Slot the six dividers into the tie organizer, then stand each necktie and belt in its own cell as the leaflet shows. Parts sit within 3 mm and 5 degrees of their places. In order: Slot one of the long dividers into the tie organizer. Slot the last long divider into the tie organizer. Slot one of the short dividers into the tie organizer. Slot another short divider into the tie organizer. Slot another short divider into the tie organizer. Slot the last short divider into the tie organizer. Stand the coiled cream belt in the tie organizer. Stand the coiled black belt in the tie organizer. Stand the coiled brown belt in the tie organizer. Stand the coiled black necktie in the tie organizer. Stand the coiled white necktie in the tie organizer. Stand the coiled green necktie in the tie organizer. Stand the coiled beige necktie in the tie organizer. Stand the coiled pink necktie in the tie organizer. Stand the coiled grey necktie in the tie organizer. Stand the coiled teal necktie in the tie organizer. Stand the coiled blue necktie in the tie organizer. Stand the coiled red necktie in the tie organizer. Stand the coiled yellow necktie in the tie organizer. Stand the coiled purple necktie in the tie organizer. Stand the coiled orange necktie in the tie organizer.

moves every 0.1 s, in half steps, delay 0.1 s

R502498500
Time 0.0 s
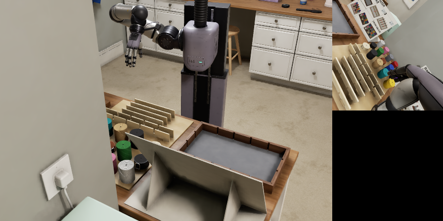C532 R460660602500600500470500405081t513490603i518589604m503589605r489590602e432634689

B501503501
B503511503
R505500497 B507523507
B510534510
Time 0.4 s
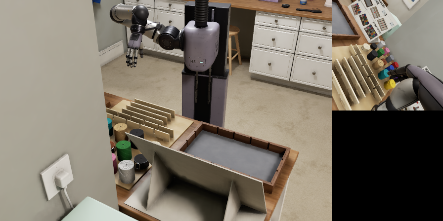C532 R464660600501600500471500404081t513490603i518589604m503589605r489590602e436634685

B512544513
B514551515
B516557517
B517561519
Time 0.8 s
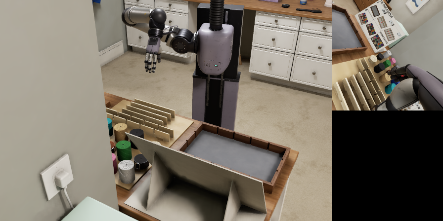C532 R485660586500600500475500403081t513490603i518589604m503589605r489590602e450634674

B517563519
B517562518
B517559518
B515554517
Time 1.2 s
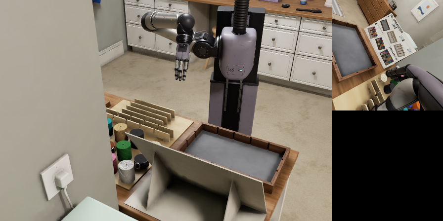C532 R514660568500600500480500402081t513490603i518589604m503589605r489590602e474634654

B513547514
B511538511
R499498504 B508528508
B505517505
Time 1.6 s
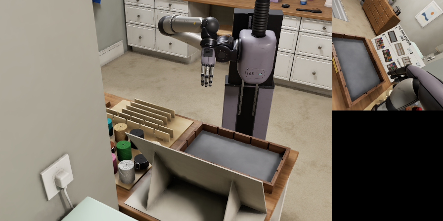C532 R536660556500600500484500401081t513490603i518589604m503589605r489590602e494634639

B502507502
hold
hold
hold
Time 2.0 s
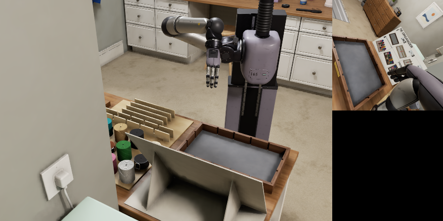C532 R539660555500600500485500401081t513490603i518589604m503589605r489590602e498634636

hold
hold
hold
hold
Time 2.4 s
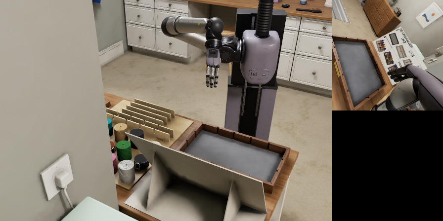C532 R539660554500600500485500401081t513490603i518589604m503589605r489590602e498634636

hold
R501500496
R498500489498498498500
R491502480499498494500e492518488
R485506471497496491500e489530484
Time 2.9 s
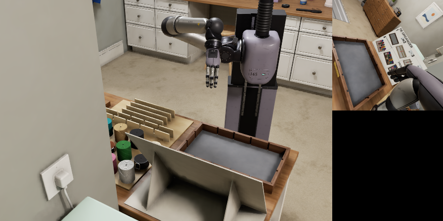C532 R539660553501600500486500401081t513490603i518589604m503589605r489590602e498635636

R476510463495498491500e487536482
R466514460496498489500e487540484
R454518458496500489500e484548485
R440526458496504487500e486550489
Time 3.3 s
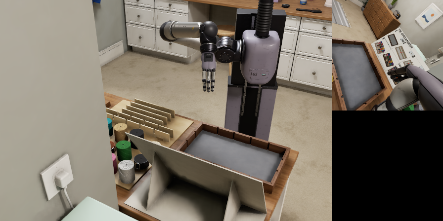C532 R535661548506600498487499401081t513490603i518589604m503589605r489590602e496640633

R424534457494508489500e484558497
R409542462494510489500e485560504
R393550470495514491500e488556510
R379558482499518496500e489556518
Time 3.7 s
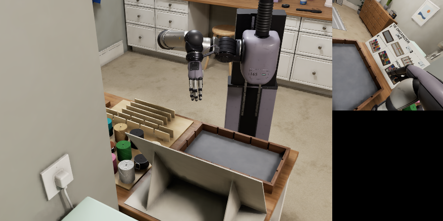C532 R520668540515599494483497402081t513490603i518589604m503590605r489590602e493652632

R367564496500522500500e492550525
R360568511502524502500e493542531
R358568525503526505500e496534538
R360564537505526509500
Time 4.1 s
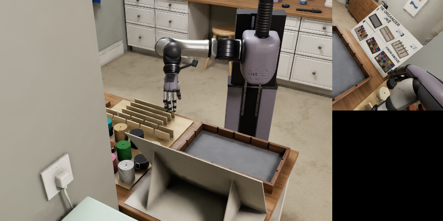C532 R495680539515599493469498405081t513490603i518589604m503590605r489590602e492660638

R366558549506524511500
R375550556508522513500e502514535
R389542558510520514500e501510531
R408532556510518514500
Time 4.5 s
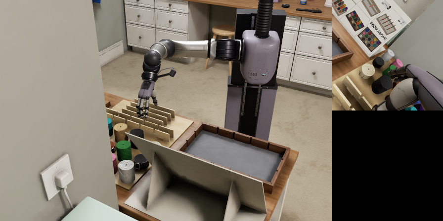C532 R471690548508600495456499410081t513490603i518589604m503590605r489590602e492663644

R427522547508514512500
R447514536507510509500
R465508525
R484504513
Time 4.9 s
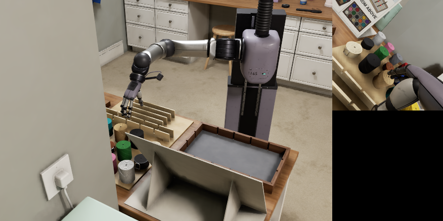C532 R458695557501600499449500414081t513490603i518589604m503589605r489590602e492665647

hold
R502498500500500502500
hold
hold
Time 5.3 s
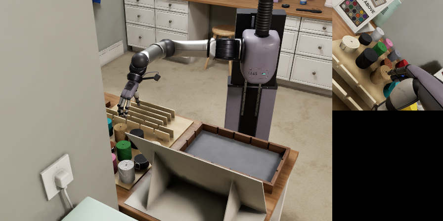C532 R456695558501600500448500414081t513490603i518589604m503590605r489590602e492665648

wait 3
R504496501
Re500494498
hold
Re498492498
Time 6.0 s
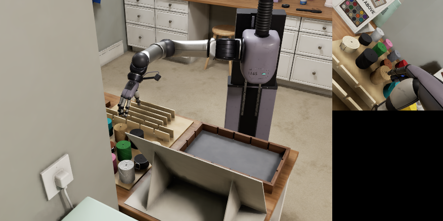C532 R456695558500600500448500414081t513490603i518589604m503590605r489590602e492665648

R502498498
hold
R502504498t500506501i500494501m500493500r500493500
R502516500t500509501i500491501m500497500r500494500
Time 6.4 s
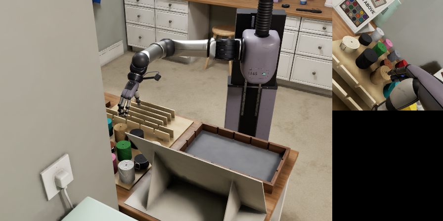C532 R456695558500600500448500414081t513490603i518589604m503589605r489590602e492664648

R500530500t500512503i500493502m500495500r500493500
R500536500t500505500i500496500m500495500
R500538500t500510500i500490500m500488500r500489500
R502540500t500506499i500492499m500488500r500488500
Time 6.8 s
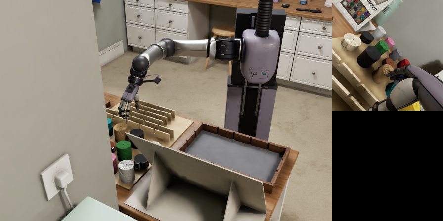C532 R456699558500600500448500414069t513500606i518580606m503583605r490582602e493665648

R502544500t500507499i500492499m500488500r500488500
R502550498t500508500i500490500m500488500r500488500
R502548500t500502500i500495500m500495500r500495500
R502536500t500503500i500495500m500495500r500495500
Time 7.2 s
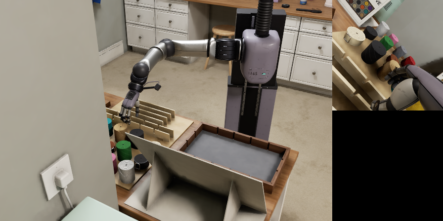C532 R456707558500600500448500414047t513509605i518569605m503568605r490567602e493665649

R500532502t501503500i500494500m500495500r500495500
Rt502504500m500495500r500495500
R496532499t502504500i500494500m500495500r500495500
Rt501504501i500494500m500495500r500495500
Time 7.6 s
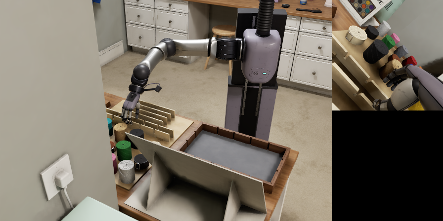C532 R457708558501600500448500414035t511513604i518560606m503561605r490560602e492665648

Rt501504501i500494500m500495500r500495500
Rt502505501i500494500m500495500r500495500
Ri500494500m500495500r500494500
Rt502505501i500498500m500499500r500499500
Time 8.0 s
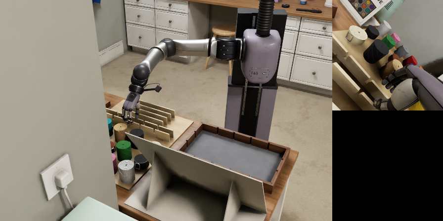C532 R457708558501600500448500414028t510514604i518553606m503555605r490554602e492665648

R496522501i500503500m500501500r500503500
R496510499t502506501m500502500
R496498499499500504500t502507500
R498488500499500504500
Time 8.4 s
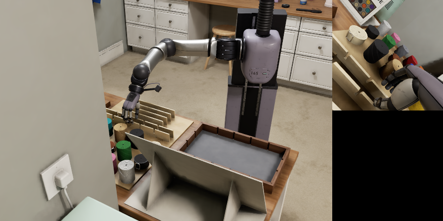C532 R457708558501600501448501414026t512516605i518555606m503555605r490555602e492665648

R500484500t501508500
Rt500504500
hold
hold
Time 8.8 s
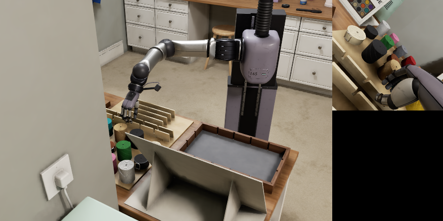C532 R456706558500600501448500414020t513523605i518555606m503555605r490556602e493665648

hold
R502508500
R502516500
R502524500
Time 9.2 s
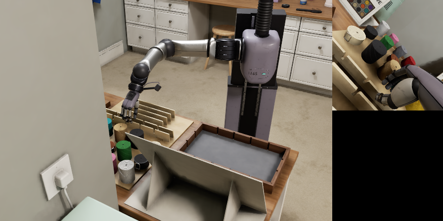C532 R456708558499600500448500414019t513523605i518555606m503555605r490556602e493665649

R502526500t500505500i500494500m500495500r500495500
R502522498498500500500t500506500r500494500
R502514498t500506500i500493500m500494500r500494500
R502508500t500506500i500493500m500494500r500494500
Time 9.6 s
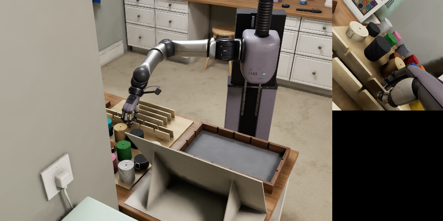C532 R456711558499600500448500414011t513528605i518550606m503551606r490551603e493665649

Rt500506500i500493500m500494500r500494500
Rt500506499i500494499m500494499r500494500
Rt500507498i500494498m500498499r500492499
Rt502521491i499488495m500496497r500496498
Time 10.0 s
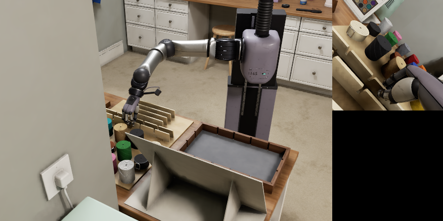C532 R456712558500600499448499414002t513530605i518544606m503545606r489544603e493665649

R502498498500498500500t504532482i498482491m501493495r501495497
R502488498500486500500t505535479i498481489m501492495r501494497
R502476498500474500500t505534480i498479490m500491496r501494497
R502462500500472500500i498479489
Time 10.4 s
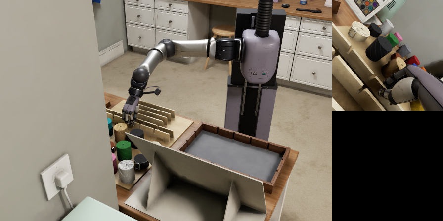C532 R456711558500600500455499411000t513533604i518545606m504545605r489544602e493665649

R504454499500478500500i498477489
R518442491t504532481i498476487r501496498
R538434480
R567446463
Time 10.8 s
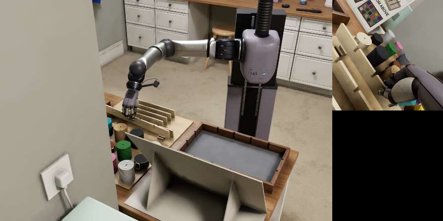C532 R459701556500600499464499407000t514534604i518545606m502544605r489542601e492665648

R591466450498498502500
R607486441496498501500
R612496438
R612500438496498499500
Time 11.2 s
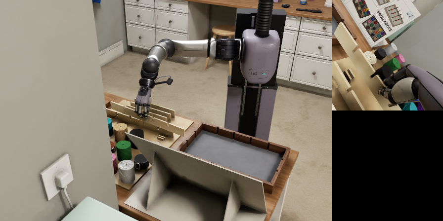C532 R476697546499600498465497407000t514534604i518545606m502544605r489542601e492663643

R612502438496498499500
R612504438494498499500t502532481r501498499
R614502438
R614502438496498501500
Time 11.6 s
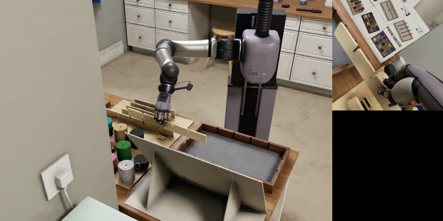C532 R495698535499600495465495406000t514534604i518545606m502544605r490542602e492660633

R614502438496498501500e513484421
R614502438e518488416
R613502440496498499500
R612502440496498499500
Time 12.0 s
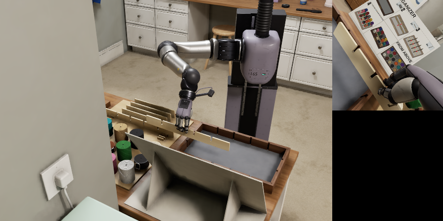C532 R513698524499600493466493406000t514534604i518545606m502544605r490543602e494657622

R612502440494498501500
R612502438t501532482i497475487m502492495r500498499
R612502440496498501500
R603500444496498499500e552492421
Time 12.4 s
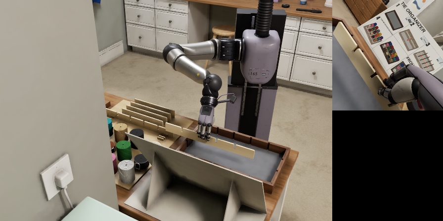C532 R535699511498600491467491406000t514534604i518545606m502544605r489543602e502654601

R591500454496498499500e547500435
R569500465
R546500477
R524498488
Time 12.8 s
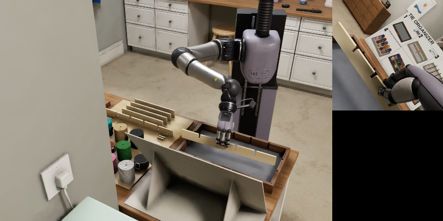C532 R548700504499599489468489406000t514534604i518545606m503544605r489543602e510653591

R511496496498500500500
hold
hold
hold
R504500503498502500500
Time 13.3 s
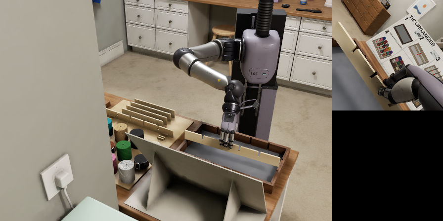C532 R549699503499599489468489406000t514534604i518545606m503544605r489543602e511653590

R505504507496508499500t500532482m501492496
R505508509494512497500
R504508511492514497500
R505510509492510497500
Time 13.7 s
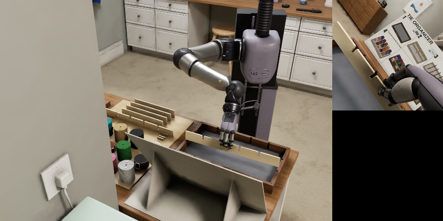C532 R550701504500599485462486408000t513534604i518545606m502544605r489543602e510654591

R503512507
R502512502
R502508500500496500500
R502504500500492500500
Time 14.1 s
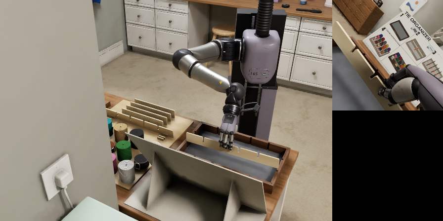C532 R550703504500599484461485409000t513533604i518545606m502544605r489543602e510655591

R502502502500490500500
R502502502500490500500
R504504503
R504506501i497474486r501498500
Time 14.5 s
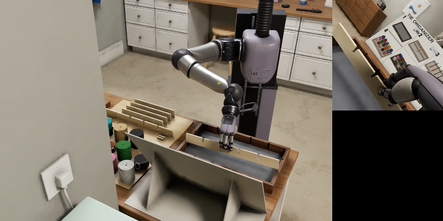C532 R550704504501599484465485407000t513534604i518545606m502544605r489543602e509655592

R504508503502502502500
R502508502502506502500
R502508500
R502506498
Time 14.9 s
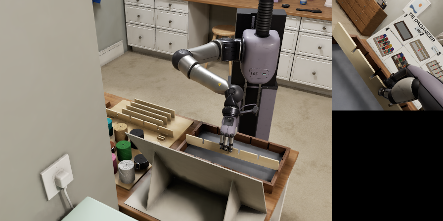C532 R550706505500599485463486408000t513534604i518545606m502544605r490543603e510656591

R500504498
R500504498
R502506500500500502500
R504508501501500504500
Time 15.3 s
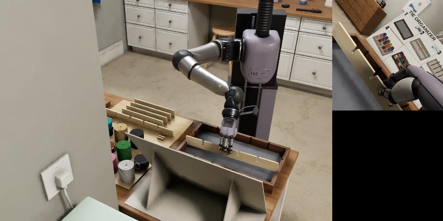C532 R550707504500599484463486408000t513534604i518545606m502544605r490543602e510656591

R504512503
R504512503501500504500
R502510502
R502508500
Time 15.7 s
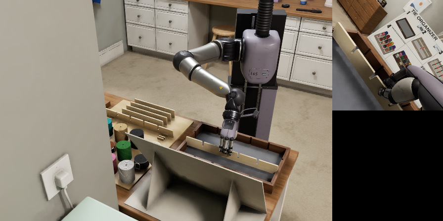C532 R550709504497599485464485408000t513534604i518545606m502544605r490543602e511656590

R502508500t500532481m502491495r500497498
R502510502
R502510502
R502508502t500532482m501493497r500498499
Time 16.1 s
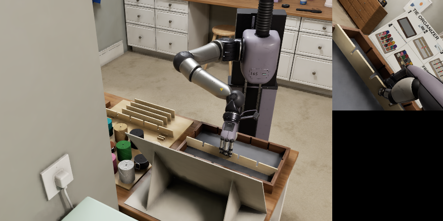C532 R550711504497599485464485408000t513534604i518545606m504544605r490543602e511657590

R502508502
R502508500e498510502
hold
hold
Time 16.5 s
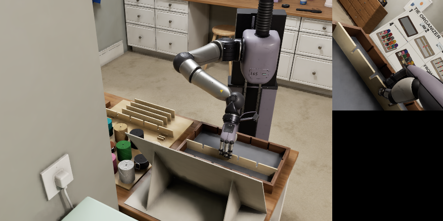C532 R550713504497599485463485408000t513534604i518545606m505544605r489543602e511658589

hold
R502498500t499523489i498481491m499496498
R502496500t499507497i499494498m500499499r500499500
Rt500499500i500501500m500501500r500501500
Rt500498500i500502500m501502500r500503500
Rt500497500i500503500m501503500r500504500
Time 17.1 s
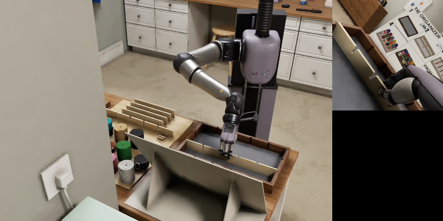C532 R550712504497599485463485408002t513532604i518546607m505545605r489543602e511658589

Rt500496500i500505500m501504500r500506500
R502498502t500491500i500510499m500508500r500507500
Rt500494500i500507499m499507500r500508500
Ri500504499m498505500
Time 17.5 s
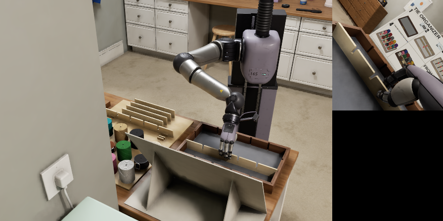C532 R550712504497599485464485408015t513525605i518554606m505552605r489551602e511658590

hold
R500484502
R497464506i500499500
R477446518502500500500
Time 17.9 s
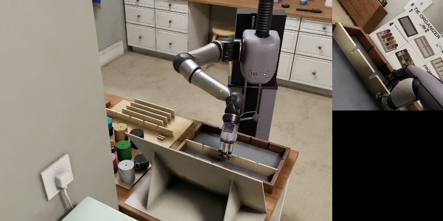C532 R550712504497599485464485408020t513523604i518556605m504555606r489555602e511658590

R452440534502502498500
R422452552504504499500
R404472565504506499500e441504585
R392490573506506499500
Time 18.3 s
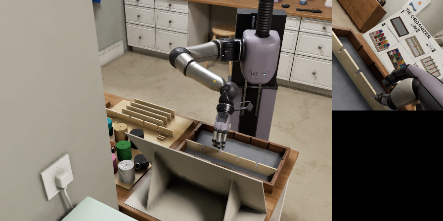C532 R540702511498599487462487408019t513523604i518555605m504555606r489555602e502654601

R390500575506506499500
R390502575506506499500
R390504575506506499500
R390506575506506499500
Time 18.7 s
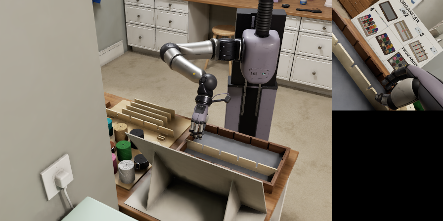C532 R522702523498599490459490409019t513523604i518555605m504555606r489555602e496657615

R388504575506506499500
R388504575506506499500
R390504575506506499500
R390506573506506499500
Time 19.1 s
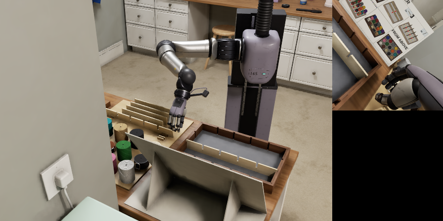C532 R502703537499600493456494411019t513523604i518555605m504555606r489555602e492661634

R388506573506506499500
R388506573506506501500
R388504575504506501500
R397504570504506499500
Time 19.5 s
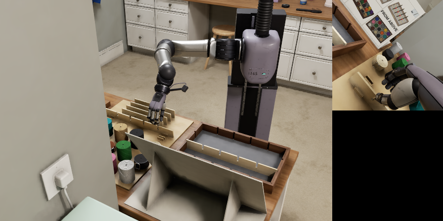C532 R479704552499600497452497412019t513523604i518555605m504555606r489555602e493666651

R404504565504506499500
R425502550
R445502535504504501500
R470500519e501496506
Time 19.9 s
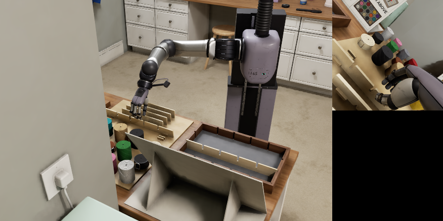C532 R464705563500600499450499414019t513523604i518555605m504555606r489555602e494668656

Re500492502
hold
hold
hold
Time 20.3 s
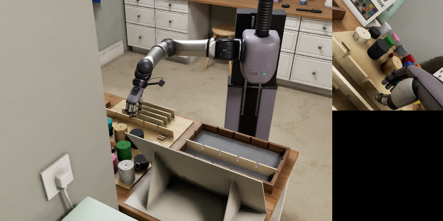C532 R460705565500600500449500414019t513523604i518555605m504555606r489555602e494667656

R501508496
R499518494
R499528494
R501532494t499504500i500496500m500495500r500496500
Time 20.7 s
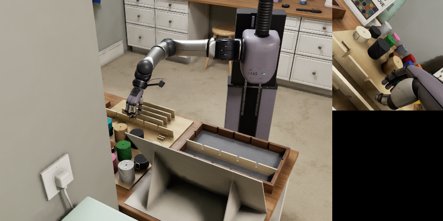C532 R460707565500600500449500414019t513523604i518555605m504555606r489555602e494667656

R503526496t499505500i500495500r500495500
R502516498i500495500m500494500r500495500
R502506500t500505500i500495500m500494500r500495500
Rt500504500i500495500m500494500r500495500
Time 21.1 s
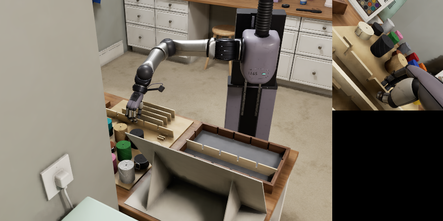C532 R460712564500600500449500414011t512527604i518551605m504550606r489551602e494667656

R502500500t500504500i500494500m500494500r500495500
Rt500503500i500494500m500495500r500494500
Rt501507497i500496498m500498498r500494500
Rt503521491i499491495m500495496r501495499
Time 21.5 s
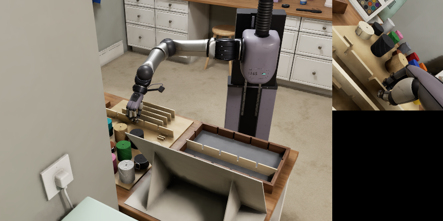C532 R460712564500600500449500414003t512530605i518545606m504545606r489545603e494667656

Rt505532482i498486491m500492494r501495498
Rt505533481i498484491m501491495r502493497
R502498498
Rt504532482
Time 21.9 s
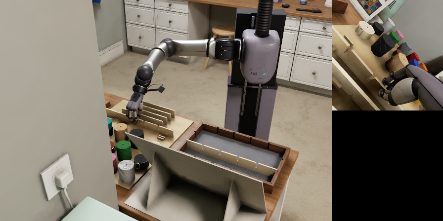C532 R460712564500600500449500414000t513532604i520543604m504544605r489544603e494667656

Rr501493496
hold
hold
R502488498500486500500
R502476498500474500500
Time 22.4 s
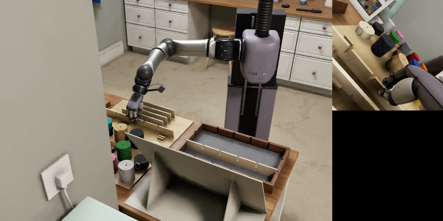C532 R460712564500600500449500414000t513532604i519544604m505544605r490544603e494667656

R500464500500472502500
R502452498500478500500
R513434496
R531420487
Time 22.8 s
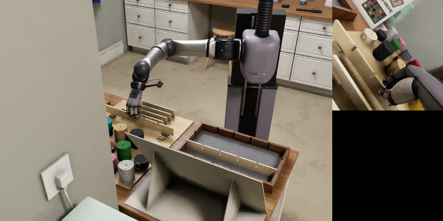C532 R460705564500600500463500407000t514533604i519545605m505543605r490542602e494667655

R563432474498498502500
R592456461496500501500
R611482452496500501500
R618496447496498499500
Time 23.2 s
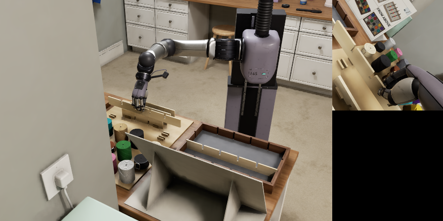C532 R469695560499600499465499406000t514533604i519545605m505543605r490542602e494666653

R620504447496498499500
R620506447496498499500
R620506449496498499500
R620506449496498501500
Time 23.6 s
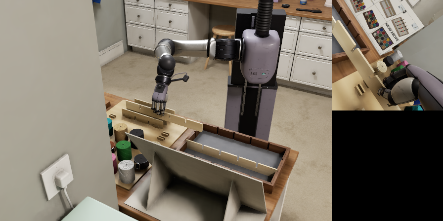C532 R493696549499600496465496406000t514533604i519545605m505543605r490542602e492663645

R620506449496498501500
R620506447
R620504447496498499500
R620506447496498499500
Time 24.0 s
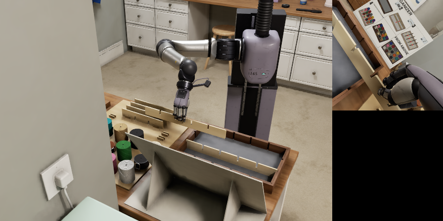C532 R514697539499600494466494406000t514533604i519545605m505543605r490541602e492659631

R620504449494498499500e523480400
R620506449
R620506449496498499500
R618506449496498501500
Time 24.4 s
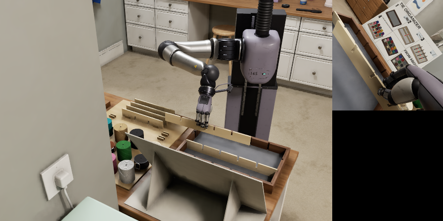C532 R535698529499600492467492406000t514533604i519545605m505543605r490541602e497655612

R609504453496498501500
R596502459496498501500e550494419
R574502472
R550502480496500499500
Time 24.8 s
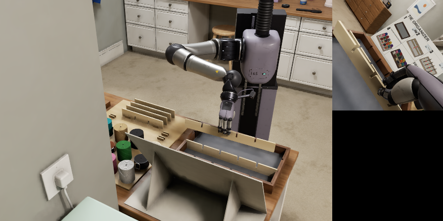C532 R553699521498599490468490406000t514533604i519545605m505543605r490541601e506653597

R528500490t502531483i497482491
hold
R504498501
hold
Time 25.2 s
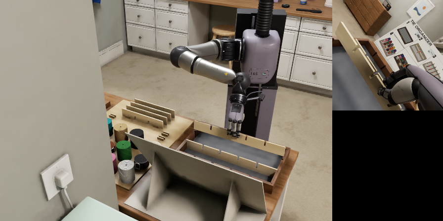C532 R558699518499599488468488406000t514533604i518546605m505543605r490541601e508653594

Rt501530483i498480490r500497498
hold
hold
hold
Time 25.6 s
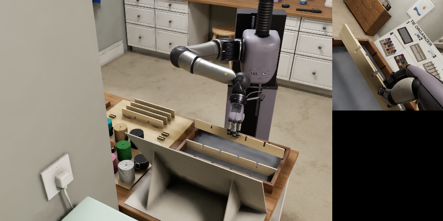C532 R558699518499599488468488406000t514534604i518546605m505543605r489540601e507653594

R504496503
hold
hold
R502498502
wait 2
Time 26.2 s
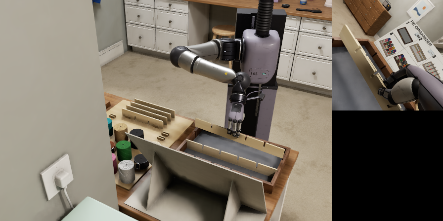C532 R558699519499599488468488406000t514534604i517546605m505543605r489540601e507653594

R502502502500500498500
R504506503499498496500t500530483i499479489r501498499
R503510505499498494500
R503510507497498493500
R503510507497498493500
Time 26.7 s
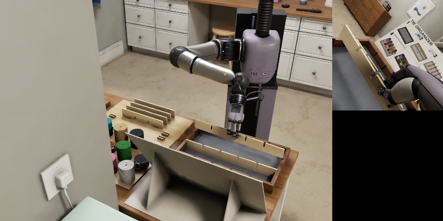C532 R558701519502599488469489406000t514534604i517546605m505543605r490541601e506654596

R501510504
R502510502499498496500
R502508502500496498500
R502504502500494500500
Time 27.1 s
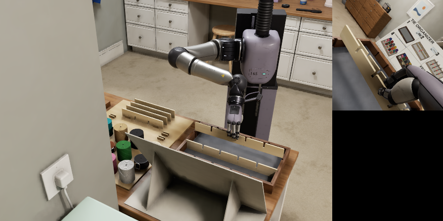C532 R558702520504599487469489406000t514534604i517546605m505543605r490541601e505655597

R502502502500490500500
R502502500500490500500
R502504500500492500500t499529483i499479489r500499500
R502506500
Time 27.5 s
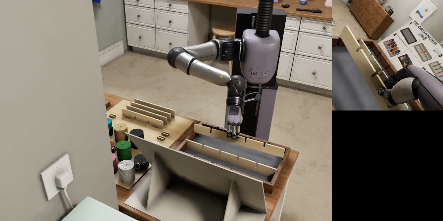C532 R558703520506599487474489404000t514534604i517546605m505543605r490541601e505655598

R504508503500502502500
R504510503500506502500
R504508503
R502506500m499492496r501498499
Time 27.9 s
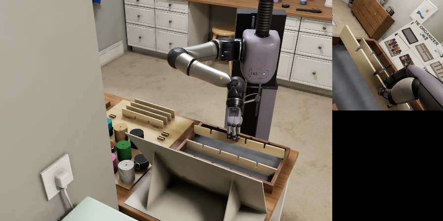C532 R559705520505599487473489404000t514533604i518546605m505543605r490541601e505656597

R500504498
R498504498
R500506498502500502500
R502508500
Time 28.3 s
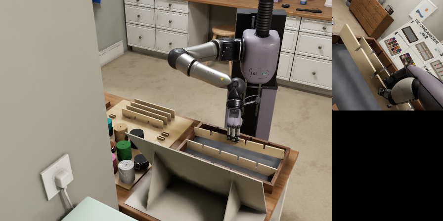C532 R558706520505599487473489404000t514533604i518546605m504543605r490541601e505656597

R504510501501500504500
R504512503501500504500
R504512503
R504510501
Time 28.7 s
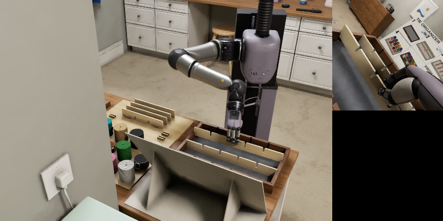C532 R558709520502599488473489404000t514534604i518546605m504543605r490541601e506657596

R502510500
R502508502
R502508502
R502508502
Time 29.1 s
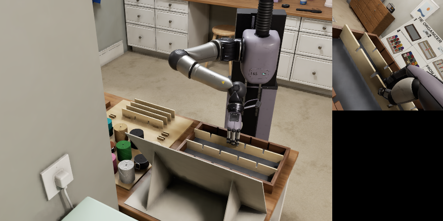C532 R558711520502599488473489404000t514534604i518546605m504543605r490541601e506657595

R502508500
R502508500
Rt498529483m500493496r500499499
hold
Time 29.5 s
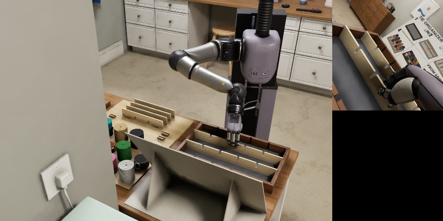C532 R558712520502599488473489404000t514534604i518546605m504543605r490541601e506658595

hold
Rt498519491i499487494m500496498r500499500
Rt500503499i500498499m500499500r500499500
R502496500t500499500i499501500m500501500r500501500
Rt500498500i499502500m500503500r500503500
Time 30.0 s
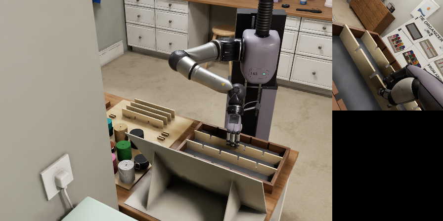C532 R558712520502599488473489404002t514532604i519547606m504544605r490541601e506658595

Rt499497500i500503500m500504500r500504500
Rt499495500i500506500m500507500r500509500
Rt499492500i500507500m500509500r500510501
Rt499495500i499505500r500509501
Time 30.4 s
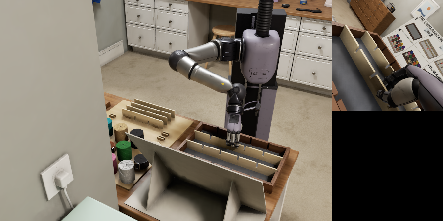C532 R558712520502599488473489404013t514526604i518553606m504551605r490550601e506658595

Rr499506501
R502496502
R499482504
R495462507
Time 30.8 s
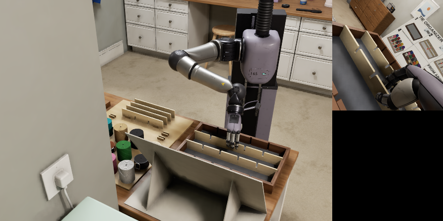C532 R558711520502599488473489404019t513524604i518555606m504555605r489555602e506657596

R471446517502502500500e478484533
R444442533504504501500e464486557
R415454549504508501500e452498581
R397474560504510501500
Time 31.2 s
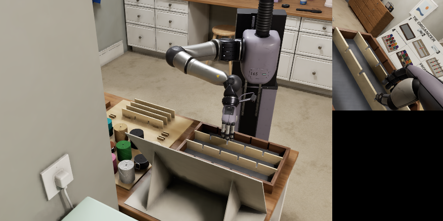C532 R552703524502599489472490405019t513524604i518555606m504555605r489556602e503655601

R388494564504510501500
R386502564504510501500
R386504564506510501500
R386504564506510501500
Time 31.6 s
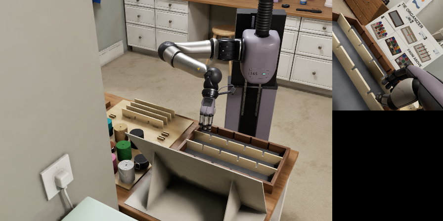C532 R529702537501600492465493407019t513524604i518555606m504555605r489556602e493658625

R384504564506510501500
R384506566506510501500
R384506564504510501500
R384506564504510501500
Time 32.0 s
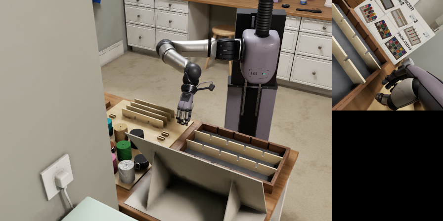C532 R507703549501600495459495409019t513524604i518555606m504555605r489556602e492664644

R384506564504510501500
R384504564506510501500
R386504564506510501500e516512563
R386504564506510501500
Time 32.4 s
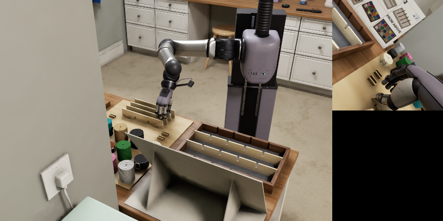C532 R486704561501600497454498411019t513524604i518555606m504555605r489556602e495668657

R393504559504508501500
R404504553504508501500
R426502540
R449500528502506502500
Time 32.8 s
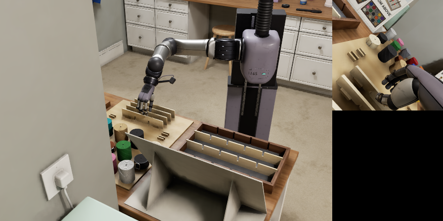C532 R469705571501600500450500414019t513524604i518555606m504555605r489556602e497669664

R473500516
R489500506
hold
hold
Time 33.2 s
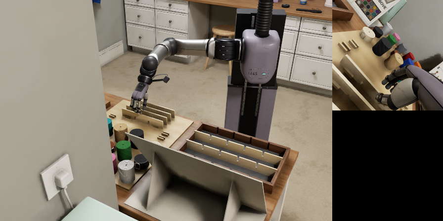C532 R465705573500600500448500414019t513524604i518555606m504555605r489556602e497669665

hold
hold
hold
R503498496
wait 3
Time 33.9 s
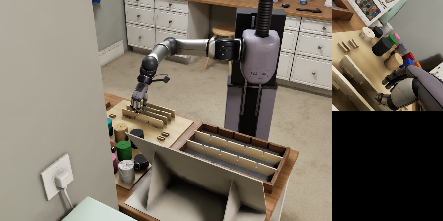C532 R465705572500600500448500414019t513524604i518555606m504555605r489556602e497669664

R502510498
R500522498
R500532498
R500534498t500503500i500495499m500496500r500495500
R502528498t500504500i500494499
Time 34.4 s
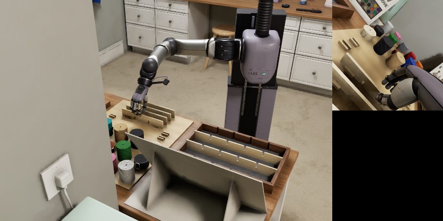C532 R465709572500600500448500414019t513524604i518555606m504555605r489555602e497669664

R502518500i500494500m500496500r500494500
Rt500503500i500496500m500495500r500494500
Rt500503500i500496500r500494500
Rt500503500i500495500m500495500r500494500
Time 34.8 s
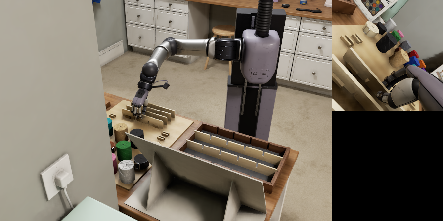C532 R465712572500600500448500414008t513528604i518548605m504549605r489548603e497669664

Rt500503500i500496500m500495500r500495500
Rt500504500i500495500m500495500r500498499
R502496498500496500500t500505499i500497499m500499500r501497499
R502488498500484500500t502518493i499490495m500497497r501496498
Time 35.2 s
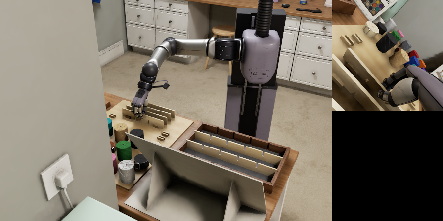C532 R465712572500600500448500414003t513529605i518544606m504544606r489544603e497669664

R502478498500472500500t504529485i499484491m500493495r501495498
R500464500500472500500t504532482i499482490m500492495r501495498
R504452499500478500500i499480490m501491496
R518440489t503529484i500479489
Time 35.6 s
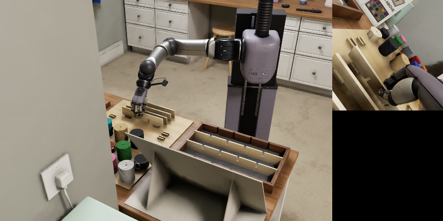C532 R464708572500600500461500408000t514533603i516545605m503544604r490541602e497670664

R534434477500492500500i499477488
R555446465500482498500
R568464457499468496500
R584484447499460496500
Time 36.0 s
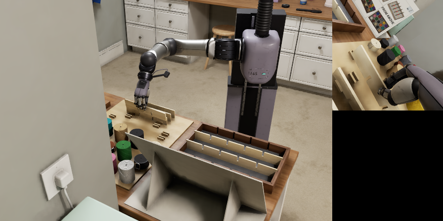C532 R469699569500600500468500405000t515533603i518545606m506543605r490541602e496669662

R595492439499456496500
R607496433499456496500
R609498431497456495500
R609498431497456495500
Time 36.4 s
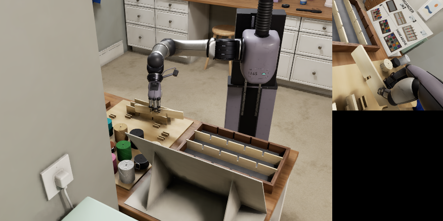C532 R488697557503600499497500400000t515533603i518545606m506543605r490541602e493666651

R609500431497456495500
R609498431497456495500
R609498431497456495500
R609498431497456495500t500528485r500498499
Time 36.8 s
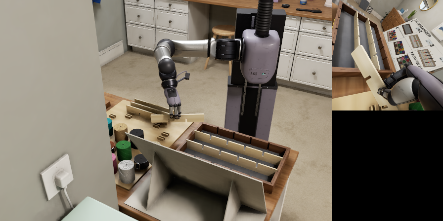C532 R507697544506600499524497403000t515533603i518545606m506543605r490541602e492661638

R611498431497456495500
R611500431499458496500
R611498431497458495500
R609498431497456495500e531490400
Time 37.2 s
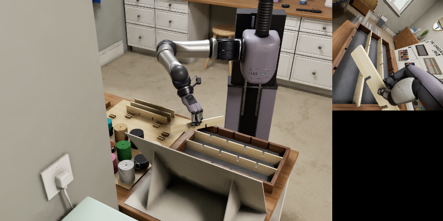C532 R527697531509600500549496413000t515533603i518545606m506543605r490541602e494656620

R609498433497456495500e540498397
R609500433497456495500
R611498431497458495500
R611498431497456495500
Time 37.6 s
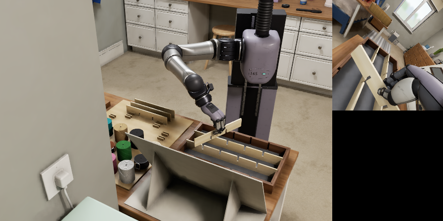C532 R543697520511599501569493428000t515533603i518545606m506543605r490541602e500656606

R611496433497456495500
R604498436497456495500
R597500441497458495500
R583504451496464497500
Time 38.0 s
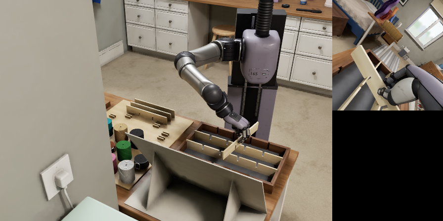C532 R565696506514599503587489452000t515533603i518545606m506543605r490541602e519657582

R568506459496472497500
R547510471498482500500t499528485m498491495
R534514481498492500500
R519510493
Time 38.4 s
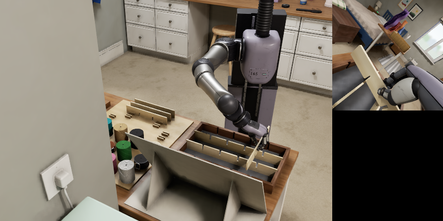C532 R575698499515599505594488467000t515533603i518545606m504543605r490541602e531659574

R509504497m502493496r500499500
hold
hold
Rt499528484i498477487r501497499
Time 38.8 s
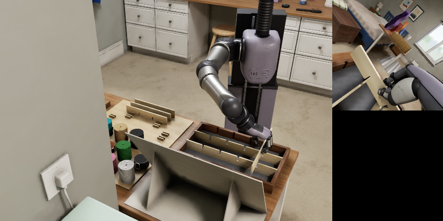C532 R577699498515599504594487468000t514533603i518545606m502543605r489542602e534660573

hold
hold
hold
R501496504
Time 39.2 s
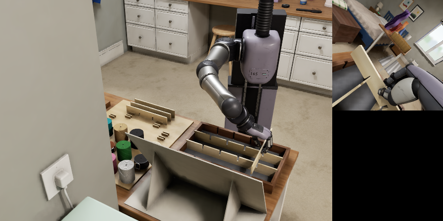C532 R577699498515599504594487468000t514533603i517545606m503543605r490541602e534660573

hold
hold
hold
Rt498528485
hold
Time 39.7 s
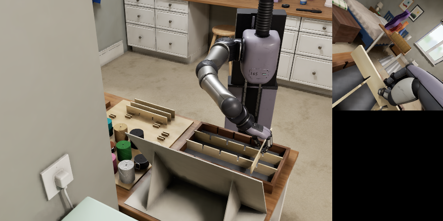C532 R577699498515599504594487468000t514533603i517545606m503543605r490541602e534660573

R500500502498504498500
R498504502497512493500e471516513
R496508501495514491500
R498510502497510491500
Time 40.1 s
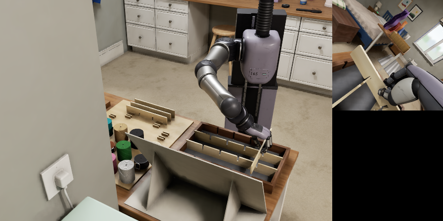C532 R577700498516599503593486465000t514533603i517545605m503543605r490541602e532661574

R500508502501502496500
R504506501502494498500
R504504501500488500500
R504502501500484500500
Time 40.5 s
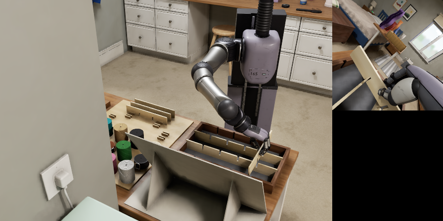C532 R577702498520598502591482464000t514533603i517545605m503543605r490541602e531663574

R502504502496490501500
R504506503493498505500
R503510505491504507500
R503510507489504506500
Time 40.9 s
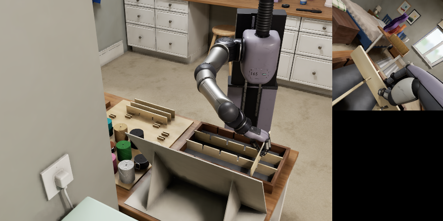C532 R577703498518598500593483469000t514533603i517545605m503543605r490541602e531663575

R505510507489502506500
R505508505489500506500
R506508503
R504508503
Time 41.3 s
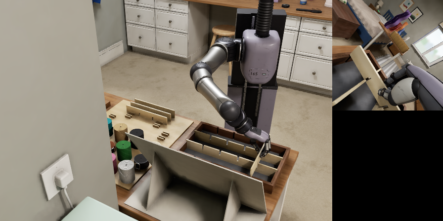C532 R577705498514599494594485468000t513533603i517545605m503543605r490541603e528663576

R502510502498498502500
R500512502t498528485i498476486m501492495r500498499
R499512504
R502512502
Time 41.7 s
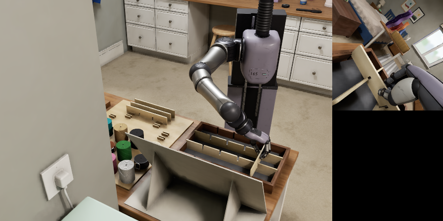C532 R577707498514599493594485470000t513533603i517545605m502543604r490541602e527664576

R502512502
R502512502
R502512502
R502512502
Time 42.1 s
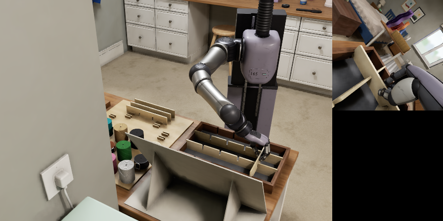C532 R577709498514599492594485470000t513533604i518545605m501543604r490541602e527665577

R502512502
R502512502
R502512502498500502500
Rt497528485m503491495
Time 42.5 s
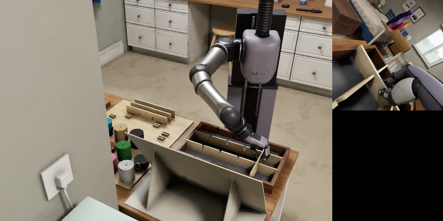C532 R577712498513599493594485470000t513533604i518545605m501543604r490541602e527666576

hold
Rm502492495
Rm499494497
hold
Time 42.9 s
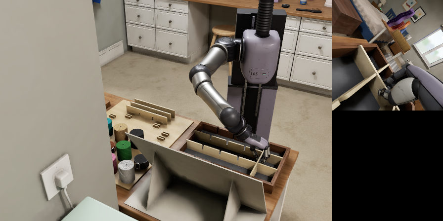C532 R577713498513599492594485469000t513533604i518545605m505543604r490541602e527667577

Rt498520491i498482491m500496498r500499500
Rt499506498i500495498m501499499
R500496502t500499500i500501500m501501500r500501500
Rt500498500i499502500m501502500r500503500
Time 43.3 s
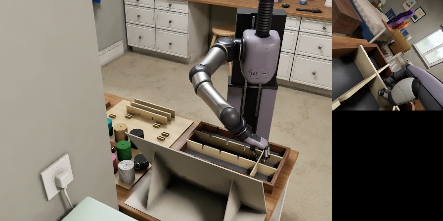C532 R577713498513599492594485469000t514532604i518546606m504544605r489541603e527667577

R502496502t499497500i499503500m501503500r500503499
Rt499496500i500504500m501505500r500505500
Rt499493500i500509499m500509500r500511500
Ri500506499m499507500
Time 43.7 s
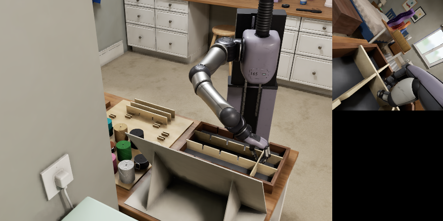C532 R577713498513599492594485470007t513529604i518549606m505548605r489545602e527666577

Rm498505500r500508500
hold
hold
hold
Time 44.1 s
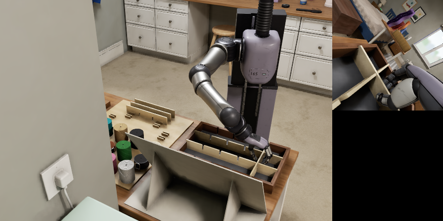C532 R577712498513599492594485470019t513523604i518555605m504555605r489556603e527666577

hold
R502480502
R497462506
R485440516500504500500
R469432525502508500500
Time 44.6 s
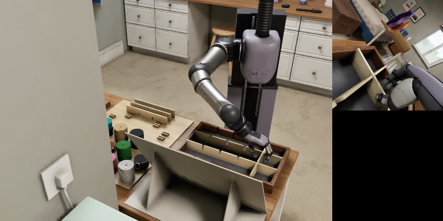C532 R577709499513599492594485470020t513523604i518555605m504555605r489556603e526665577

R453440537502520500500e436470546
R442458545504532501500
R430478553504540501500
R421492562504542501500
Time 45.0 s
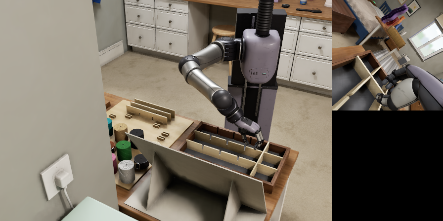C532 R566699506511599491587486453020t513523604i518555605m504555605r489556603e513658587

R416500567504542499500
R413504569504542499500
R412506568506544501500e441500598
R412506568506544501500
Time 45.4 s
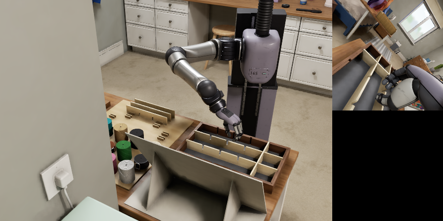C532 R550699519509599491572487431020t513523604i518555605m504555605r489556603e500656605

R412506568506544501500
R412504566504542501500
R412504566504542501500
R412506566506542501500
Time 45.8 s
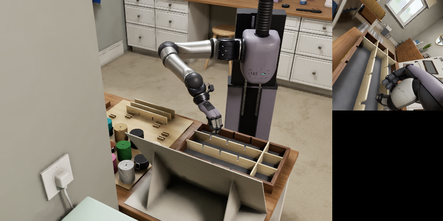C532 R534701531506599491551489414020t513523604i518555605m504555605r489556603e493658623

R412506568506544501500
R412506566506544501500
R410506566506542501500
R410506566506542501500
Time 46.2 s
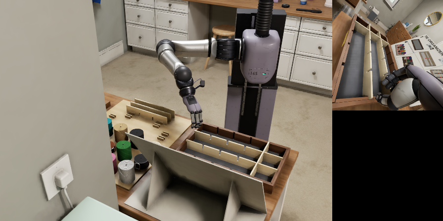C532 R517702543504600493526492404020t513523604i518555605m504555605r489556603e492662640

R410506566506542501500
R412504566504544501500
R412504566504544501500
R410506566506544501500
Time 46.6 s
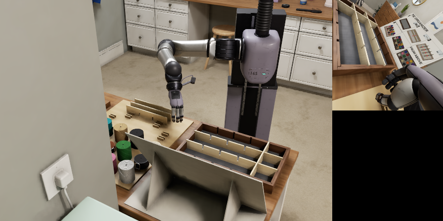C532 R503703554503600495502495400020t513523604i518555605m504555605r489556603e493667652

R410506566506542501500
R410506566506542501500e519512554
R410506566506544503500
R412506566506544503500
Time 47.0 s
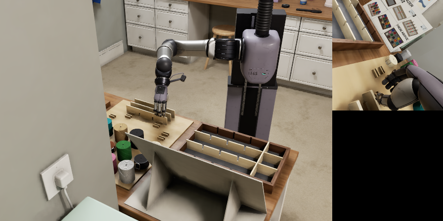C532 R484704568501600498472498404020t513523604i518555605m504555605r489556603e498671665

R421504560504540501500
R431504551504534501500
R449504538504524501500
R465502525502516502500
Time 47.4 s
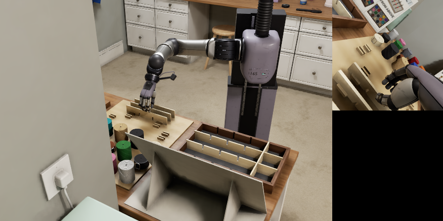C532 R471705578501600500452500412020t513523604i518555605m504555605r489556603e500672670

hold
hold
R500498500502502500500
hold
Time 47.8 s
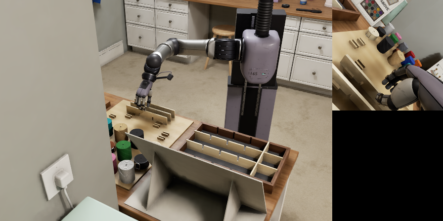C532 R469706580500600500449500414020t513523604i518555605m504555605r489556603e501672671

hold
R503510496
R501520496500498500500
R501530496
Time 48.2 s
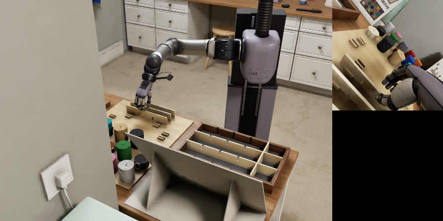C532 R469707580500600501448501414020t513523604i518555605m504555605r489556603e501672671

R500530498t500503500i500497500m500496500r500495500
R502526498r500494500
R502516498i500496500m500495500r500494500
Rt500503500i500496500m500495500r500494499
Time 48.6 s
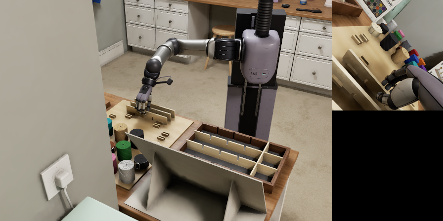C532 R469712579500600500449501414014t513526604i518552605m504551605r489551603e501672671

Ri500496500m500495500r500494500
Rt500502501i500496500m500495500r500494500
Rt500502501i500496500m500495500r500495500
Rt500503500i500496500m500495500
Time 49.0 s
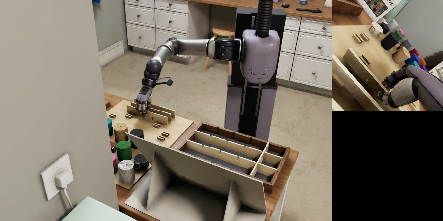C532 R469712579500600500449501414006t513528605i518548605m504545605r489544603e501672671

Rt500504500i500496500
Rt500501500i500495500m500499500
R500500498t500509498i500497499m500498499r501498499
Rt502522491i499491495m500494496r501496498
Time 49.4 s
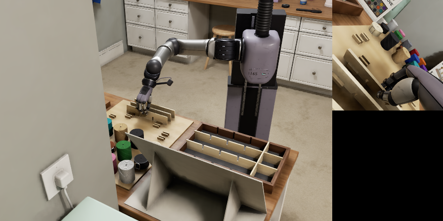C532 R469712579500600500449500414003t513528605i518543606m503543606r489543603e501672671

Rt504532483i499486491m501490494r501495498
Rt505533481i499484491m501489494r501494497
hold
Rt504532483m499488494
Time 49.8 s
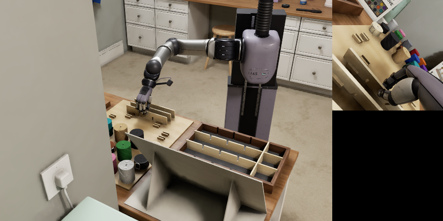C532 R469712579500600500449500414000t513532604i517543604m505543605r489543602e501672671

hold
R502494498500494500500
R502484498498480500500
R500470500498472500500
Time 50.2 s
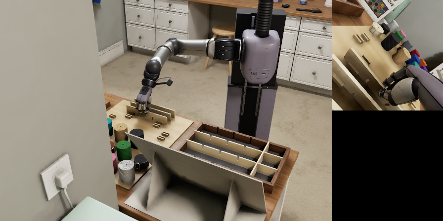C532 R469712579500600500451501413000t512531604i517543604m501543605r489543602e501672671

R502458500500476502500
R509446493500484500500
R523434482500490500500i499482491m503490494r500498499
R539438470500486500500i499480490
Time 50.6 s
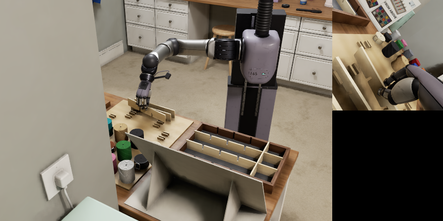C532 R469704578500600500464500407000t515533604i517545605m502541605r490539601e501672670

R553456460500476498500
R563476452498464498500
R572488443499458496500t500530483i498480489
R581494439497456495500
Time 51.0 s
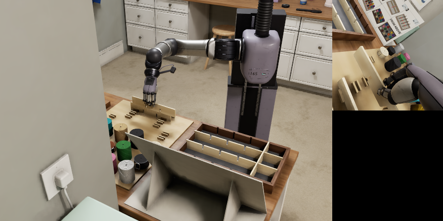C532 R480697570501600499483500401000t515533604i518545605m503541605r490539601e497670664

R588496434497456495500
R590498434499456496500
R590498432499456496500m502489493r500500501
R590500432499456496500
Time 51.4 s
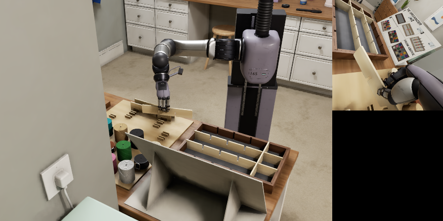C532 R496697558504600499511499401000t515533604i518545605m503541605r489539601e494667653

R590500432497456495500
R590498432497456495500t499530483r501498499
R590498432497458495500
R590498432497458495500
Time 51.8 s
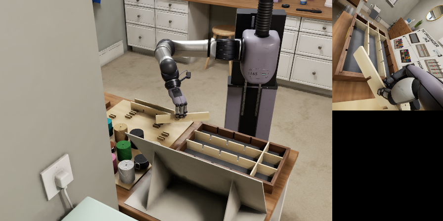C532 R512697545507600499537497407000t515533604i518545605m503541605r490539601e492662639

R590498432497458495500
R590498432496456497500
R590498432496456497500t499530483r500499500
R590498432497456495500
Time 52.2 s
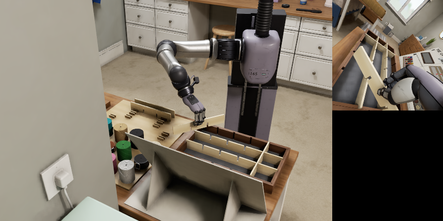C532 R528697532509600500561494421000t515533604i518545605m503541605r490539602e494657622

R590498432497456495500
R590498432497456495500
R592498432497456495500e556502394
R588498436497458495500e564508397
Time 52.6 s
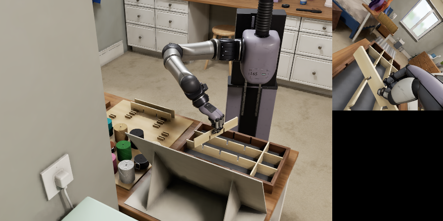C532 R544696520512599502580491441000t515533604i518545605m503541605r490539602e502655602

R583500441497458495500t498530483e568514406
R574502447496460497500e573514413
R562504456498466498500
R550508466498476498500
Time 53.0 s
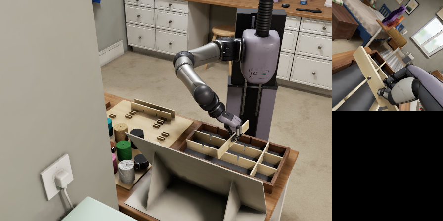C532 R557697509514599504592489463000t514533604i518545605m503541605r490539602e514657586

R537512476
R525512486
R513508494
hold
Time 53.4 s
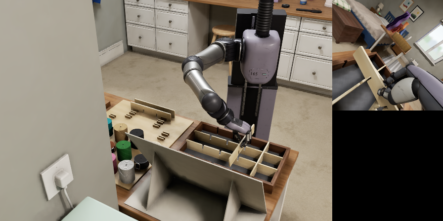C532 R562699506514599504594488468000t514533604i518545605m503541605r490539602e520659581

Rt497530483m502488492
hold
hold
hold
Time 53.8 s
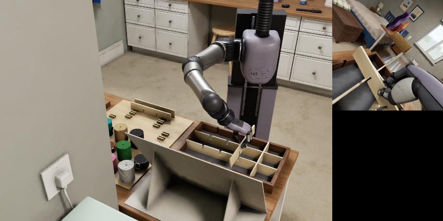C532 R562699506514599504594488468000t514532604i518545605m503541605r490539602e520659581

hold
R501496504
hold
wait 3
R504502503504502503500
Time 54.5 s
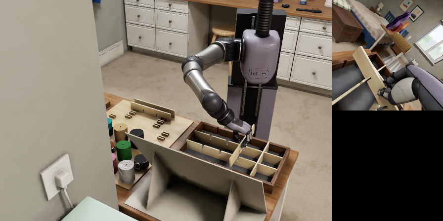C532 R562699506514599504594488468000t514532604i518545605m503541605r490539602e520659582

R503506505508504503500
R505508505510504504500
R503508505508502501500
R504506503506498501500
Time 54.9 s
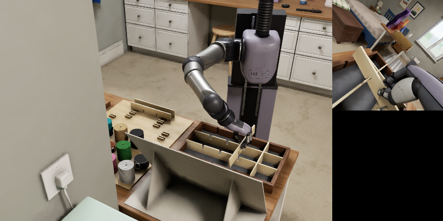C532 R562701506513599508593491465000t514532604i518545605m503541605r490539602e521659581

R502504502502492500500t496530483i498480489
R502502500500488500500
R504502501498484500500
R504502503498488502500
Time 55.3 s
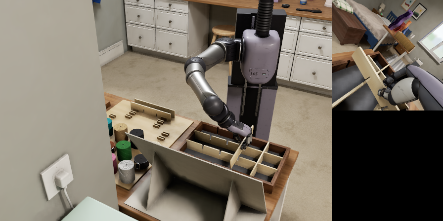C532 R562702506512599510595491471000t513532604i518545605m503542605r490540602e523659579

R504506503493498505500
R503508505491504507500
R505510505489504506500
R505510505489502504500
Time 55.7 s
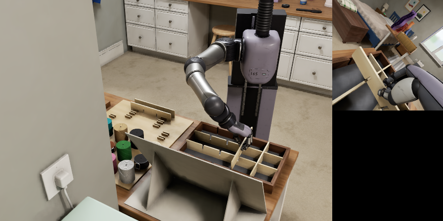C532 R562703507510599506596493472000t513532604i518545605m503542605r490540602e522659580

R505510505491500505500
R503508505493500505500
R504508503495498503500
R504510503
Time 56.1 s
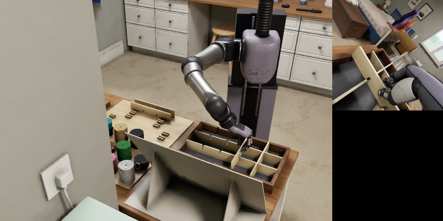C532 R562705507507600501596494472000t513532604i518545605m503541605r490540602e519659582

R502512502
R499512504
R500512502498498502500
R502512502
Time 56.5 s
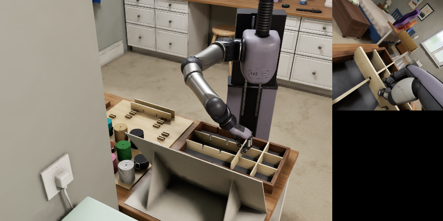C532 R562708507506600500596494473000t513532604i518545605m503541605r490540602e519660582

R504512503
R504512503
R502512502
R502512500
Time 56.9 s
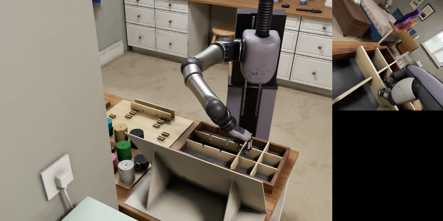C532 R562710507506600500596494473000t513532604i518545605m503541605r490540602e519661582

R502512500
R502512502
hold
R502502502
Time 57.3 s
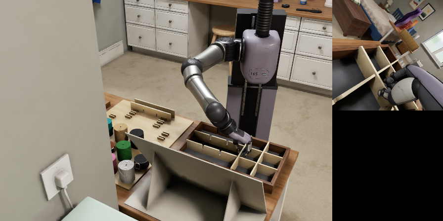C532 R562712507506600500596494473000t513532604i518545605m503541605r490540602e519662582

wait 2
Rt497516493i499489495m501494496r500499500
R502496502t500501500i500499500m500499500r500499500
Rt500499500i500501500m500501500r500502500
Rt500498500i500503500m500503500r500504500
Rt499497499i500503499m500504499r500505500
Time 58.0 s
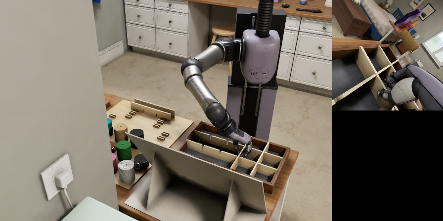C532 R562712507506600500596494473002t514530605i518546606m503543605r490540602e519662582

Rt499493500i500508500m500511500r500513501
Rt499493500i500508500m500511500r500510500
Rt499496500i500505500
Rr500505499
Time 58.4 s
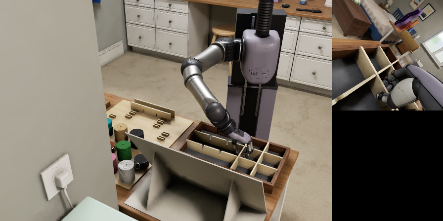C532 R562712507506600500596494474018t513524604i518554605m503554605r490552602e519662582

R502490500
R500472502i499500500m501500500
R492452509500502500500e486486514
R480434523500506500500
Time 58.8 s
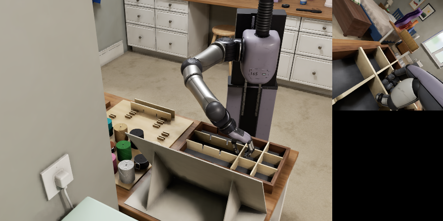C532 R562710507506600500596494474020t513523604i518555605m503555605r490556602e518660583

R468434535500516500500
R457448541500528500500
R449468548502538500500
R442486555502542500500
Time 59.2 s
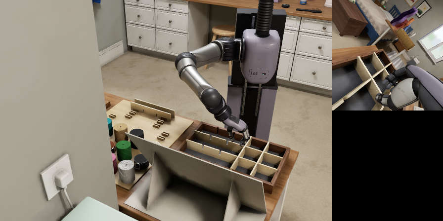C532 R557700512506600499594494465020t513523604i517555605m504555605r490556602e511656589

R435496560502544502500
R431502563502544502500
R428504565502544500500
R430504567502544500500e457514598
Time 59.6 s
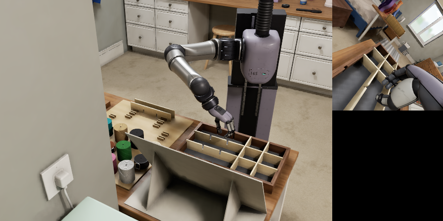C532 R543699524504600498579496438020t513523604i517555605m504555605r490556602e498654609

R428504567502544500500
R428504567502544500500
R428506567502544500500
R428506565502542500500
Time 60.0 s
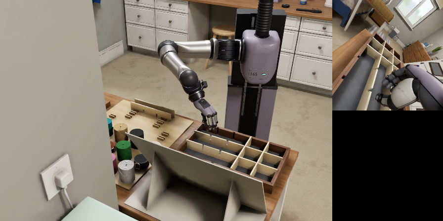C532 R530700536504600498559496419020t513523604i517555605m504555605r490556602e493658628

R428506565502542502500
R428506565502544502500
R428506567502544502500
R426506567504544501500e508528585
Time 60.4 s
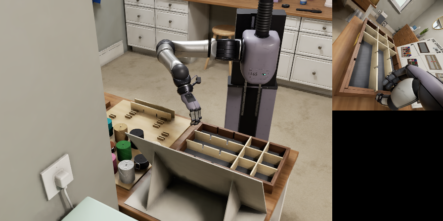C532 R517701548503600497535497406020t513523604i517555605m504555605r490556602e492665645

R426504565504544501500e515526582
R426506565504544501500
R428506565502544502500
R428506565502544502500
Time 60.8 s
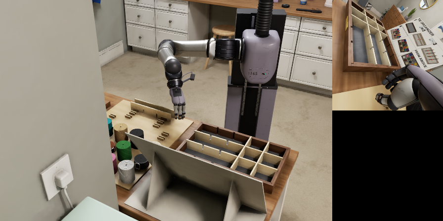C532 R503703560502600498508498400020t513523604i517555605m504555605r490556602e495670659

R428506565502544502500
R426506565502544502500
R426506565502544500500
R426504565502544500500
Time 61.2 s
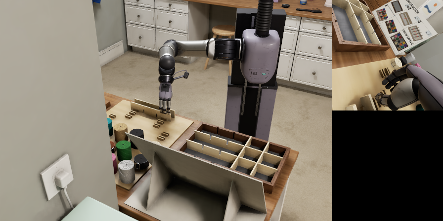C532 R490704572501600498480499402020t513523604i517555605m504555605r490556602e501674670

R431506561502542500500
R438504555502538502500
R450504544502532502500
R462502532502524502500
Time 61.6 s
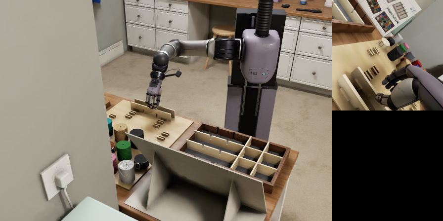C532 R478705583500600499456499410020t513523604i517555605m504555605r490556602e505676677

R476502520502514500500
R490500509
hold
hold
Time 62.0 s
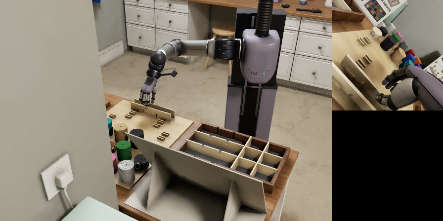C532 R474705587500600500448500414020t513523604i517555605m504555605r490556602e506676678

hold
hold
R503500496
hold
R503500496
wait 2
R499508496
R497520495500500502500
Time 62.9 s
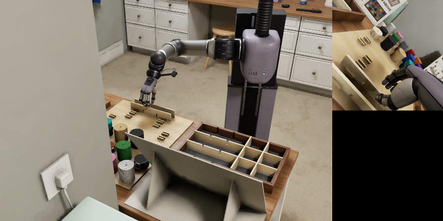C532 R474706587500600500449500414020t513523604i517555605m504555605r490556602e506676678

R497530495
R498532498t500503500i500497500m500497500r500497500
R500524498t500504500i500496500m500496500r500496500
R500516498i500496500m500496500r500496500
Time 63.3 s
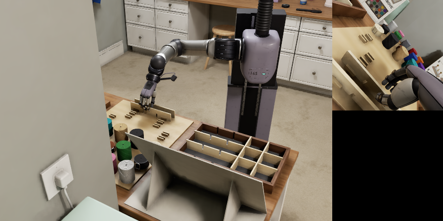C532 R473711586500600500449500414015t513525604i517553605m504553605r490554602e506676678

Rt500503500i500496500m500496500r500496500
Rt500503500i500496500m500496500r500496500
R502500498t500503500i500496500m500496500r500496500
Rt500503500i500495500m500496500r500496500
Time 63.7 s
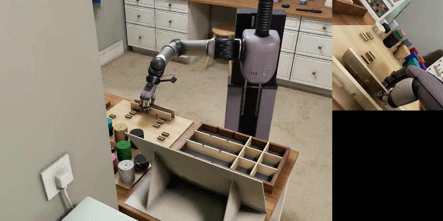C532 R473712586500600500448500414007t513529604i517548605m504548605r490549602e506676678

Rt500503500i500495500m500496500r500496500
Rt500503500i500495500m500496500r500496500
Rt500501500i500498500m500499500r500494500
Rt501515494i500492496m500497498
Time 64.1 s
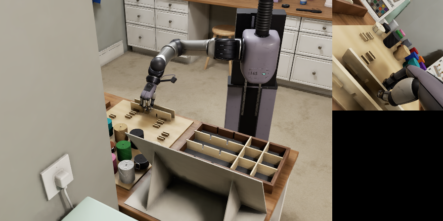C532 R473712586500600500449499414003t513529605i517544606m504545605r489544602e506676678

Rt503527487i499486492m500494496r500497499
Rt505533481i499483490m500492495r501495497
Rt505531483i498483491r501493497
Rt504531483i498482491m501492496r501494497
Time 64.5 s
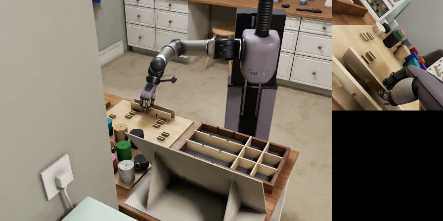C532 R473712586500600500449500414000t513532604i517544605m503544604r489544603e506676678

hold
Rr502493497
R502496500500498500500
R502486500500484500500
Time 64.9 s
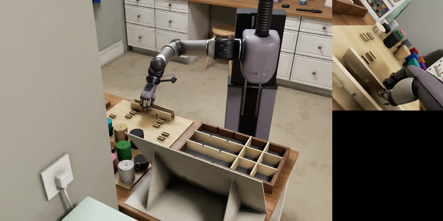C532 R473712586500600500449500414000t513532604i517543605m504544604r489544603e506676678

R502474500500472500500
R502462498500472500500
R505450495500480500500
R517438483i498480489r500496498
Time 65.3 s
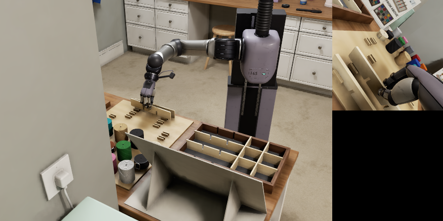C532 R473708586500600500462500408000t514533604i517545605m504543604r490541602e506676678

R531436471500490500500
R543450463500480498500
R548470457498466498500
R553486450499458496500
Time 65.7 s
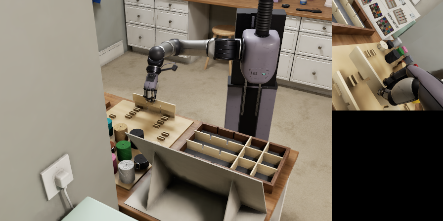C532 R478698581500600499471500404000t514532604i518544605m504543604r489541602e503674674

R560494443497456495500
R565496436497456495500
R570498435497458495500
R572498433499458496500
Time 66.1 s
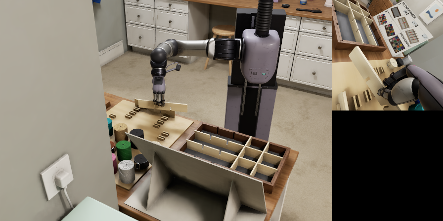C532 R489697571503600498498498400000t514532604i518544605m504543604r489541602e499672667

R572498433496456497500
R572498433496456497500
R570500433497456495500t502530483m500494497r501496498
R572498433499456496500
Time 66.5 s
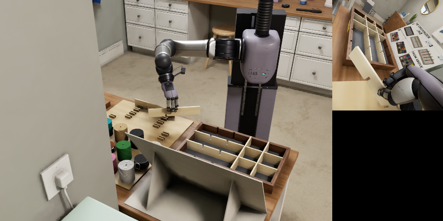C532 R503697557506600498528496404000t514532604i518544605m504543604r489541602e493666652

R572498433499456496500
R572498433497456495500
R572498433497458495500
R572498435497458495500
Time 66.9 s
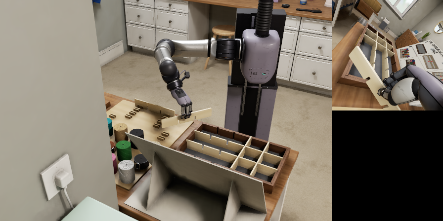C532 R514697546509600499550495414000t514533604i518545605m504543604r489541602e492662641

R572498435497458495500
R572500435496456497500
R572500433496456497500
R572498433497456495500
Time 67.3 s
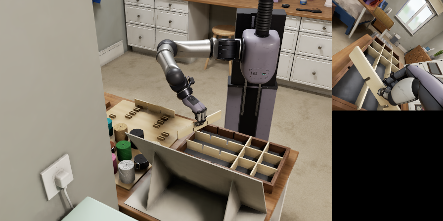C532 R526697534511599500572492431000t514533604i518545605m504543604r489541602e493656624

R570498435497456495500
R564500442497456495500t501530483i497479488r501495498
R559502449497460495500
R552502456496464497500
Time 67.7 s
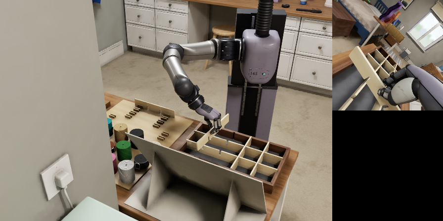C532 R539697521514599503589488456000t514533604i518544605m504543604r489541602e502654601

R545506463498472498500
R535512471498484500500
R526514480t500530483r501494497e521514471
R514508488
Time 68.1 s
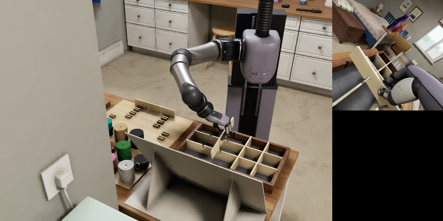C532 R546699515515599504594487467000t514533604i518545605m504543604r489540602e509656592

hold
R502498500
Rm500495497r502493497
hold
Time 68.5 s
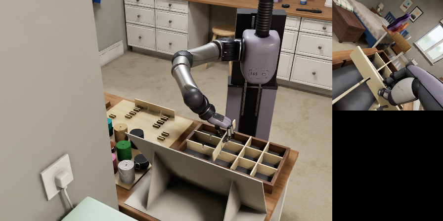C532 R546699515515599503594487467000t514532604i518545605m504543604r489540602e510657591

hold
hold
R501498504
hold
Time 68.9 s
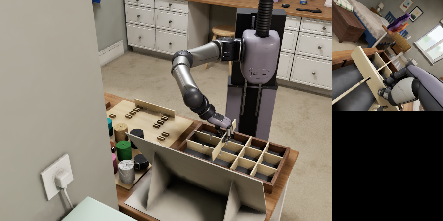C532 R546699515515599503594487467000t514532604i518545605m503543604r489539602e509657591

hold
hold
hold
R504500503504504501500
R503504505510510504500
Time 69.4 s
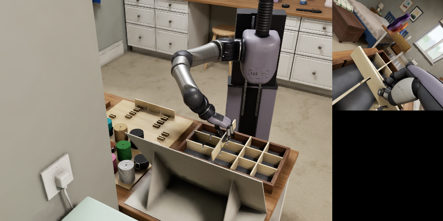C532 R546700515515599503594487467000t514532604i518545605m503543604r489539602e509656592

R503506505510512504500
R503508505508508501500
R502506502504500499500t499530483i498478488m501496498
R502504500502492498500
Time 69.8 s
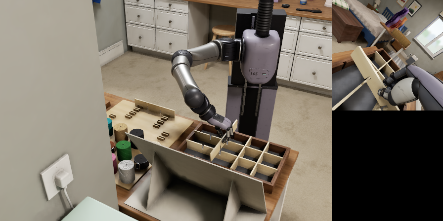C532 R546701516514599508592490461000t514532604i518545605m503543604r489539602e509656592

R502502500500486500500
R504502501498484500500
R504504503495490503500
R504506503493500505500
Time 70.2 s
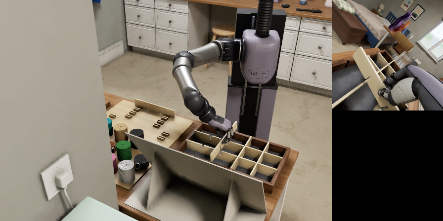C532 R546702515513599508595490469000t514533604i517545605m504543604r489539602e511657589

R503510505491504507500
R503510505489504506500
R503510505489502506500
R505508505491500505500
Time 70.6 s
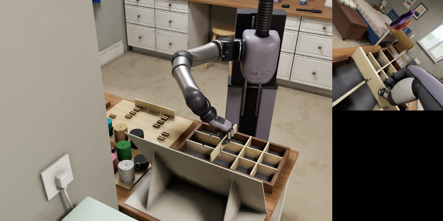C532 R547704516510599503594492468000t513533604i517545605m504543604r489539602e509657592

R506510503493500503500
R506512503t499530483m500497499r502494496
R504516503500498502500
R499520504
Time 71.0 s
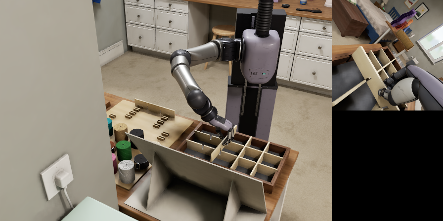C532 R547704516508600498594492468000t513533604i517545605m504543604r489539601e508657593

R502498498500500500500t499529484r503492496
R502498498
hold
Rm500496498r500495497
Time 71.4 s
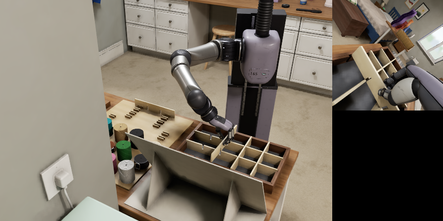C532 R547704516508600498594492468000t513533604i517545605m504543605r491539602e508656593

Rr499496497
hold
R502498500r501494496
R502488500503500496500
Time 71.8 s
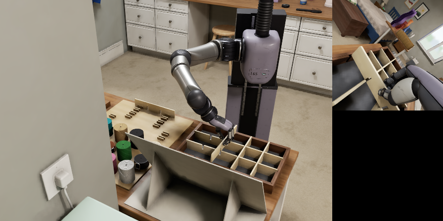C532 R547704516508600499594492468000t513533604i517545605m504543605r490540601e508656593

R500478500503498492500
R498472498506494487500
R496474499507492483500
R498484500506494487500
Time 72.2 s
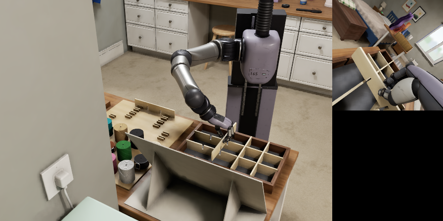C532 R547700515515599502594486470000t513533604i517545605m504543605r490540601e509657592

R500492500t498529484r501495497
hold
hold
R502498502500500500500
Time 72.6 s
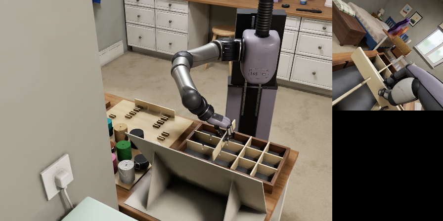C532 R546700515518598504594484471000t513533603i517545605m504544605r491540601e510657591

R502498502502502500500t499529484r500496497
R500500502506510499500
R500504500512518498500
R500508500511516498500
R502508500509506497500
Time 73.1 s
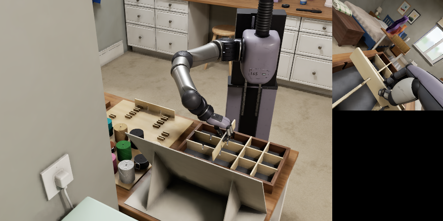C532 R546700515519598506593484466000t513533603i517545605m504544605r490541601e509657591

R502506502502496498500
R504504501500490498500
R504502501500486500500
R504502501498486502500
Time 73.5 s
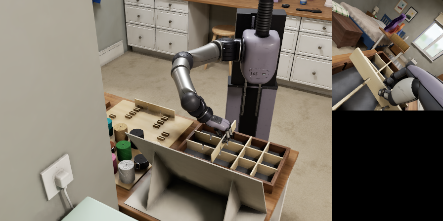C532 R546701515521597510593484466000t512533603i517545605m504544605r490541601e511658589

R502506502495494505500
R503508505491502507500
R503510507489506506500
R505510507489504506500
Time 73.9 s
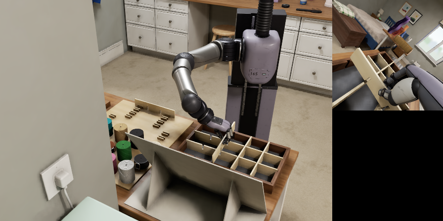C532 R546703516517598507594486469000t512533603i517545606m504544605r490541601e510658591

R503510505491500505500
R504508503491498505500
R504510503i499477487m500495498r501496498
R504510501
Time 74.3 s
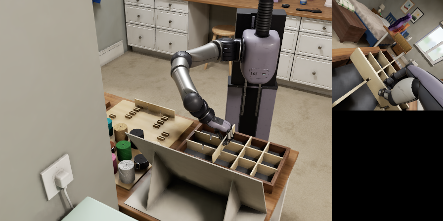C532 R547705516514599501594487469000t513533603i517545606m504544605r490541601e508658593

R502512500
R500512502500498500500
R500512502
R500514500498500502500
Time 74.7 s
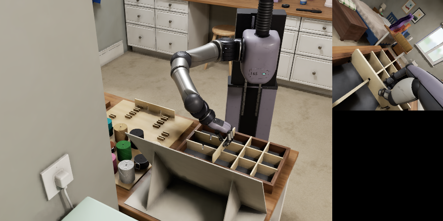C532 R547707516514599500594487470000t513533603i517545606m504544605r490541601e508659593

R500514500
R500516500m500495497r501497499
R502512500
R502512502
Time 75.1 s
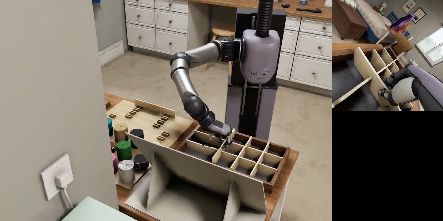C532 R547709516513599499594487470000t513533603i517545606m504544605r490541601e508659593

R502512502
R502512502
R502508500500498500500
R502504500
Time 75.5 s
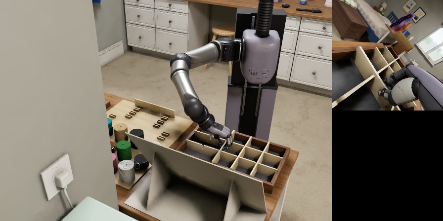C532 R547712516513599499594487470000t513533603i517545606m504544605r491541601e508660593

hold
hold
Rt500527486i499477488r500498499
R502496502500500500500t499514495i499488495m500498499r500499499
Rt500499500i501500500m500501500r500501500
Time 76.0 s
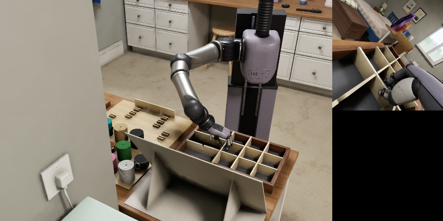C532 R547713516514599500595487470000t513533603i517545606m504544605r491541601e508661593

Rt500498500i501502500m500502500r500502500
Rt500498500i501503500m500503500r500503500
Rt499497500i500503500m500504500r500504500
Rt499492500i500508499m500509500r500508500
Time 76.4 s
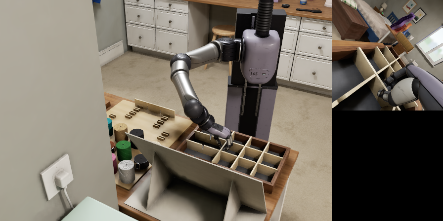C532 R547712516514599500595487470004t513530604i518548606m504546605r491543601e508660593

Rt500493500r500508501
Rt500496500r499509501
Ri500502500
R502492502
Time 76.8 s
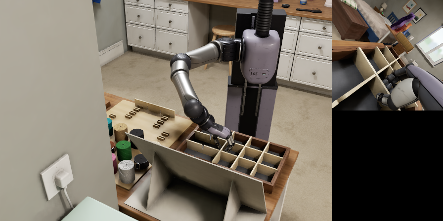C532 R547712516514599500595487470019t512524604i518555605m504554605r490552602e508660593

R499476504
R494460509500502500500i500499500
R484448524500506500500e477484531
R472448536502514502500e465484549
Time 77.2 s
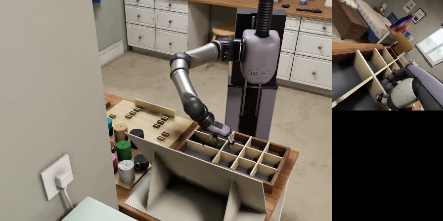C532 R546709517514599500594487470019t513524604i518556605m504555605r490556602e507659593

R464460543502526502500
R460474546502536502500
R457486552504542501500
R452494557504544501500
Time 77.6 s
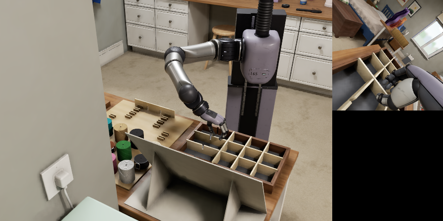C532 R539702525512599498588488454019t513524604i518555605m504555605r490556602e499656608

R449498560504544503500
R447500562504542503500
R447502564504542503500
R445504564504542503500
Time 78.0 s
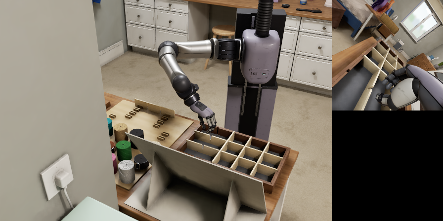C532 R529701535510599497572491432019t513524604i518555605m504555605r490556602e493657625

R445504564504542503500
R445504564504542503500
R445502564504542503500
R445502564504544503500
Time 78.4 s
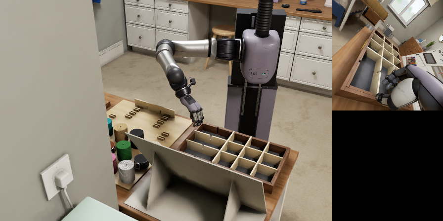C532 R519702547508600497552493415019t513524604i518555605m504555605r490556602e492663642

R443502563504544503500
R445504564504542503500
R445502564504542503500
R445502562504542503500e524524575
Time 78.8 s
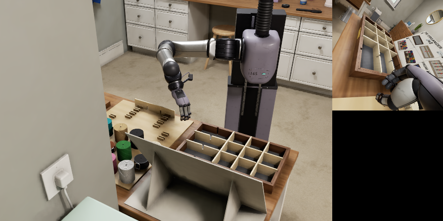C532 R509703559506600496527495404019t513524604i518555605m504555605r490556602e495670657

R445504564504544503500
R443504563504542503500
R443504563504542503500
R443502561504542503500
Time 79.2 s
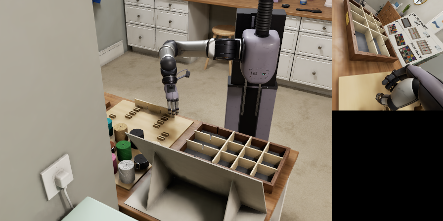C532 R498704571504600497501497400019t513524604i518555605m504555605r490556602e500674669

R445502562504544503500
R445504562504544503500
R445504562504544503500
R445504560504540503500
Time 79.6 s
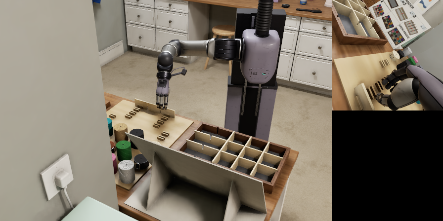C532 R488704582502600498473498404019t513524604i518555605m504555605r490556602e506677678

R451502553504536503500
R460502546504532503500
R470500532504524503500
R482500521502516502500
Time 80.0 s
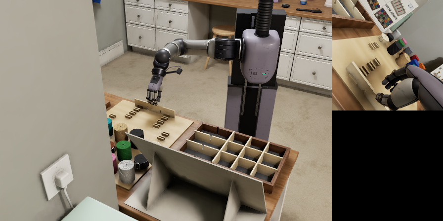C532 R479705592500600499453499412019t513524604i518555605m504555605r490556602e510677683

hold
hold
hold
hold
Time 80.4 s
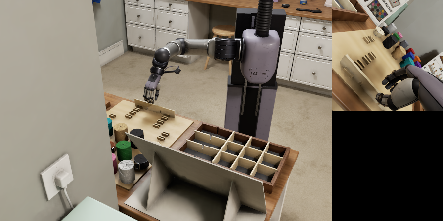C532 R478705594500600500448500414019t513524604i518555605m504555605r490556602e511677684

hold
hold
R501500494
hold
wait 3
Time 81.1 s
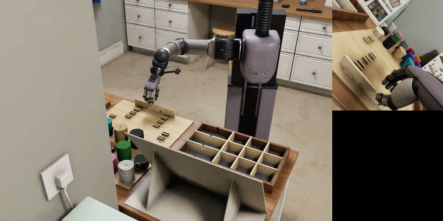C532 R477705593500600500449500414019t513524604i518555605m504555605r490556602e511677683

R502510500
R502522500
R502530500
R500532498t500503500i500497500m499496500r500496500
R500526498i500496500r500495500
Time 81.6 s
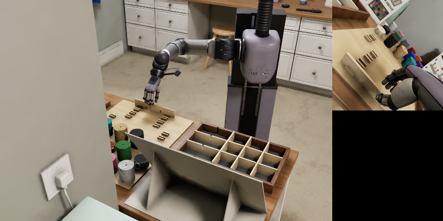C532 R477709594500600500449500414019t513524604i518555605m504555605r490556602e511677684

R502518498t500503500i500496500m500495500r500495500
Rt500503500i500496500m500495500r500495500
Rt500503500i500496500m500495500r500495500
Rt500503500i500496500m500495500r500495500
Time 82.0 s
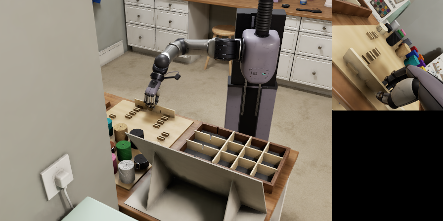C532 R477712593500600500449500414009t513528604i518550605m503549605r490549602e512678684

Rt500503500i500495500m500495500r500495500
Rt500503500i500495500m500495500r500495500
R500498500500498500500t500499500i500495500m500500499
R500488498500486500500t501512496i500495497m501497498r500498499
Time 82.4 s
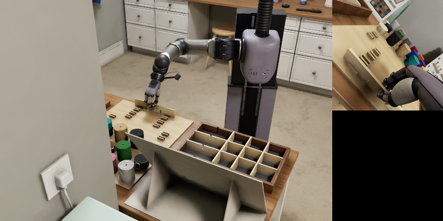C532 R477712593500600500449500414003t513529604i518545605m503544606r489544603e512678684

R500478498500474500500t503525489i499489494m501494496r501496498
R502464498500472500500t504533482i499484490m501490495r501495498
R505454497500478500500
R513440484500486500500t503529484i499481490m500490495
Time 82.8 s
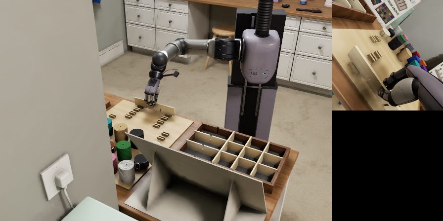C532 R477709594500600500459500409000t513532603i517545605m504544605r490542602e511677684

R523434471500490500500e475496469
R531446463500482498500t502527485i500479489m499490494e471496465
R534466457499470496500i499479489
R536484453499460496500
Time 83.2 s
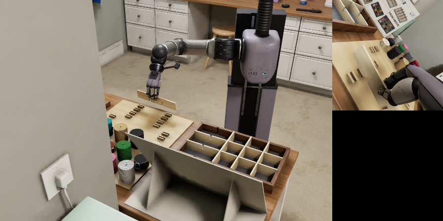C532 R481698589501600500470500405000t515534603i517546605m504543605r490540602e506676679

R541492448497456495500
R546496443497456495500
R551498438497456495500
R553498436499456496500
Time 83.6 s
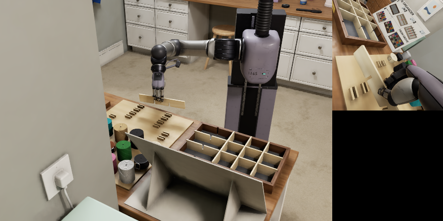C532 R488697579504600498497499400000t515534603i517546605m504543604r490540602e501674671

R553498436498456498500
R553498436496458497500t500527485
R554498434497458495500
R554498434497456495500
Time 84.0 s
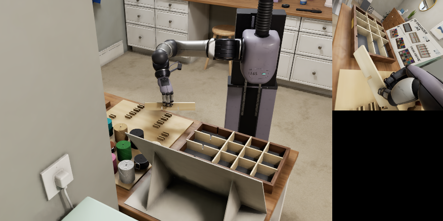C532 R496697569506600499520497402000t515534603i517546605m504543604r490540602e497671663

R552498434497456495500
R551498436497456495500
R553500436497458495500
R553500436496458497500
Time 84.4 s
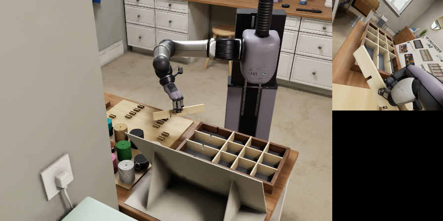C532 R507697556510600499549495413000t514534603i517546605m504543604r490540602e492664646

R554498434496458497500
R553498436497456495500
R553498436497456495500
R553498438497456495500
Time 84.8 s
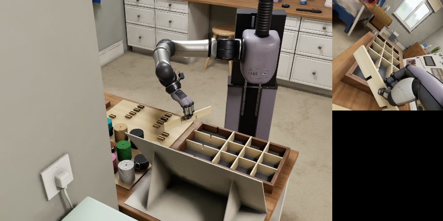C532 R515697545512599500568492427000t514534603i517546605m504543604r490540602e492660634

R551498438496456497500
R546500443498458498500t499527486
R543502448499458496500
R540504456497462495500
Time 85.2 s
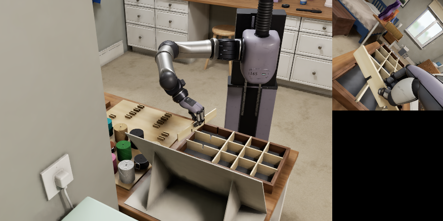C532 R524697533514599503587489451000t514533603i517546605m504543604r490540602e497655612

R535506461496470497500
R528510468498482500500
R522512475
R514510486
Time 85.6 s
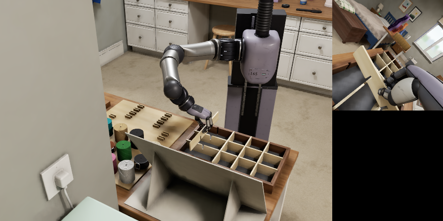C532 R530698526515599504594487467000t514533603i517546605m504543604r490540602e502655602

hold
hold
R502498500
hold
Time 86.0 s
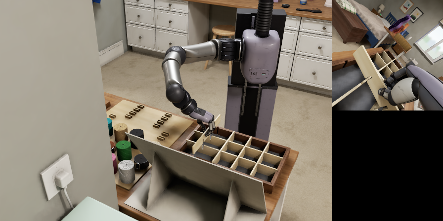C532 R531700524515599504594487467000t514533603i517546605m504543604r490540602e503655601

hold
R502502502499502496500t498527485
R501506504499504494500
R499508504499502494500
R502506502501500494500
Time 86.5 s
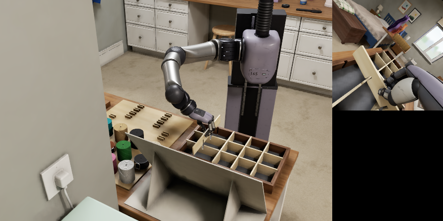C532 R531701524518598503593485466000t514533603i517546605m504543604r490540602e502656602

R502504500503494496500
R504504499502490498500
R504502501500486500500
R504502501498486502500
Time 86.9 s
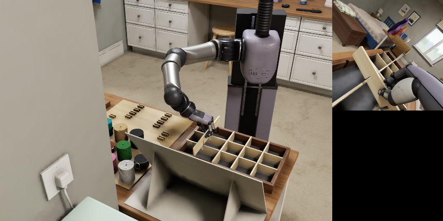C532 R531702524519598505594483470000t514533603i517546605m504543604r490540602e503657600

R502504502495494503500
R504508503491502507500
R503510505489506506500
R503510505489504506500
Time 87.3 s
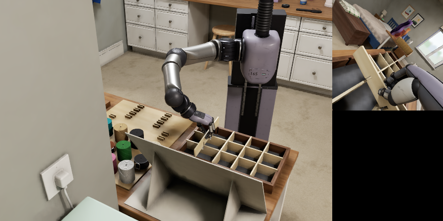C532 R531703524516599501595485473000t514533603i517546605m504543604r490540602e502657601

R503510505489500506500
R505508505491498505500
R504510503493498503500
R504510501
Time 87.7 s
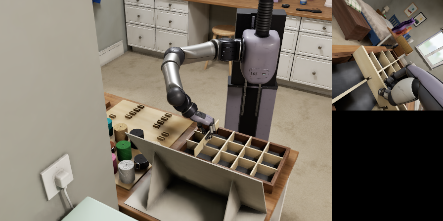C532 R531705525513599496595486474000t514533603i517546605m504543604r490540602e501657603

R502510500
R500512502t497526486
R500512500500500502500
R500514500
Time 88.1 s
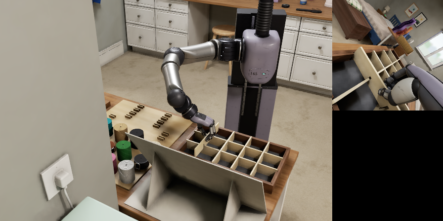C532 R531707525513599495596486474000t514533603i517546605m504543604r490540602e501658603

R502514498
R500514498
R502514500
R502512500
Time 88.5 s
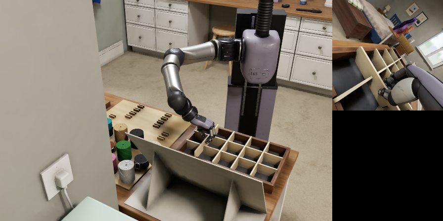C532 R531710525512599495596487474000t513533603i517546605m504543604r490540602e501659603

R500514498
R502514498e500512500
R502510500
hold
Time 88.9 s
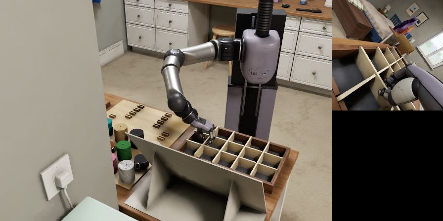C532 R531712525512599495596487474000t513533603i517546605m504543604r490540602e501660603

hold
hold
R502496500t498519491i499485493m500493496r500499499
Rt499506498i500495498m500498499r500499500
R502494500t500499500i499501500m500501500r500501500
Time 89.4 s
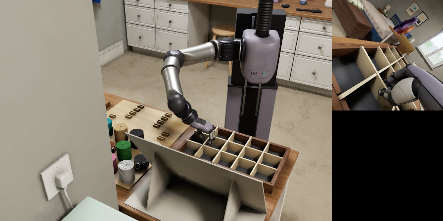C532 R531712525512599495596487474000t515533603i521546605m503543604r490540601e501660603

R502490502t498499500i496502500m500503501r500503500
R502474502t499498500i499503500m500504500r500504500
R502456502t499496500i500504500m500506500r500506500
R504432501t499492500i499507499m500509500r500512500
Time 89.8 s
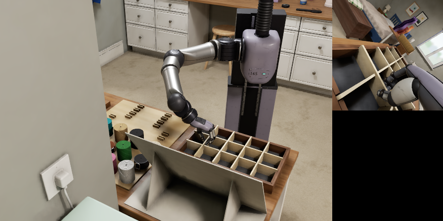C532 R531711525512599495596487474004t514530604i518549606m503545605r490543602e501660603

R504416503t499494501i499506500
R502416502m500505500r500508501
R502430502i500501500
R502456500
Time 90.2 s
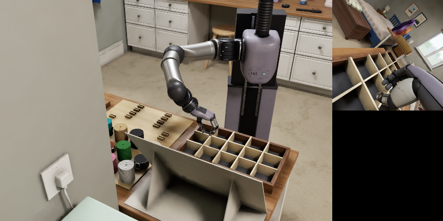C532 R531696525512599495596487474019t513523605i517555605m503554605r490555602e501654604

hold
hold
hold
hold
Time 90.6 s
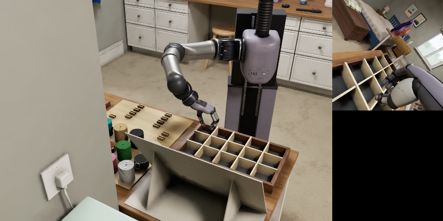C532 R531692525512599495596487474019t513523605i517555605m503555605r490556603e501653604

hold
R502498502
R501498504
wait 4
B498496507
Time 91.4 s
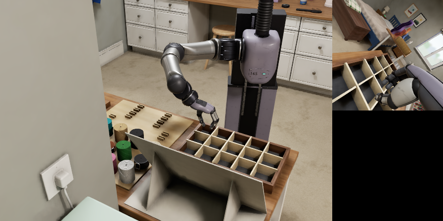C532 R531692525512599495596487474019t513523605i517555605m503555605r490556603e501653604

B496488518
B493479531
B490471543
R500500502 B487464553
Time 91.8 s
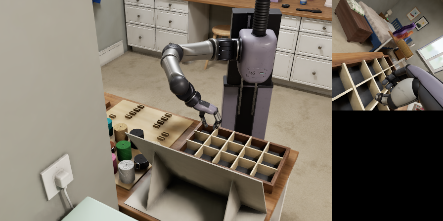C532 R535692523513599496598487483019t513523605i517555605m503555605r490556603e497653600

B486459562
B485455569
B485451573
B484449575
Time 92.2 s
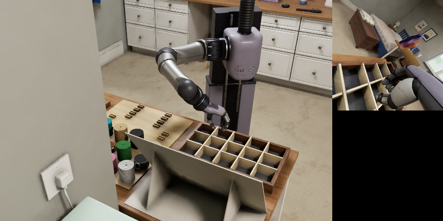C532 R543692521513599499599487503019t513523605i517555605m503555605r490556603e491653587

B484450576
B485452573
B486455568
B487459561
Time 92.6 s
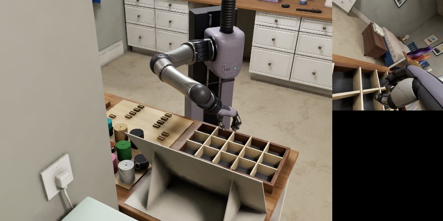C532 R552692520513599502596487525019t513523605i517555605m503555605r490556603e487653573

B488465553
B490473542
B493481530
B496489517
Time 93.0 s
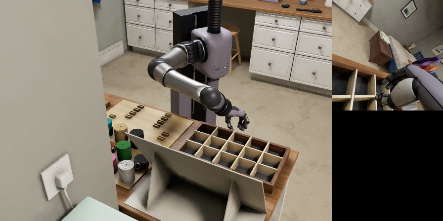C532 R558692520513599503592487537019t513523605i517555605m503555605r490556603e486653564

hold
hold
hold
hold
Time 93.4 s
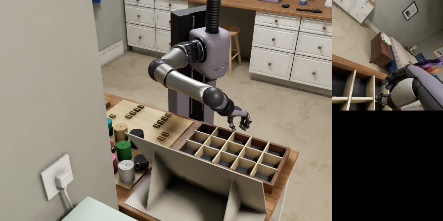C532 R559692520513599504592487538019t513523605i517555605m503555605r490556603e486653563

hold
Ri501501501
Rt500494501i500508502m500495497r500498498
Rt499483502i498520502m501485484r501486490
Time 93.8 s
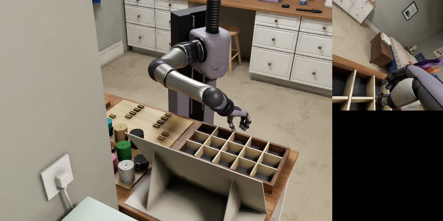C532 R558693520513599504592487538021t513522605i518558606m503554604r490555602e486653563

Rt500473500i496527499m501482470r502477472
Rt500473497i495525496m501490467r502481464
Ri497515496m501496476r501493466
Rm501499490r500500483
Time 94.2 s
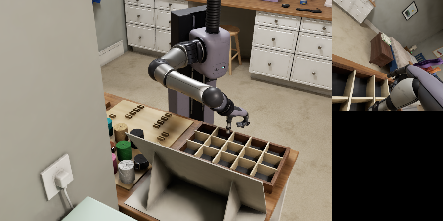C532 R558693520513599504592487538053t513496605i513585605m505537571r492532569e486653563

Rt500496499m500499495r500500494
R502498502m500500497r500501497
hold
hold
R483500503500502502500
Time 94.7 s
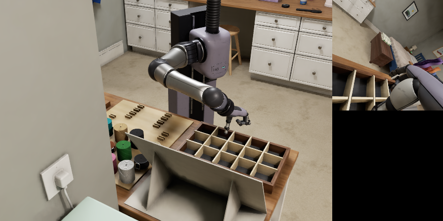C532 R559693520513599504592487538061t512489603i513589603m505536563r492534556e486653563

R461502504500506502500t500501501i500499501
R433506503500510502500
R410510503499514504500t500503501i500497501
R392512504499516506500
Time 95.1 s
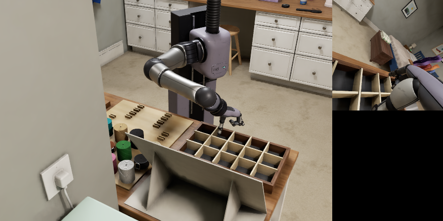C532 R551693520512599503593488534060t512490604i513589604m505536563r492534556e481654566

R382512505499516506500t500503501i500498501
R378514504499518506500
R378514504501518506500i500497501
R378514504501518506500t500504501i500493502m500500499r500500499
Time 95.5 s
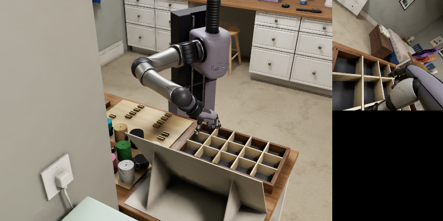C532 R526696520509600501597491522055t513494605i513585605m505536563r492534556e466657577

R378514504501518508500t500502500i500497500m500500499
R378514504499518508500t500509502i500492502
R378514504499518506500t500501499i500501499m500500501
R378514502499518506500t500505501i500499500m500500501
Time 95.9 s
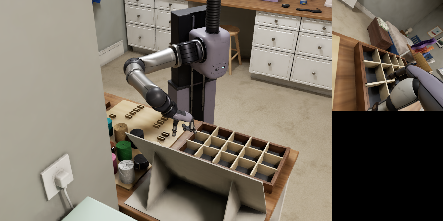C532 R504699521505600500599495511045t513500606i513577607m505536562r492534555e457662586

R380514502501518506500t500514501i500489501m500500498r500500498
R388512502501516506500t500499499i500503498m500501500r500500501
R402510504501514506500i500508497m500500501r500500501
R427508502499510506500m500500501
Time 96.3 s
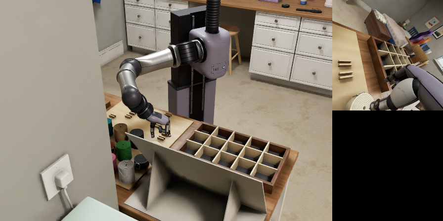C532 R485701522502600500600498502037t513505606i513572608m505537562r492534555e454664591

R451506502499508504500i500507498
R475502502i500504498
R490500500i500505498
Rt500510501i500499500m500500499r500500499
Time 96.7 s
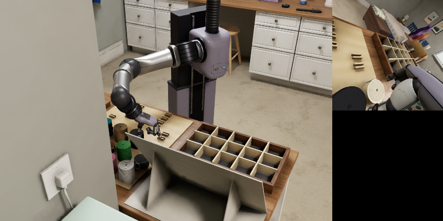C532 R476703522500600500600500497046t513499604i513577607m505537562r492534555e453666593

Rt499500500i500505498m500500501r500499500
Rt500498500i500504498m500500501r500500501
Ri499505498r500500501
Ri499504498
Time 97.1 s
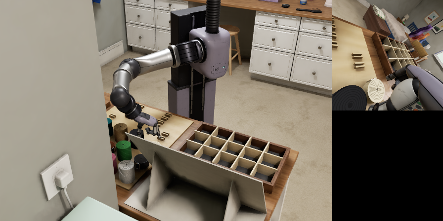C532 R476703522500600500600500497046t513499605i512577607m505537563r492534556e453665593

Ri500504498
R504498501i500504498
Rt500506501i500501500m500500499r500500499
Rt501520500i501487501m500500497r500500498
Rt502533497i502472499r500500497
Rt502533494i502469496m500500497
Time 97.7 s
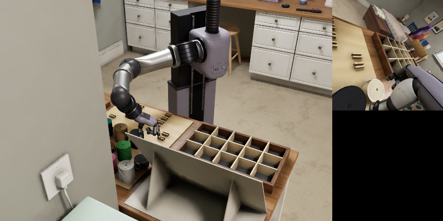C532 R476703522500600500600500497021t514516605i514564608m505537561r492534554e453665593

Rt499484499i499515497m500500502r500500501
Rt498486501i498512499r500500502
Rt499478501i499520499m500500502r500500502
Rt500484500i500513499m500500501
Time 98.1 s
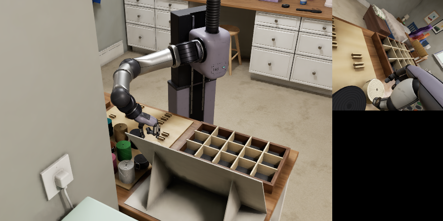C532 R476703522500600500600500497028t513512605i513567606m505537562r492534555e453665593

R506498499t500487500
R513498496500498500500i500507500
R519500493
R522500491500496502500
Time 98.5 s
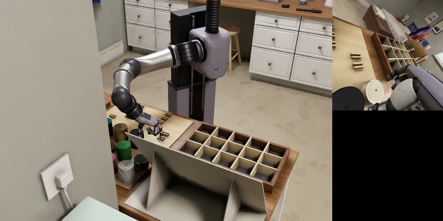C532 R477703521500600500600500498046t513499605i513579606m505537562r492534555e453665592

R517500493
hold
hold
hold
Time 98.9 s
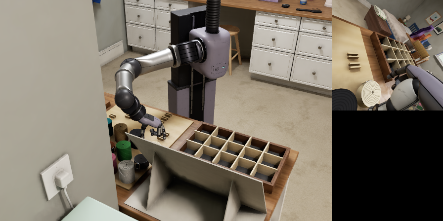C532 R480703520499600500600501499047t513499605i513580606m505537563r492534555e454664590

R502514502500500498500
R504532503
R502548502
R502550500t500504500i500497500
R502538500t500512500i500489500
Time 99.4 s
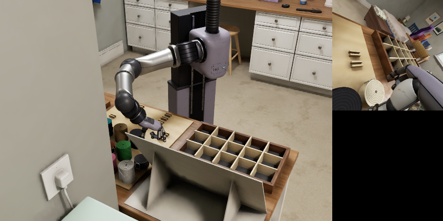C532 R480709520500600500600500499047t513499605i513580606m505537563r492534555e454665591

R502522500i500489500
Rt500502500i500499500
Rt500507500i500494500m500500498r500500499
Rt501515499i501486499m500500497r500500497
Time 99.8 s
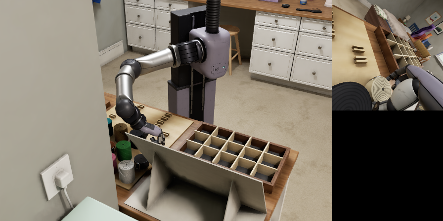C532 R480713520500600500600500499037t512506605i513573606m505537562r492534555e454665591

Rt501519498i501481498
Rm500500497
R502496502t502521497i502479497r500500498
R504480501t501521497m500500497r500500498
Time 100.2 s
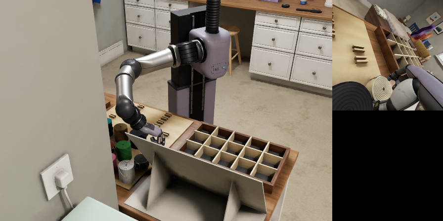C532 R480713520500600500600500499033t513508605i512571606m505537558r492534552e454665591

R510460502r500500498
R526440504500504500500
R544430505500510500500m500500498r500500498
R558440508500522500500
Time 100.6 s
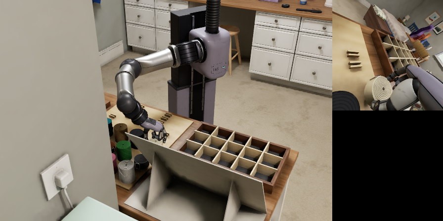C532 R484704520500600500600500497033t513508605i513571606m505537556r492534550e454665591

R568458507500534500500
R578478509500542500500m500500498r500501499
R587488511500544500500
R596496510500544500500
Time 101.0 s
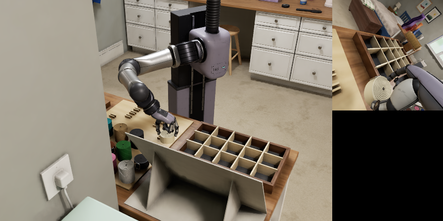C532 R497699521500600500596500474033t513508605i513571606m505537554r492535548e452666594

R600500511500544498500m500501499r500501499
R602502511500546498500
R601502513500546498500
R601502513500546500500
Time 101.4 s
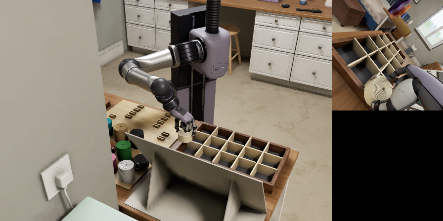C532 R512699523500600500587500451034t513508605i513571606m505538553r492535547e452666594

R602502511500544500500
R602502511498544500500
R602502511498544498500
R602502511498546498500
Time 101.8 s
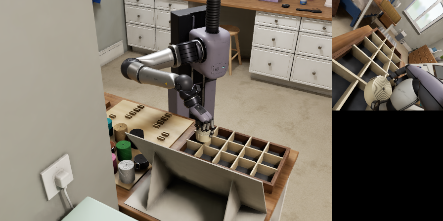C532 R532700524499600500568500427034t513508605i513571606m505538553r492536547e457662586

R602502511500546498500e558472435
R602500511500546500500e573474429
R601500513500546500500
R593500512500542498500
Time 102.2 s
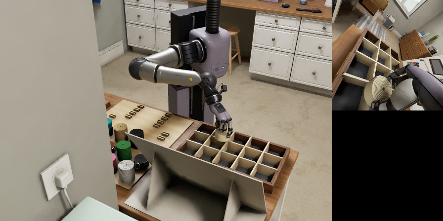C532 R550701526499600500545501411034t513508605i513571606m505538553r492536547e469656573

R582500510498536498500
R561500508500528500500
R542500505500520500500
R522500504
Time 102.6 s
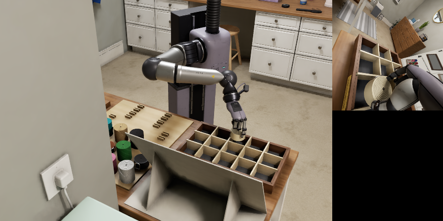C532 R562701527500600500528500404034t513508605i513571606m505538553r492536547e480653567

hold
hold
R502498502498500500500
hold
hold
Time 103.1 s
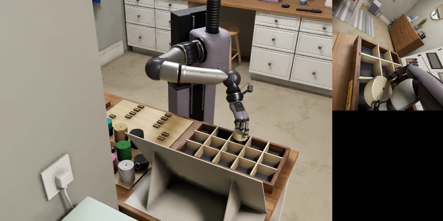C532 R564701527500600500525500403034t513508605i513571606m505538553r492536547e483652565

R500512502
R498526502
R498540502
R500542502
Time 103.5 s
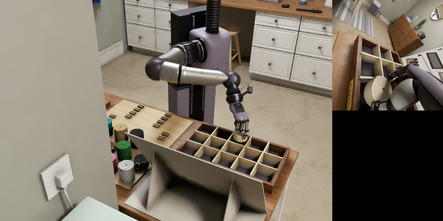C532 R563704527500600500525500403034t513508605i513571606m505538553r492536547e483654565

R502542502
R502538502t502516498i501484498
R502526502t500505500i500495500
R502514502t500499500i500501500
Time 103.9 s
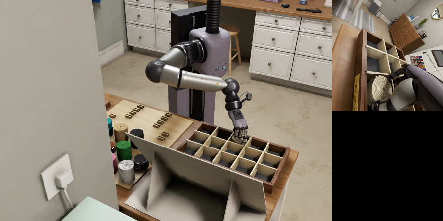C532 R563711527500600500525500403034t513508605i513571606m505538553r492536547e484655564

Rt500498500i500502500
R502500502t500497500i500503500
hold
Ri501503500
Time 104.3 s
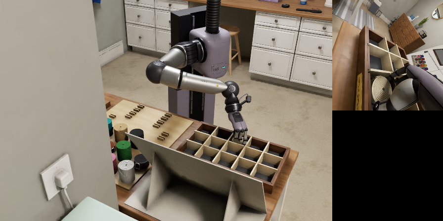C532 R563713527500600500525500403038t513505605i513573606m505538553r492536547e484656564

hold
R500496500
R500480500
R494460499i500503500
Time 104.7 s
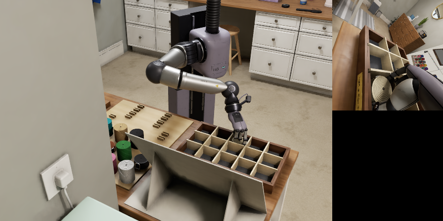C532 R563713527500600500525500403039t513504605i513574606m505538553r492536547e483655564

R476438498500504500500t500499500e475490514
R450428494500508500500t500498500i499500500m500499504r500499503e460494524
R419440486500518500500r500499504
R396460481500526502500m500500505r500499505
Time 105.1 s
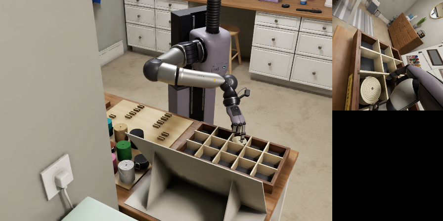C532 R558702526500600500522500403042t513503605i513576606m505537555r492535549e477654568

R382482478502530502500m500500505r500499505
R378496478502530500500t500499500i500501500m500500505
R376504477500530500500
R376504477500530502500m500500502r500500501
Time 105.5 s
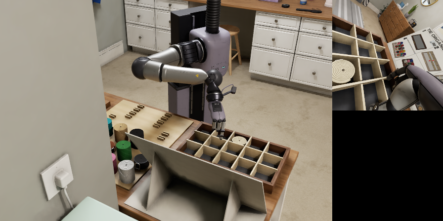C532 R536699522500600500504500400043t513502605i512577606m505537561r492534554e464658578

R376504477500530502500i500501500
R376504475500530502500t500499500
R374506475500530500500i500501500
R375506473500532500500t500499500i500502500
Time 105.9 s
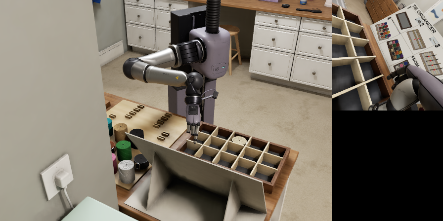C532 R514700518500600500486500401044t513501605i512578606m505537562r492534555e456663588

R377504469500534502500
R380504468500536502500t500499500
R381504462500534502500
R383504458500530502500
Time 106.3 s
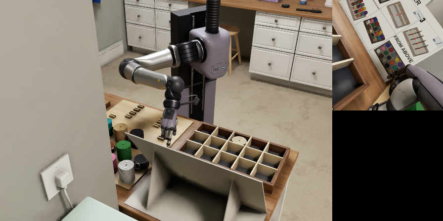C532 R491701512500600500465500406046t513499605i512580606m505537562r492534555e452666594

R394504456500524500500
R410504455500518500500
R436502461500512502500
R461500469498508502500
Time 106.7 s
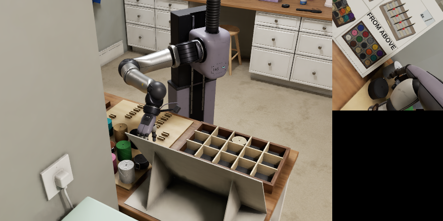C532 R472702505500600501452501412047t513499605i512580606m505537562r492534555e453666594

R483498483498506502500
R493498493
hold
hold
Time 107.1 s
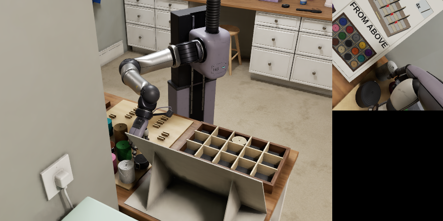C532 R468703501500600500449500414047t513499605i512580606m505537562r492534555e453665592

hold
R504516501
R504534501
R504550501
R504552501t500504500i500497500
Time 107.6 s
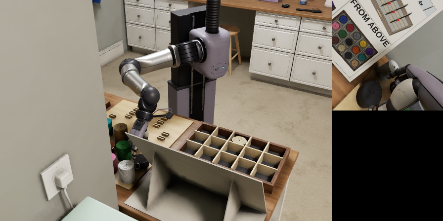C532 R468706501500600500449500414047t513499605i512580606m505537562r492534555e453666593

R502540502t500512500i500489500
R502522502
R502508502t500501500i501500500
Rt500506500i501495500m500500499r500500499
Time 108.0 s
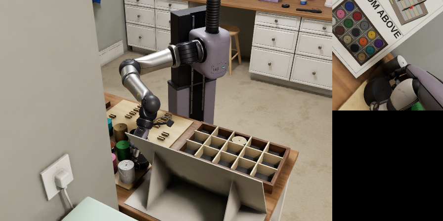C532 R469713501500600500449500414036t513507605i512572606m505537562r492534555e453666593

Rt500514499i501486499m500500497r500500498
Rt501519498i501481498r500500497
Rm500500497
R502496500t502521497i502479497m500500497r500500498
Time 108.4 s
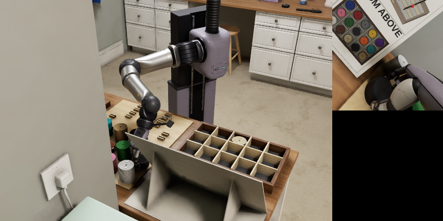C532 R469713501500600500449500414034t513508605i513572605m505537559r492534553e453666593

R502480502t501521497r500500498
R507460505m500500497r500500498
R522438516500496500500r500500498
R542426527500492500500
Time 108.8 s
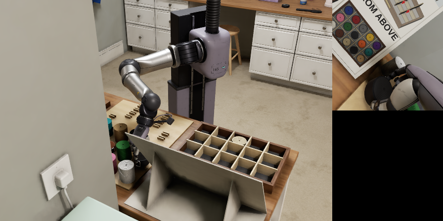C532 R470708502500600500450500414033t513508605i513571605m505537556r492534550e453666593

R567436546500480500500m500500498r500501498
R587456559500470500500
R602480568500466500500e488502520
R608494571500466500500m500501499r500501499
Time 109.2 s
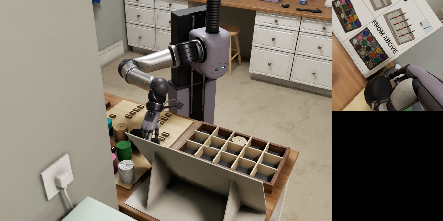C532 R484699511500600499464499407033t513508605i513571605m505537554r492535548e451667596

R612502567502468500500
R615504562502470500500
R620504557502472498500
R621504553502472498500
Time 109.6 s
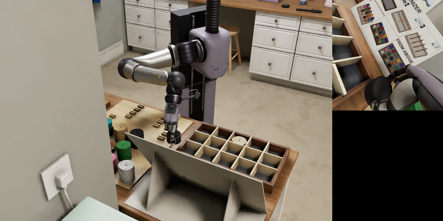C532 R504700522499600500482500402034t513508605i513571605m505538553r492535547e452666595

R622502549500468498500
R622502545500462500500
R623502543500460500500
R623504539500462498500
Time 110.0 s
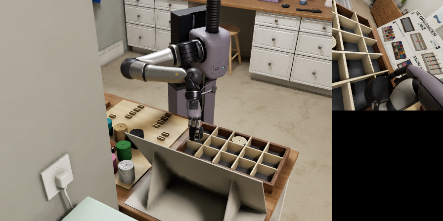C532 R526700530500600500504500400034t512508605i513571605m505538553r492535547e457662586

R614504535502466498500
R600502531500472498500
R577500523500478500500
R554500517500486500500
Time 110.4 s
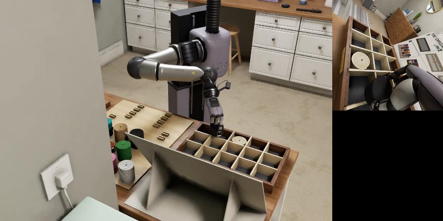C532 R545701535500600500522500402034t512508605i513571605m505538553r492535547e465657577

R529500509500492500500
hold
hold
Rt503521497r500501499
hold
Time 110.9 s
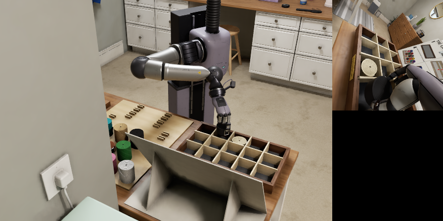C532 R548701536500600500525500403034t512508605i513571605m505538553r492535547e468656575

R502500500e498510500
R502512500
R502526500
R502538502
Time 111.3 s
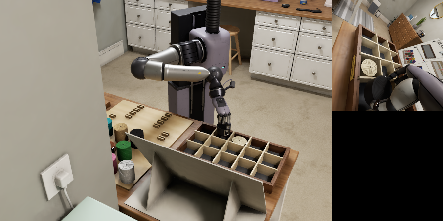C532 R548702536500600500525500403034t514508605i513571605m505538553r492536547e468657575

R502544502
R502544502
R502540500t500516498i501485499
R502528500t500505500i500495500
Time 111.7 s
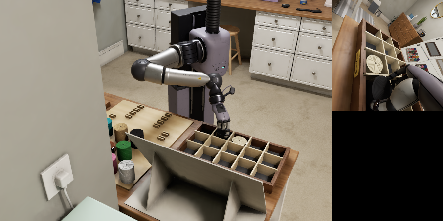C532 R548710536500600500525500403034t514508605i513571605m505538553r492536547e468659574

R502514502t500499500i500501500
Rt500498500i500502500
Rt500497500i500503500
hold
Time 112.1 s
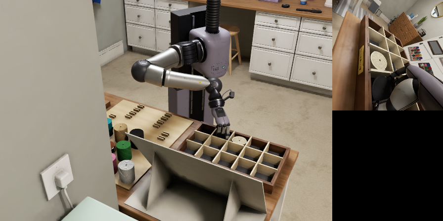C532 R548713536500600500525500403037t514506605i513573605m505538553r492536547e468659574

Ri501503500
Rt501498500
R500496500t501497500i501503500
R498480500i501503500
R492462499t501497500i501503500
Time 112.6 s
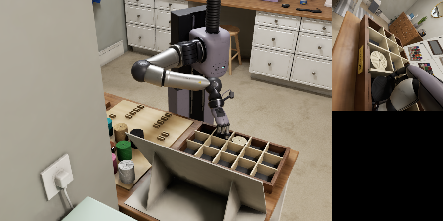C532 R548713536500600500525500403039t514504605i513575606m505538553r492536547e468659574

R468444497t500499500
R438438494t498500500i499500500m500499509r500497509
R405450488t498505500i499494500m500499508r500497508
R385468485t499510500i499490500m500500504r500499504
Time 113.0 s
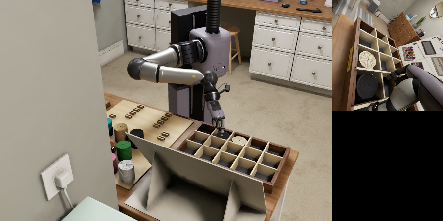C532 R538703535500600500525500403040t513504605i513575606m505536560r492534553e460660582

R375486483t499498500i499501500m500500503r500500503
R373494483i500506500r500500502
R373496483
R373498483t500496499
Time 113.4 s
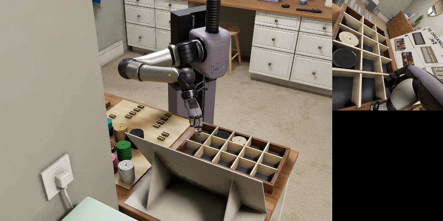C532 R518701532500600500526500403040t512504605i513576606m505536562r492534555e452666596

R371498482
R371498482i500501500
R371498482
R373498483t500499500
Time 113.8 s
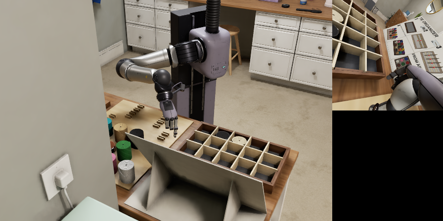C532 R492701529501600500525500403044t512501604i513578606m505536562r492534556e446674613

R373498483
R373496483t500499500i499501499
R371496482
R371496481t500499500
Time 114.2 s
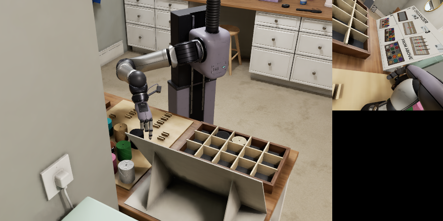C532 R468700526501600500526500403045t513500604i512578605m505536562r492534556e446676618

R373498481i500501500
R375498481
R385502485
R399506485
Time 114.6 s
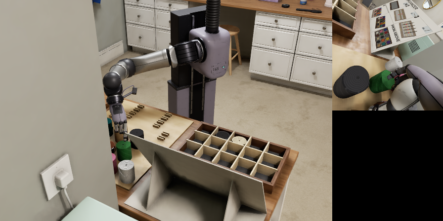C532 R445700523501600500526500403047t512499604i512579605m505536562r492534556e446675616

R427512490
R453514492
R478510498
R492504499
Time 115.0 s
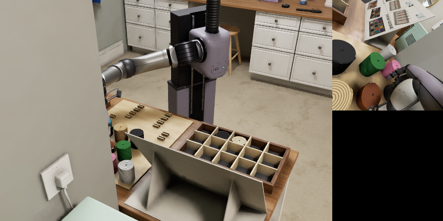C532 R434703521501600500525500403047t512499604i512579605m505536562r492534556e446674613

hold
hold
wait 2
R504516503
R504532503
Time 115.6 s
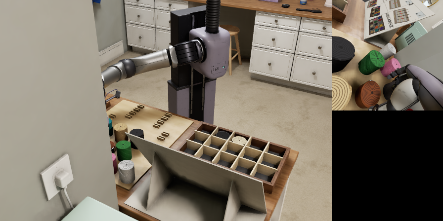C532 R434703521500600500525500403047t512499604i512579605m505536562r492534556e446674613

R504548503
R504550501t500505500i500495500
R504538501t500509501i500492501
R502522500t500507501m500500499r500500499
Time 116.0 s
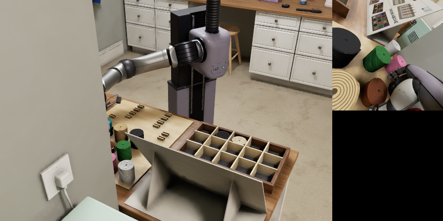C532 R434710522500600500525500403045t512500604i512578605m505536562r492534556e446676614

R502508500t500502500i500497500m500501500r499500500
Rt500497500i500498500m500500501r499500500
R502500500t500503500i500497500m500499500
Rt501512500i501489500m500500497r501500498
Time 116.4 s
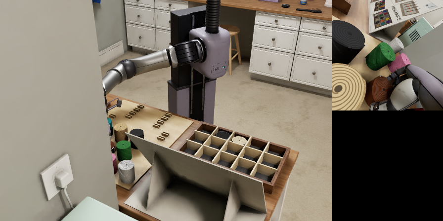C532 R434713522500600500525500403037t512504605i512572606m505536563r491534555e446676614

Rt501521498i502481498m500500497
R502496500m500500497r501500497
R502480500t501520497i502481497m500500497
R502460500r500500498
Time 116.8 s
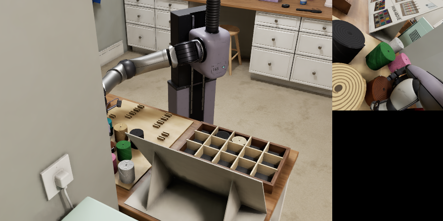C532 R434713522500600500525500403034t513507605i513570606m505537559r492534552e446676614

R506430501i501480497m500500497r500500498e500492488
R510408500r500500498
R531394499
R555398499i502481497m500500498r500500498
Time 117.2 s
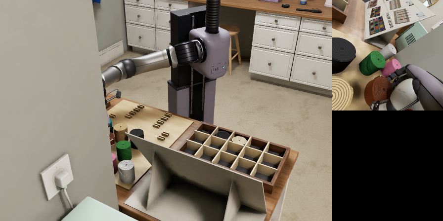C532 R435701522500600500525500403034t513507604i512570606m505537556r492534550e446675613

R587426500
R609458500
R624486498m500501498r500501499
R628502499
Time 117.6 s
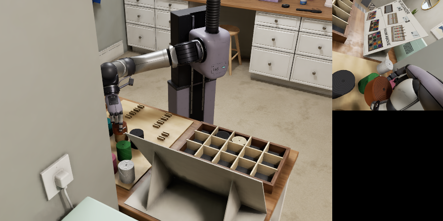C532 R453689521500600500525500403034t513507604i513570605m505537554r492534549e446672612

R630510499
R630512499r499501499
R630512499
R630512499
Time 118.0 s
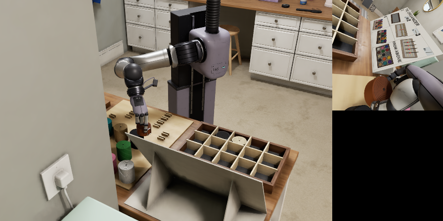C532 R476691520500600500525500403034t513507604i513570605m505538553r491535547e447671609

R630512499
R630512499
R630512499
R630512499
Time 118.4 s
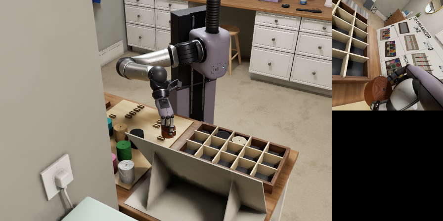C532 R500693520500600500525500403034t513507604i513570605m505538553r491535547e449667600

R630512501500500500500
R630512501
R630512501
R628512499
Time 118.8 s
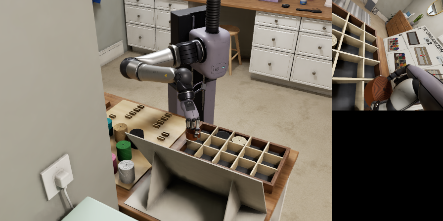C532 R523696519499600500525500403034t513507604i513570605m505538553r491535547e457662587

R628512499
R628512499
R630512501
R630512501
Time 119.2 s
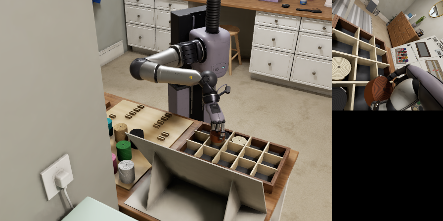C532 R546698519499600500525501403034t513507604i513570605m505538553r491535547e471656572

R630512501
R626510501
R615510501e600492458
R599508502e590498468
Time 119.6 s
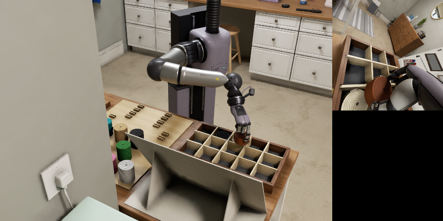C532 R568701518499600501525501403034t513507604i513570605m505538553r491535547e489652562

R575506502e564502480
R550502502
R526500502t502520498r500501499
hold
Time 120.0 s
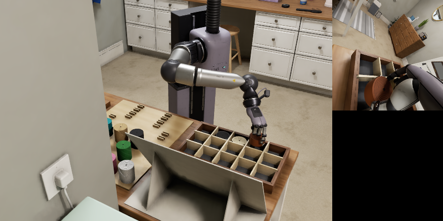C532 R579702518500600500525501403034t513507604i513570605m505538553r491536547e499653559

hold
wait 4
R499496504
hold
hold
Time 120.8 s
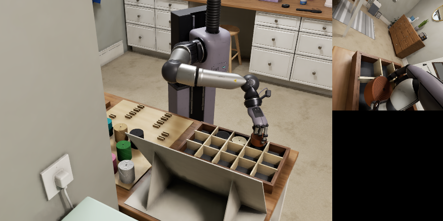C532 R579702518500600500525500403034t513507605i513570605m505538553r491536546e499653559

hold
R502512502
R500526502
R500538502
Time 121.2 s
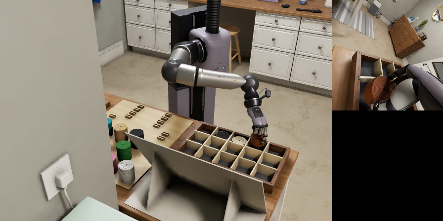C532 R579704518500600500525500403034t513507605i513570605m505538553r491536546e499653559

R500542502
R502540502
R502538502t501515499i501486499
R502526502t500505500i500495500
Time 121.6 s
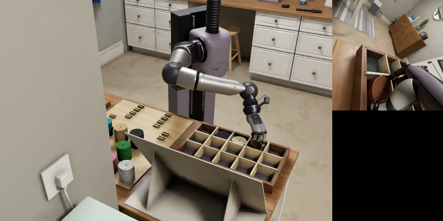C532 R579711518500600500525500403034t513507605i513570605m505538553r491536546e500656559

Rt500499500i500501500
R500502502t500498500i500502500
R500500502t500497500i500503500
Rt500497500i500503500
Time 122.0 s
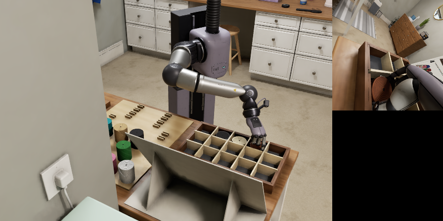C532 R579713518500600500525500403038t513504605i513572606m505538553r491536546e500656559

Ri500503500
hold
Rt501498500i501503500
R502494502t501497500
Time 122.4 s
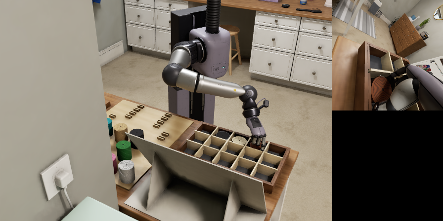C532 R579713518500600500525500403040t513503605i513574606m505538553r491536546e500656559

R499478504
R495456503e487490504
R483430505i500502499
R460418508t499501500i499499500m500499510r501497509
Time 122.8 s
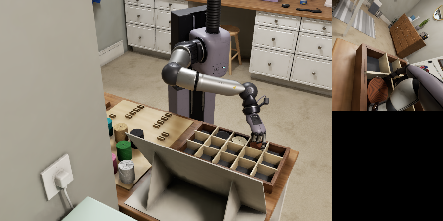C532 R578707518500600500525500403043t514501605i514576606m505538553r491536546e498654559

R430424508500504500500t499509500i500492500m500499508r501498508
R403444510500508500500t499501500i500501500m500500505r500499505
R386470513500510500500m500500503r500500503
R380490514500508500500i499505500m500500502
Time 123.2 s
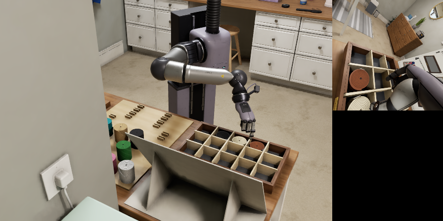C532 R562696520500600500522500402039t513504605i513575605m505536561r492534554e484652565

R378500514500508500500
R376504514502508502500t500498500i500501500
R376504514502508502500
R376504514500508500500i500501500
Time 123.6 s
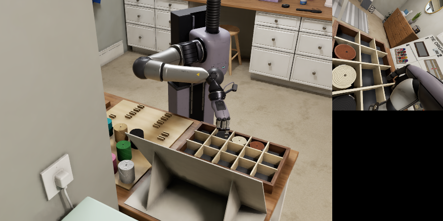C532 R540697522500600500517500401043t513501605i513577605m505536562r492534556e466657576

R376504512500508500500
R376504512500508500500
R376504514502508502500
R376504514502508502500t500499500i500501500e448536593
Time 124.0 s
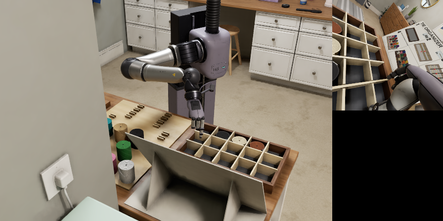C532 R517698525501600500512500401044t513501605i513578605m505536562r492534556e453665592

R376504514500508502500
R376504512500510502500
R376502512500510500500
R378502512500508500500t500499500
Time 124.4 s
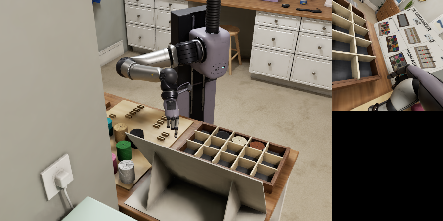C532 R494698527500600500507500400046t513500605i512579605m505536562r492534556e447671609

R378504512500508500500
R380504512500508502500i500501500
R391504510500508502500
R407502509
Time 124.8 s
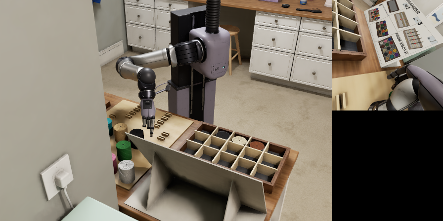C532 R472699530500600500502500400047t513499605i512580605m505536562r492534556e445675620

R434500507500504500500
R457500505
hold
hold
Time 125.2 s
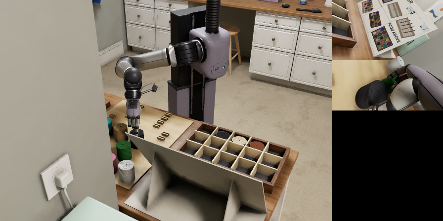C532 R463700531501600500500500400047t513499605i512580605m505536562r492534556e445676624

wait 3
R502500498
R505500497
hold
hold
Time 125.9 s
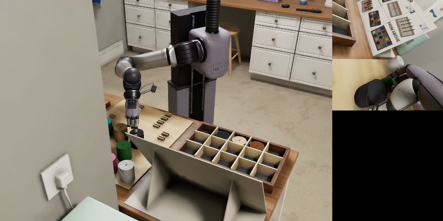C532 R463700530500600500500500400047t513499605i512580605m505536562r492534556e445676624

hold
R500510500502502502500
R500520500
R500530500
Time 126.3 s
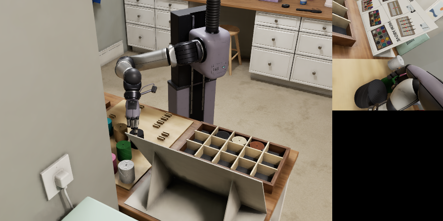C532 R463701530500600500499500400047t513499605i512580605m505536562r492534556e445676624

R502532500t500503500i500496500
R502526500t500511500i500489500
R502516500i500489500
Rt500500499i500499500
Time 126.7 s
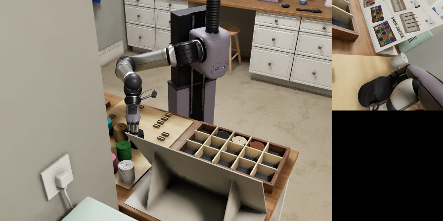C532 R463706530499600500499500400036t513506605i512572605m505536562r492534556e445676625

Rt500505500i501494500m500500499r500500499
R502502500t500514499i501486499m500500497r500500497
Rt501519499i502481498
Rm500500497
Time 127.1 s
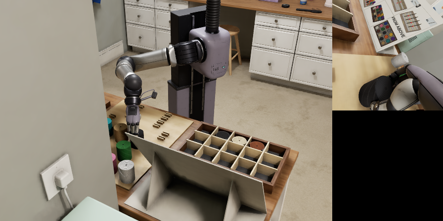C532 R463707530500600500499500400034t513507605i513571605m505537560r492534553e445676625

R502496500t502521497i502479497m500500497r500500498
R504480501t501521497r500500498
R512458498m500500497r500500498
R534436493r500500498
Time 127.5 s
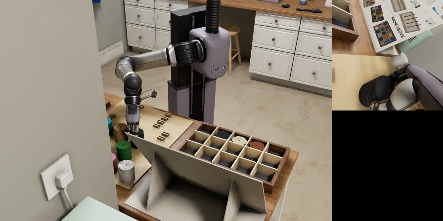C532 R463705530500600500499500400033t513508605i513571605m505537557r492534551e445676625

R561424490
R592438485m500500498r500500498
R615460479
R628484477
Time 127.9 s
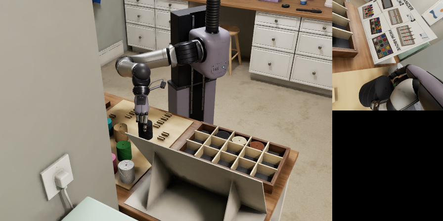C532 R477693527500600500499500400033t513508605i513571605m505537554r492534549e446672615

R634496476500498500500m500501499r500501499
R636502476
R636504476
R634504478
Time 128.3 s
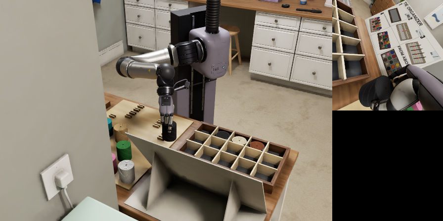C532 R498693523499600500500500400034t513508605i513571605m505537553r492535548e448668603

R634504478t502520497r499501499
R634502478
R635502478
R635502478
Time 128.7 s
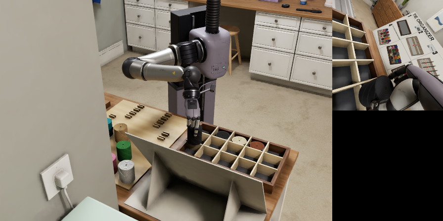C532 R524694518499600501500501400034t513508604i513571605m505538553r491536547e461659581

R634502478
R623502478498500498500
R610502482
R585500488
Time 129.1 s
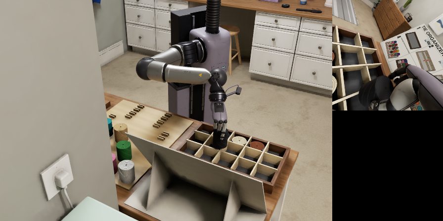C532 R547694513500600500500500400034t513508604i513571605m505538553r491536547e477654568

R558500493
R531498497
hold
hold
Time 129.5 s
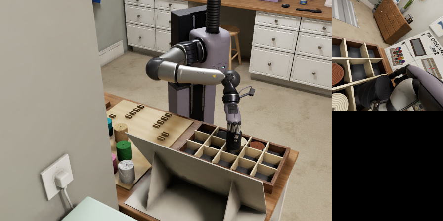C532 R555695512500600500500500400034t513508604i513571605m505538553r491536547e484652565

hold
hold
hold
R499498504
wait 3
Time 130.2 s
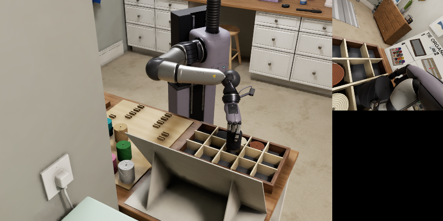C532 R554695512500600500500500400034t513508604i513571605m505538553r491536547e484652565

R498510502
R498524500500500502500
R498540500
R500548500e498522498
R502546502
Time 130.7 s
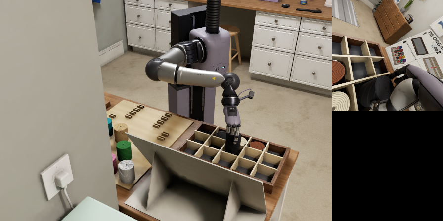C532 R554700512499600500500500400034t513508604i513571605m505538553r491536547e483654564

R500538502t501515499i501484498
R502524502t500505500i500494500
R502512502t500499500i500501500
Rt500498500i500502500
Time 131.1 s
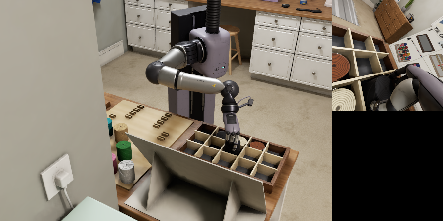C532 R554706512500600500500500400035t513507605i513571606m505538553r491536547e484657564

R500500502t500497500i500503500
Rt500496500i500504500
Rt500496500i500505500m500499504r500499504
Ri500503500m500499506
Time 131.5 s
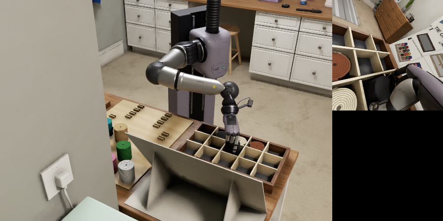C532 R554707512499600500500500400041t513503605i513575606m505538553r491536547e483657564

R502496502m500499506r501499505
R498480502m500500505r501499505
R489460502
R461444502500504500500m500500502
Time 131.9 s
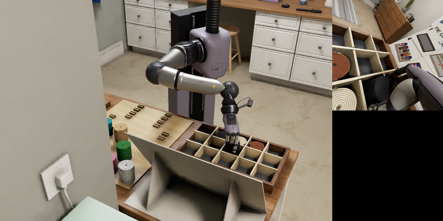C532 R553705512499600500500500400044t513501604i513577606m505536560r492534554e483656565

R431440501500510500500r500500501
R399456499500514500500m500500501
R381476498500518500500i500501500
R370494499500518500500
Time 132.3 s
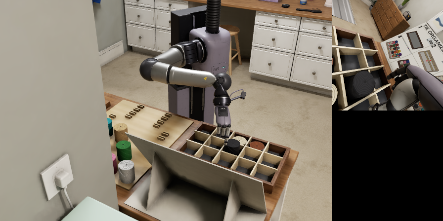C532 R543696512500600500495500400044t513501604i513577606m505536562r492534555e476655569

R368502498500518500500
R368504498500518500500
R369504496500518500500t500499500
R367506492500518502500
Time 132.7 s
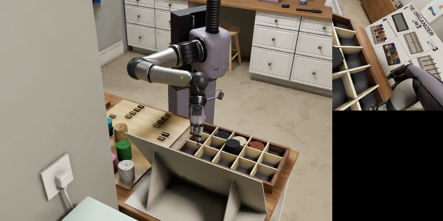C532 R516696511500600500482500402044t513501604i513578606m505536562r492534555e459660583

R368506486500520502500i500501500
R370506476500520502500
R374506467500522500500
R378504455500522500500
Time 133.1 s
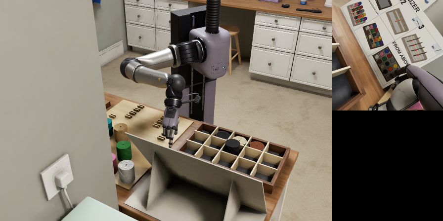C532 R492698508500600500471500404046t513500604i513579606m505536562r492534555e453664592

R381504446500522500500t500499500
R390504431500520502500
R400506420500518502500i500501500
R415504417500518502500
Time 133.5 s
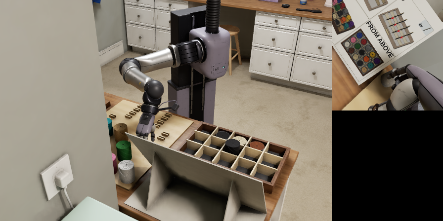C532 R473699500501600500460501408046t513499604i513579606m505536562r492534555e454664591

R430502419498516500500
R452500433498512502500
R471498453498508502500
R488498474
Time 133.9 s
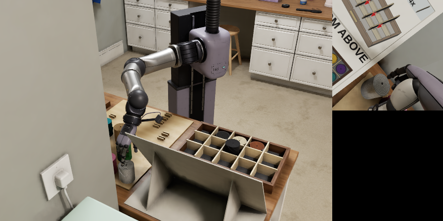C532 R458700485501600501451501413047t513499604i513580606m505536562r492534555e462659580

hold
hold
hold
hold
hold
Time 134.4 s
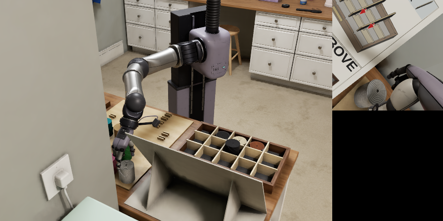C532 R457700482500600500450500414047t513499604i513580606m505536562r492534555e464659578

hold
R502498500
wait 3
R502510502
R504520503
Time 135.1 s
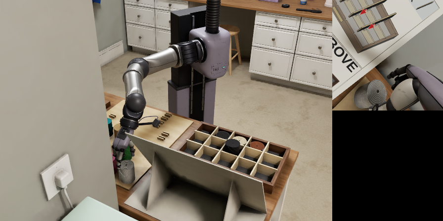C532 R457700482500600500449500414047t513499604i513580606m505536562r492534555e464659578

R502530502
R502532502t500504500i500496500
R502526502t500512500i500489500
R502516502i500489500
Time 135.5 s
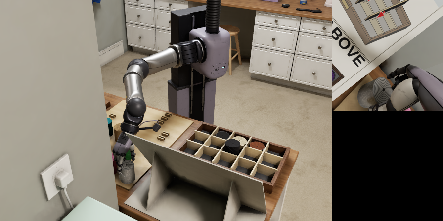C532 R457706482500600500450500414040t513503605i513575606m505536562r492534555e464660578

Rt500503500i500498500
Rt500507500i500493500m500500498r500500499
Rt500515499i501485499m500500497r500500497
Rt501519498i502481498
Rm500500497
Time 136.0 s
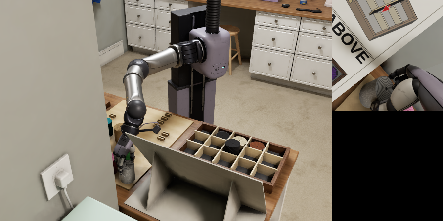C532 R457707482500600500450500414034t513508605i513571605m505536560r492534553e464660578

R502498502t501521497i502479497r500500498
R502482502m500500497r500500498
R503460505r500500498
R507432517
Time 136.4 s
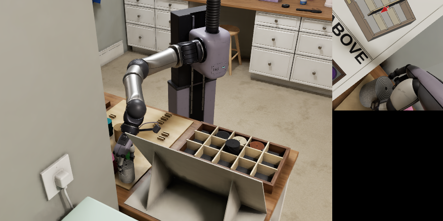C532 R457704483500600500449500414033t513508605i513571605m505537557r492534551e463660579

R510414536m500500498r500500498
R517418568
R525436595
R543462607t502521497m500501498r500501499
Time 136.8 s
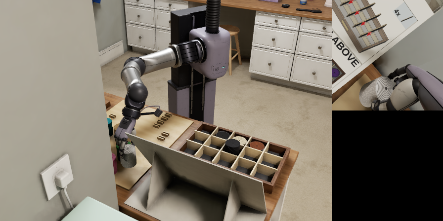C532 R460691493500600500450500414033t513509605i513571605m505537555r492534549e457661586

R564482604
R592496582e478514533
R613500562r499501499
R625500541
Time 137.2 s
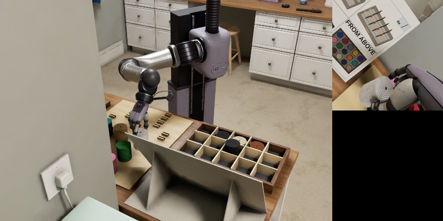C532 R474689508500600499449499414033t513508605i513571605m505538553r492535548e452665594

R631500528
R632500520
R633500514e540472440
R634500510e554472434
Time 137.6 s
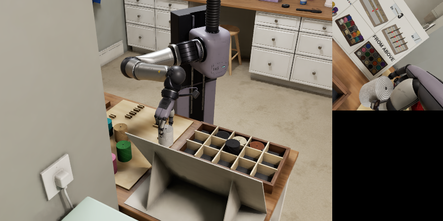C532 R495689511500600500449499414033t513508605i513571605m505538553r491536547e456661588

R633500508e562472433
R633498504e570472433
R632498502
R632500500
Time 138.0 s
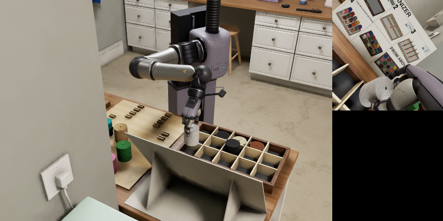C532 R521689512500600500449500414033t513508605i513571605m505538553r491536547e470655573

R632500500
R632498500
R632498498
R632498500e612488462
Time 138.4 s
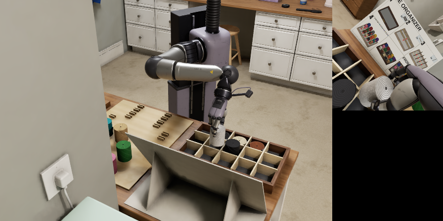C532 R545689511500600500449500414033t513508605i513571605m505538553r491536547e488650563

R632498500
R632498500
R632498500
R632500500e628502497
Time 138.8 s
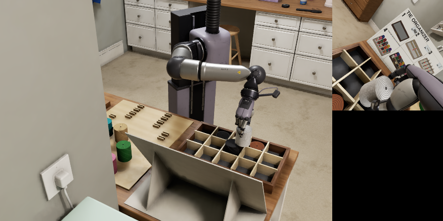C532 R569689510500600501449500414033t513508605i513571605m505538553r491536547e510648559

R628502499
R616512499
R597520500
R565528501
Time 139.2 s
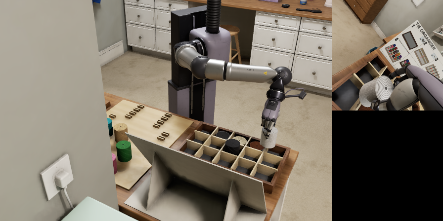C532 R590691509500600501449500414033t513508605i513571605m505538553r491536547e532650560

R534526502
R512516502
hold
R500500502
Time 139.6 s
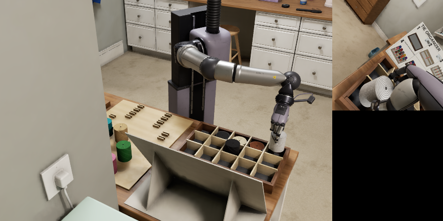C532 R594695509500600500449500414033t513508605i513571605m505538553r491536547e537651562

hold
R500498502
hold
hold
hold
R499496504
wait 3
R497510504
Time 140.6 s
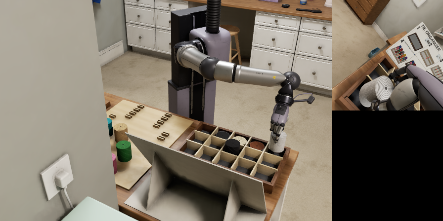C532 R594695509500600500449500414033t513508605i513571605m505538553r491536547e537651561

R497524504
R497540504
R500546502e499526496
R500544502e499528496
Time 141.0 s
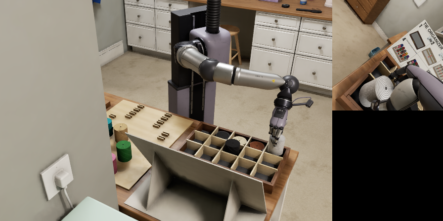C532 R594701509500600500450500414033t513508605i513571605m505538553r491536547e536654561

R500536502t502516498i501484498
R500522502t501505500i500495500
R502512502t500499500i500501500
Rt499498500i500502500
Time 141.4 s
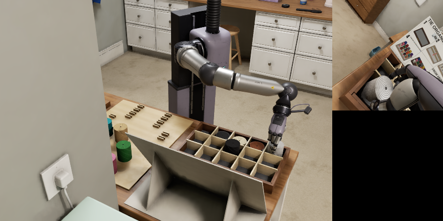C532 R594706509500600500449500414035t514508605i513572605m505538553r491536547e536657560

Rt499497500i500503500
Rt499496500i500504500
Rt500495500i500504500m500499504r500499504
Ri500502500m500500505r501498505
R500494502t500498500m500500505r501498505
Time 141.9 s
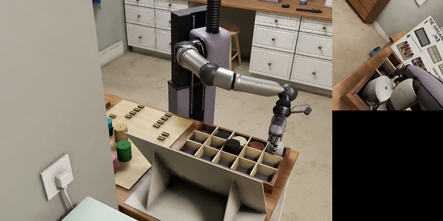C532 R594707509500600500450500414042t513502605i513577605m505537555r491535549e536657560

R497480504m500500505r500499504
R491462503m500499504r500500503
R475440502
R453428502m500500502r500500502
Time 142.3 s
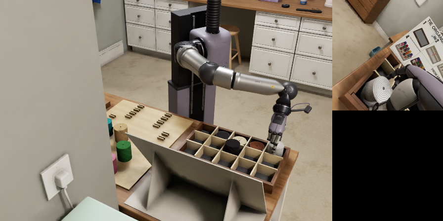C532 R593704509500600500450500414044t513501605i513577605m505537561r492533554e535656560

R420438503r500500501e417474484
R396458503
R380480502
R374494503i500501500
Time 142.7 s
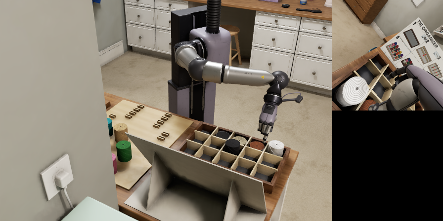C532 R579693509500600500450500414044t513501605i513577605m505537562r492533556e516650558

R374502503e379508506
R374504503t500499500
R376504504
R376504504
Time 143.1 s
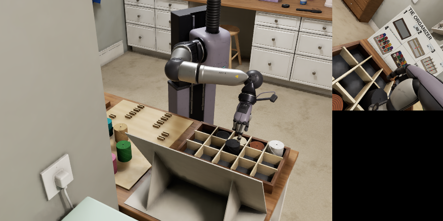C532 R556694510500600500450500414045t513500605i513578605m505537563r492533556e494651561

R376506504
R374506501
R374506501
R376504504
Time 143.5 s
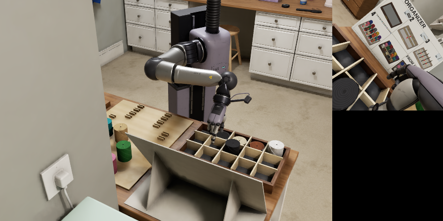C532 R533695510500600500450500414045t513500605i513578605m505537563r492533556e476654569

R376504504
R376504504i500501500
R374506501
R374506501t500499500
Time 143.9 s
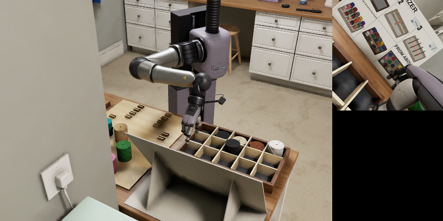C532 R510696511500600500450500414045t513500605i513579605m505537563r492533556e461659581

R374506501
R376504502
R376504502
R376504502e468522558
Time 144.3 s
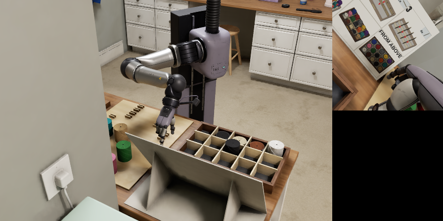C532 R487697511500600500450500414046t513499605i513579605m505537563r492533556e453665593

R376506502e472516556
R378506502
R388504502
R402502502i500501500
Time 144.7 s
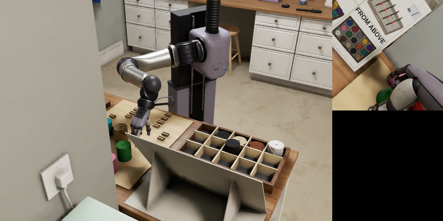C532 R464698511500600500450500414047t513499605i513579605m505537563r492533556e449668602

R429502502
R453502502
R476500500
hold
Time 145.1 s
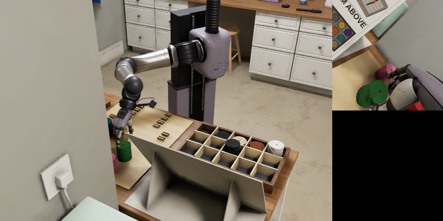C532 R452699512500600500450500414047t513499605i513580605m505537563r492533556e448669605

hold
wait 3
R504500501
R504500499
hold
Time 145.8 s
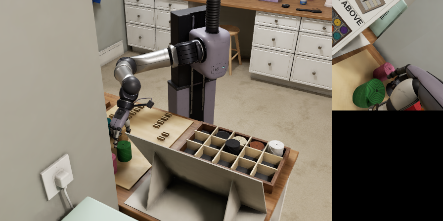C532 R451699512500600500449500414047t513499605i513580605m505537563r492533556e448669605

hold
hold
R504510501
R504522501
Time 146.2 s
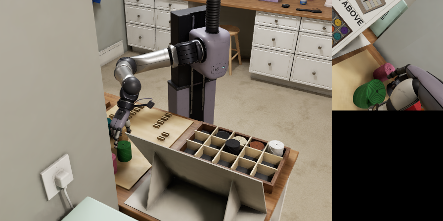C532 R451700511500600500450500414047t513499605i513580605m505537563r492533556e448669605

R502532502
R502534502t500503500i500496500
R502528500t500511500i500488500
R502518500t500511500i500488500
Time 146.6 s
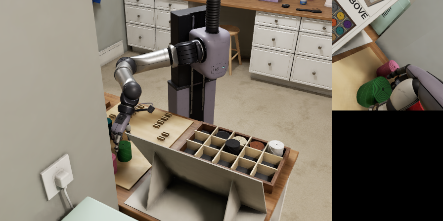C532 R451706511500600500450500414041t513503605i513575606m505537563r492533556e448669606

Rt500501500i500498500
Rt500506500i500494500m500500498r500500499
Rt501514499i501486499m500500497r500500497
Rt501519498i501481498
Rm500500497
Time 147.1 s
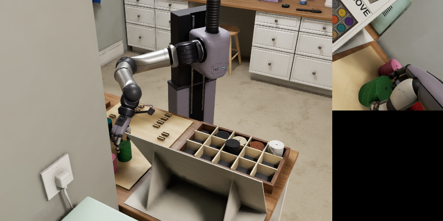C532 R451706511500600500450500414034t513507605i513571605m505537560r492534554e448669606

R502496500t501521497i501478497r500500498
R502482500i502478497m500500497r500500498
R504460501r500500498
R512432500
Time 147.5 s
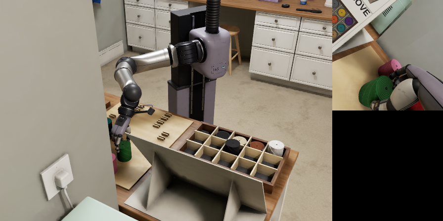C532 R451705511500600500449500414034t513508605i512571605m505537557r492534551e448669606

R527412498m500500498r500500498
R553410497
R580420495
R606444495m500500498r500501498
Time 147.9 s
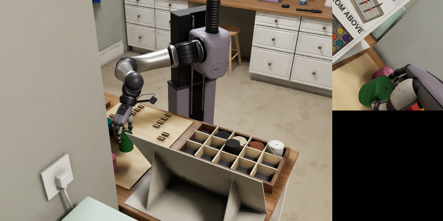C532 R457691511500600500450500414033t513508605i513571605m505537555r492534549e449667601

R621468494
R627486493
R627494493m500501499r500501499
R629496493
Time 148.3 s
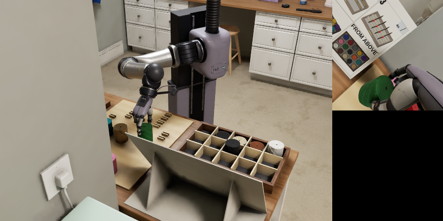C532 R478685509500600500449500414034t513508605i513571605m505537553r492535547e454663591

R629496495
R629496495
R629496495
R629496493
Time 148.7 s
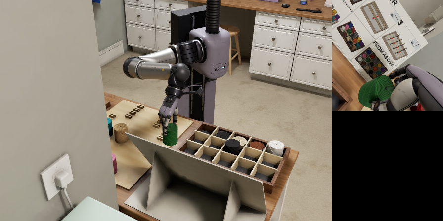C532 R501685508500600500449500414034t513508605i513571605m505538553r492535547e463658580

R629496493
R629496493
R629496495e588476444
R629496495e594480449
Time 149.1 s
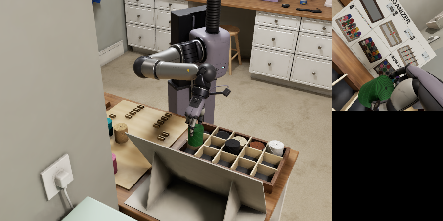C532 R524684506500600500449500414034t513508605i513571605m505538553r492535547e477652569

R627496495e599486454
R629496495e606488459
R629498495
R624506496
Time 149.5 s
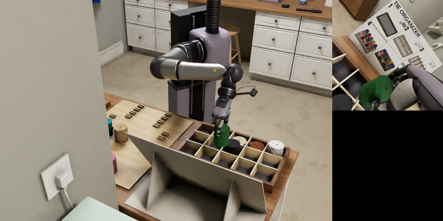C532 R547684504500600500449500414034t513508605i513571605m505538553r492535547e496650561

R616518497
R594536497
R569550497
R538550500e536524494
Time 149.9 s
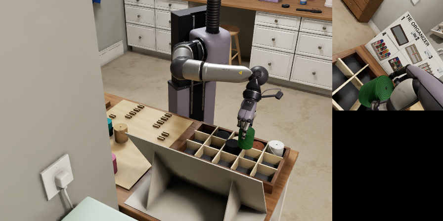C532 R567688503500600500449500414034t513508605i513571605m505538553r492535547e512650558

R518540501e517524495
R506522503500500500500
hold
hold
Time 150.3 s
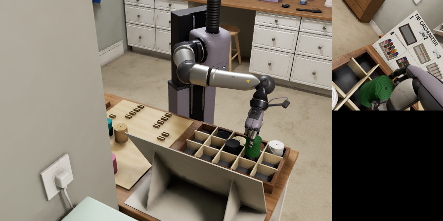C532 R570695502500600501449500414034t513508605i513571605m505538553r492535547e514653557

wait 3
R499496504
R499496506
hold
hold
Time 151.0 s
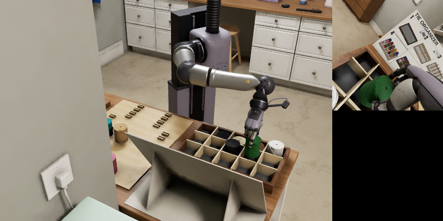C532 R570695503500600501449500414034t513508605i513571605m505538553r492535547e514653558

hold
R500508502
R500522502498500500500
R500538502
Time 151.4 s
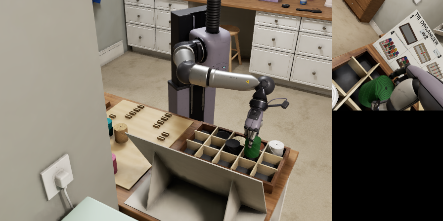C532 R570696503500600500449500414034t513508605i513571605m505538553r492535547e514653557

R500544502
R502542502
R502534502t501515498i501483498r500501500
R502522502t500505500i500494500
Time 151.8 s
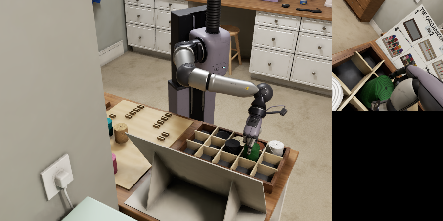C532 R570705503500600500449500414034t513508605i513571605m505538553r492536547e513656557

R501512504t500499500i500501500r500499500
Rt500498500i500502500r500499500
Rt500498500i500503500
R500498502t500496500i500504500
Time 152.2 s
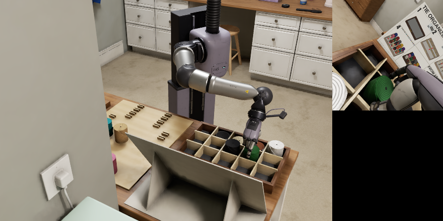C532 R570707503500600500449500414038t512505604i512574605m505538553r492535547e513657557

Rt500496500i500504500m500499504r500499504
Rm500500505r500499505
R502494502m500500505r500500506
R499478504m500500505r500500505
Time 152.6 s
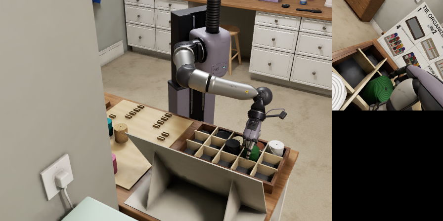C532 R569707503500600500449500414044t512501604i512577605m505537557r492534552e513657557

R493456505m500500504e492488501
R472436511m500499503e469478503
R446426519m500500502e442476507
R412440528
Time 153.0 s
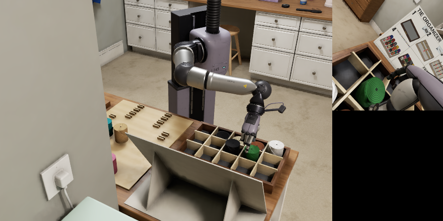C532 R567699504500600500449500414044t513501604i512577605m505537561r492534555e511655557

R389464534
R376488538
R372500539i500501500
R371504541
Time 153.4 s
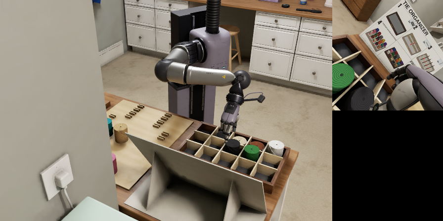C532 R544693510500600499450499414044t513501604i512578605m505537562r492534555e487653563

R371506541t500499500
R371508541
R372508539
R372508539
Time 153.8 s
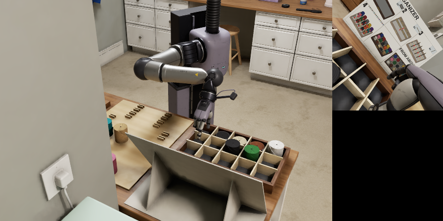C532 R524694517500600499450499414045t512500604i512578605m505537562r492534555e471656572

R372506539i500501500
R372506539
R374506538e431540608
R374506538e445536610
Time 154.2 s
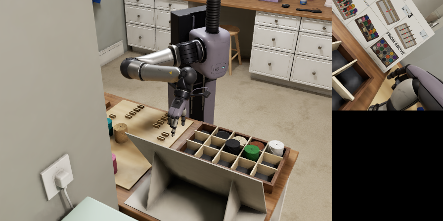C532 R497696525501600499450500414046t512500604i512579605m505537562r492534555e452665594

R372506537t500499500
R372506539
R372508539i500501500
R372508539
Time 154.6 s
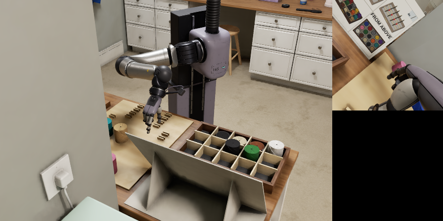C532 R474697532500600500450500414047t512499604i512579605m505537562r492534555e446671615

R374508538
R383506535
R398504530
R423504524
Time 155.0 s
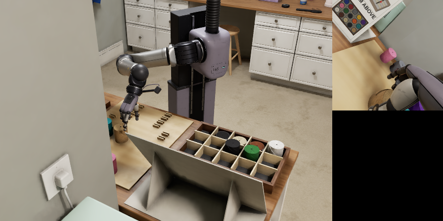C532 R452699539500600500450500414047t512499604i512580605m505537562r492534555e445675629

R449502516
R474500508
hold
R500500500
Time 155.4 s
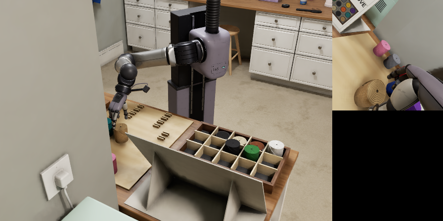C532 R445699541500600500450500414047t512499604i512580605m505537562r492534555e445676633

hold
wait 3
R505500497
hold
hold
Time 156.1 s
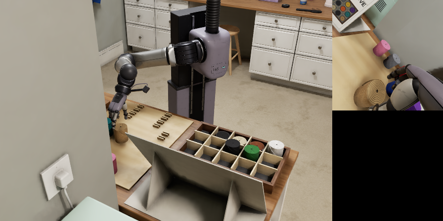C532 R445699541500600500449500414047t512499604i512580605m505537562r492534555e445676633

hold
R502510500
R504522501
R502532500
R502534500t500504500i500496500
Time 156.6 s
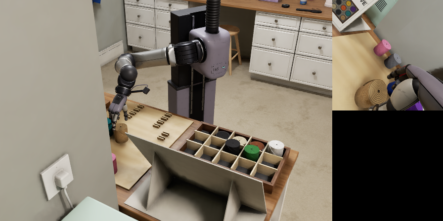C532 R446702540500600500449500414047t512499604i512580605m505537562r492534555e446676634

R502526500t500512500i500488500
R502518500
Rt501505500i501496500
Rt501510500i501491500m500500498r500500498
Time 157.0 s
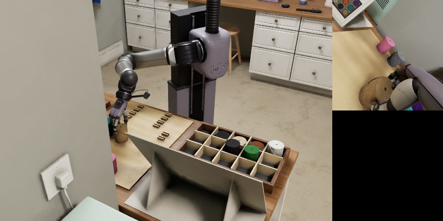C532 R446706540500600500449500414036t512506604i512572605m505537562r492534555e446677634

R502502500t501518499i502483499m500500497
Rt501519498i502481498r500500498
Rt501521497i502480497m500500497r500500498
R502498500t501521497r500500498
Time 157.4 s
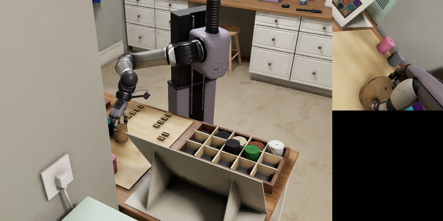C532 R446706541500600499449500414034t513508605i513571605m505537559r492534552e446677634

R504484499i501479497m500500497r500500498
R511462498r500500498
R529438497
R554426495m500500498r500500498
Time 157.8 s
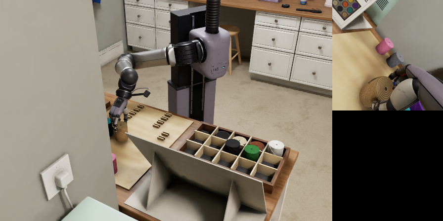C532 R447701540500600500449500414034t512508605i512571605m505537556r492534550e445676633

R585438492
R609458488
R624482488m500500498r500501498
R628494489
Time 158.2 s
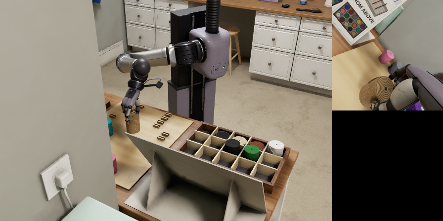C532 R464693538500600500449499414034t512508605i512571605m505537554r492534548e445672624

R631502495
R630502501
R631504508
R630502512
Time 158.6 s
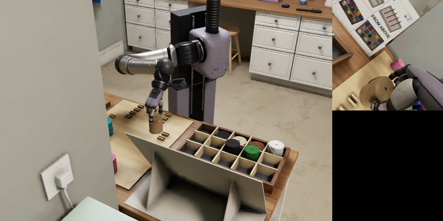C532 R487693538500600499449499414034t512508605i512571605m505537553r492535547e446668609

R629504516
R629502519
R628504523
R626502525502498500500
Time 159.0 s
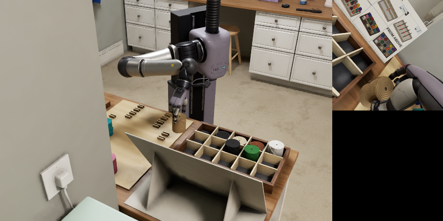C532 R508694540500600500449500414034t512508605i512571605m505537553r492535547e451664596

R618502524
R604502523
R578502519
R553500513
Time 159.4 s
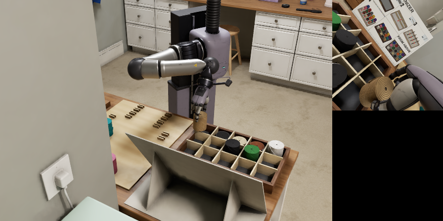C532 R529695544499600500450500413034t512508605i512571605m505537553r492535547e467658576

R529500507
R513498504500500498500
R504498503
hold
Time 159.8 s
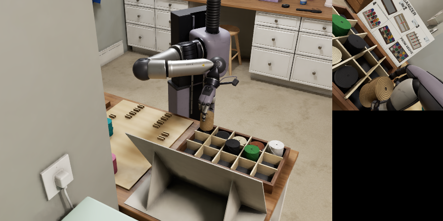C532 R533695545500600501450500414034t512508605i512571605m505537553r492535547e470657573

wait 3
R500498502
hold
hold
R502498502
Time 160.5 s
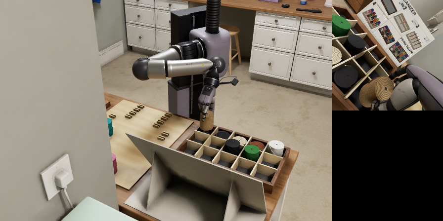C532 R533695545500600501450501413034t512508605i512571605m505537553r492535547e469657573

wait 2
R502512502
R502526502
R502540502
R500548500
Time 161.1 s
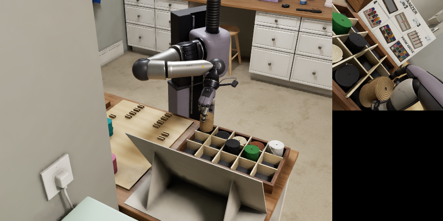C532 R533699545500600501450501413034t512508605i512571605m505537553r492535547e469658573

R500546500
R500538502t500516498i502484498m500501500r500501500
R502524502t500505500i501495500m500501500
R502512502498500500500t500499500i500501500m500499500r500499500
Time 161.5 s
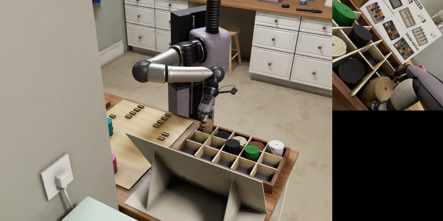C532 R532706545500600501450501413035t512507605i512571605m505538553r492536547e469659573

Rt500498500i499502500m500499500r500499500
Rt500497500i499503500
Rt500496500i500504500
R502500500t500496500i500504500m500500504r500499504
Ri501503500m500499506r500499505
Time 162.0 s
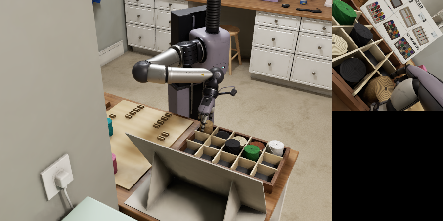C532 R533707545500600500450500413041t512503605i512576605m505537553r492535547e469660573

R502496500i501501500m500500507r500500506
R500482502m500500505r500500505
R496462499
R481442491m500500502
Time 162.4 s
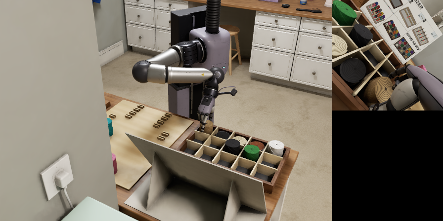C532 R532705545500600500450500413043t512501605i513577605m505536561r492534554e469659574

R461430477
R435440463500496502500
R413460451500492502500i500501500
R400482443500490500500
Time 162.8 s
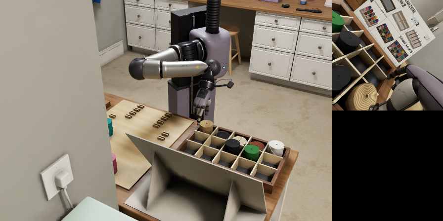C532 R524694540500600500451500413043t512501605i513577605m505536562r492534555e461659581

R394498440500490500500t500499500
R394506440500492500500
R394508440500492502500
R394508440498492502500e469514554
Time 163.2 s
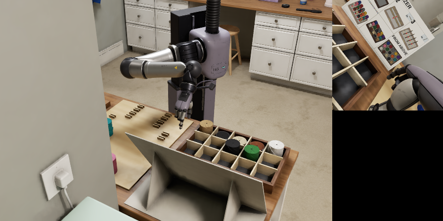C532 R505694529500600501456501410045t512500605i513578605m505536562r492534555e453664594

R393508437498492502500i500501500
R393508439498492502500
R393506439500490500500
R394506440500490500500
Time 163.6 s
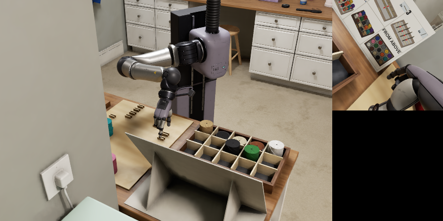C532 R485696518500600500461500408045t512500605i513579605m505536562r492534555e449666600

R395508438500492500500t500499500
R395508438498492502500
R395508438498492502500i500501500
R396506440498492502500
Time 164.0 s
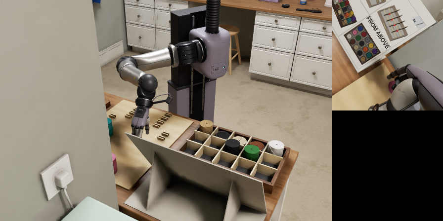C532 R466697507500600501466501406046t512499604i513579605m505536562r492534555e450666600

R398506440498492500500
R408506444498492500500
R421504452
R441502464500496502500
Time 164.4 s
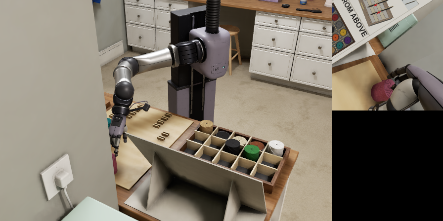C532 R447699497500600500471500404047t512499604i512580605m505536562r492534555e453664593

R462500475500496502500
R482498487
R493498495
R500498500
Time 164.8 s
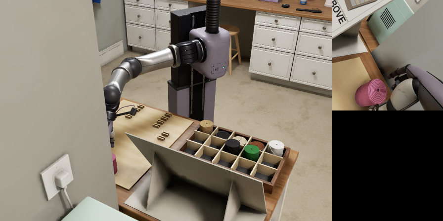C532 R440699493500600501473500404047t512499604i512580605m505536562r492534555e455663589

hold
hold
hold
R502510500
R502522498498500500500
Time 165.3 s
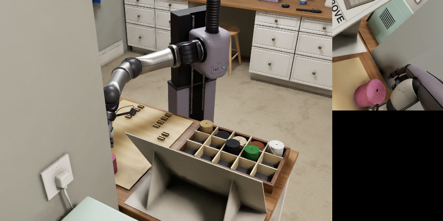C532 R440699493499600500473500404047t512499604i512580605m505536562r492534555e455663589

R502534498
R502536498t500504500i500496500
R502528500t500512500i500488500
R502516502t500503500i500499500
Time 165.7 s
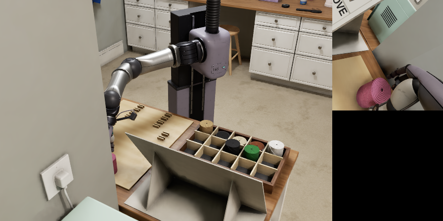C532 R440704492500600500473499404046t512500605i512579605m505536562r492534555e455663590

R502506502t501506500i501494500m500500499
Rt501512500i501489500m500500498r500500498
Rt501520498i501479498m500500497
Rt501519498i501481498m500500497r500500497
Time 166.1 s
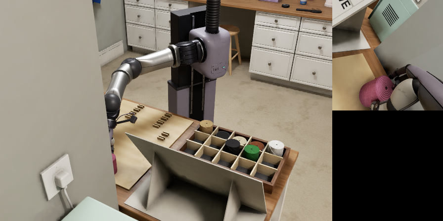C532 R440707492500600499473499404034t513507605i513572606m505536561r492534554e455664590

Rt501520497i501480497m500500497
R504496501m500500497r500500498
R502480500r500500498
R504456503t501520497i502480497m500500497r500500498
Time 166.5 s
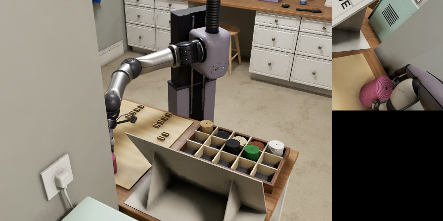C532 R440706492500600500473499404033t512508605i512571605m505536557r492534551e455664590

R506424503
R515402509m500500498r500500498
R543404519500496500500
R577422535500492500500m500501499r500501498
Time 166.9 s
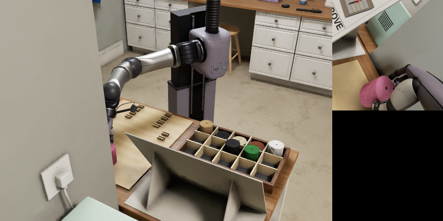C532 R443691494500600499474499403033t512508604i512571605m505536554r492534549e455662590

R604452548502488500500
R617476554502486500500
R625490555502486500500
R627496554500486498500m500501499r500501499
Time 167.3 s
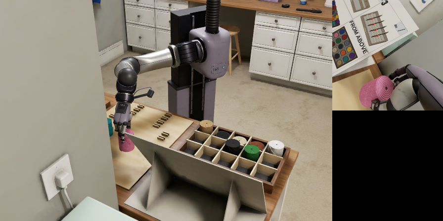C532 R462685502499600500481499402034t512508604i512571605m505537553r492535548e452665595

R630496546500486498500
R633498539500488498500
R637496527502488500500
R639496517502488500500
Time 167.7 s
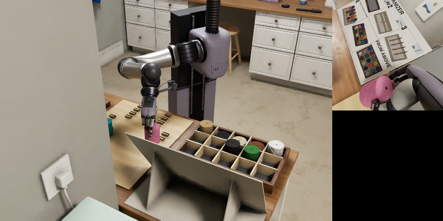C532 R486685509500600499489499401034t512508604i512571605m505538553r492536547e452664594

R638496509502486498500
R637498503500484498500
R637496495500484498500
R637496491500484500500
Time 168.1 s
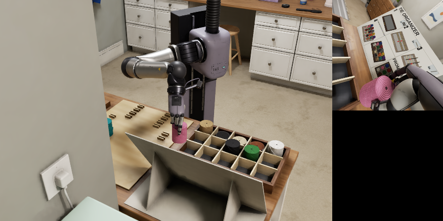C532 R510684509500600500498500400034t512508604i512571605m505538553r492536547e459659584

R636496484500484500500e568472430
R637496482500484500500e574478433
R635496478500486498500
R634494476500486498500
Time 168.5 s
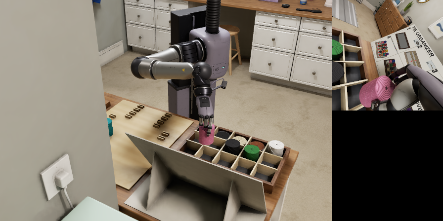C532 R534684505500600500508500400034t512508604i512571605m505538553r492536547e472654572

R634494474498486500500
R634496474498486500500
R632496473498486500500e609490457
R632496473500486500500
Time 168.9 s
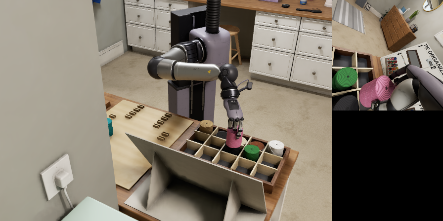C532 R558683500500600500516500401034t512508604i512571605m505538553r492536547e491650562

R630500473500486500500t500520497
R626508474498486500500
R601534480498490500500
R571554488
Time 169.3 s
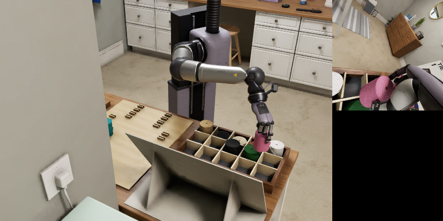C532 R581685495500600501524501403034t511508604i512571605m505538553r492536547e512650558

R536556494
R514544498498498498500
R502524500e496518497
R500508502
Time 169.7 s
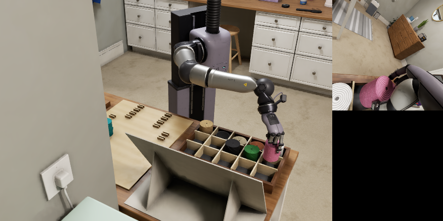C532 R585694493500600501525501403034t511508604i512570605m505538553r492536547e515653557

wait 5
R499496504
hold
hold
hold
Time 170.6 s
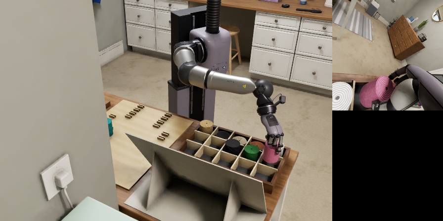C532 R585694493501600501525500403034t511508604i512570605m505538553r492536547e515654557

R501510506498500502500
R501524506
R501542506
R501550504
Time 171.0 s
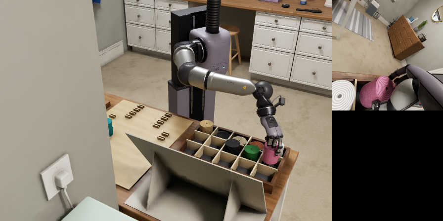C532 R585698494500600500525500403034t511508604i512570605m505538553r492536547e515655557

R502548502
R502540502t501516499i502485499
R502524502t500505500i500495500
R501512504t500499500i500501500
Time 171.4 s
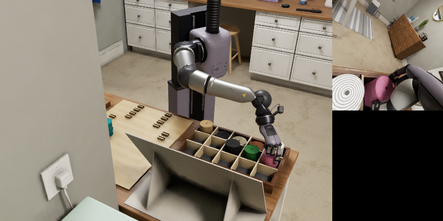C532 R585706494500600500525500403035t511507604i513571605m505538553r492536547e515658557

Rt500498500i499502500
Rt500497500i500503500
Rt500496500i500504500
Rt501495500i501504500m500499504r500499504
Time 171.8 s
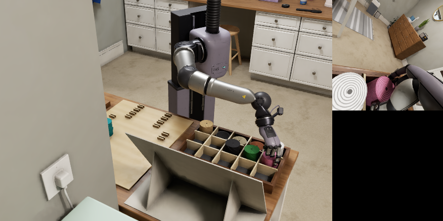C532 R585707494500600500525500403040t511504604i512575605m505538553r492536547e515658557

Rt501497500m500498506r500498505
R500494502m500498506r500498506
R497480504t501500500m500500505r500499505e496500499
R493460505m500500504
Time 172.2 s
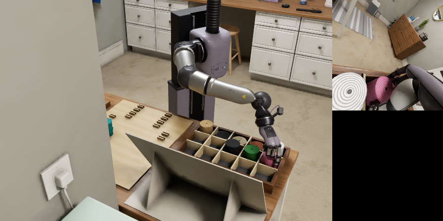C532 R585707494500600500525500403043t512501604i513577605m505536559r492534552e514658557

R474438510
R447424513500502500500r500500501
R415436522500504500500
R390460528500506500500e394492517
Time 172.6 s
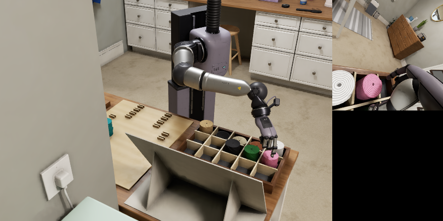C532 R579696495500600499525499403043t513501604i513577605m505536562r492534555e509655557

R375484530500508500500
R371496531i500501500
R371502533502506500500
R371504533502506502500
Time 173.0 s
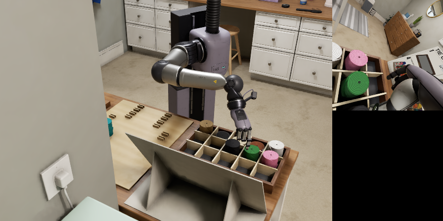C532 R557693501500600499521499402043t513501604i513578605m505536562r492534555e489654562

R369506531502506502500
R370506527500506500500t500499500
R368506523500506500500
R369506519502506500500
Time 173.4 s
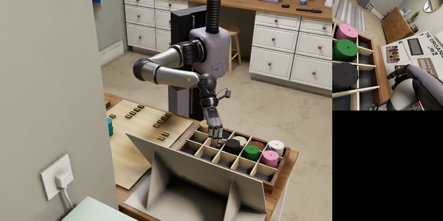C532 R530694506500600499517499401044t513500604i513578605m505536562r492534555e466658576

R370504513502506500500
R369504508i500501500
R367504506500504502500
R367506504500506502500
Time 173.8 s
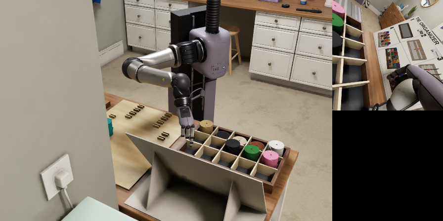C532 R506695508500600500514499401045t513500604i513579605m505536562r492534555e455663589

R368506500500506502500
R368506498500508500500
R369504496500508500500e479508543
R369504494500508500500t500499500
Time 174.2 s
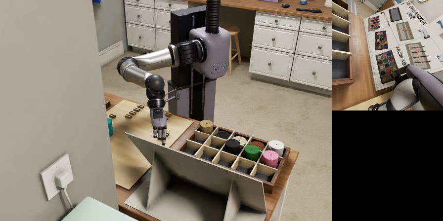C532 R485697509500600499510499401045t513500604i513579605m505536562r492534555e451666597

R367504492500508500500
R368504490500508500500i500501500
R368504488500506502500
R370504488500506502500
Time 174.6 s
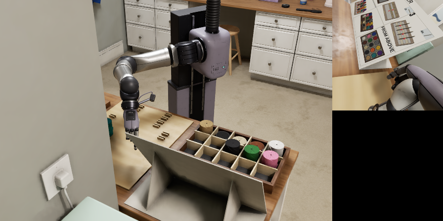C532 R458698507501600500505500400046t513499604i513580605m505536562r492534555e448667603

R370504486500506502500
R373504485500508500500
R383504484
R397504487500506502500
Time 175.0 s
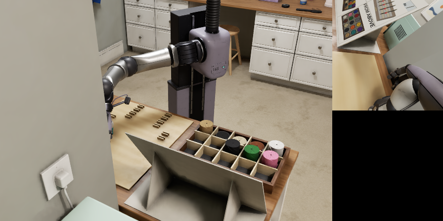C532 R434699505501600500501500400047t513499604i513580605m505536562r492534555e450666599

R425502489
R450500494
R474498496500502502500
hold
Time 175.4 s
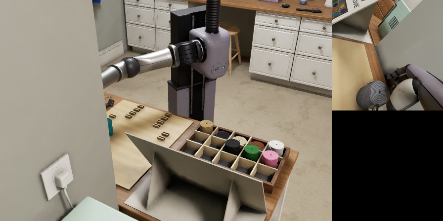C532 R423699503500600500500500400047t513499604i513580605m505536562r492534555e453664593

hold
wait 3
R504500501
hold
hold
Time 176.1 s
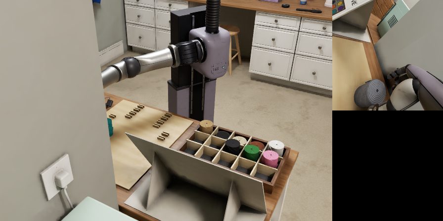C532 R423699503500600500499500400047t513499604i513580605m505536562r492534555e453664593

R504498501
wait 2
R502510500
R502520500
R502530500
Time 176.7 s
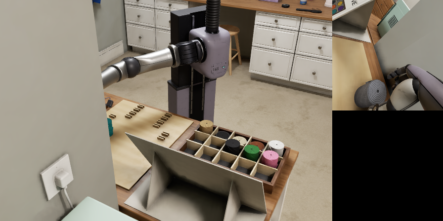C532 R423700503500600500499500400047t513499604i513580605m505536562r492534555e453664593

R502532500t500504500i500496500
R502526500t500512500i500488500
R502516500t500509500i500492500
R504508503
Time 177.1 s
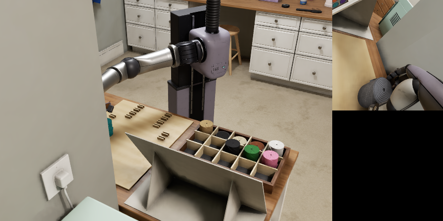C532 R423706503500600500499500400036t513506605i513572606m505536562r492534555e453664593

Rt501511500i501490500m500500498r500500498
Rt501519499i501482499m500500497
Ri502481498r500500497
R502500500t502521497i502479497m500500497
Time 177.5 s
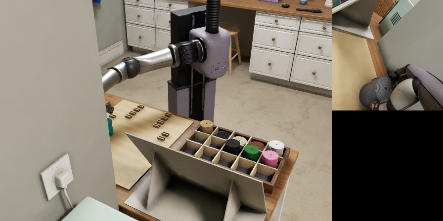C532 R423706503500600500499500400033t512508605i512571606m505536560r492534554e453664593

Rr500500498
Rm500500497r500500498
R502498500r500500498
R504482501
R510462502m500500498r500500498
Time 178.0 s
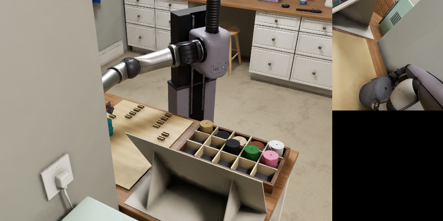C532 R423706503500600500499500400033t513508605i513571606m505536556r492534550e453664593

R530438503
R554426507500498500500
R584434508500494500500i501480497m500501498r500501499
R608454510500492500500
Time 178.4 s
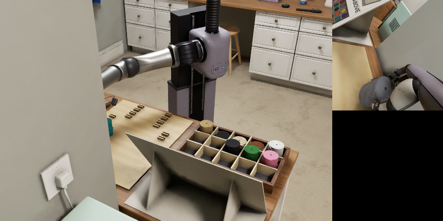C532 R431695503500600500501500400033t513508605i513571606m505537554r492534548e451665596

R622478512500492500500
R628492513500492500500
R632500512500492498500t501520497r500501499
R633502508502492498500
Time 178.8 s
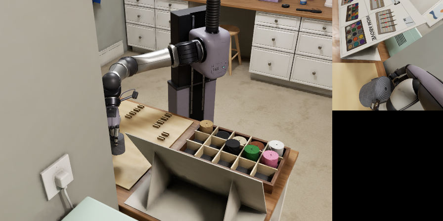C532 R453692505500600499506499400034t513508605i512571605m505537553r492535548e449666600

R633502504502492498500
R632502502500492500500
R632502500500494500500
R630502497500494500500
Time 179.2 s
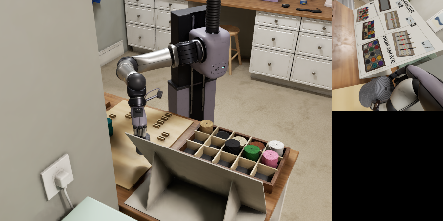C532 R474693505500600500510500400034t513508604i512571605m505537553r492536547e450665598

R631502494500492498500
R631502492500492498500
R632500490500492500500
R630500489500490500500
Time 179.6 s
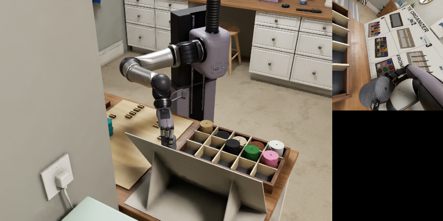C532 R500693503500600500514500401034t513508604i512571605m505537553r492536547e456662588

R630500487500490500500
R630500487500490498500
R630500485500490500500e563486438
R628502485498492500500
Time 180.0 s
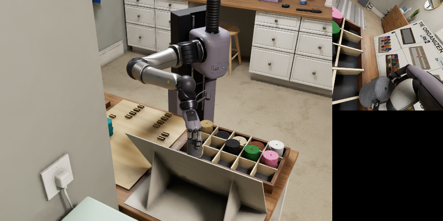C532 R523694500500600501521501402034t513508604i512571605m505537553r492536547e466658576

R618502485498492500500
R604500487498494498500
R577500491500494500500t500520497r499501500
R552498494
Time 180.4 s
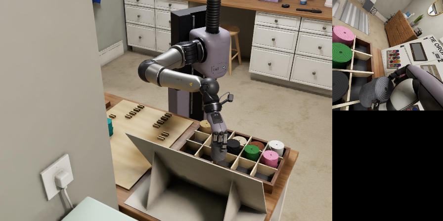C532 R542694497500600500525500403034t513508604i512571605m505537553r492536547e478656567

R529498499
hold
hold
hold
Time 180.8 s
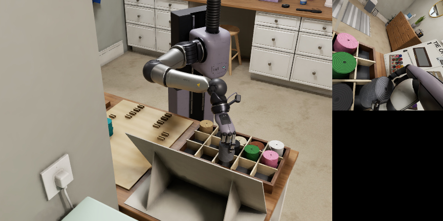C532 R546694496500600500525500403034t512508604i512571605m505537553r491536547e481656566

hold
hold
R499498504
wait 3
R500510502
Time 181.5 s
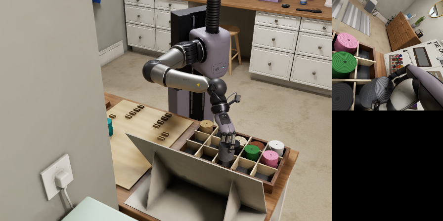C532 R546694497500600500525500403034t512508604i512571605m505537553r491536547e480656566

R500524500498500498500
R500540500
R500548500
R500546502
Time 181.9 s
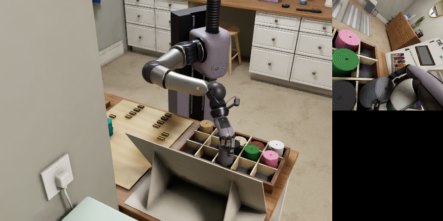C532 R545701496501600500525499403034t512508604i512571605m505537553r491536547e480657566

R500538502t501516499i502485499
R502524502t500505500i500495500
R502512502t500499500i500501500
R502504502t500498500i499502500
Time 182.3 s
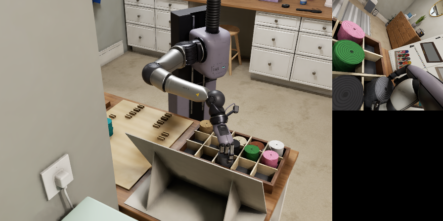C532 R545706496501600500525499403036t512507604i512572605m505537553r491536547e480659566

Rt500497500i500503500
Rt500496500i500504500
Rt500495500i500505500m500499504r500499503
Rt500497500i500503500m500500505r501498505
R500494502t501499500m500500505r501498506
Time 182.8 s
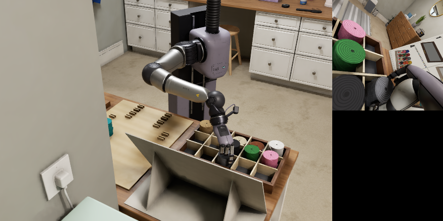C532 R545706496501600500525499403044t512501605i512577606m505537556r491535550e480659566

R499478504m500500505r500499505
R493458507m500500505
R475436514500498502500r500500502
R449426526
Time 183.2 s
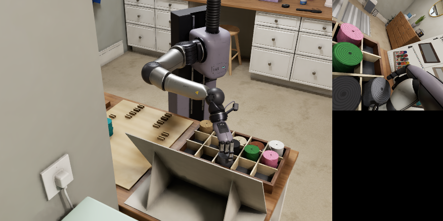C532 R544700497501600500526499403044t513501604i512578606m505537562r491534555e478657567

R418440539500494500500
R396464550500492500500t500499500
R383488555502492500500
R381500557502492500500
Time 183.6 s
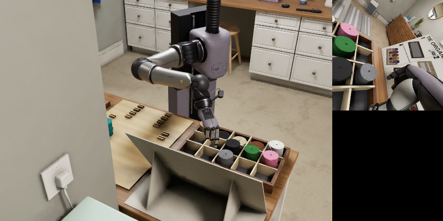C532 R529693504501600499529499404044t513501604i512578606m505537562r492534555e468657574

R379504557502492500500
R379506557500492502500i501501500
R379506557500492502500e441534600
R381508557502492500500i500501500e453530598
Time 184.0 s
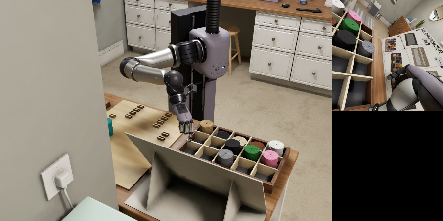C532 R505694515500600499534499406045t513500604i513578606m505537562r492534555e451665596

R379508555502492500500e461526599
R379506555502492500500t500499500
R379506555500492502500
R379506555500492502500
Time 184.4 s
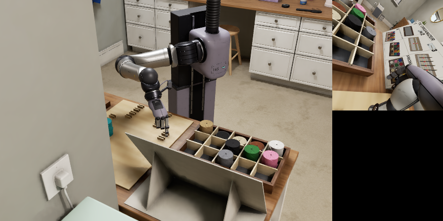C532 R483695525500600499539499408046t513500604i512579606m505537562r492534555e446670613

R381508557502492502500
R379506555502492500500i500501500
R381506555502492500500
R379506555500492500500
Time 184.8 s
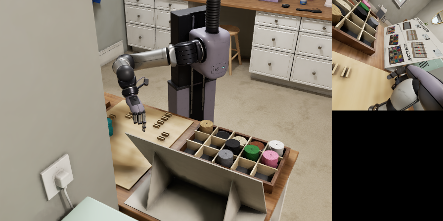C532 R461697536500600500543500410047t513499604i512580606m505537562r492534555e445674626

R379506555500494502500e504518539
R381506555500494502500e504516527
R392506551502494502500
R405506545502494500500t500499500
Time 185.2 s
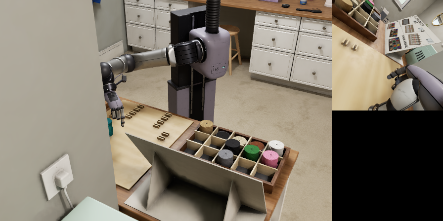C532 R442698545500600499547499412047t513499604i512580606m505537562r492534555e445677632

R428504533502494502500
R452502522
R476500510
R491500505
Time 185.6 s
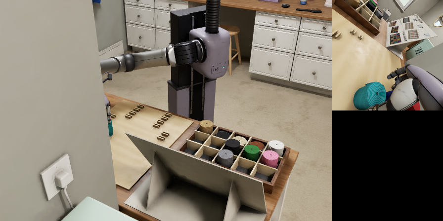C532 R429699551500600500550500413048t513498604i512580606m505537562r492534555e446676633

R500498500500500500500
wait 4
R504500499
R505500497
hold
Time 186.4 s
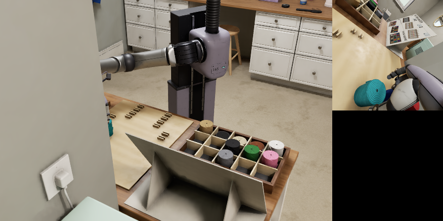C532 R428699551500600500550500413048t513498604i512580606m505537562r492534555e446676633

hold
hold
R504510499
R504522499
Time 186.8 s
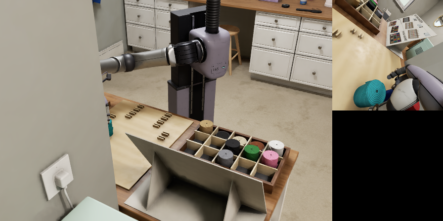C532 R429699551500600500550500413048t513498604i512580606m505537562r492534555e446676633

R502534500
R502536500t500504500i500497500
R502530500t500512500i500489500
R502518500t500512500i500489500
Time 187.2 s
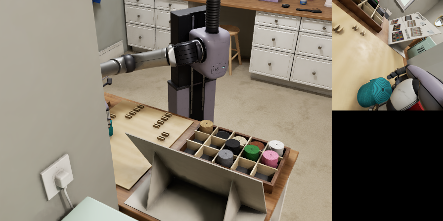C532 R429706551500600500550500413041t513503605i512576606m505537562r492534555e446678634

R502508500t500502500i500499500
Rt501507500i501494500m500500499r500500499
Rt501515499i502485499m500500497r500500497
Rt501519498i502481498
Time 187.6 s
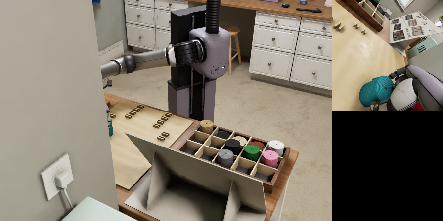C532 R428707551500600500550500413035t513507605i513572606m505537561r492534554e446678634

Rm500500497
R504496499t501521497i502479497m500500497r500500498
R504482499i501479497r500500498
R511462496m500500497r500500498e498494489
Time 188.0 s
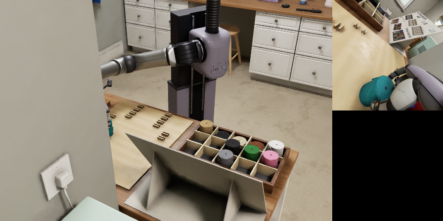C532 R429706551500600500550500413034t513508605i513571606m505537558r492534552e446678634

R526438490e496488485
R548426482500502500500m500500498r500500498
R578438472502506500500m500500498
R601458464500510500500
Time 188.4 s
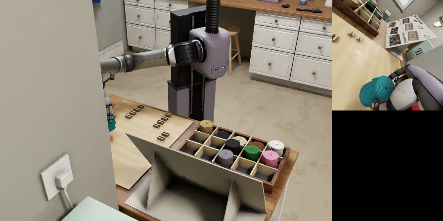C532 R436695548500600500548500412033t513508605i512571605m506537555r492534549e445675632

R616480459500510500500m500501498r500501498
R621494457500510500500
R624500460500508500500
R624502464500508500500e499496469
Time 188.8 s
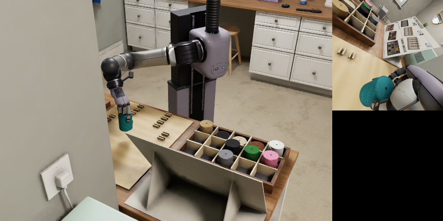C532 R454693541499600501543501410034t513508605i512571605m506538553r492535547e445674630

R627502470500508498500
R626502474500508498500
R627504479498508500500
R627502481498510500500
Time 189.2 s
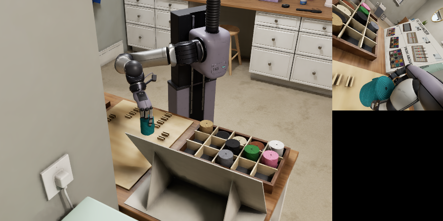C532 R476693535499600501539501408034t513508605i512571605m506538553r492535547e445672624

R629504483500510500500
R628502485500512498500
R630502487500512498500
R627502491500512498500
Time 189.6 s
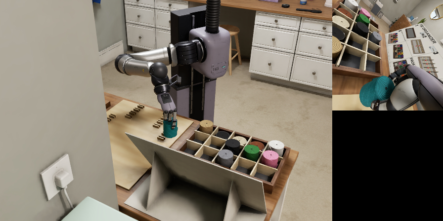C532 R501694531500600501531501405034t513508605i512571605m506538553r492535547e447667608

R617502493498510500500
R602502495498508500500
R578500495
R555500497500504500500
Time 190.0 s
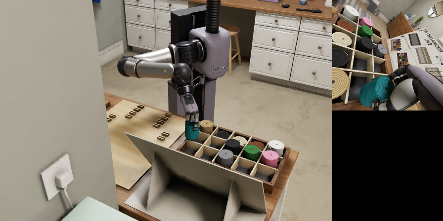C532 R520695530500600500526500404034t513508605i512571605m506538553r492535547e452663594

R529500499
hold
hold
R502498502
hold
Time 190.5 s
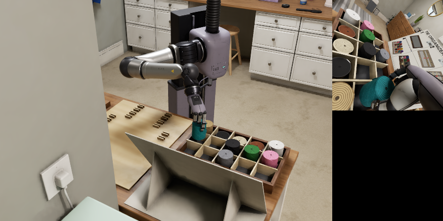C532 R524695529500600500525500403034t513508605i512571605m506538553r492535547e454662591

hold
hold
hold
R499498504
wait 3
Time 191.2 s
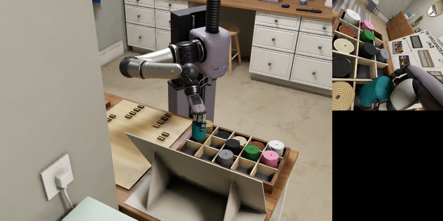C532 R524695530500600500525500403034t513508605i512571605m506538553r492535547e454663591

hold
R504512501
R504524501t500520497r500501500
R504540501
R502548500
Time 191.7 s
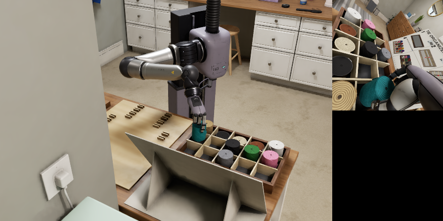C532 R524699530500600500525501403034t512508605i512571605m506538553r492536547e454663591

R502548502
R502540502t501516498i502484498
R502524502t500505500i500494500
R502512500t500499500i500501500
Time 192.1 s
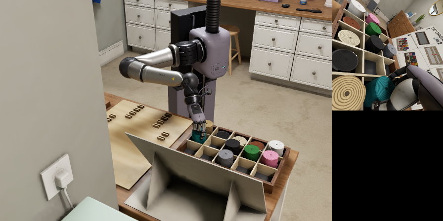C532 R524706530500600500525500403035t512508604i513571605m506538553r492536547e453664592

Rt500498500i499502500
Rt500497500i500503500
Rt500496500i500504500
Rt500495500m500499504r500499504
Rt501497500m500498506r500498505
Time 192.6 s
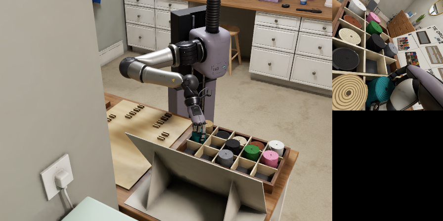C532 R524707530500600500525500403042t512503605i512576605m506538554r492536548e453664592

R502496500m500498506r500498506
R500482502m500500505r500499504
R494464501m500501504r500500503
R477442502
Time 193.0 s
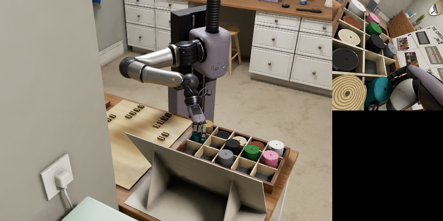C532 R523704530500600500525500403043t513501604i512577605m506536561r492534554e453663592

R455430501i501501500
R425440502
R398462503
R384484503500500500500
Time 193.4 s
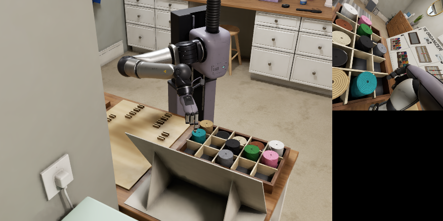C532 R514694530500600500525500403044t513501604i513577605m505537562r492534555e451664597

R378498502t500499500
R378506502e479516580
R376508502i500501500
R376508502
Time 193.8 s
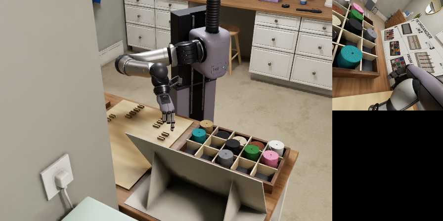C532 R489694531500600500526500403045t513500604i513578605m505537562r492534555e445669615

R378508502
R378508500
R378508500i500501500
R378508500
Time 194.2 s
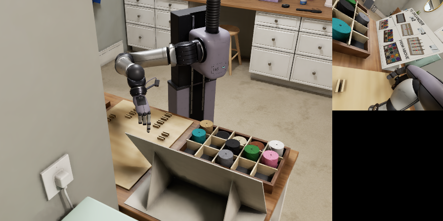C532 R467696531500600500525500403045t513500604i513579605m505537562r492534555e445671623

R378510502t500499500
R378508502
R378508502498500500500
R378508500
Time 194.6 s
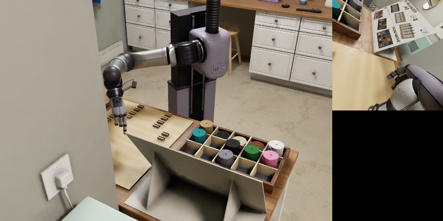C532 R444698531501600500526500403047t513499604i513579605m505537562r492534555e445672625

R380508500
R391508500
R407506501i500501500
R431504501
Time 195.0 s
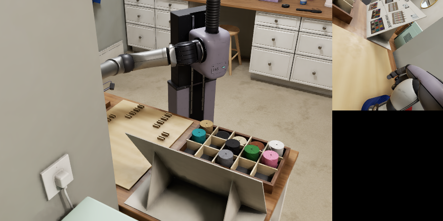C532 R424700532501600499526499403047t513499604i513580605m505537562r492534555e445671620

R453502500
R476500500
hold
hold
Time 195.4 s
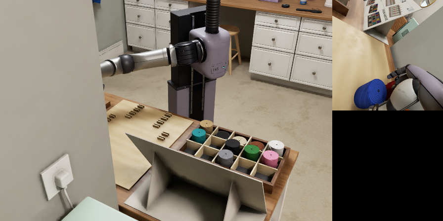C532 R417700532501600499526499403047t513499604i513580605m505537562r492534555e445670617

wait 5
R504498499
hold
hold
hold
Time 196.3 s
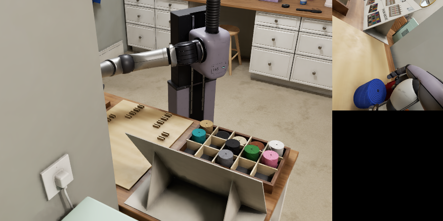C532 R417700532501600499525499403047t513499604i513580605m505537562r492534555e445670617

R502508500
R504520501502500502500
R502528500e502514500
R504530501t500504500i500496500
R502524500t500512500i500488500
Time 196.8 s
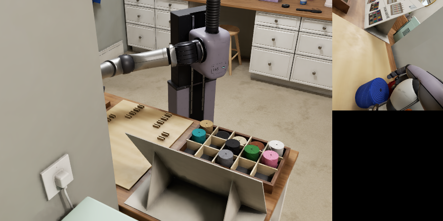C532 R417704532500600500525500403047t513499604i513580605m505537562r492534555e445672617

R502516500t500509500i500492500
R502508502i500495500
Rt500510500i500490500m500500498r500500498
R502502500t501518499i501482499m500500497
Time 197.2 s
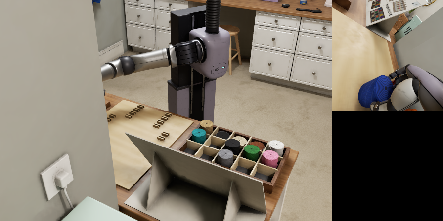C532 R417706532500600500526500403036t513507604i513573605m505537562r492534555e445673617

Rt501518498i501481498r500500498
Rt501521497i502479497m500500497r500500498
R502498500r500500498
R502482500m500500497r500500498
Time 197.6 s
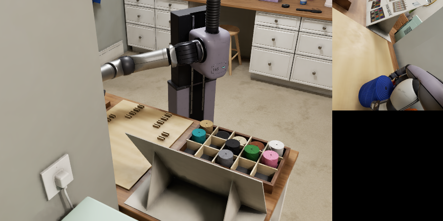C532 R417706532500600500525500403034t513508605i512571605m506537558r492534552e445673617

R506462499r500500498
R521434493
R540416489m500500498r500500498
R570420479
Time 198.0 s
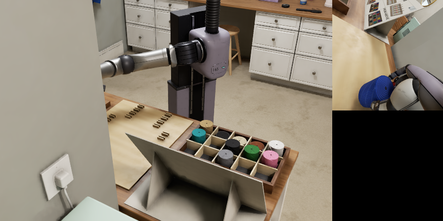C532 R420697531500600500525500403034t512508605i512571605m506537556r492534550e445670616

R596438469
R616464463m500501498r500501498
R624482460
R626494460
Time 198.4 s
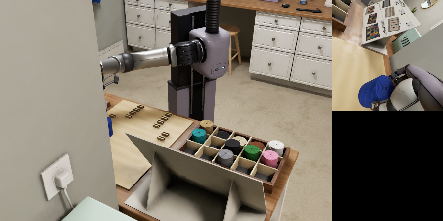C532 R438689524499600500525500403034t512508605i512571605m506538553r492535547e445668615

R628498461
R628498461
R628500461
R628500461
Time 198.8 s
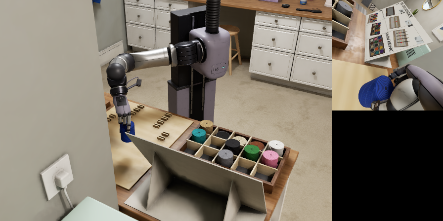C532 R461689517499600500525500403034t512508605i512571605m506538553r492535547e446666609

R626498460
R626498460
R626498460
R628498461
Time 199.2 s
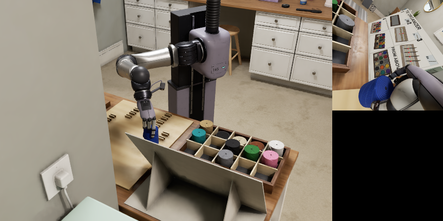C532 R483689509499600500525500403034t512508605i512571605m506538553r492535547e450664598

R628498461
R628498461
R626498460
R626498462
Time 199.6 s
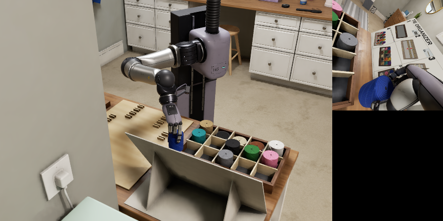C532 R506689501499600501526501403034t512508605i512571605m506538553r492535547e459661584

R626498462
R628498463
R628498463
R628498463
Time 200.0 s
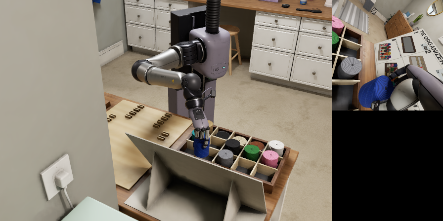C532 R529689494499600501526501403034t512508605i512571605m506538553r492535547e473658571

R626496462
R626498462
R626498462
R626500462e626496464
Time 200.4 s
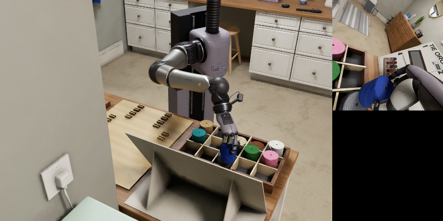C532 R548689487499600501525501403034t512508605i512571605m506538553r492535547e487655563

R624502464e632500473
R611512468e626506485
R594522473
R562528482498500498500
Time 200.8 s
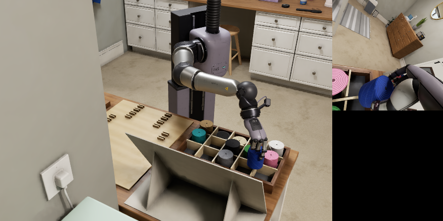C532 R572691479499600501526501403034t512508605i512571605m506538553r492535547e515655557

R534526491
R512516498
hold
hold
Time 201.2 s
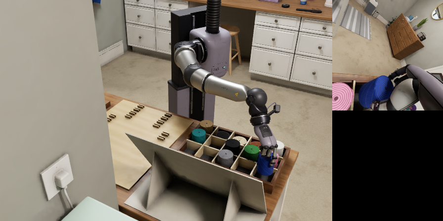C532 R576695478500600501525500403034t512508605i512571605m506538553r492535547e520657557

hold
R500498502
hold
hold
R499496504
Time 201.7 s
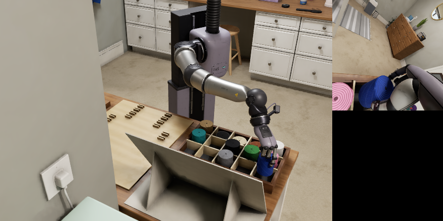C532 R576695478500600500525500403034t512508605i512571605m506538553r492535547e520657557

hold
hold
R499498504
hold
hold
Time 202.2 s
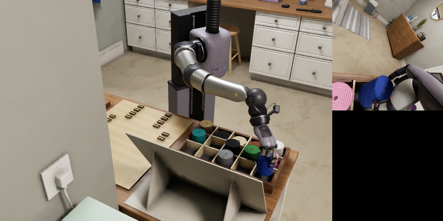C532 R576695478500600500525500403034t512508605i512571605m506538553r492535547e520657557

hold
R501508504
R503522505
R503538505
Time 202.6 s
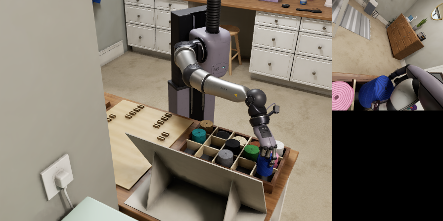C532 R576696478500600500525500403034t512508605i512571605m506538553r492535547e519657557

R501546504
R500544502
R500536502t501516499i502484499r500501500
R502522502t500505500i500495500
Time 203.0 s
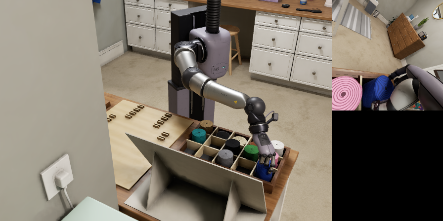C532 R576705478500600500525500403034t512508605i513571605m506538553r492535547e519661557

R501512504t500499500i500501500r500499500
Rt500498500i499502500r500499500
Rt500497500i500503500
Rt500496500i500504500
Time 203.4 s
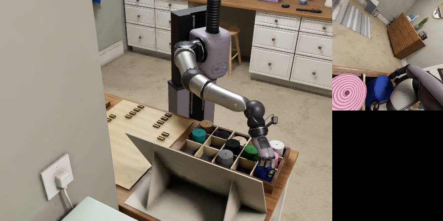C532 R576706479501600500525500403039t512505605i512574605m506538553r492535547e519661557

Rt500496500i500504500m500499504r500499504
Ri500502500m500498506
R500494502m500499506r500499505
R499478504m500500505r500500505
R493458505m500500504
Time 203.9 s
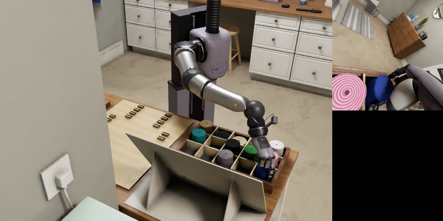C532 R576706478500600500525500403043t512501605i512577605m506536559r492534552e519661557

R476436512500502502500e467476503
R450426522500506502500r500500501e439472502
R419438533500512500500e404480506
R396458541500516500500i500501500e382486515
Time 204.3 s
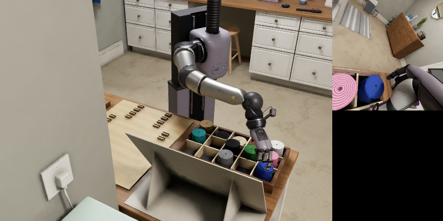C532 R570696481500600500523500403043t512501605i512577605m506536562r492534555e509656557

R381482547500518500500e375500522
R376496550500518500500
R376502550500518500500
R376504550502518500500t500499500
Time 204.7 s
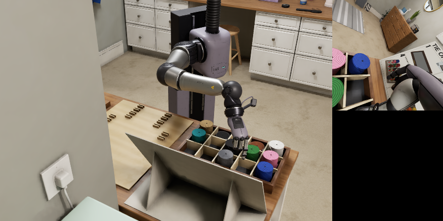C532 R549692489500600499513499401044t512501605i512578605m506536562r492534555e486657563

R376504548502516500500
R374506548502516500500
R373506544502516500500
R374504540502516500500
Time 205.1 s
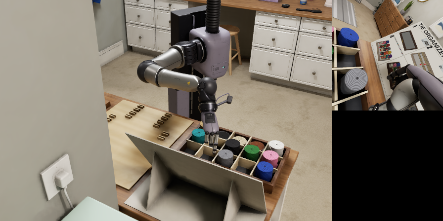C532 R527693497500600499502499400045t512500605i512578605m506536562r492534555e468658574

R372504535502516500500
R371504533500516500500
R371504529500514502500
R370506527500514502500i500501500
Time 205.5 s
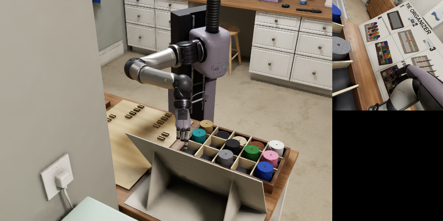C532 R503694504501600499492500400045t512500605i512578605m506536562r492534555e456662588

R370506523502516500500
R371504521500518500500
R371504517500518500500
R369504517500520502500t500499500
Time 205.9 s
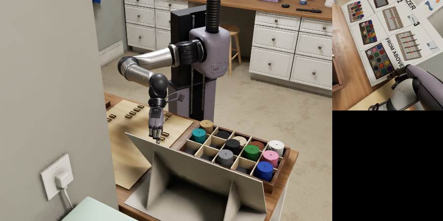C532 R480696508501600500483500402045t512500605i512579605m506536562r492534555e450665600

R370504515500520502500
R368504512500520502500
R368504510500520500500e489498529
R368504510500520500500i500501500e493496519
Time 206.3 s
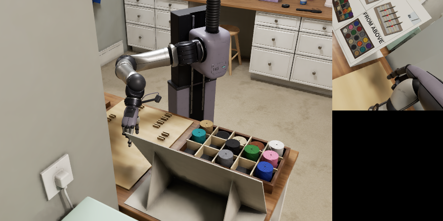C532 R459696511500600499472500404046t512499605i512579605m506536562r492534555e448667605

R371504509500518502500
R369502506500518502500
R369504506500518502500
R371504505500518502500
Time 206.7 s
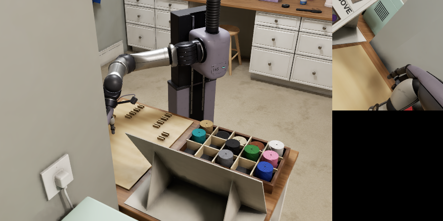C532 R435697512500600500461500408047t512499605i512580605m506536562r492534555e447666608

R382504505500516502500
R398502503500514502500
R425500502500510502500
R451500500500506502500
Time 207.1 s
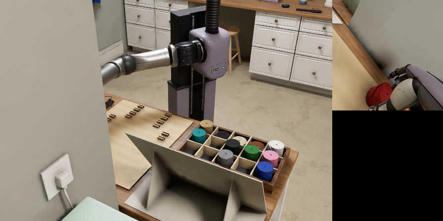C532 R410698514500600500451500413047t512499605i512580605m506536562r492534555e448665603

R476500500500504502500
hold
hold
hold
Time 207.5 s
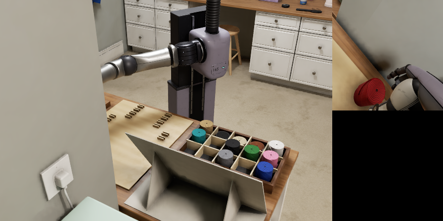C532 R406699514500600500449500414047t512499605i512580605m506536562r492534555e449665601

hold
hold
R504498499
R506498499
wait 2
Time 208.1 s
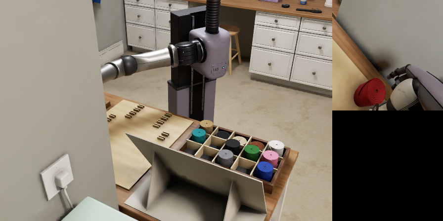C532 R406699513499600500449499414047t512499605i512580605m506536562r492534555e449665601

hold
R502510500500500498500
R500524498
R500534498
R502536498t500503500i500496500
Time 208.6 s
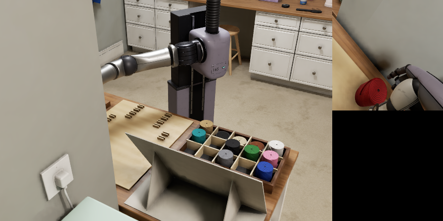C532 R406701513500600500449500414047t512499605i512580605m506536562r492534555e449665601

R502528500t500511500i500489500
R502518500t500511500i500489500
Rt500502500i500498500
Rt501507500i501493500m500500499r500500499
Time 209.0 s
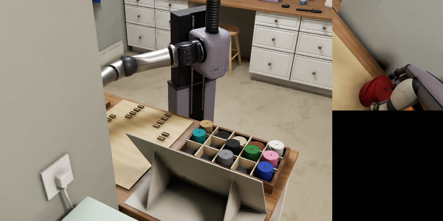C532 R406706513500600500449500414036t512506605i512572605m506536562r492534555e449666601

Rt501515499i501485499m500500497r500500497
Rt501519498i502481498
Rm500500497
R504496501t501521497i502479497m500500497r500500498
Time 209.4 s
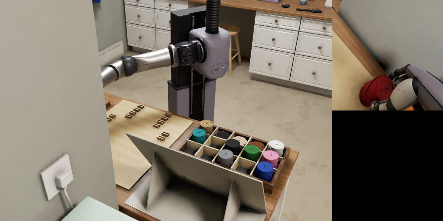C532 R406707513500600500449500414034t512508605i513571606m506536559r492534552e449666601

R504482501r500500498
R504460501m500500497r500500498
R506426501
R514404500m500500497r500500498
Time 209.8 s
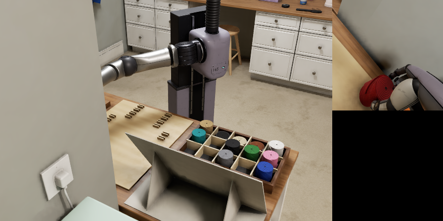C532 R406702513500600500449500414033t512508605i513571605m506537556r492534550e449666601

R545404499500494500500
R580422497500488500500
R608450496500484500500m500501499r500501499
R625474494500482500500
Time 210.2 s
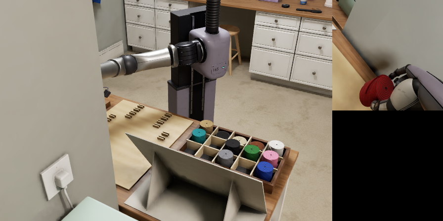C532 R417686512500600500454500411033t512508605i513571605m506537553r492534549e449664602

R633490494500482500500
R635496494500480500500r500501499
R635498494502480498500
R635498492502480498500
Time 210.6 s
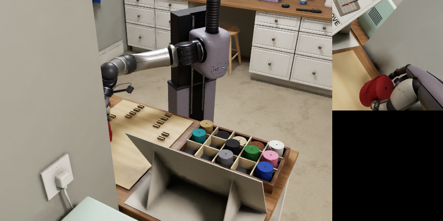C532 R441685511500600500465500406034t512508605i513571605m506537553r492535547e448665604

R637498491500480498500
R635496490500480500500
R635496490500480500500
R634496488500480500500
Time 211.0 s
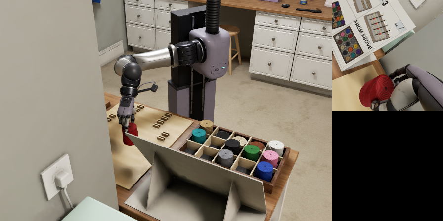C532 R465684509500600500477500403034t512508605i513571605m506537553r492536547e449664600

R634496486500480498500
R633496484500482498500
R633496482500482498500
R633496480500480500500
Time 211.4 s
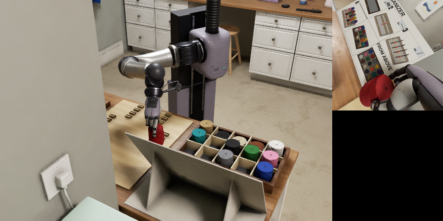C532 R489684505500600500488500401034t512508605i513571605m506537553r492536547e454662591

R634496478500480500500
R632494475500480500500
R630496473500480500500
R630496473500480500500
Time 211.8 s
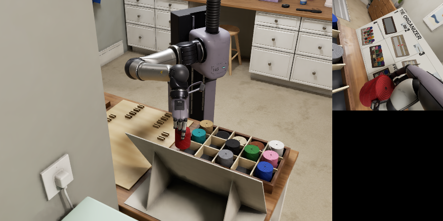C532 R512684500500600501501501400034t512508605i513571605m506537553r492536547e464659579

R631496471498482500500
R631494471498482500500
R631494471498480500500
R631496471500480500500e594492449
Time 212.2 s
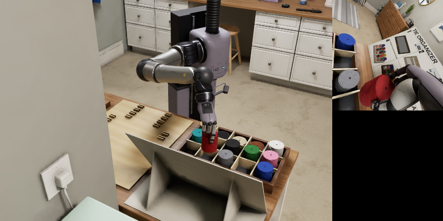C532 R533683495500600500511500401034t512508605i513571605m506537553r492536547e474656570

R629502471500480500500
R620514473500482500500
R595536479498486500500
R565554487498490500500
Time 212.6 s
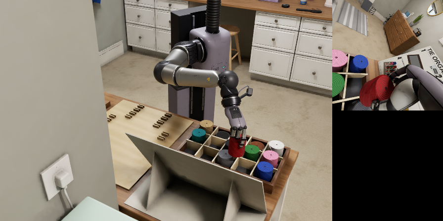C532 R555685489500600501523501403034t512508605i513571605m506537553r492536547e491654561

R534556493
R512542498
R504522503
R501508504
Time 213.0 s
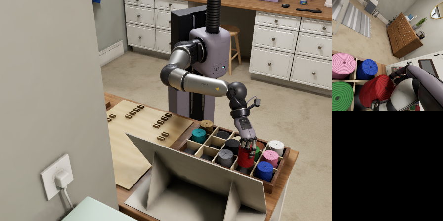C532 R561694487500600501526501403034t512508605i513571605m506537553r492536547e498657559

hold
hold
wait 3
R499496504
hold
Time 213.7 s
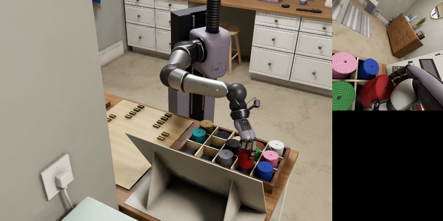C532 R561695488500600500526500403034t512508605i513571605m506537553r492536547e498657559

hold
hold
R500508500498500500500
R498522500
R498540500e496522499
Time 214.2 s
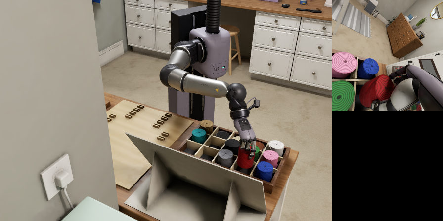C532 R561696488500600500526500403034t512508605i513571605m506537553r492536547e497658559

R498550500
R500546502
R500538502t501515498i501484498
R502524502t500505500i500495500
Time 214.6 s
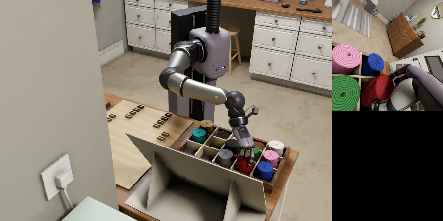C532 R561704487500600500526500403034t512508605i513571605m506537553r492536547e497662559

R500512502t500499500i500501500
Rt500498500i500502500
Rt500497500i500503500
R502498502t500496500i500504500
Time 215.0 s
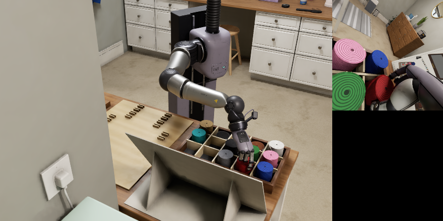C532 R560707487500600500526500403037t512506605i512573605m506537553r492536547e497662559

Rt500496500i500504500m500499504r500499504
Rm500500505
R502494502m500500505r500499505
R499480504m500500505r500499505
R493460505m500500504
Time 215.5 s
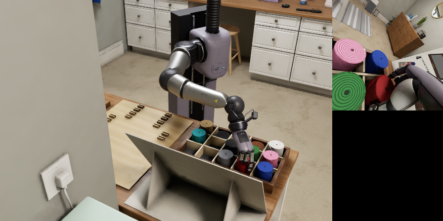C532 R561706487500600500526500403044t512501605i512577605m506537558r492534552e497662559

R476440512m500500503
R456428519
R428438531500496500500e429490525
R402458538500494500500
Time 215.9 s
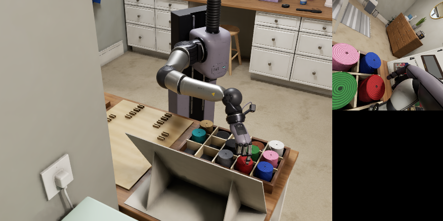C532 R555696489500600499526499403044t512501605i512577605m506537562r492534555e489658561

R385482544500494500500
R381494547500494500500i500501500
R382500549502494500500
R383504547502494500500
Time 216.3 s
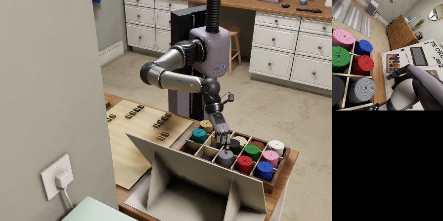C532 R535693497500600499530499404044t512501605i512578605m506537562r492534555e471659572

R383506547502494500500
R383506547500494500500t500499500
R384504550
R384504552500496500500
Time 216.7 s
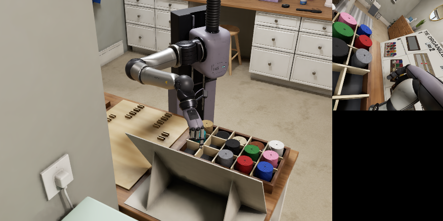C532 R516694504500600499533499405044t512501605i512578605m506537562r492534555e460661583

R386504554502496500500
R386506554502494500500
R388506554
R387504556500496502500
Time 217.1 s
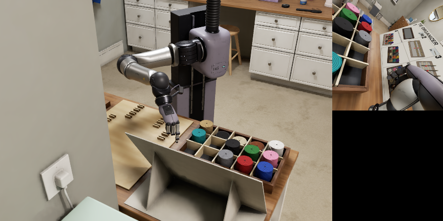C532 R495695514501600499535499406045t512500604i512578605m506537562r492534555e450663600

R387504558500496502500
R389504558502494500500i500501500
R389506558502494500500
R391506559502492500500t500499500
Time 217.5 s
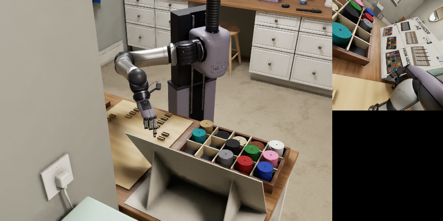C532 R475696525500600499538499408045t512500604i512578605m506537562r492534555e445666616

R390506561
R390504561500494500500
R390504563500494500500
R390504563500492502500
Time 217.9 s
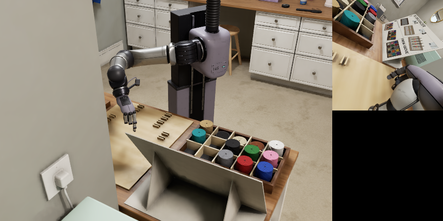C532 R455697536501600499542499409046t512499604i512579605m506537562r492534555e444670628

R392506563502494502500
R392506563502494502500
R392504563502494500500
R394504563500494500500i500501500
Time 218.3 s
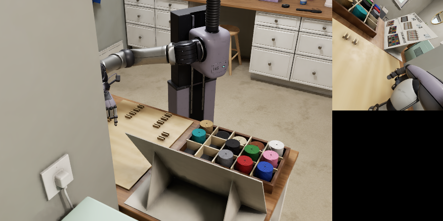C532 R432698549500600499546499411047t512499604i512579605m506537562r492534555e445671636

R405504557500494500500e500500500
R419504549e499500494
R441502537502496502500e498500488
R462500524
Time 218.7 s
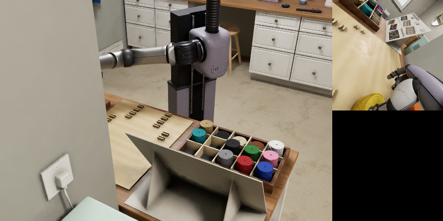C532 R417699558501600499549499413047t512499604i512580605m506537562r492534555e445671636

R482500511
hold
R500498500
hold
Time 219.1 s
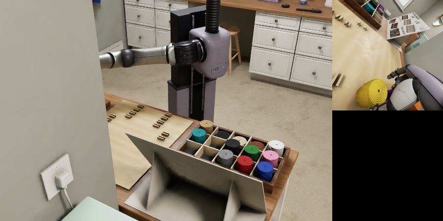C532 R411700562500600500549500413047t512499604i512580605m506537562r492534555e445671635

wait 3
R505500497
hold
R505500497
hold
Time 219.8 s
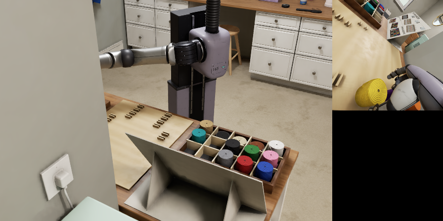C532 R411700561500600500549500413047t512499604i512580605m506537562r492534555e445671635

hold
hold
R502508498
R503520496
R503530496
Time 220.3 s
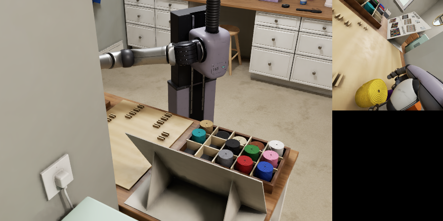C532 R412701561500600500550500413047t512499604i512580605m506537562r492534555e445672635

R502530498t500504500i500496500
R502524500t500512500i500489500
R502516500i500489500
Rt500503500i500498500
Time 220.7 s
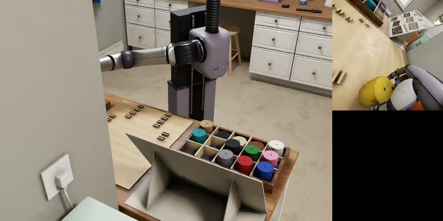C532 R411706561500600500550500413036t512506605i512572605m506537562r492534555e445673635

Rt501508500i501493500m500500499r500500499
Rt502516499i502485499m500500497r500500497
Rt502519498i502481498
Rt502521497i502479497m500500497
R504498499i501479497m500500497r500500498
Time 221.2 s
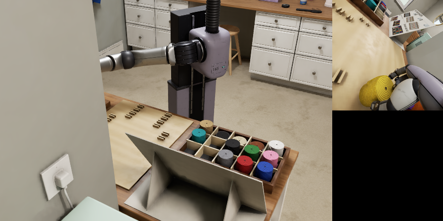C532 R411706561500600500549500413034t512508605i513571605m506537559r492534552e445673635

R504482499t502521497r500500498
R509462495m500500497r500500498
R525438486500502500500
R545428475500504500500t501521497m500500498r500500498
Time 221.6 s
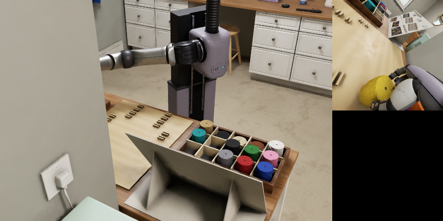C532 R413701560500600500549500413034t513508605i512571605m506537555r492534550e445671635

R570436459500508500500m500500498e498488498
R590456446500512500500
R604478438500516500500m500501498r500501499
R610492435500516500500
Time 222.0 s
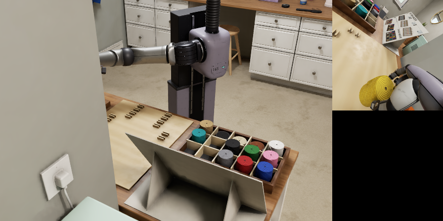C532 R424693553500600500544500410034t513508605i512571605m506537554r492534549e445669635

R614498436498514500500
R614500438498514500500t500521497r499501499
R613502440498514498500e497490467
R615502442500512498500e498494461
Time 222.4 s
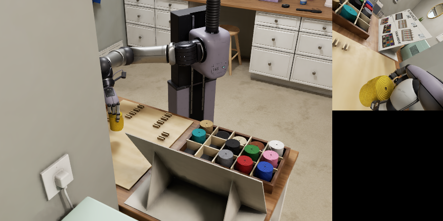C532 R446692540500600500535500406034t512508605i512571605m506538552r491535547e444667632

R617502445500512500500
R619500445500510500500
R618502449500510500500
R618502449498512500500
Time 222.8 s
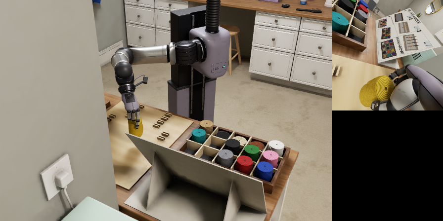C532 R467693529500600500528500404034t512508604i512571605m506538552r491535547e444664622

R619502453498514500500
R621500453498516500500
R621500455500518500500
R621500455500518500500
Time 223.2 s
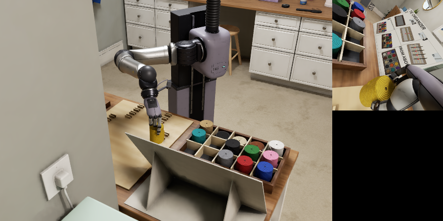C532 R488694520500600500519500402034t512508604i512571605m506538552r491535547e447662607

R621500457500518498500
R620500459500516498500
R620502459498516500500
R620502461498516500500
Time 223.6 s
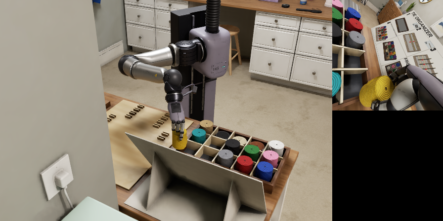C532 R509694512500600501509501400034t512508604i512571605m506538552r491535547e455661589

R611502466498514500500
R596500469500512500500e567504426
R571498477500508500500
R549498488500506500500
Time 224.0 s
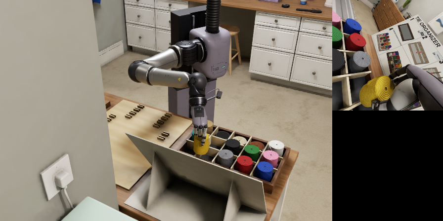C532 R526694506500600500501500400034t512508604i512571605m506538552r491535547e464661578

R525496494
hold
hold
R502498502
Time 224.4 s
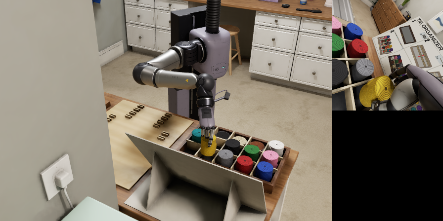C532 R530694505500600500499500400034t512508604i512571605m506538552r491535547e470661573

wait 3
R499498504
hold
R499498504
hold
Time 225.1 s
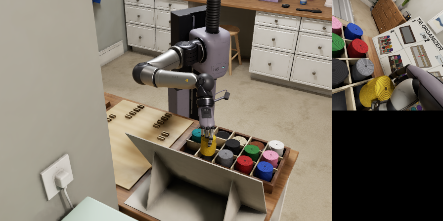C532 R530694505500600500499500400034t512508604i512571605m506538552r491535547e469661573

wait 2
R502510502
R502524500500500502500
R502542500
R500550500
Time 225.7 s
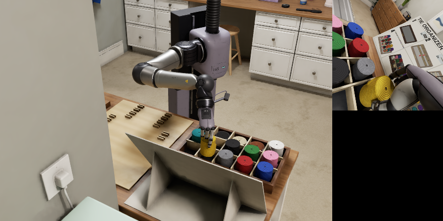C532 R530697505500600500499500400034t512508604i512571605m506538552r491535547e469662573

R500548502
R500538502t501516499i502484499r500501500
R502524502t500505500i500495500r500501500
R502512502t500499500i500501500r500499500
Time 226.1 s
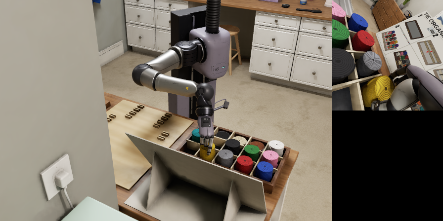C532 R530705505499600500499500400034t512508605i512571605m506538552r491536547e469663574

Rt500498500i500502500r500499500
R502500502t500497500i500503500
Rt500496500i500504500
Rt500496500i500504500m500499504r500499504
Ri500502500m500498506
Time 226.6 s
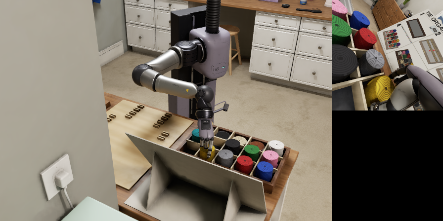C532 R530707505500600500499500400041t512503605i512576605m506538553r491535547e469664574

R500496502m500499507r501499505
R500480502m500500505r501500505
R493460503m500500504
R476438508
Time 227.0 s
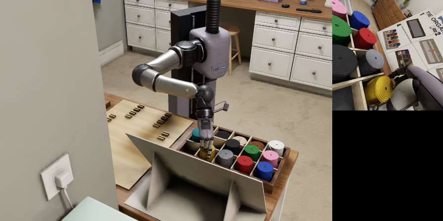C532 R530705505500600500499500400043t512501605i512577605m506537560r492534554e468663574

R453428516
R421438523
R395462531
R381484533
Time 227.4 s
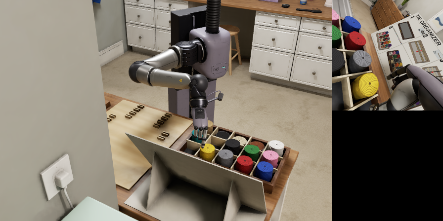C532 R520694508500600500499500400043t512501605i512577605m506536562r492534555e461661582

R376498536t500499500i500501500
R376504536500500500500
R379506534
R379506534t501500500
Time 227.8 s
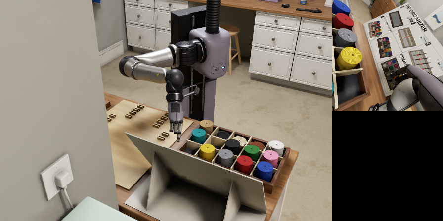C532 R497694514500600500499500400044t512500605i512578605m506536562r492534555e450663598

R377506534
R377506534
R377506534t500499500
R377506534
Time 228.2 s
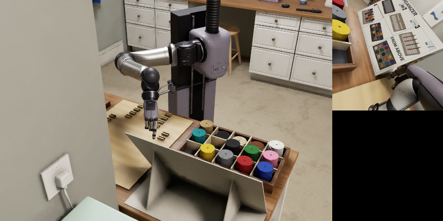C532 R475695521500600500499500400044t513500605i512578605m506536562r492534555e445665614

R377506534i500501500e489488567
R377508534
R377506534
R377506534
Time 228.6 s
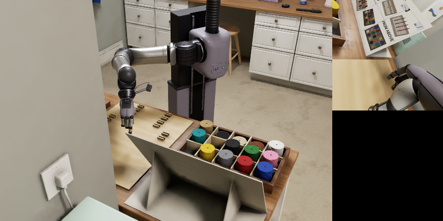C532 R452696527500600500500500400046t513499605i512579605m506536562r492534555e444664625

R377506534
R377506534
R379506534i500501500
R379506532
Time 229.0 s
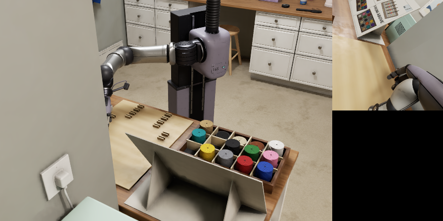C532 R430698534500600500499500400046t513499605i512579605m506536562r492534555e444666629

R381506533
R390506530
R404506527t500499500
R430504519
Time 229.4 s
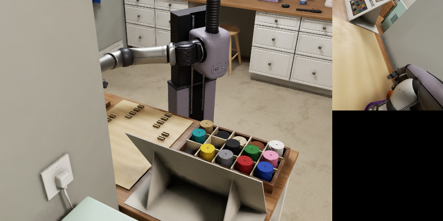C532 R408699540500600500499500400046t513499605i512580605m506536562r492534555e444666625

R453500512
R477500506
R491498503
R500498500500500500500
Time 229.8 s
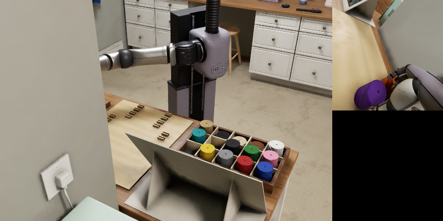C532 R400700542500600500500500400047t512498605i512580605m506536562r492534555e444666622

hold
hold
R504510499
R506520499
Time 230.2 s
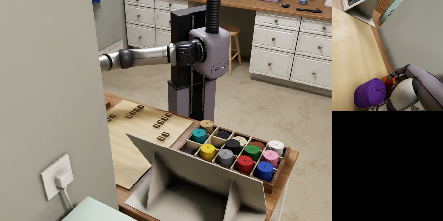C532 R400700542500600500499500400047t512498605i512580605m506536562r492534555e444666622

R504530499
R504532499t500504500i500496500
R502526498t500512500i500488500e504516501
R502516500
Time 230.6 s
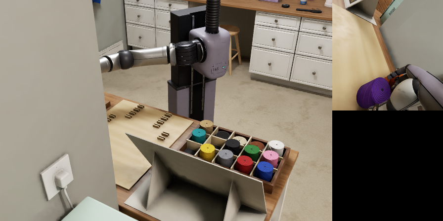C532 R400704542500600500500500400046t513499605i512579605m506536562r492534555e444668622

R504506501t500502500i500498500
Rt501507500i501493500m500500499r500500499
R502502500t501515499i502485499m500500497r500500497
Rt501518498i502481498
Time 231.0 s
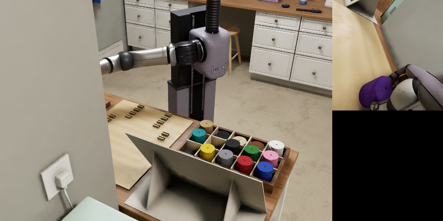C532 R400707542500600500499500400034t513507605i512571605m506536561r492534554e444669623

Rm500500497
R504496499t501520497i502478497m500500497r500500498
R506480499r500500498
R512460498m500500497r500500498
R532436493500498502500
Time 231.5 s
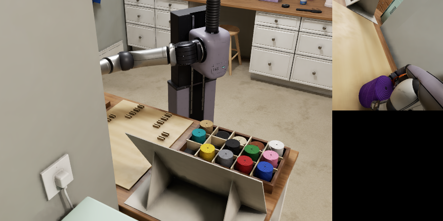C532 R400705542500600500500500400033t513508604i513571605m506536557r492534551e444668623

R559424488m500500497r500500498
R590438481500494500500
R616460475500492500500e499496520
R629482471500490500500m500501499r499501499
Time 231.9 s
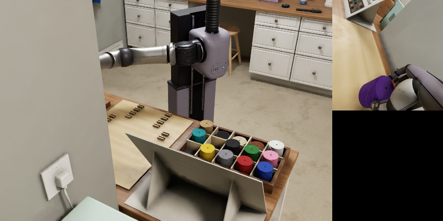C532 R412694539500600500502500400033t513508604i513571605m506536554r492534549e444665627

R633494470500490500500
R635502470500492500500
R635504470500492498500r500501499
R635502470500490498500
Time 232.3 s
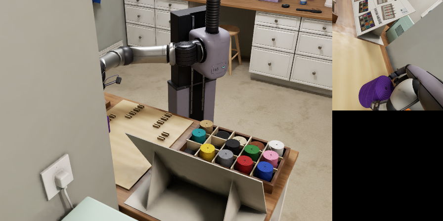C532 R432693534499600500507500400034t513508604i513571605m506537553r491535548e444665628

R635502470500490498500
R635502470500490500500
R635504470500492500500
R634504472500492500500
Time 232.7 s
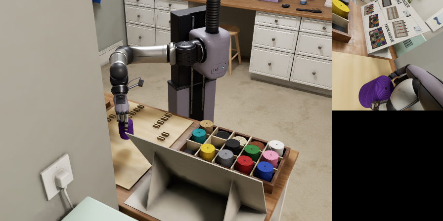C532 R459694528499600500513500401034t513508604i513571605m506537553r491536547e444663622

R635502470500492500500
R635502470500490500500t502521498
R635502470500490500500
R634504472500490500500
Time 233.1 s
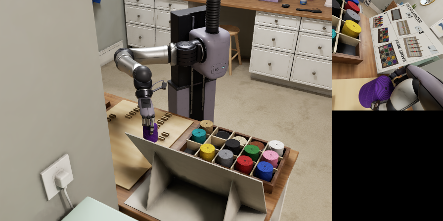C532 R480694523499600500517500402034t513508604i513571605m506537553r491536547e445662613

R633502471500492500500
R624502474500492500500
R609502478498494500500
R582502483498494500500
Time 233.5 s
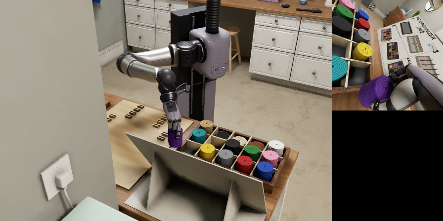C532 R506695516499600501523501403034t513508605i513570605m506537553r491536547e452662594

R557500489
R531498495
hold
hold
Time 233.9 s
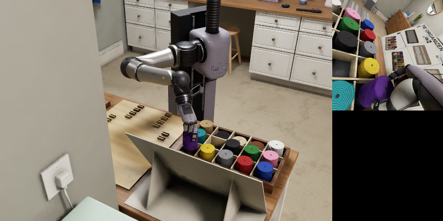C532 R515695514499600500525500403034t513508605i513570605m506537553r491536547e456662588

hold
R500510500500500498500
R498522500
R498538502
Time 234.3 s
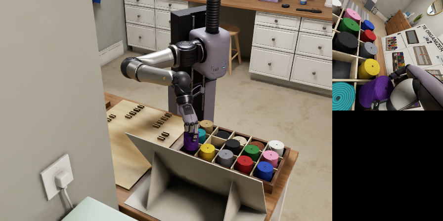C532 R515697514500600500525500403034t513508605i513570605m506537553r491536547e455662589

R500546502
R502544502
R502536500t502516498i501484498
R502524502t500505500i500495500
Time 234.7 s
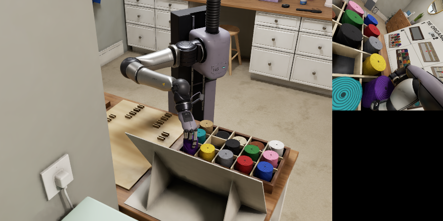C532 R515705514500600500525500403034t513508605i513571605m506537553r491536547e455663589

R502512502t500499500i500501500
Rt499498500i500502500
Rt499497500i500503500
Rt500496500i500504500
Rt500496500i500504500m500499504r500499504
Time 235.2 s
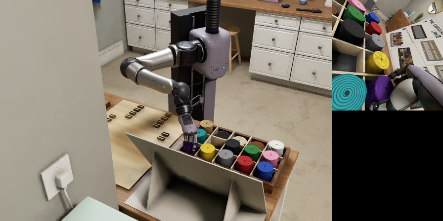C532 R515707514500600500525500403040t513504605i513575605m506537553r491536547e455663590

Rm500500505r500498505
R500496500m500500505r500498506
R498480502m500500505r500499504
R489462502m500500505r500500503
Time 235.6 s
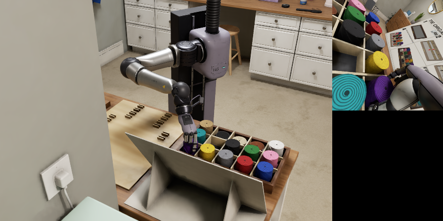C532 R515706514500600500525500403044t513501605i513577605m506537559r491534553e455663590

R467446503500504500500
R438442506500510502500
R408454507501518504500r500500501
R385474507501522506500i500501500
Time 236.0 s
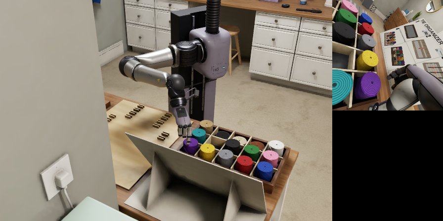C532 R505697515499600500520500402044t513501605i513577605m506537562r491534555e452662595

R375492507501524508500
R373500509501524508500t500499500
R373504509501524508500e481496554
R373504507501524506500e484494550
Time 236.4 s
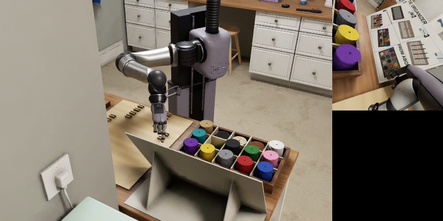C532 R485696516495600501507501400045t513500605i513578605m506537562r491534556e448662603

R373504507501522506500e486496546
R373504507501522506500i500501500e489498539
R373504507501524508500
R373504507501524508500
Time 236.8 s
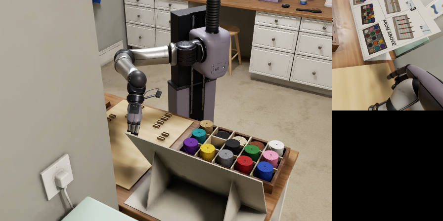C532 R458697518492600503491502400045t513500605i513579605m506537562r491534556e446662612

R373504509501524508500
R373504509501522506500
R373504507501524506500
R373504507501524508500t500499500i500501500
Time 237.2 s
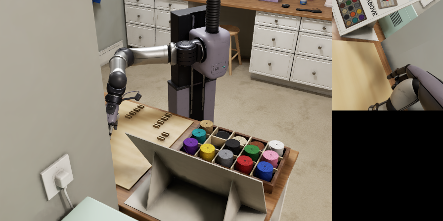C532 R435698520489599505476502403046t513500605i513579605m506537562r491534556e445662615

R375504507501524508500
R375504507501522508500
R373504507501522508500
R375504507501522508500
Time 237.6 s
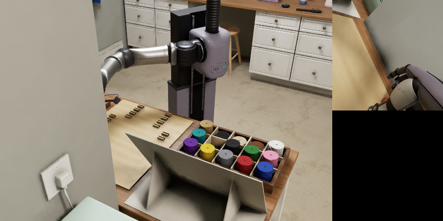C532 R411699521485599508463502407047t513499605i513580605m506537562r491534556e446662612

R385504507501522508500
R400502504501520506500
R426500504499514506500
R451500502499510504500
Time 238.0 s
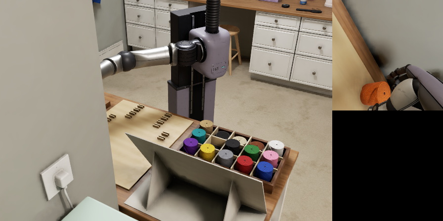C532 R394700523484598510452501412047t513499605i513580605m506537562r491534556e448662605

R475498502
hold
hold
hold
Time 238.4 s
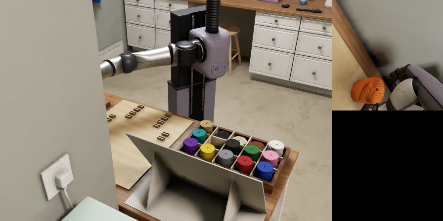C532 R389700523483598510450500414047t513499605i513580605m506537562r491534556e449662600

hold
hold
R504498499
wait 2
R504498499
hold
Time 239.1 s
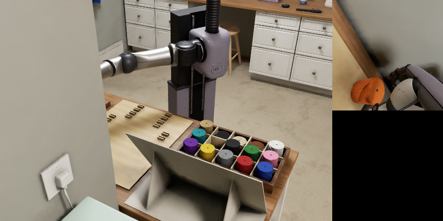C532 R389700523483598510450500414047t513499605i513580605m506537562r491534556e449662600

hold
hold
R502508502
R501518504500500502500
R501528504
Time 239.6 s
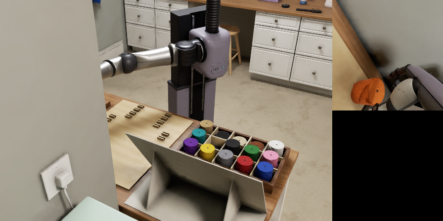C532 R389700523483598510450500414047t513499605i513580605m506537562r491534556e449662600

R503530505t500503500i500496500
R504524503t500511500i500488500
R504516503
Rt499500500i500499500
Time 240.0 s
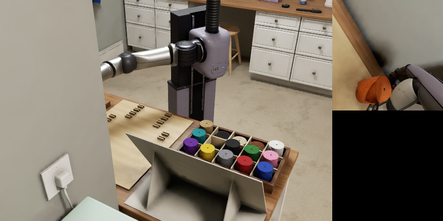C532 R389706523482598510450500414037t513505605i512572606m506537562r491534556e449662602

Rt501505500i501494500m500500499r500500499
Rt501513499i501485499m500500497r500500497
Rt501519498i502480498
R502498500m500500497
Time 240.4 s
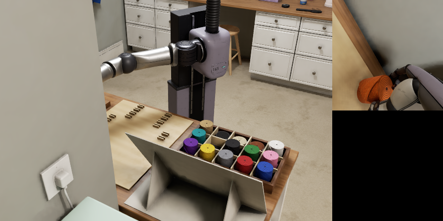C532 R389707523482598510450500414035t513507605i512571605m506537560r491534554e449663602

Rt501521497i502479497m500500497r500500498
Rr500500498
R504496501i502478497m500500497r500500498
R504480501r500500498
R504460501
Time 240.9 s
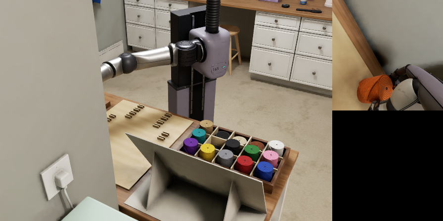C532 R389707523482598510450500414034t513508605i513571605m506537557r491534551e449663602

R504432501m500500498r500501498
R512410500
R540406501500496500500
R571418500500492500500m500501498r500501498
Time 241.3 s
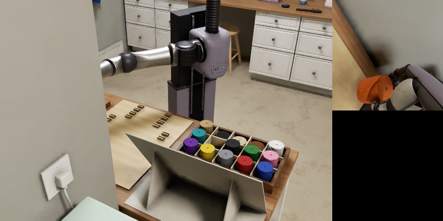C532 R390694523482598510450500414034t513508604i513571605m506537554r491535549e449661602

R599444502500490502500
R617472501502488500500
R630490501502488500500
R632498500500488498500
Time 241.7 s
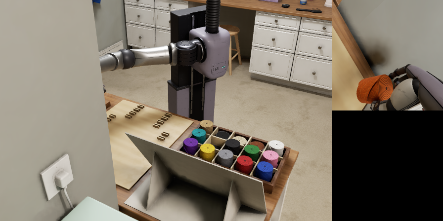C532 R404685523481598509455499411034t513508604i513571605m506538552r491536547e447660608

R634498500500488498500
R632498502500486498500
R632498502500486498500
R632500500502486498500
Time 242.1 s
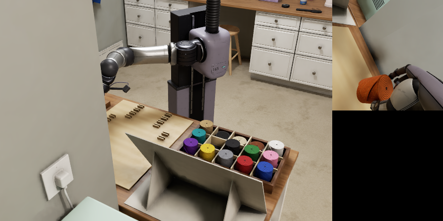C532 R430684523480598507463499407034t513508604i513571605m506538552r491536547e445660614

R632498500502488498500
R632498500502486500500
R632496500500486500500
R632496500500486498500
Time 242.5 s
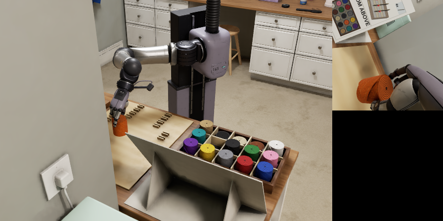C532 R451684522479598506469500405034t513508604i513571605m506538552r491536547e446660612

R632496500500488498500
R630498499500488498500
R630498501500488500500
R630496501500486500500
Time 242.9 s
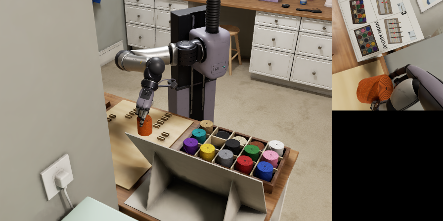C532 R477684522479598505478500403034t513508604i513570605m506538552r491536547e449660601

R630496501500486500500
R630494501500486498500
R630496501500488500500
R630496501500488500500t502520498i501479497
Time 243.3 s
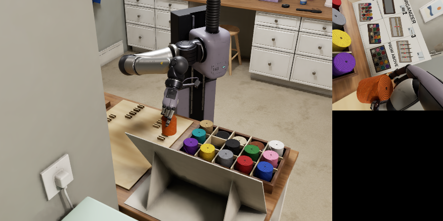C532 R500683521479598503486500401034t513508604i513570605m506538552r491536547e456661587

R630496501500488500500e568504418
R628498501500486498500e576508423
R626506501500486498500
R617516501500486500500
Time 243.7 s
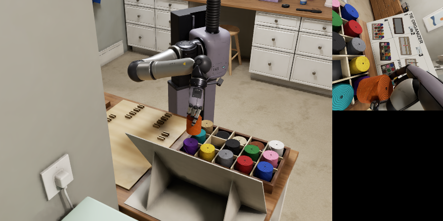C532 R523683521479598501494500400034t513507605i512570605m506538552r491536547e469662573

R593536503500490500500
R562554502
R532554503
R514542502
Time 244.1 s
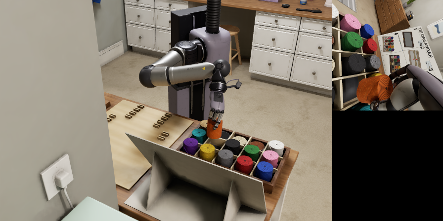C532 R538690521479598500499500400034t513507605i512570605m506538552r491536547e477664567

R504522503
R502510502
hold
hold
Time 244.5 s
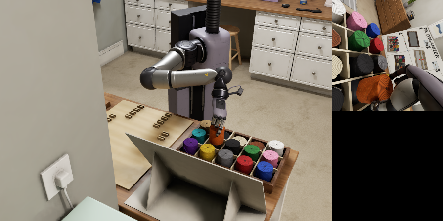C532 R539695521479598500499500400034t513507605i512570605m506538552r491536547e477664568

hold
hold
Rt500521497
R499498504
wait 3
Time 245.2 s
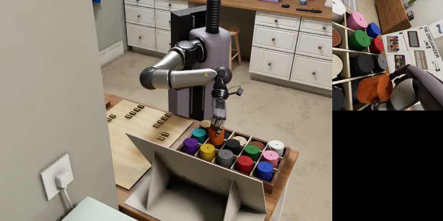C532 R539695521479598500499500400034t513507605i512570605m506538552r491536547e477664568

hold
R502510500
R502524500500500502500
R500540500
R500546502
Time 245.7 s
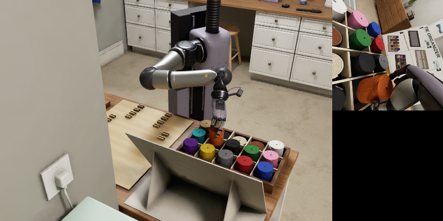C532 R539698521479598500499500400034t513508605i512570605m506538552r491536547e477665568

R500546502
R502538502t500516498i501484498
R502524502t500505500i500495500
R502512502t500499500i500501500
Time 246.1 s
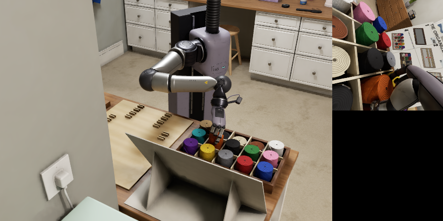C532 R539706521479598500499500400035t513507605i512570605m506538552r491536547e476667568

Rt500498500i500502500
Rt500497500i500503500
Rt500496500i500504500
Rt500496500i500504500m500499504r500499504
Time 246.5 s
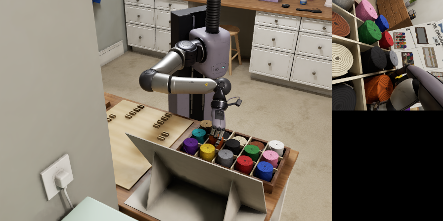C532 R539707521479598500499500400039t513504605i512574605m506538552r491536547e476667568

Rt500498500i501503500m500498506r500498505
R502496500m500499507r500498506
R502478500m500500505r500499505e500504500
R502454502m500500504
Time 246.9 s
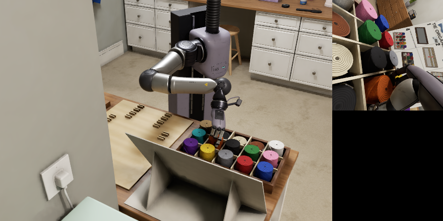C532 R539706521479598500499500400043t513501605i513577605m506536559r491534552e476667568

R504424511
R511402522500500498500t500495500i500505500r500500501
R525394545500500488500t500494500i500506500
R538400565500500478500t500496500i500504500
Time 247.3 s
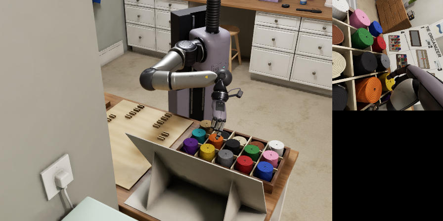C532 R540693523480598500499500400047t512499605i513580605m506536562r491533555e477663567

R544414578500500474500t500494499i500506499
R542428578500500474500i500504499e500460502
R534448564501500480500t500494499i500505499e497460504
R525464547500500486500e497462506
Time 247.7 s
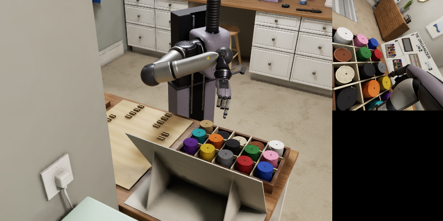C532 R547679534494600500499500400056t512493604i513587605m506536562r491533555e478659567

R514480527
hold
hold
hold
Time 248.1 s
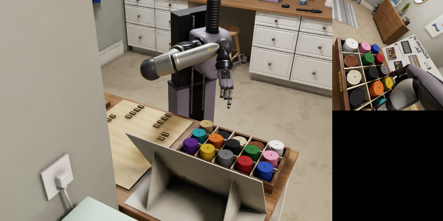C532 R550674540500600500499500400060t512489603i513588604m506536562r491533555e478654567

hold
hold
hold
hold
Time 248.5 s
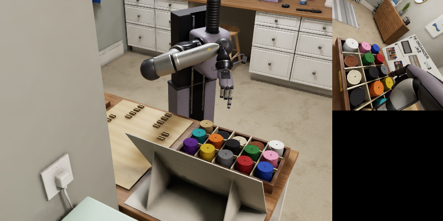C532 R550674540500600500499500400060t512489603i513588604m506536562r491533555e478654567

hold
hold
hold
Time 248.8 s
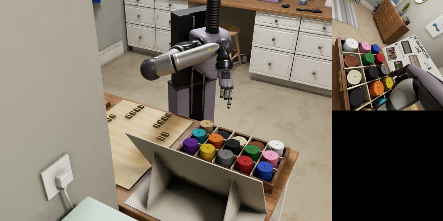C532 R550675540500600500499500400060t512489603i513588604m506536562r491533555e478654567

hold
hold
hold
hold
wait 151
done
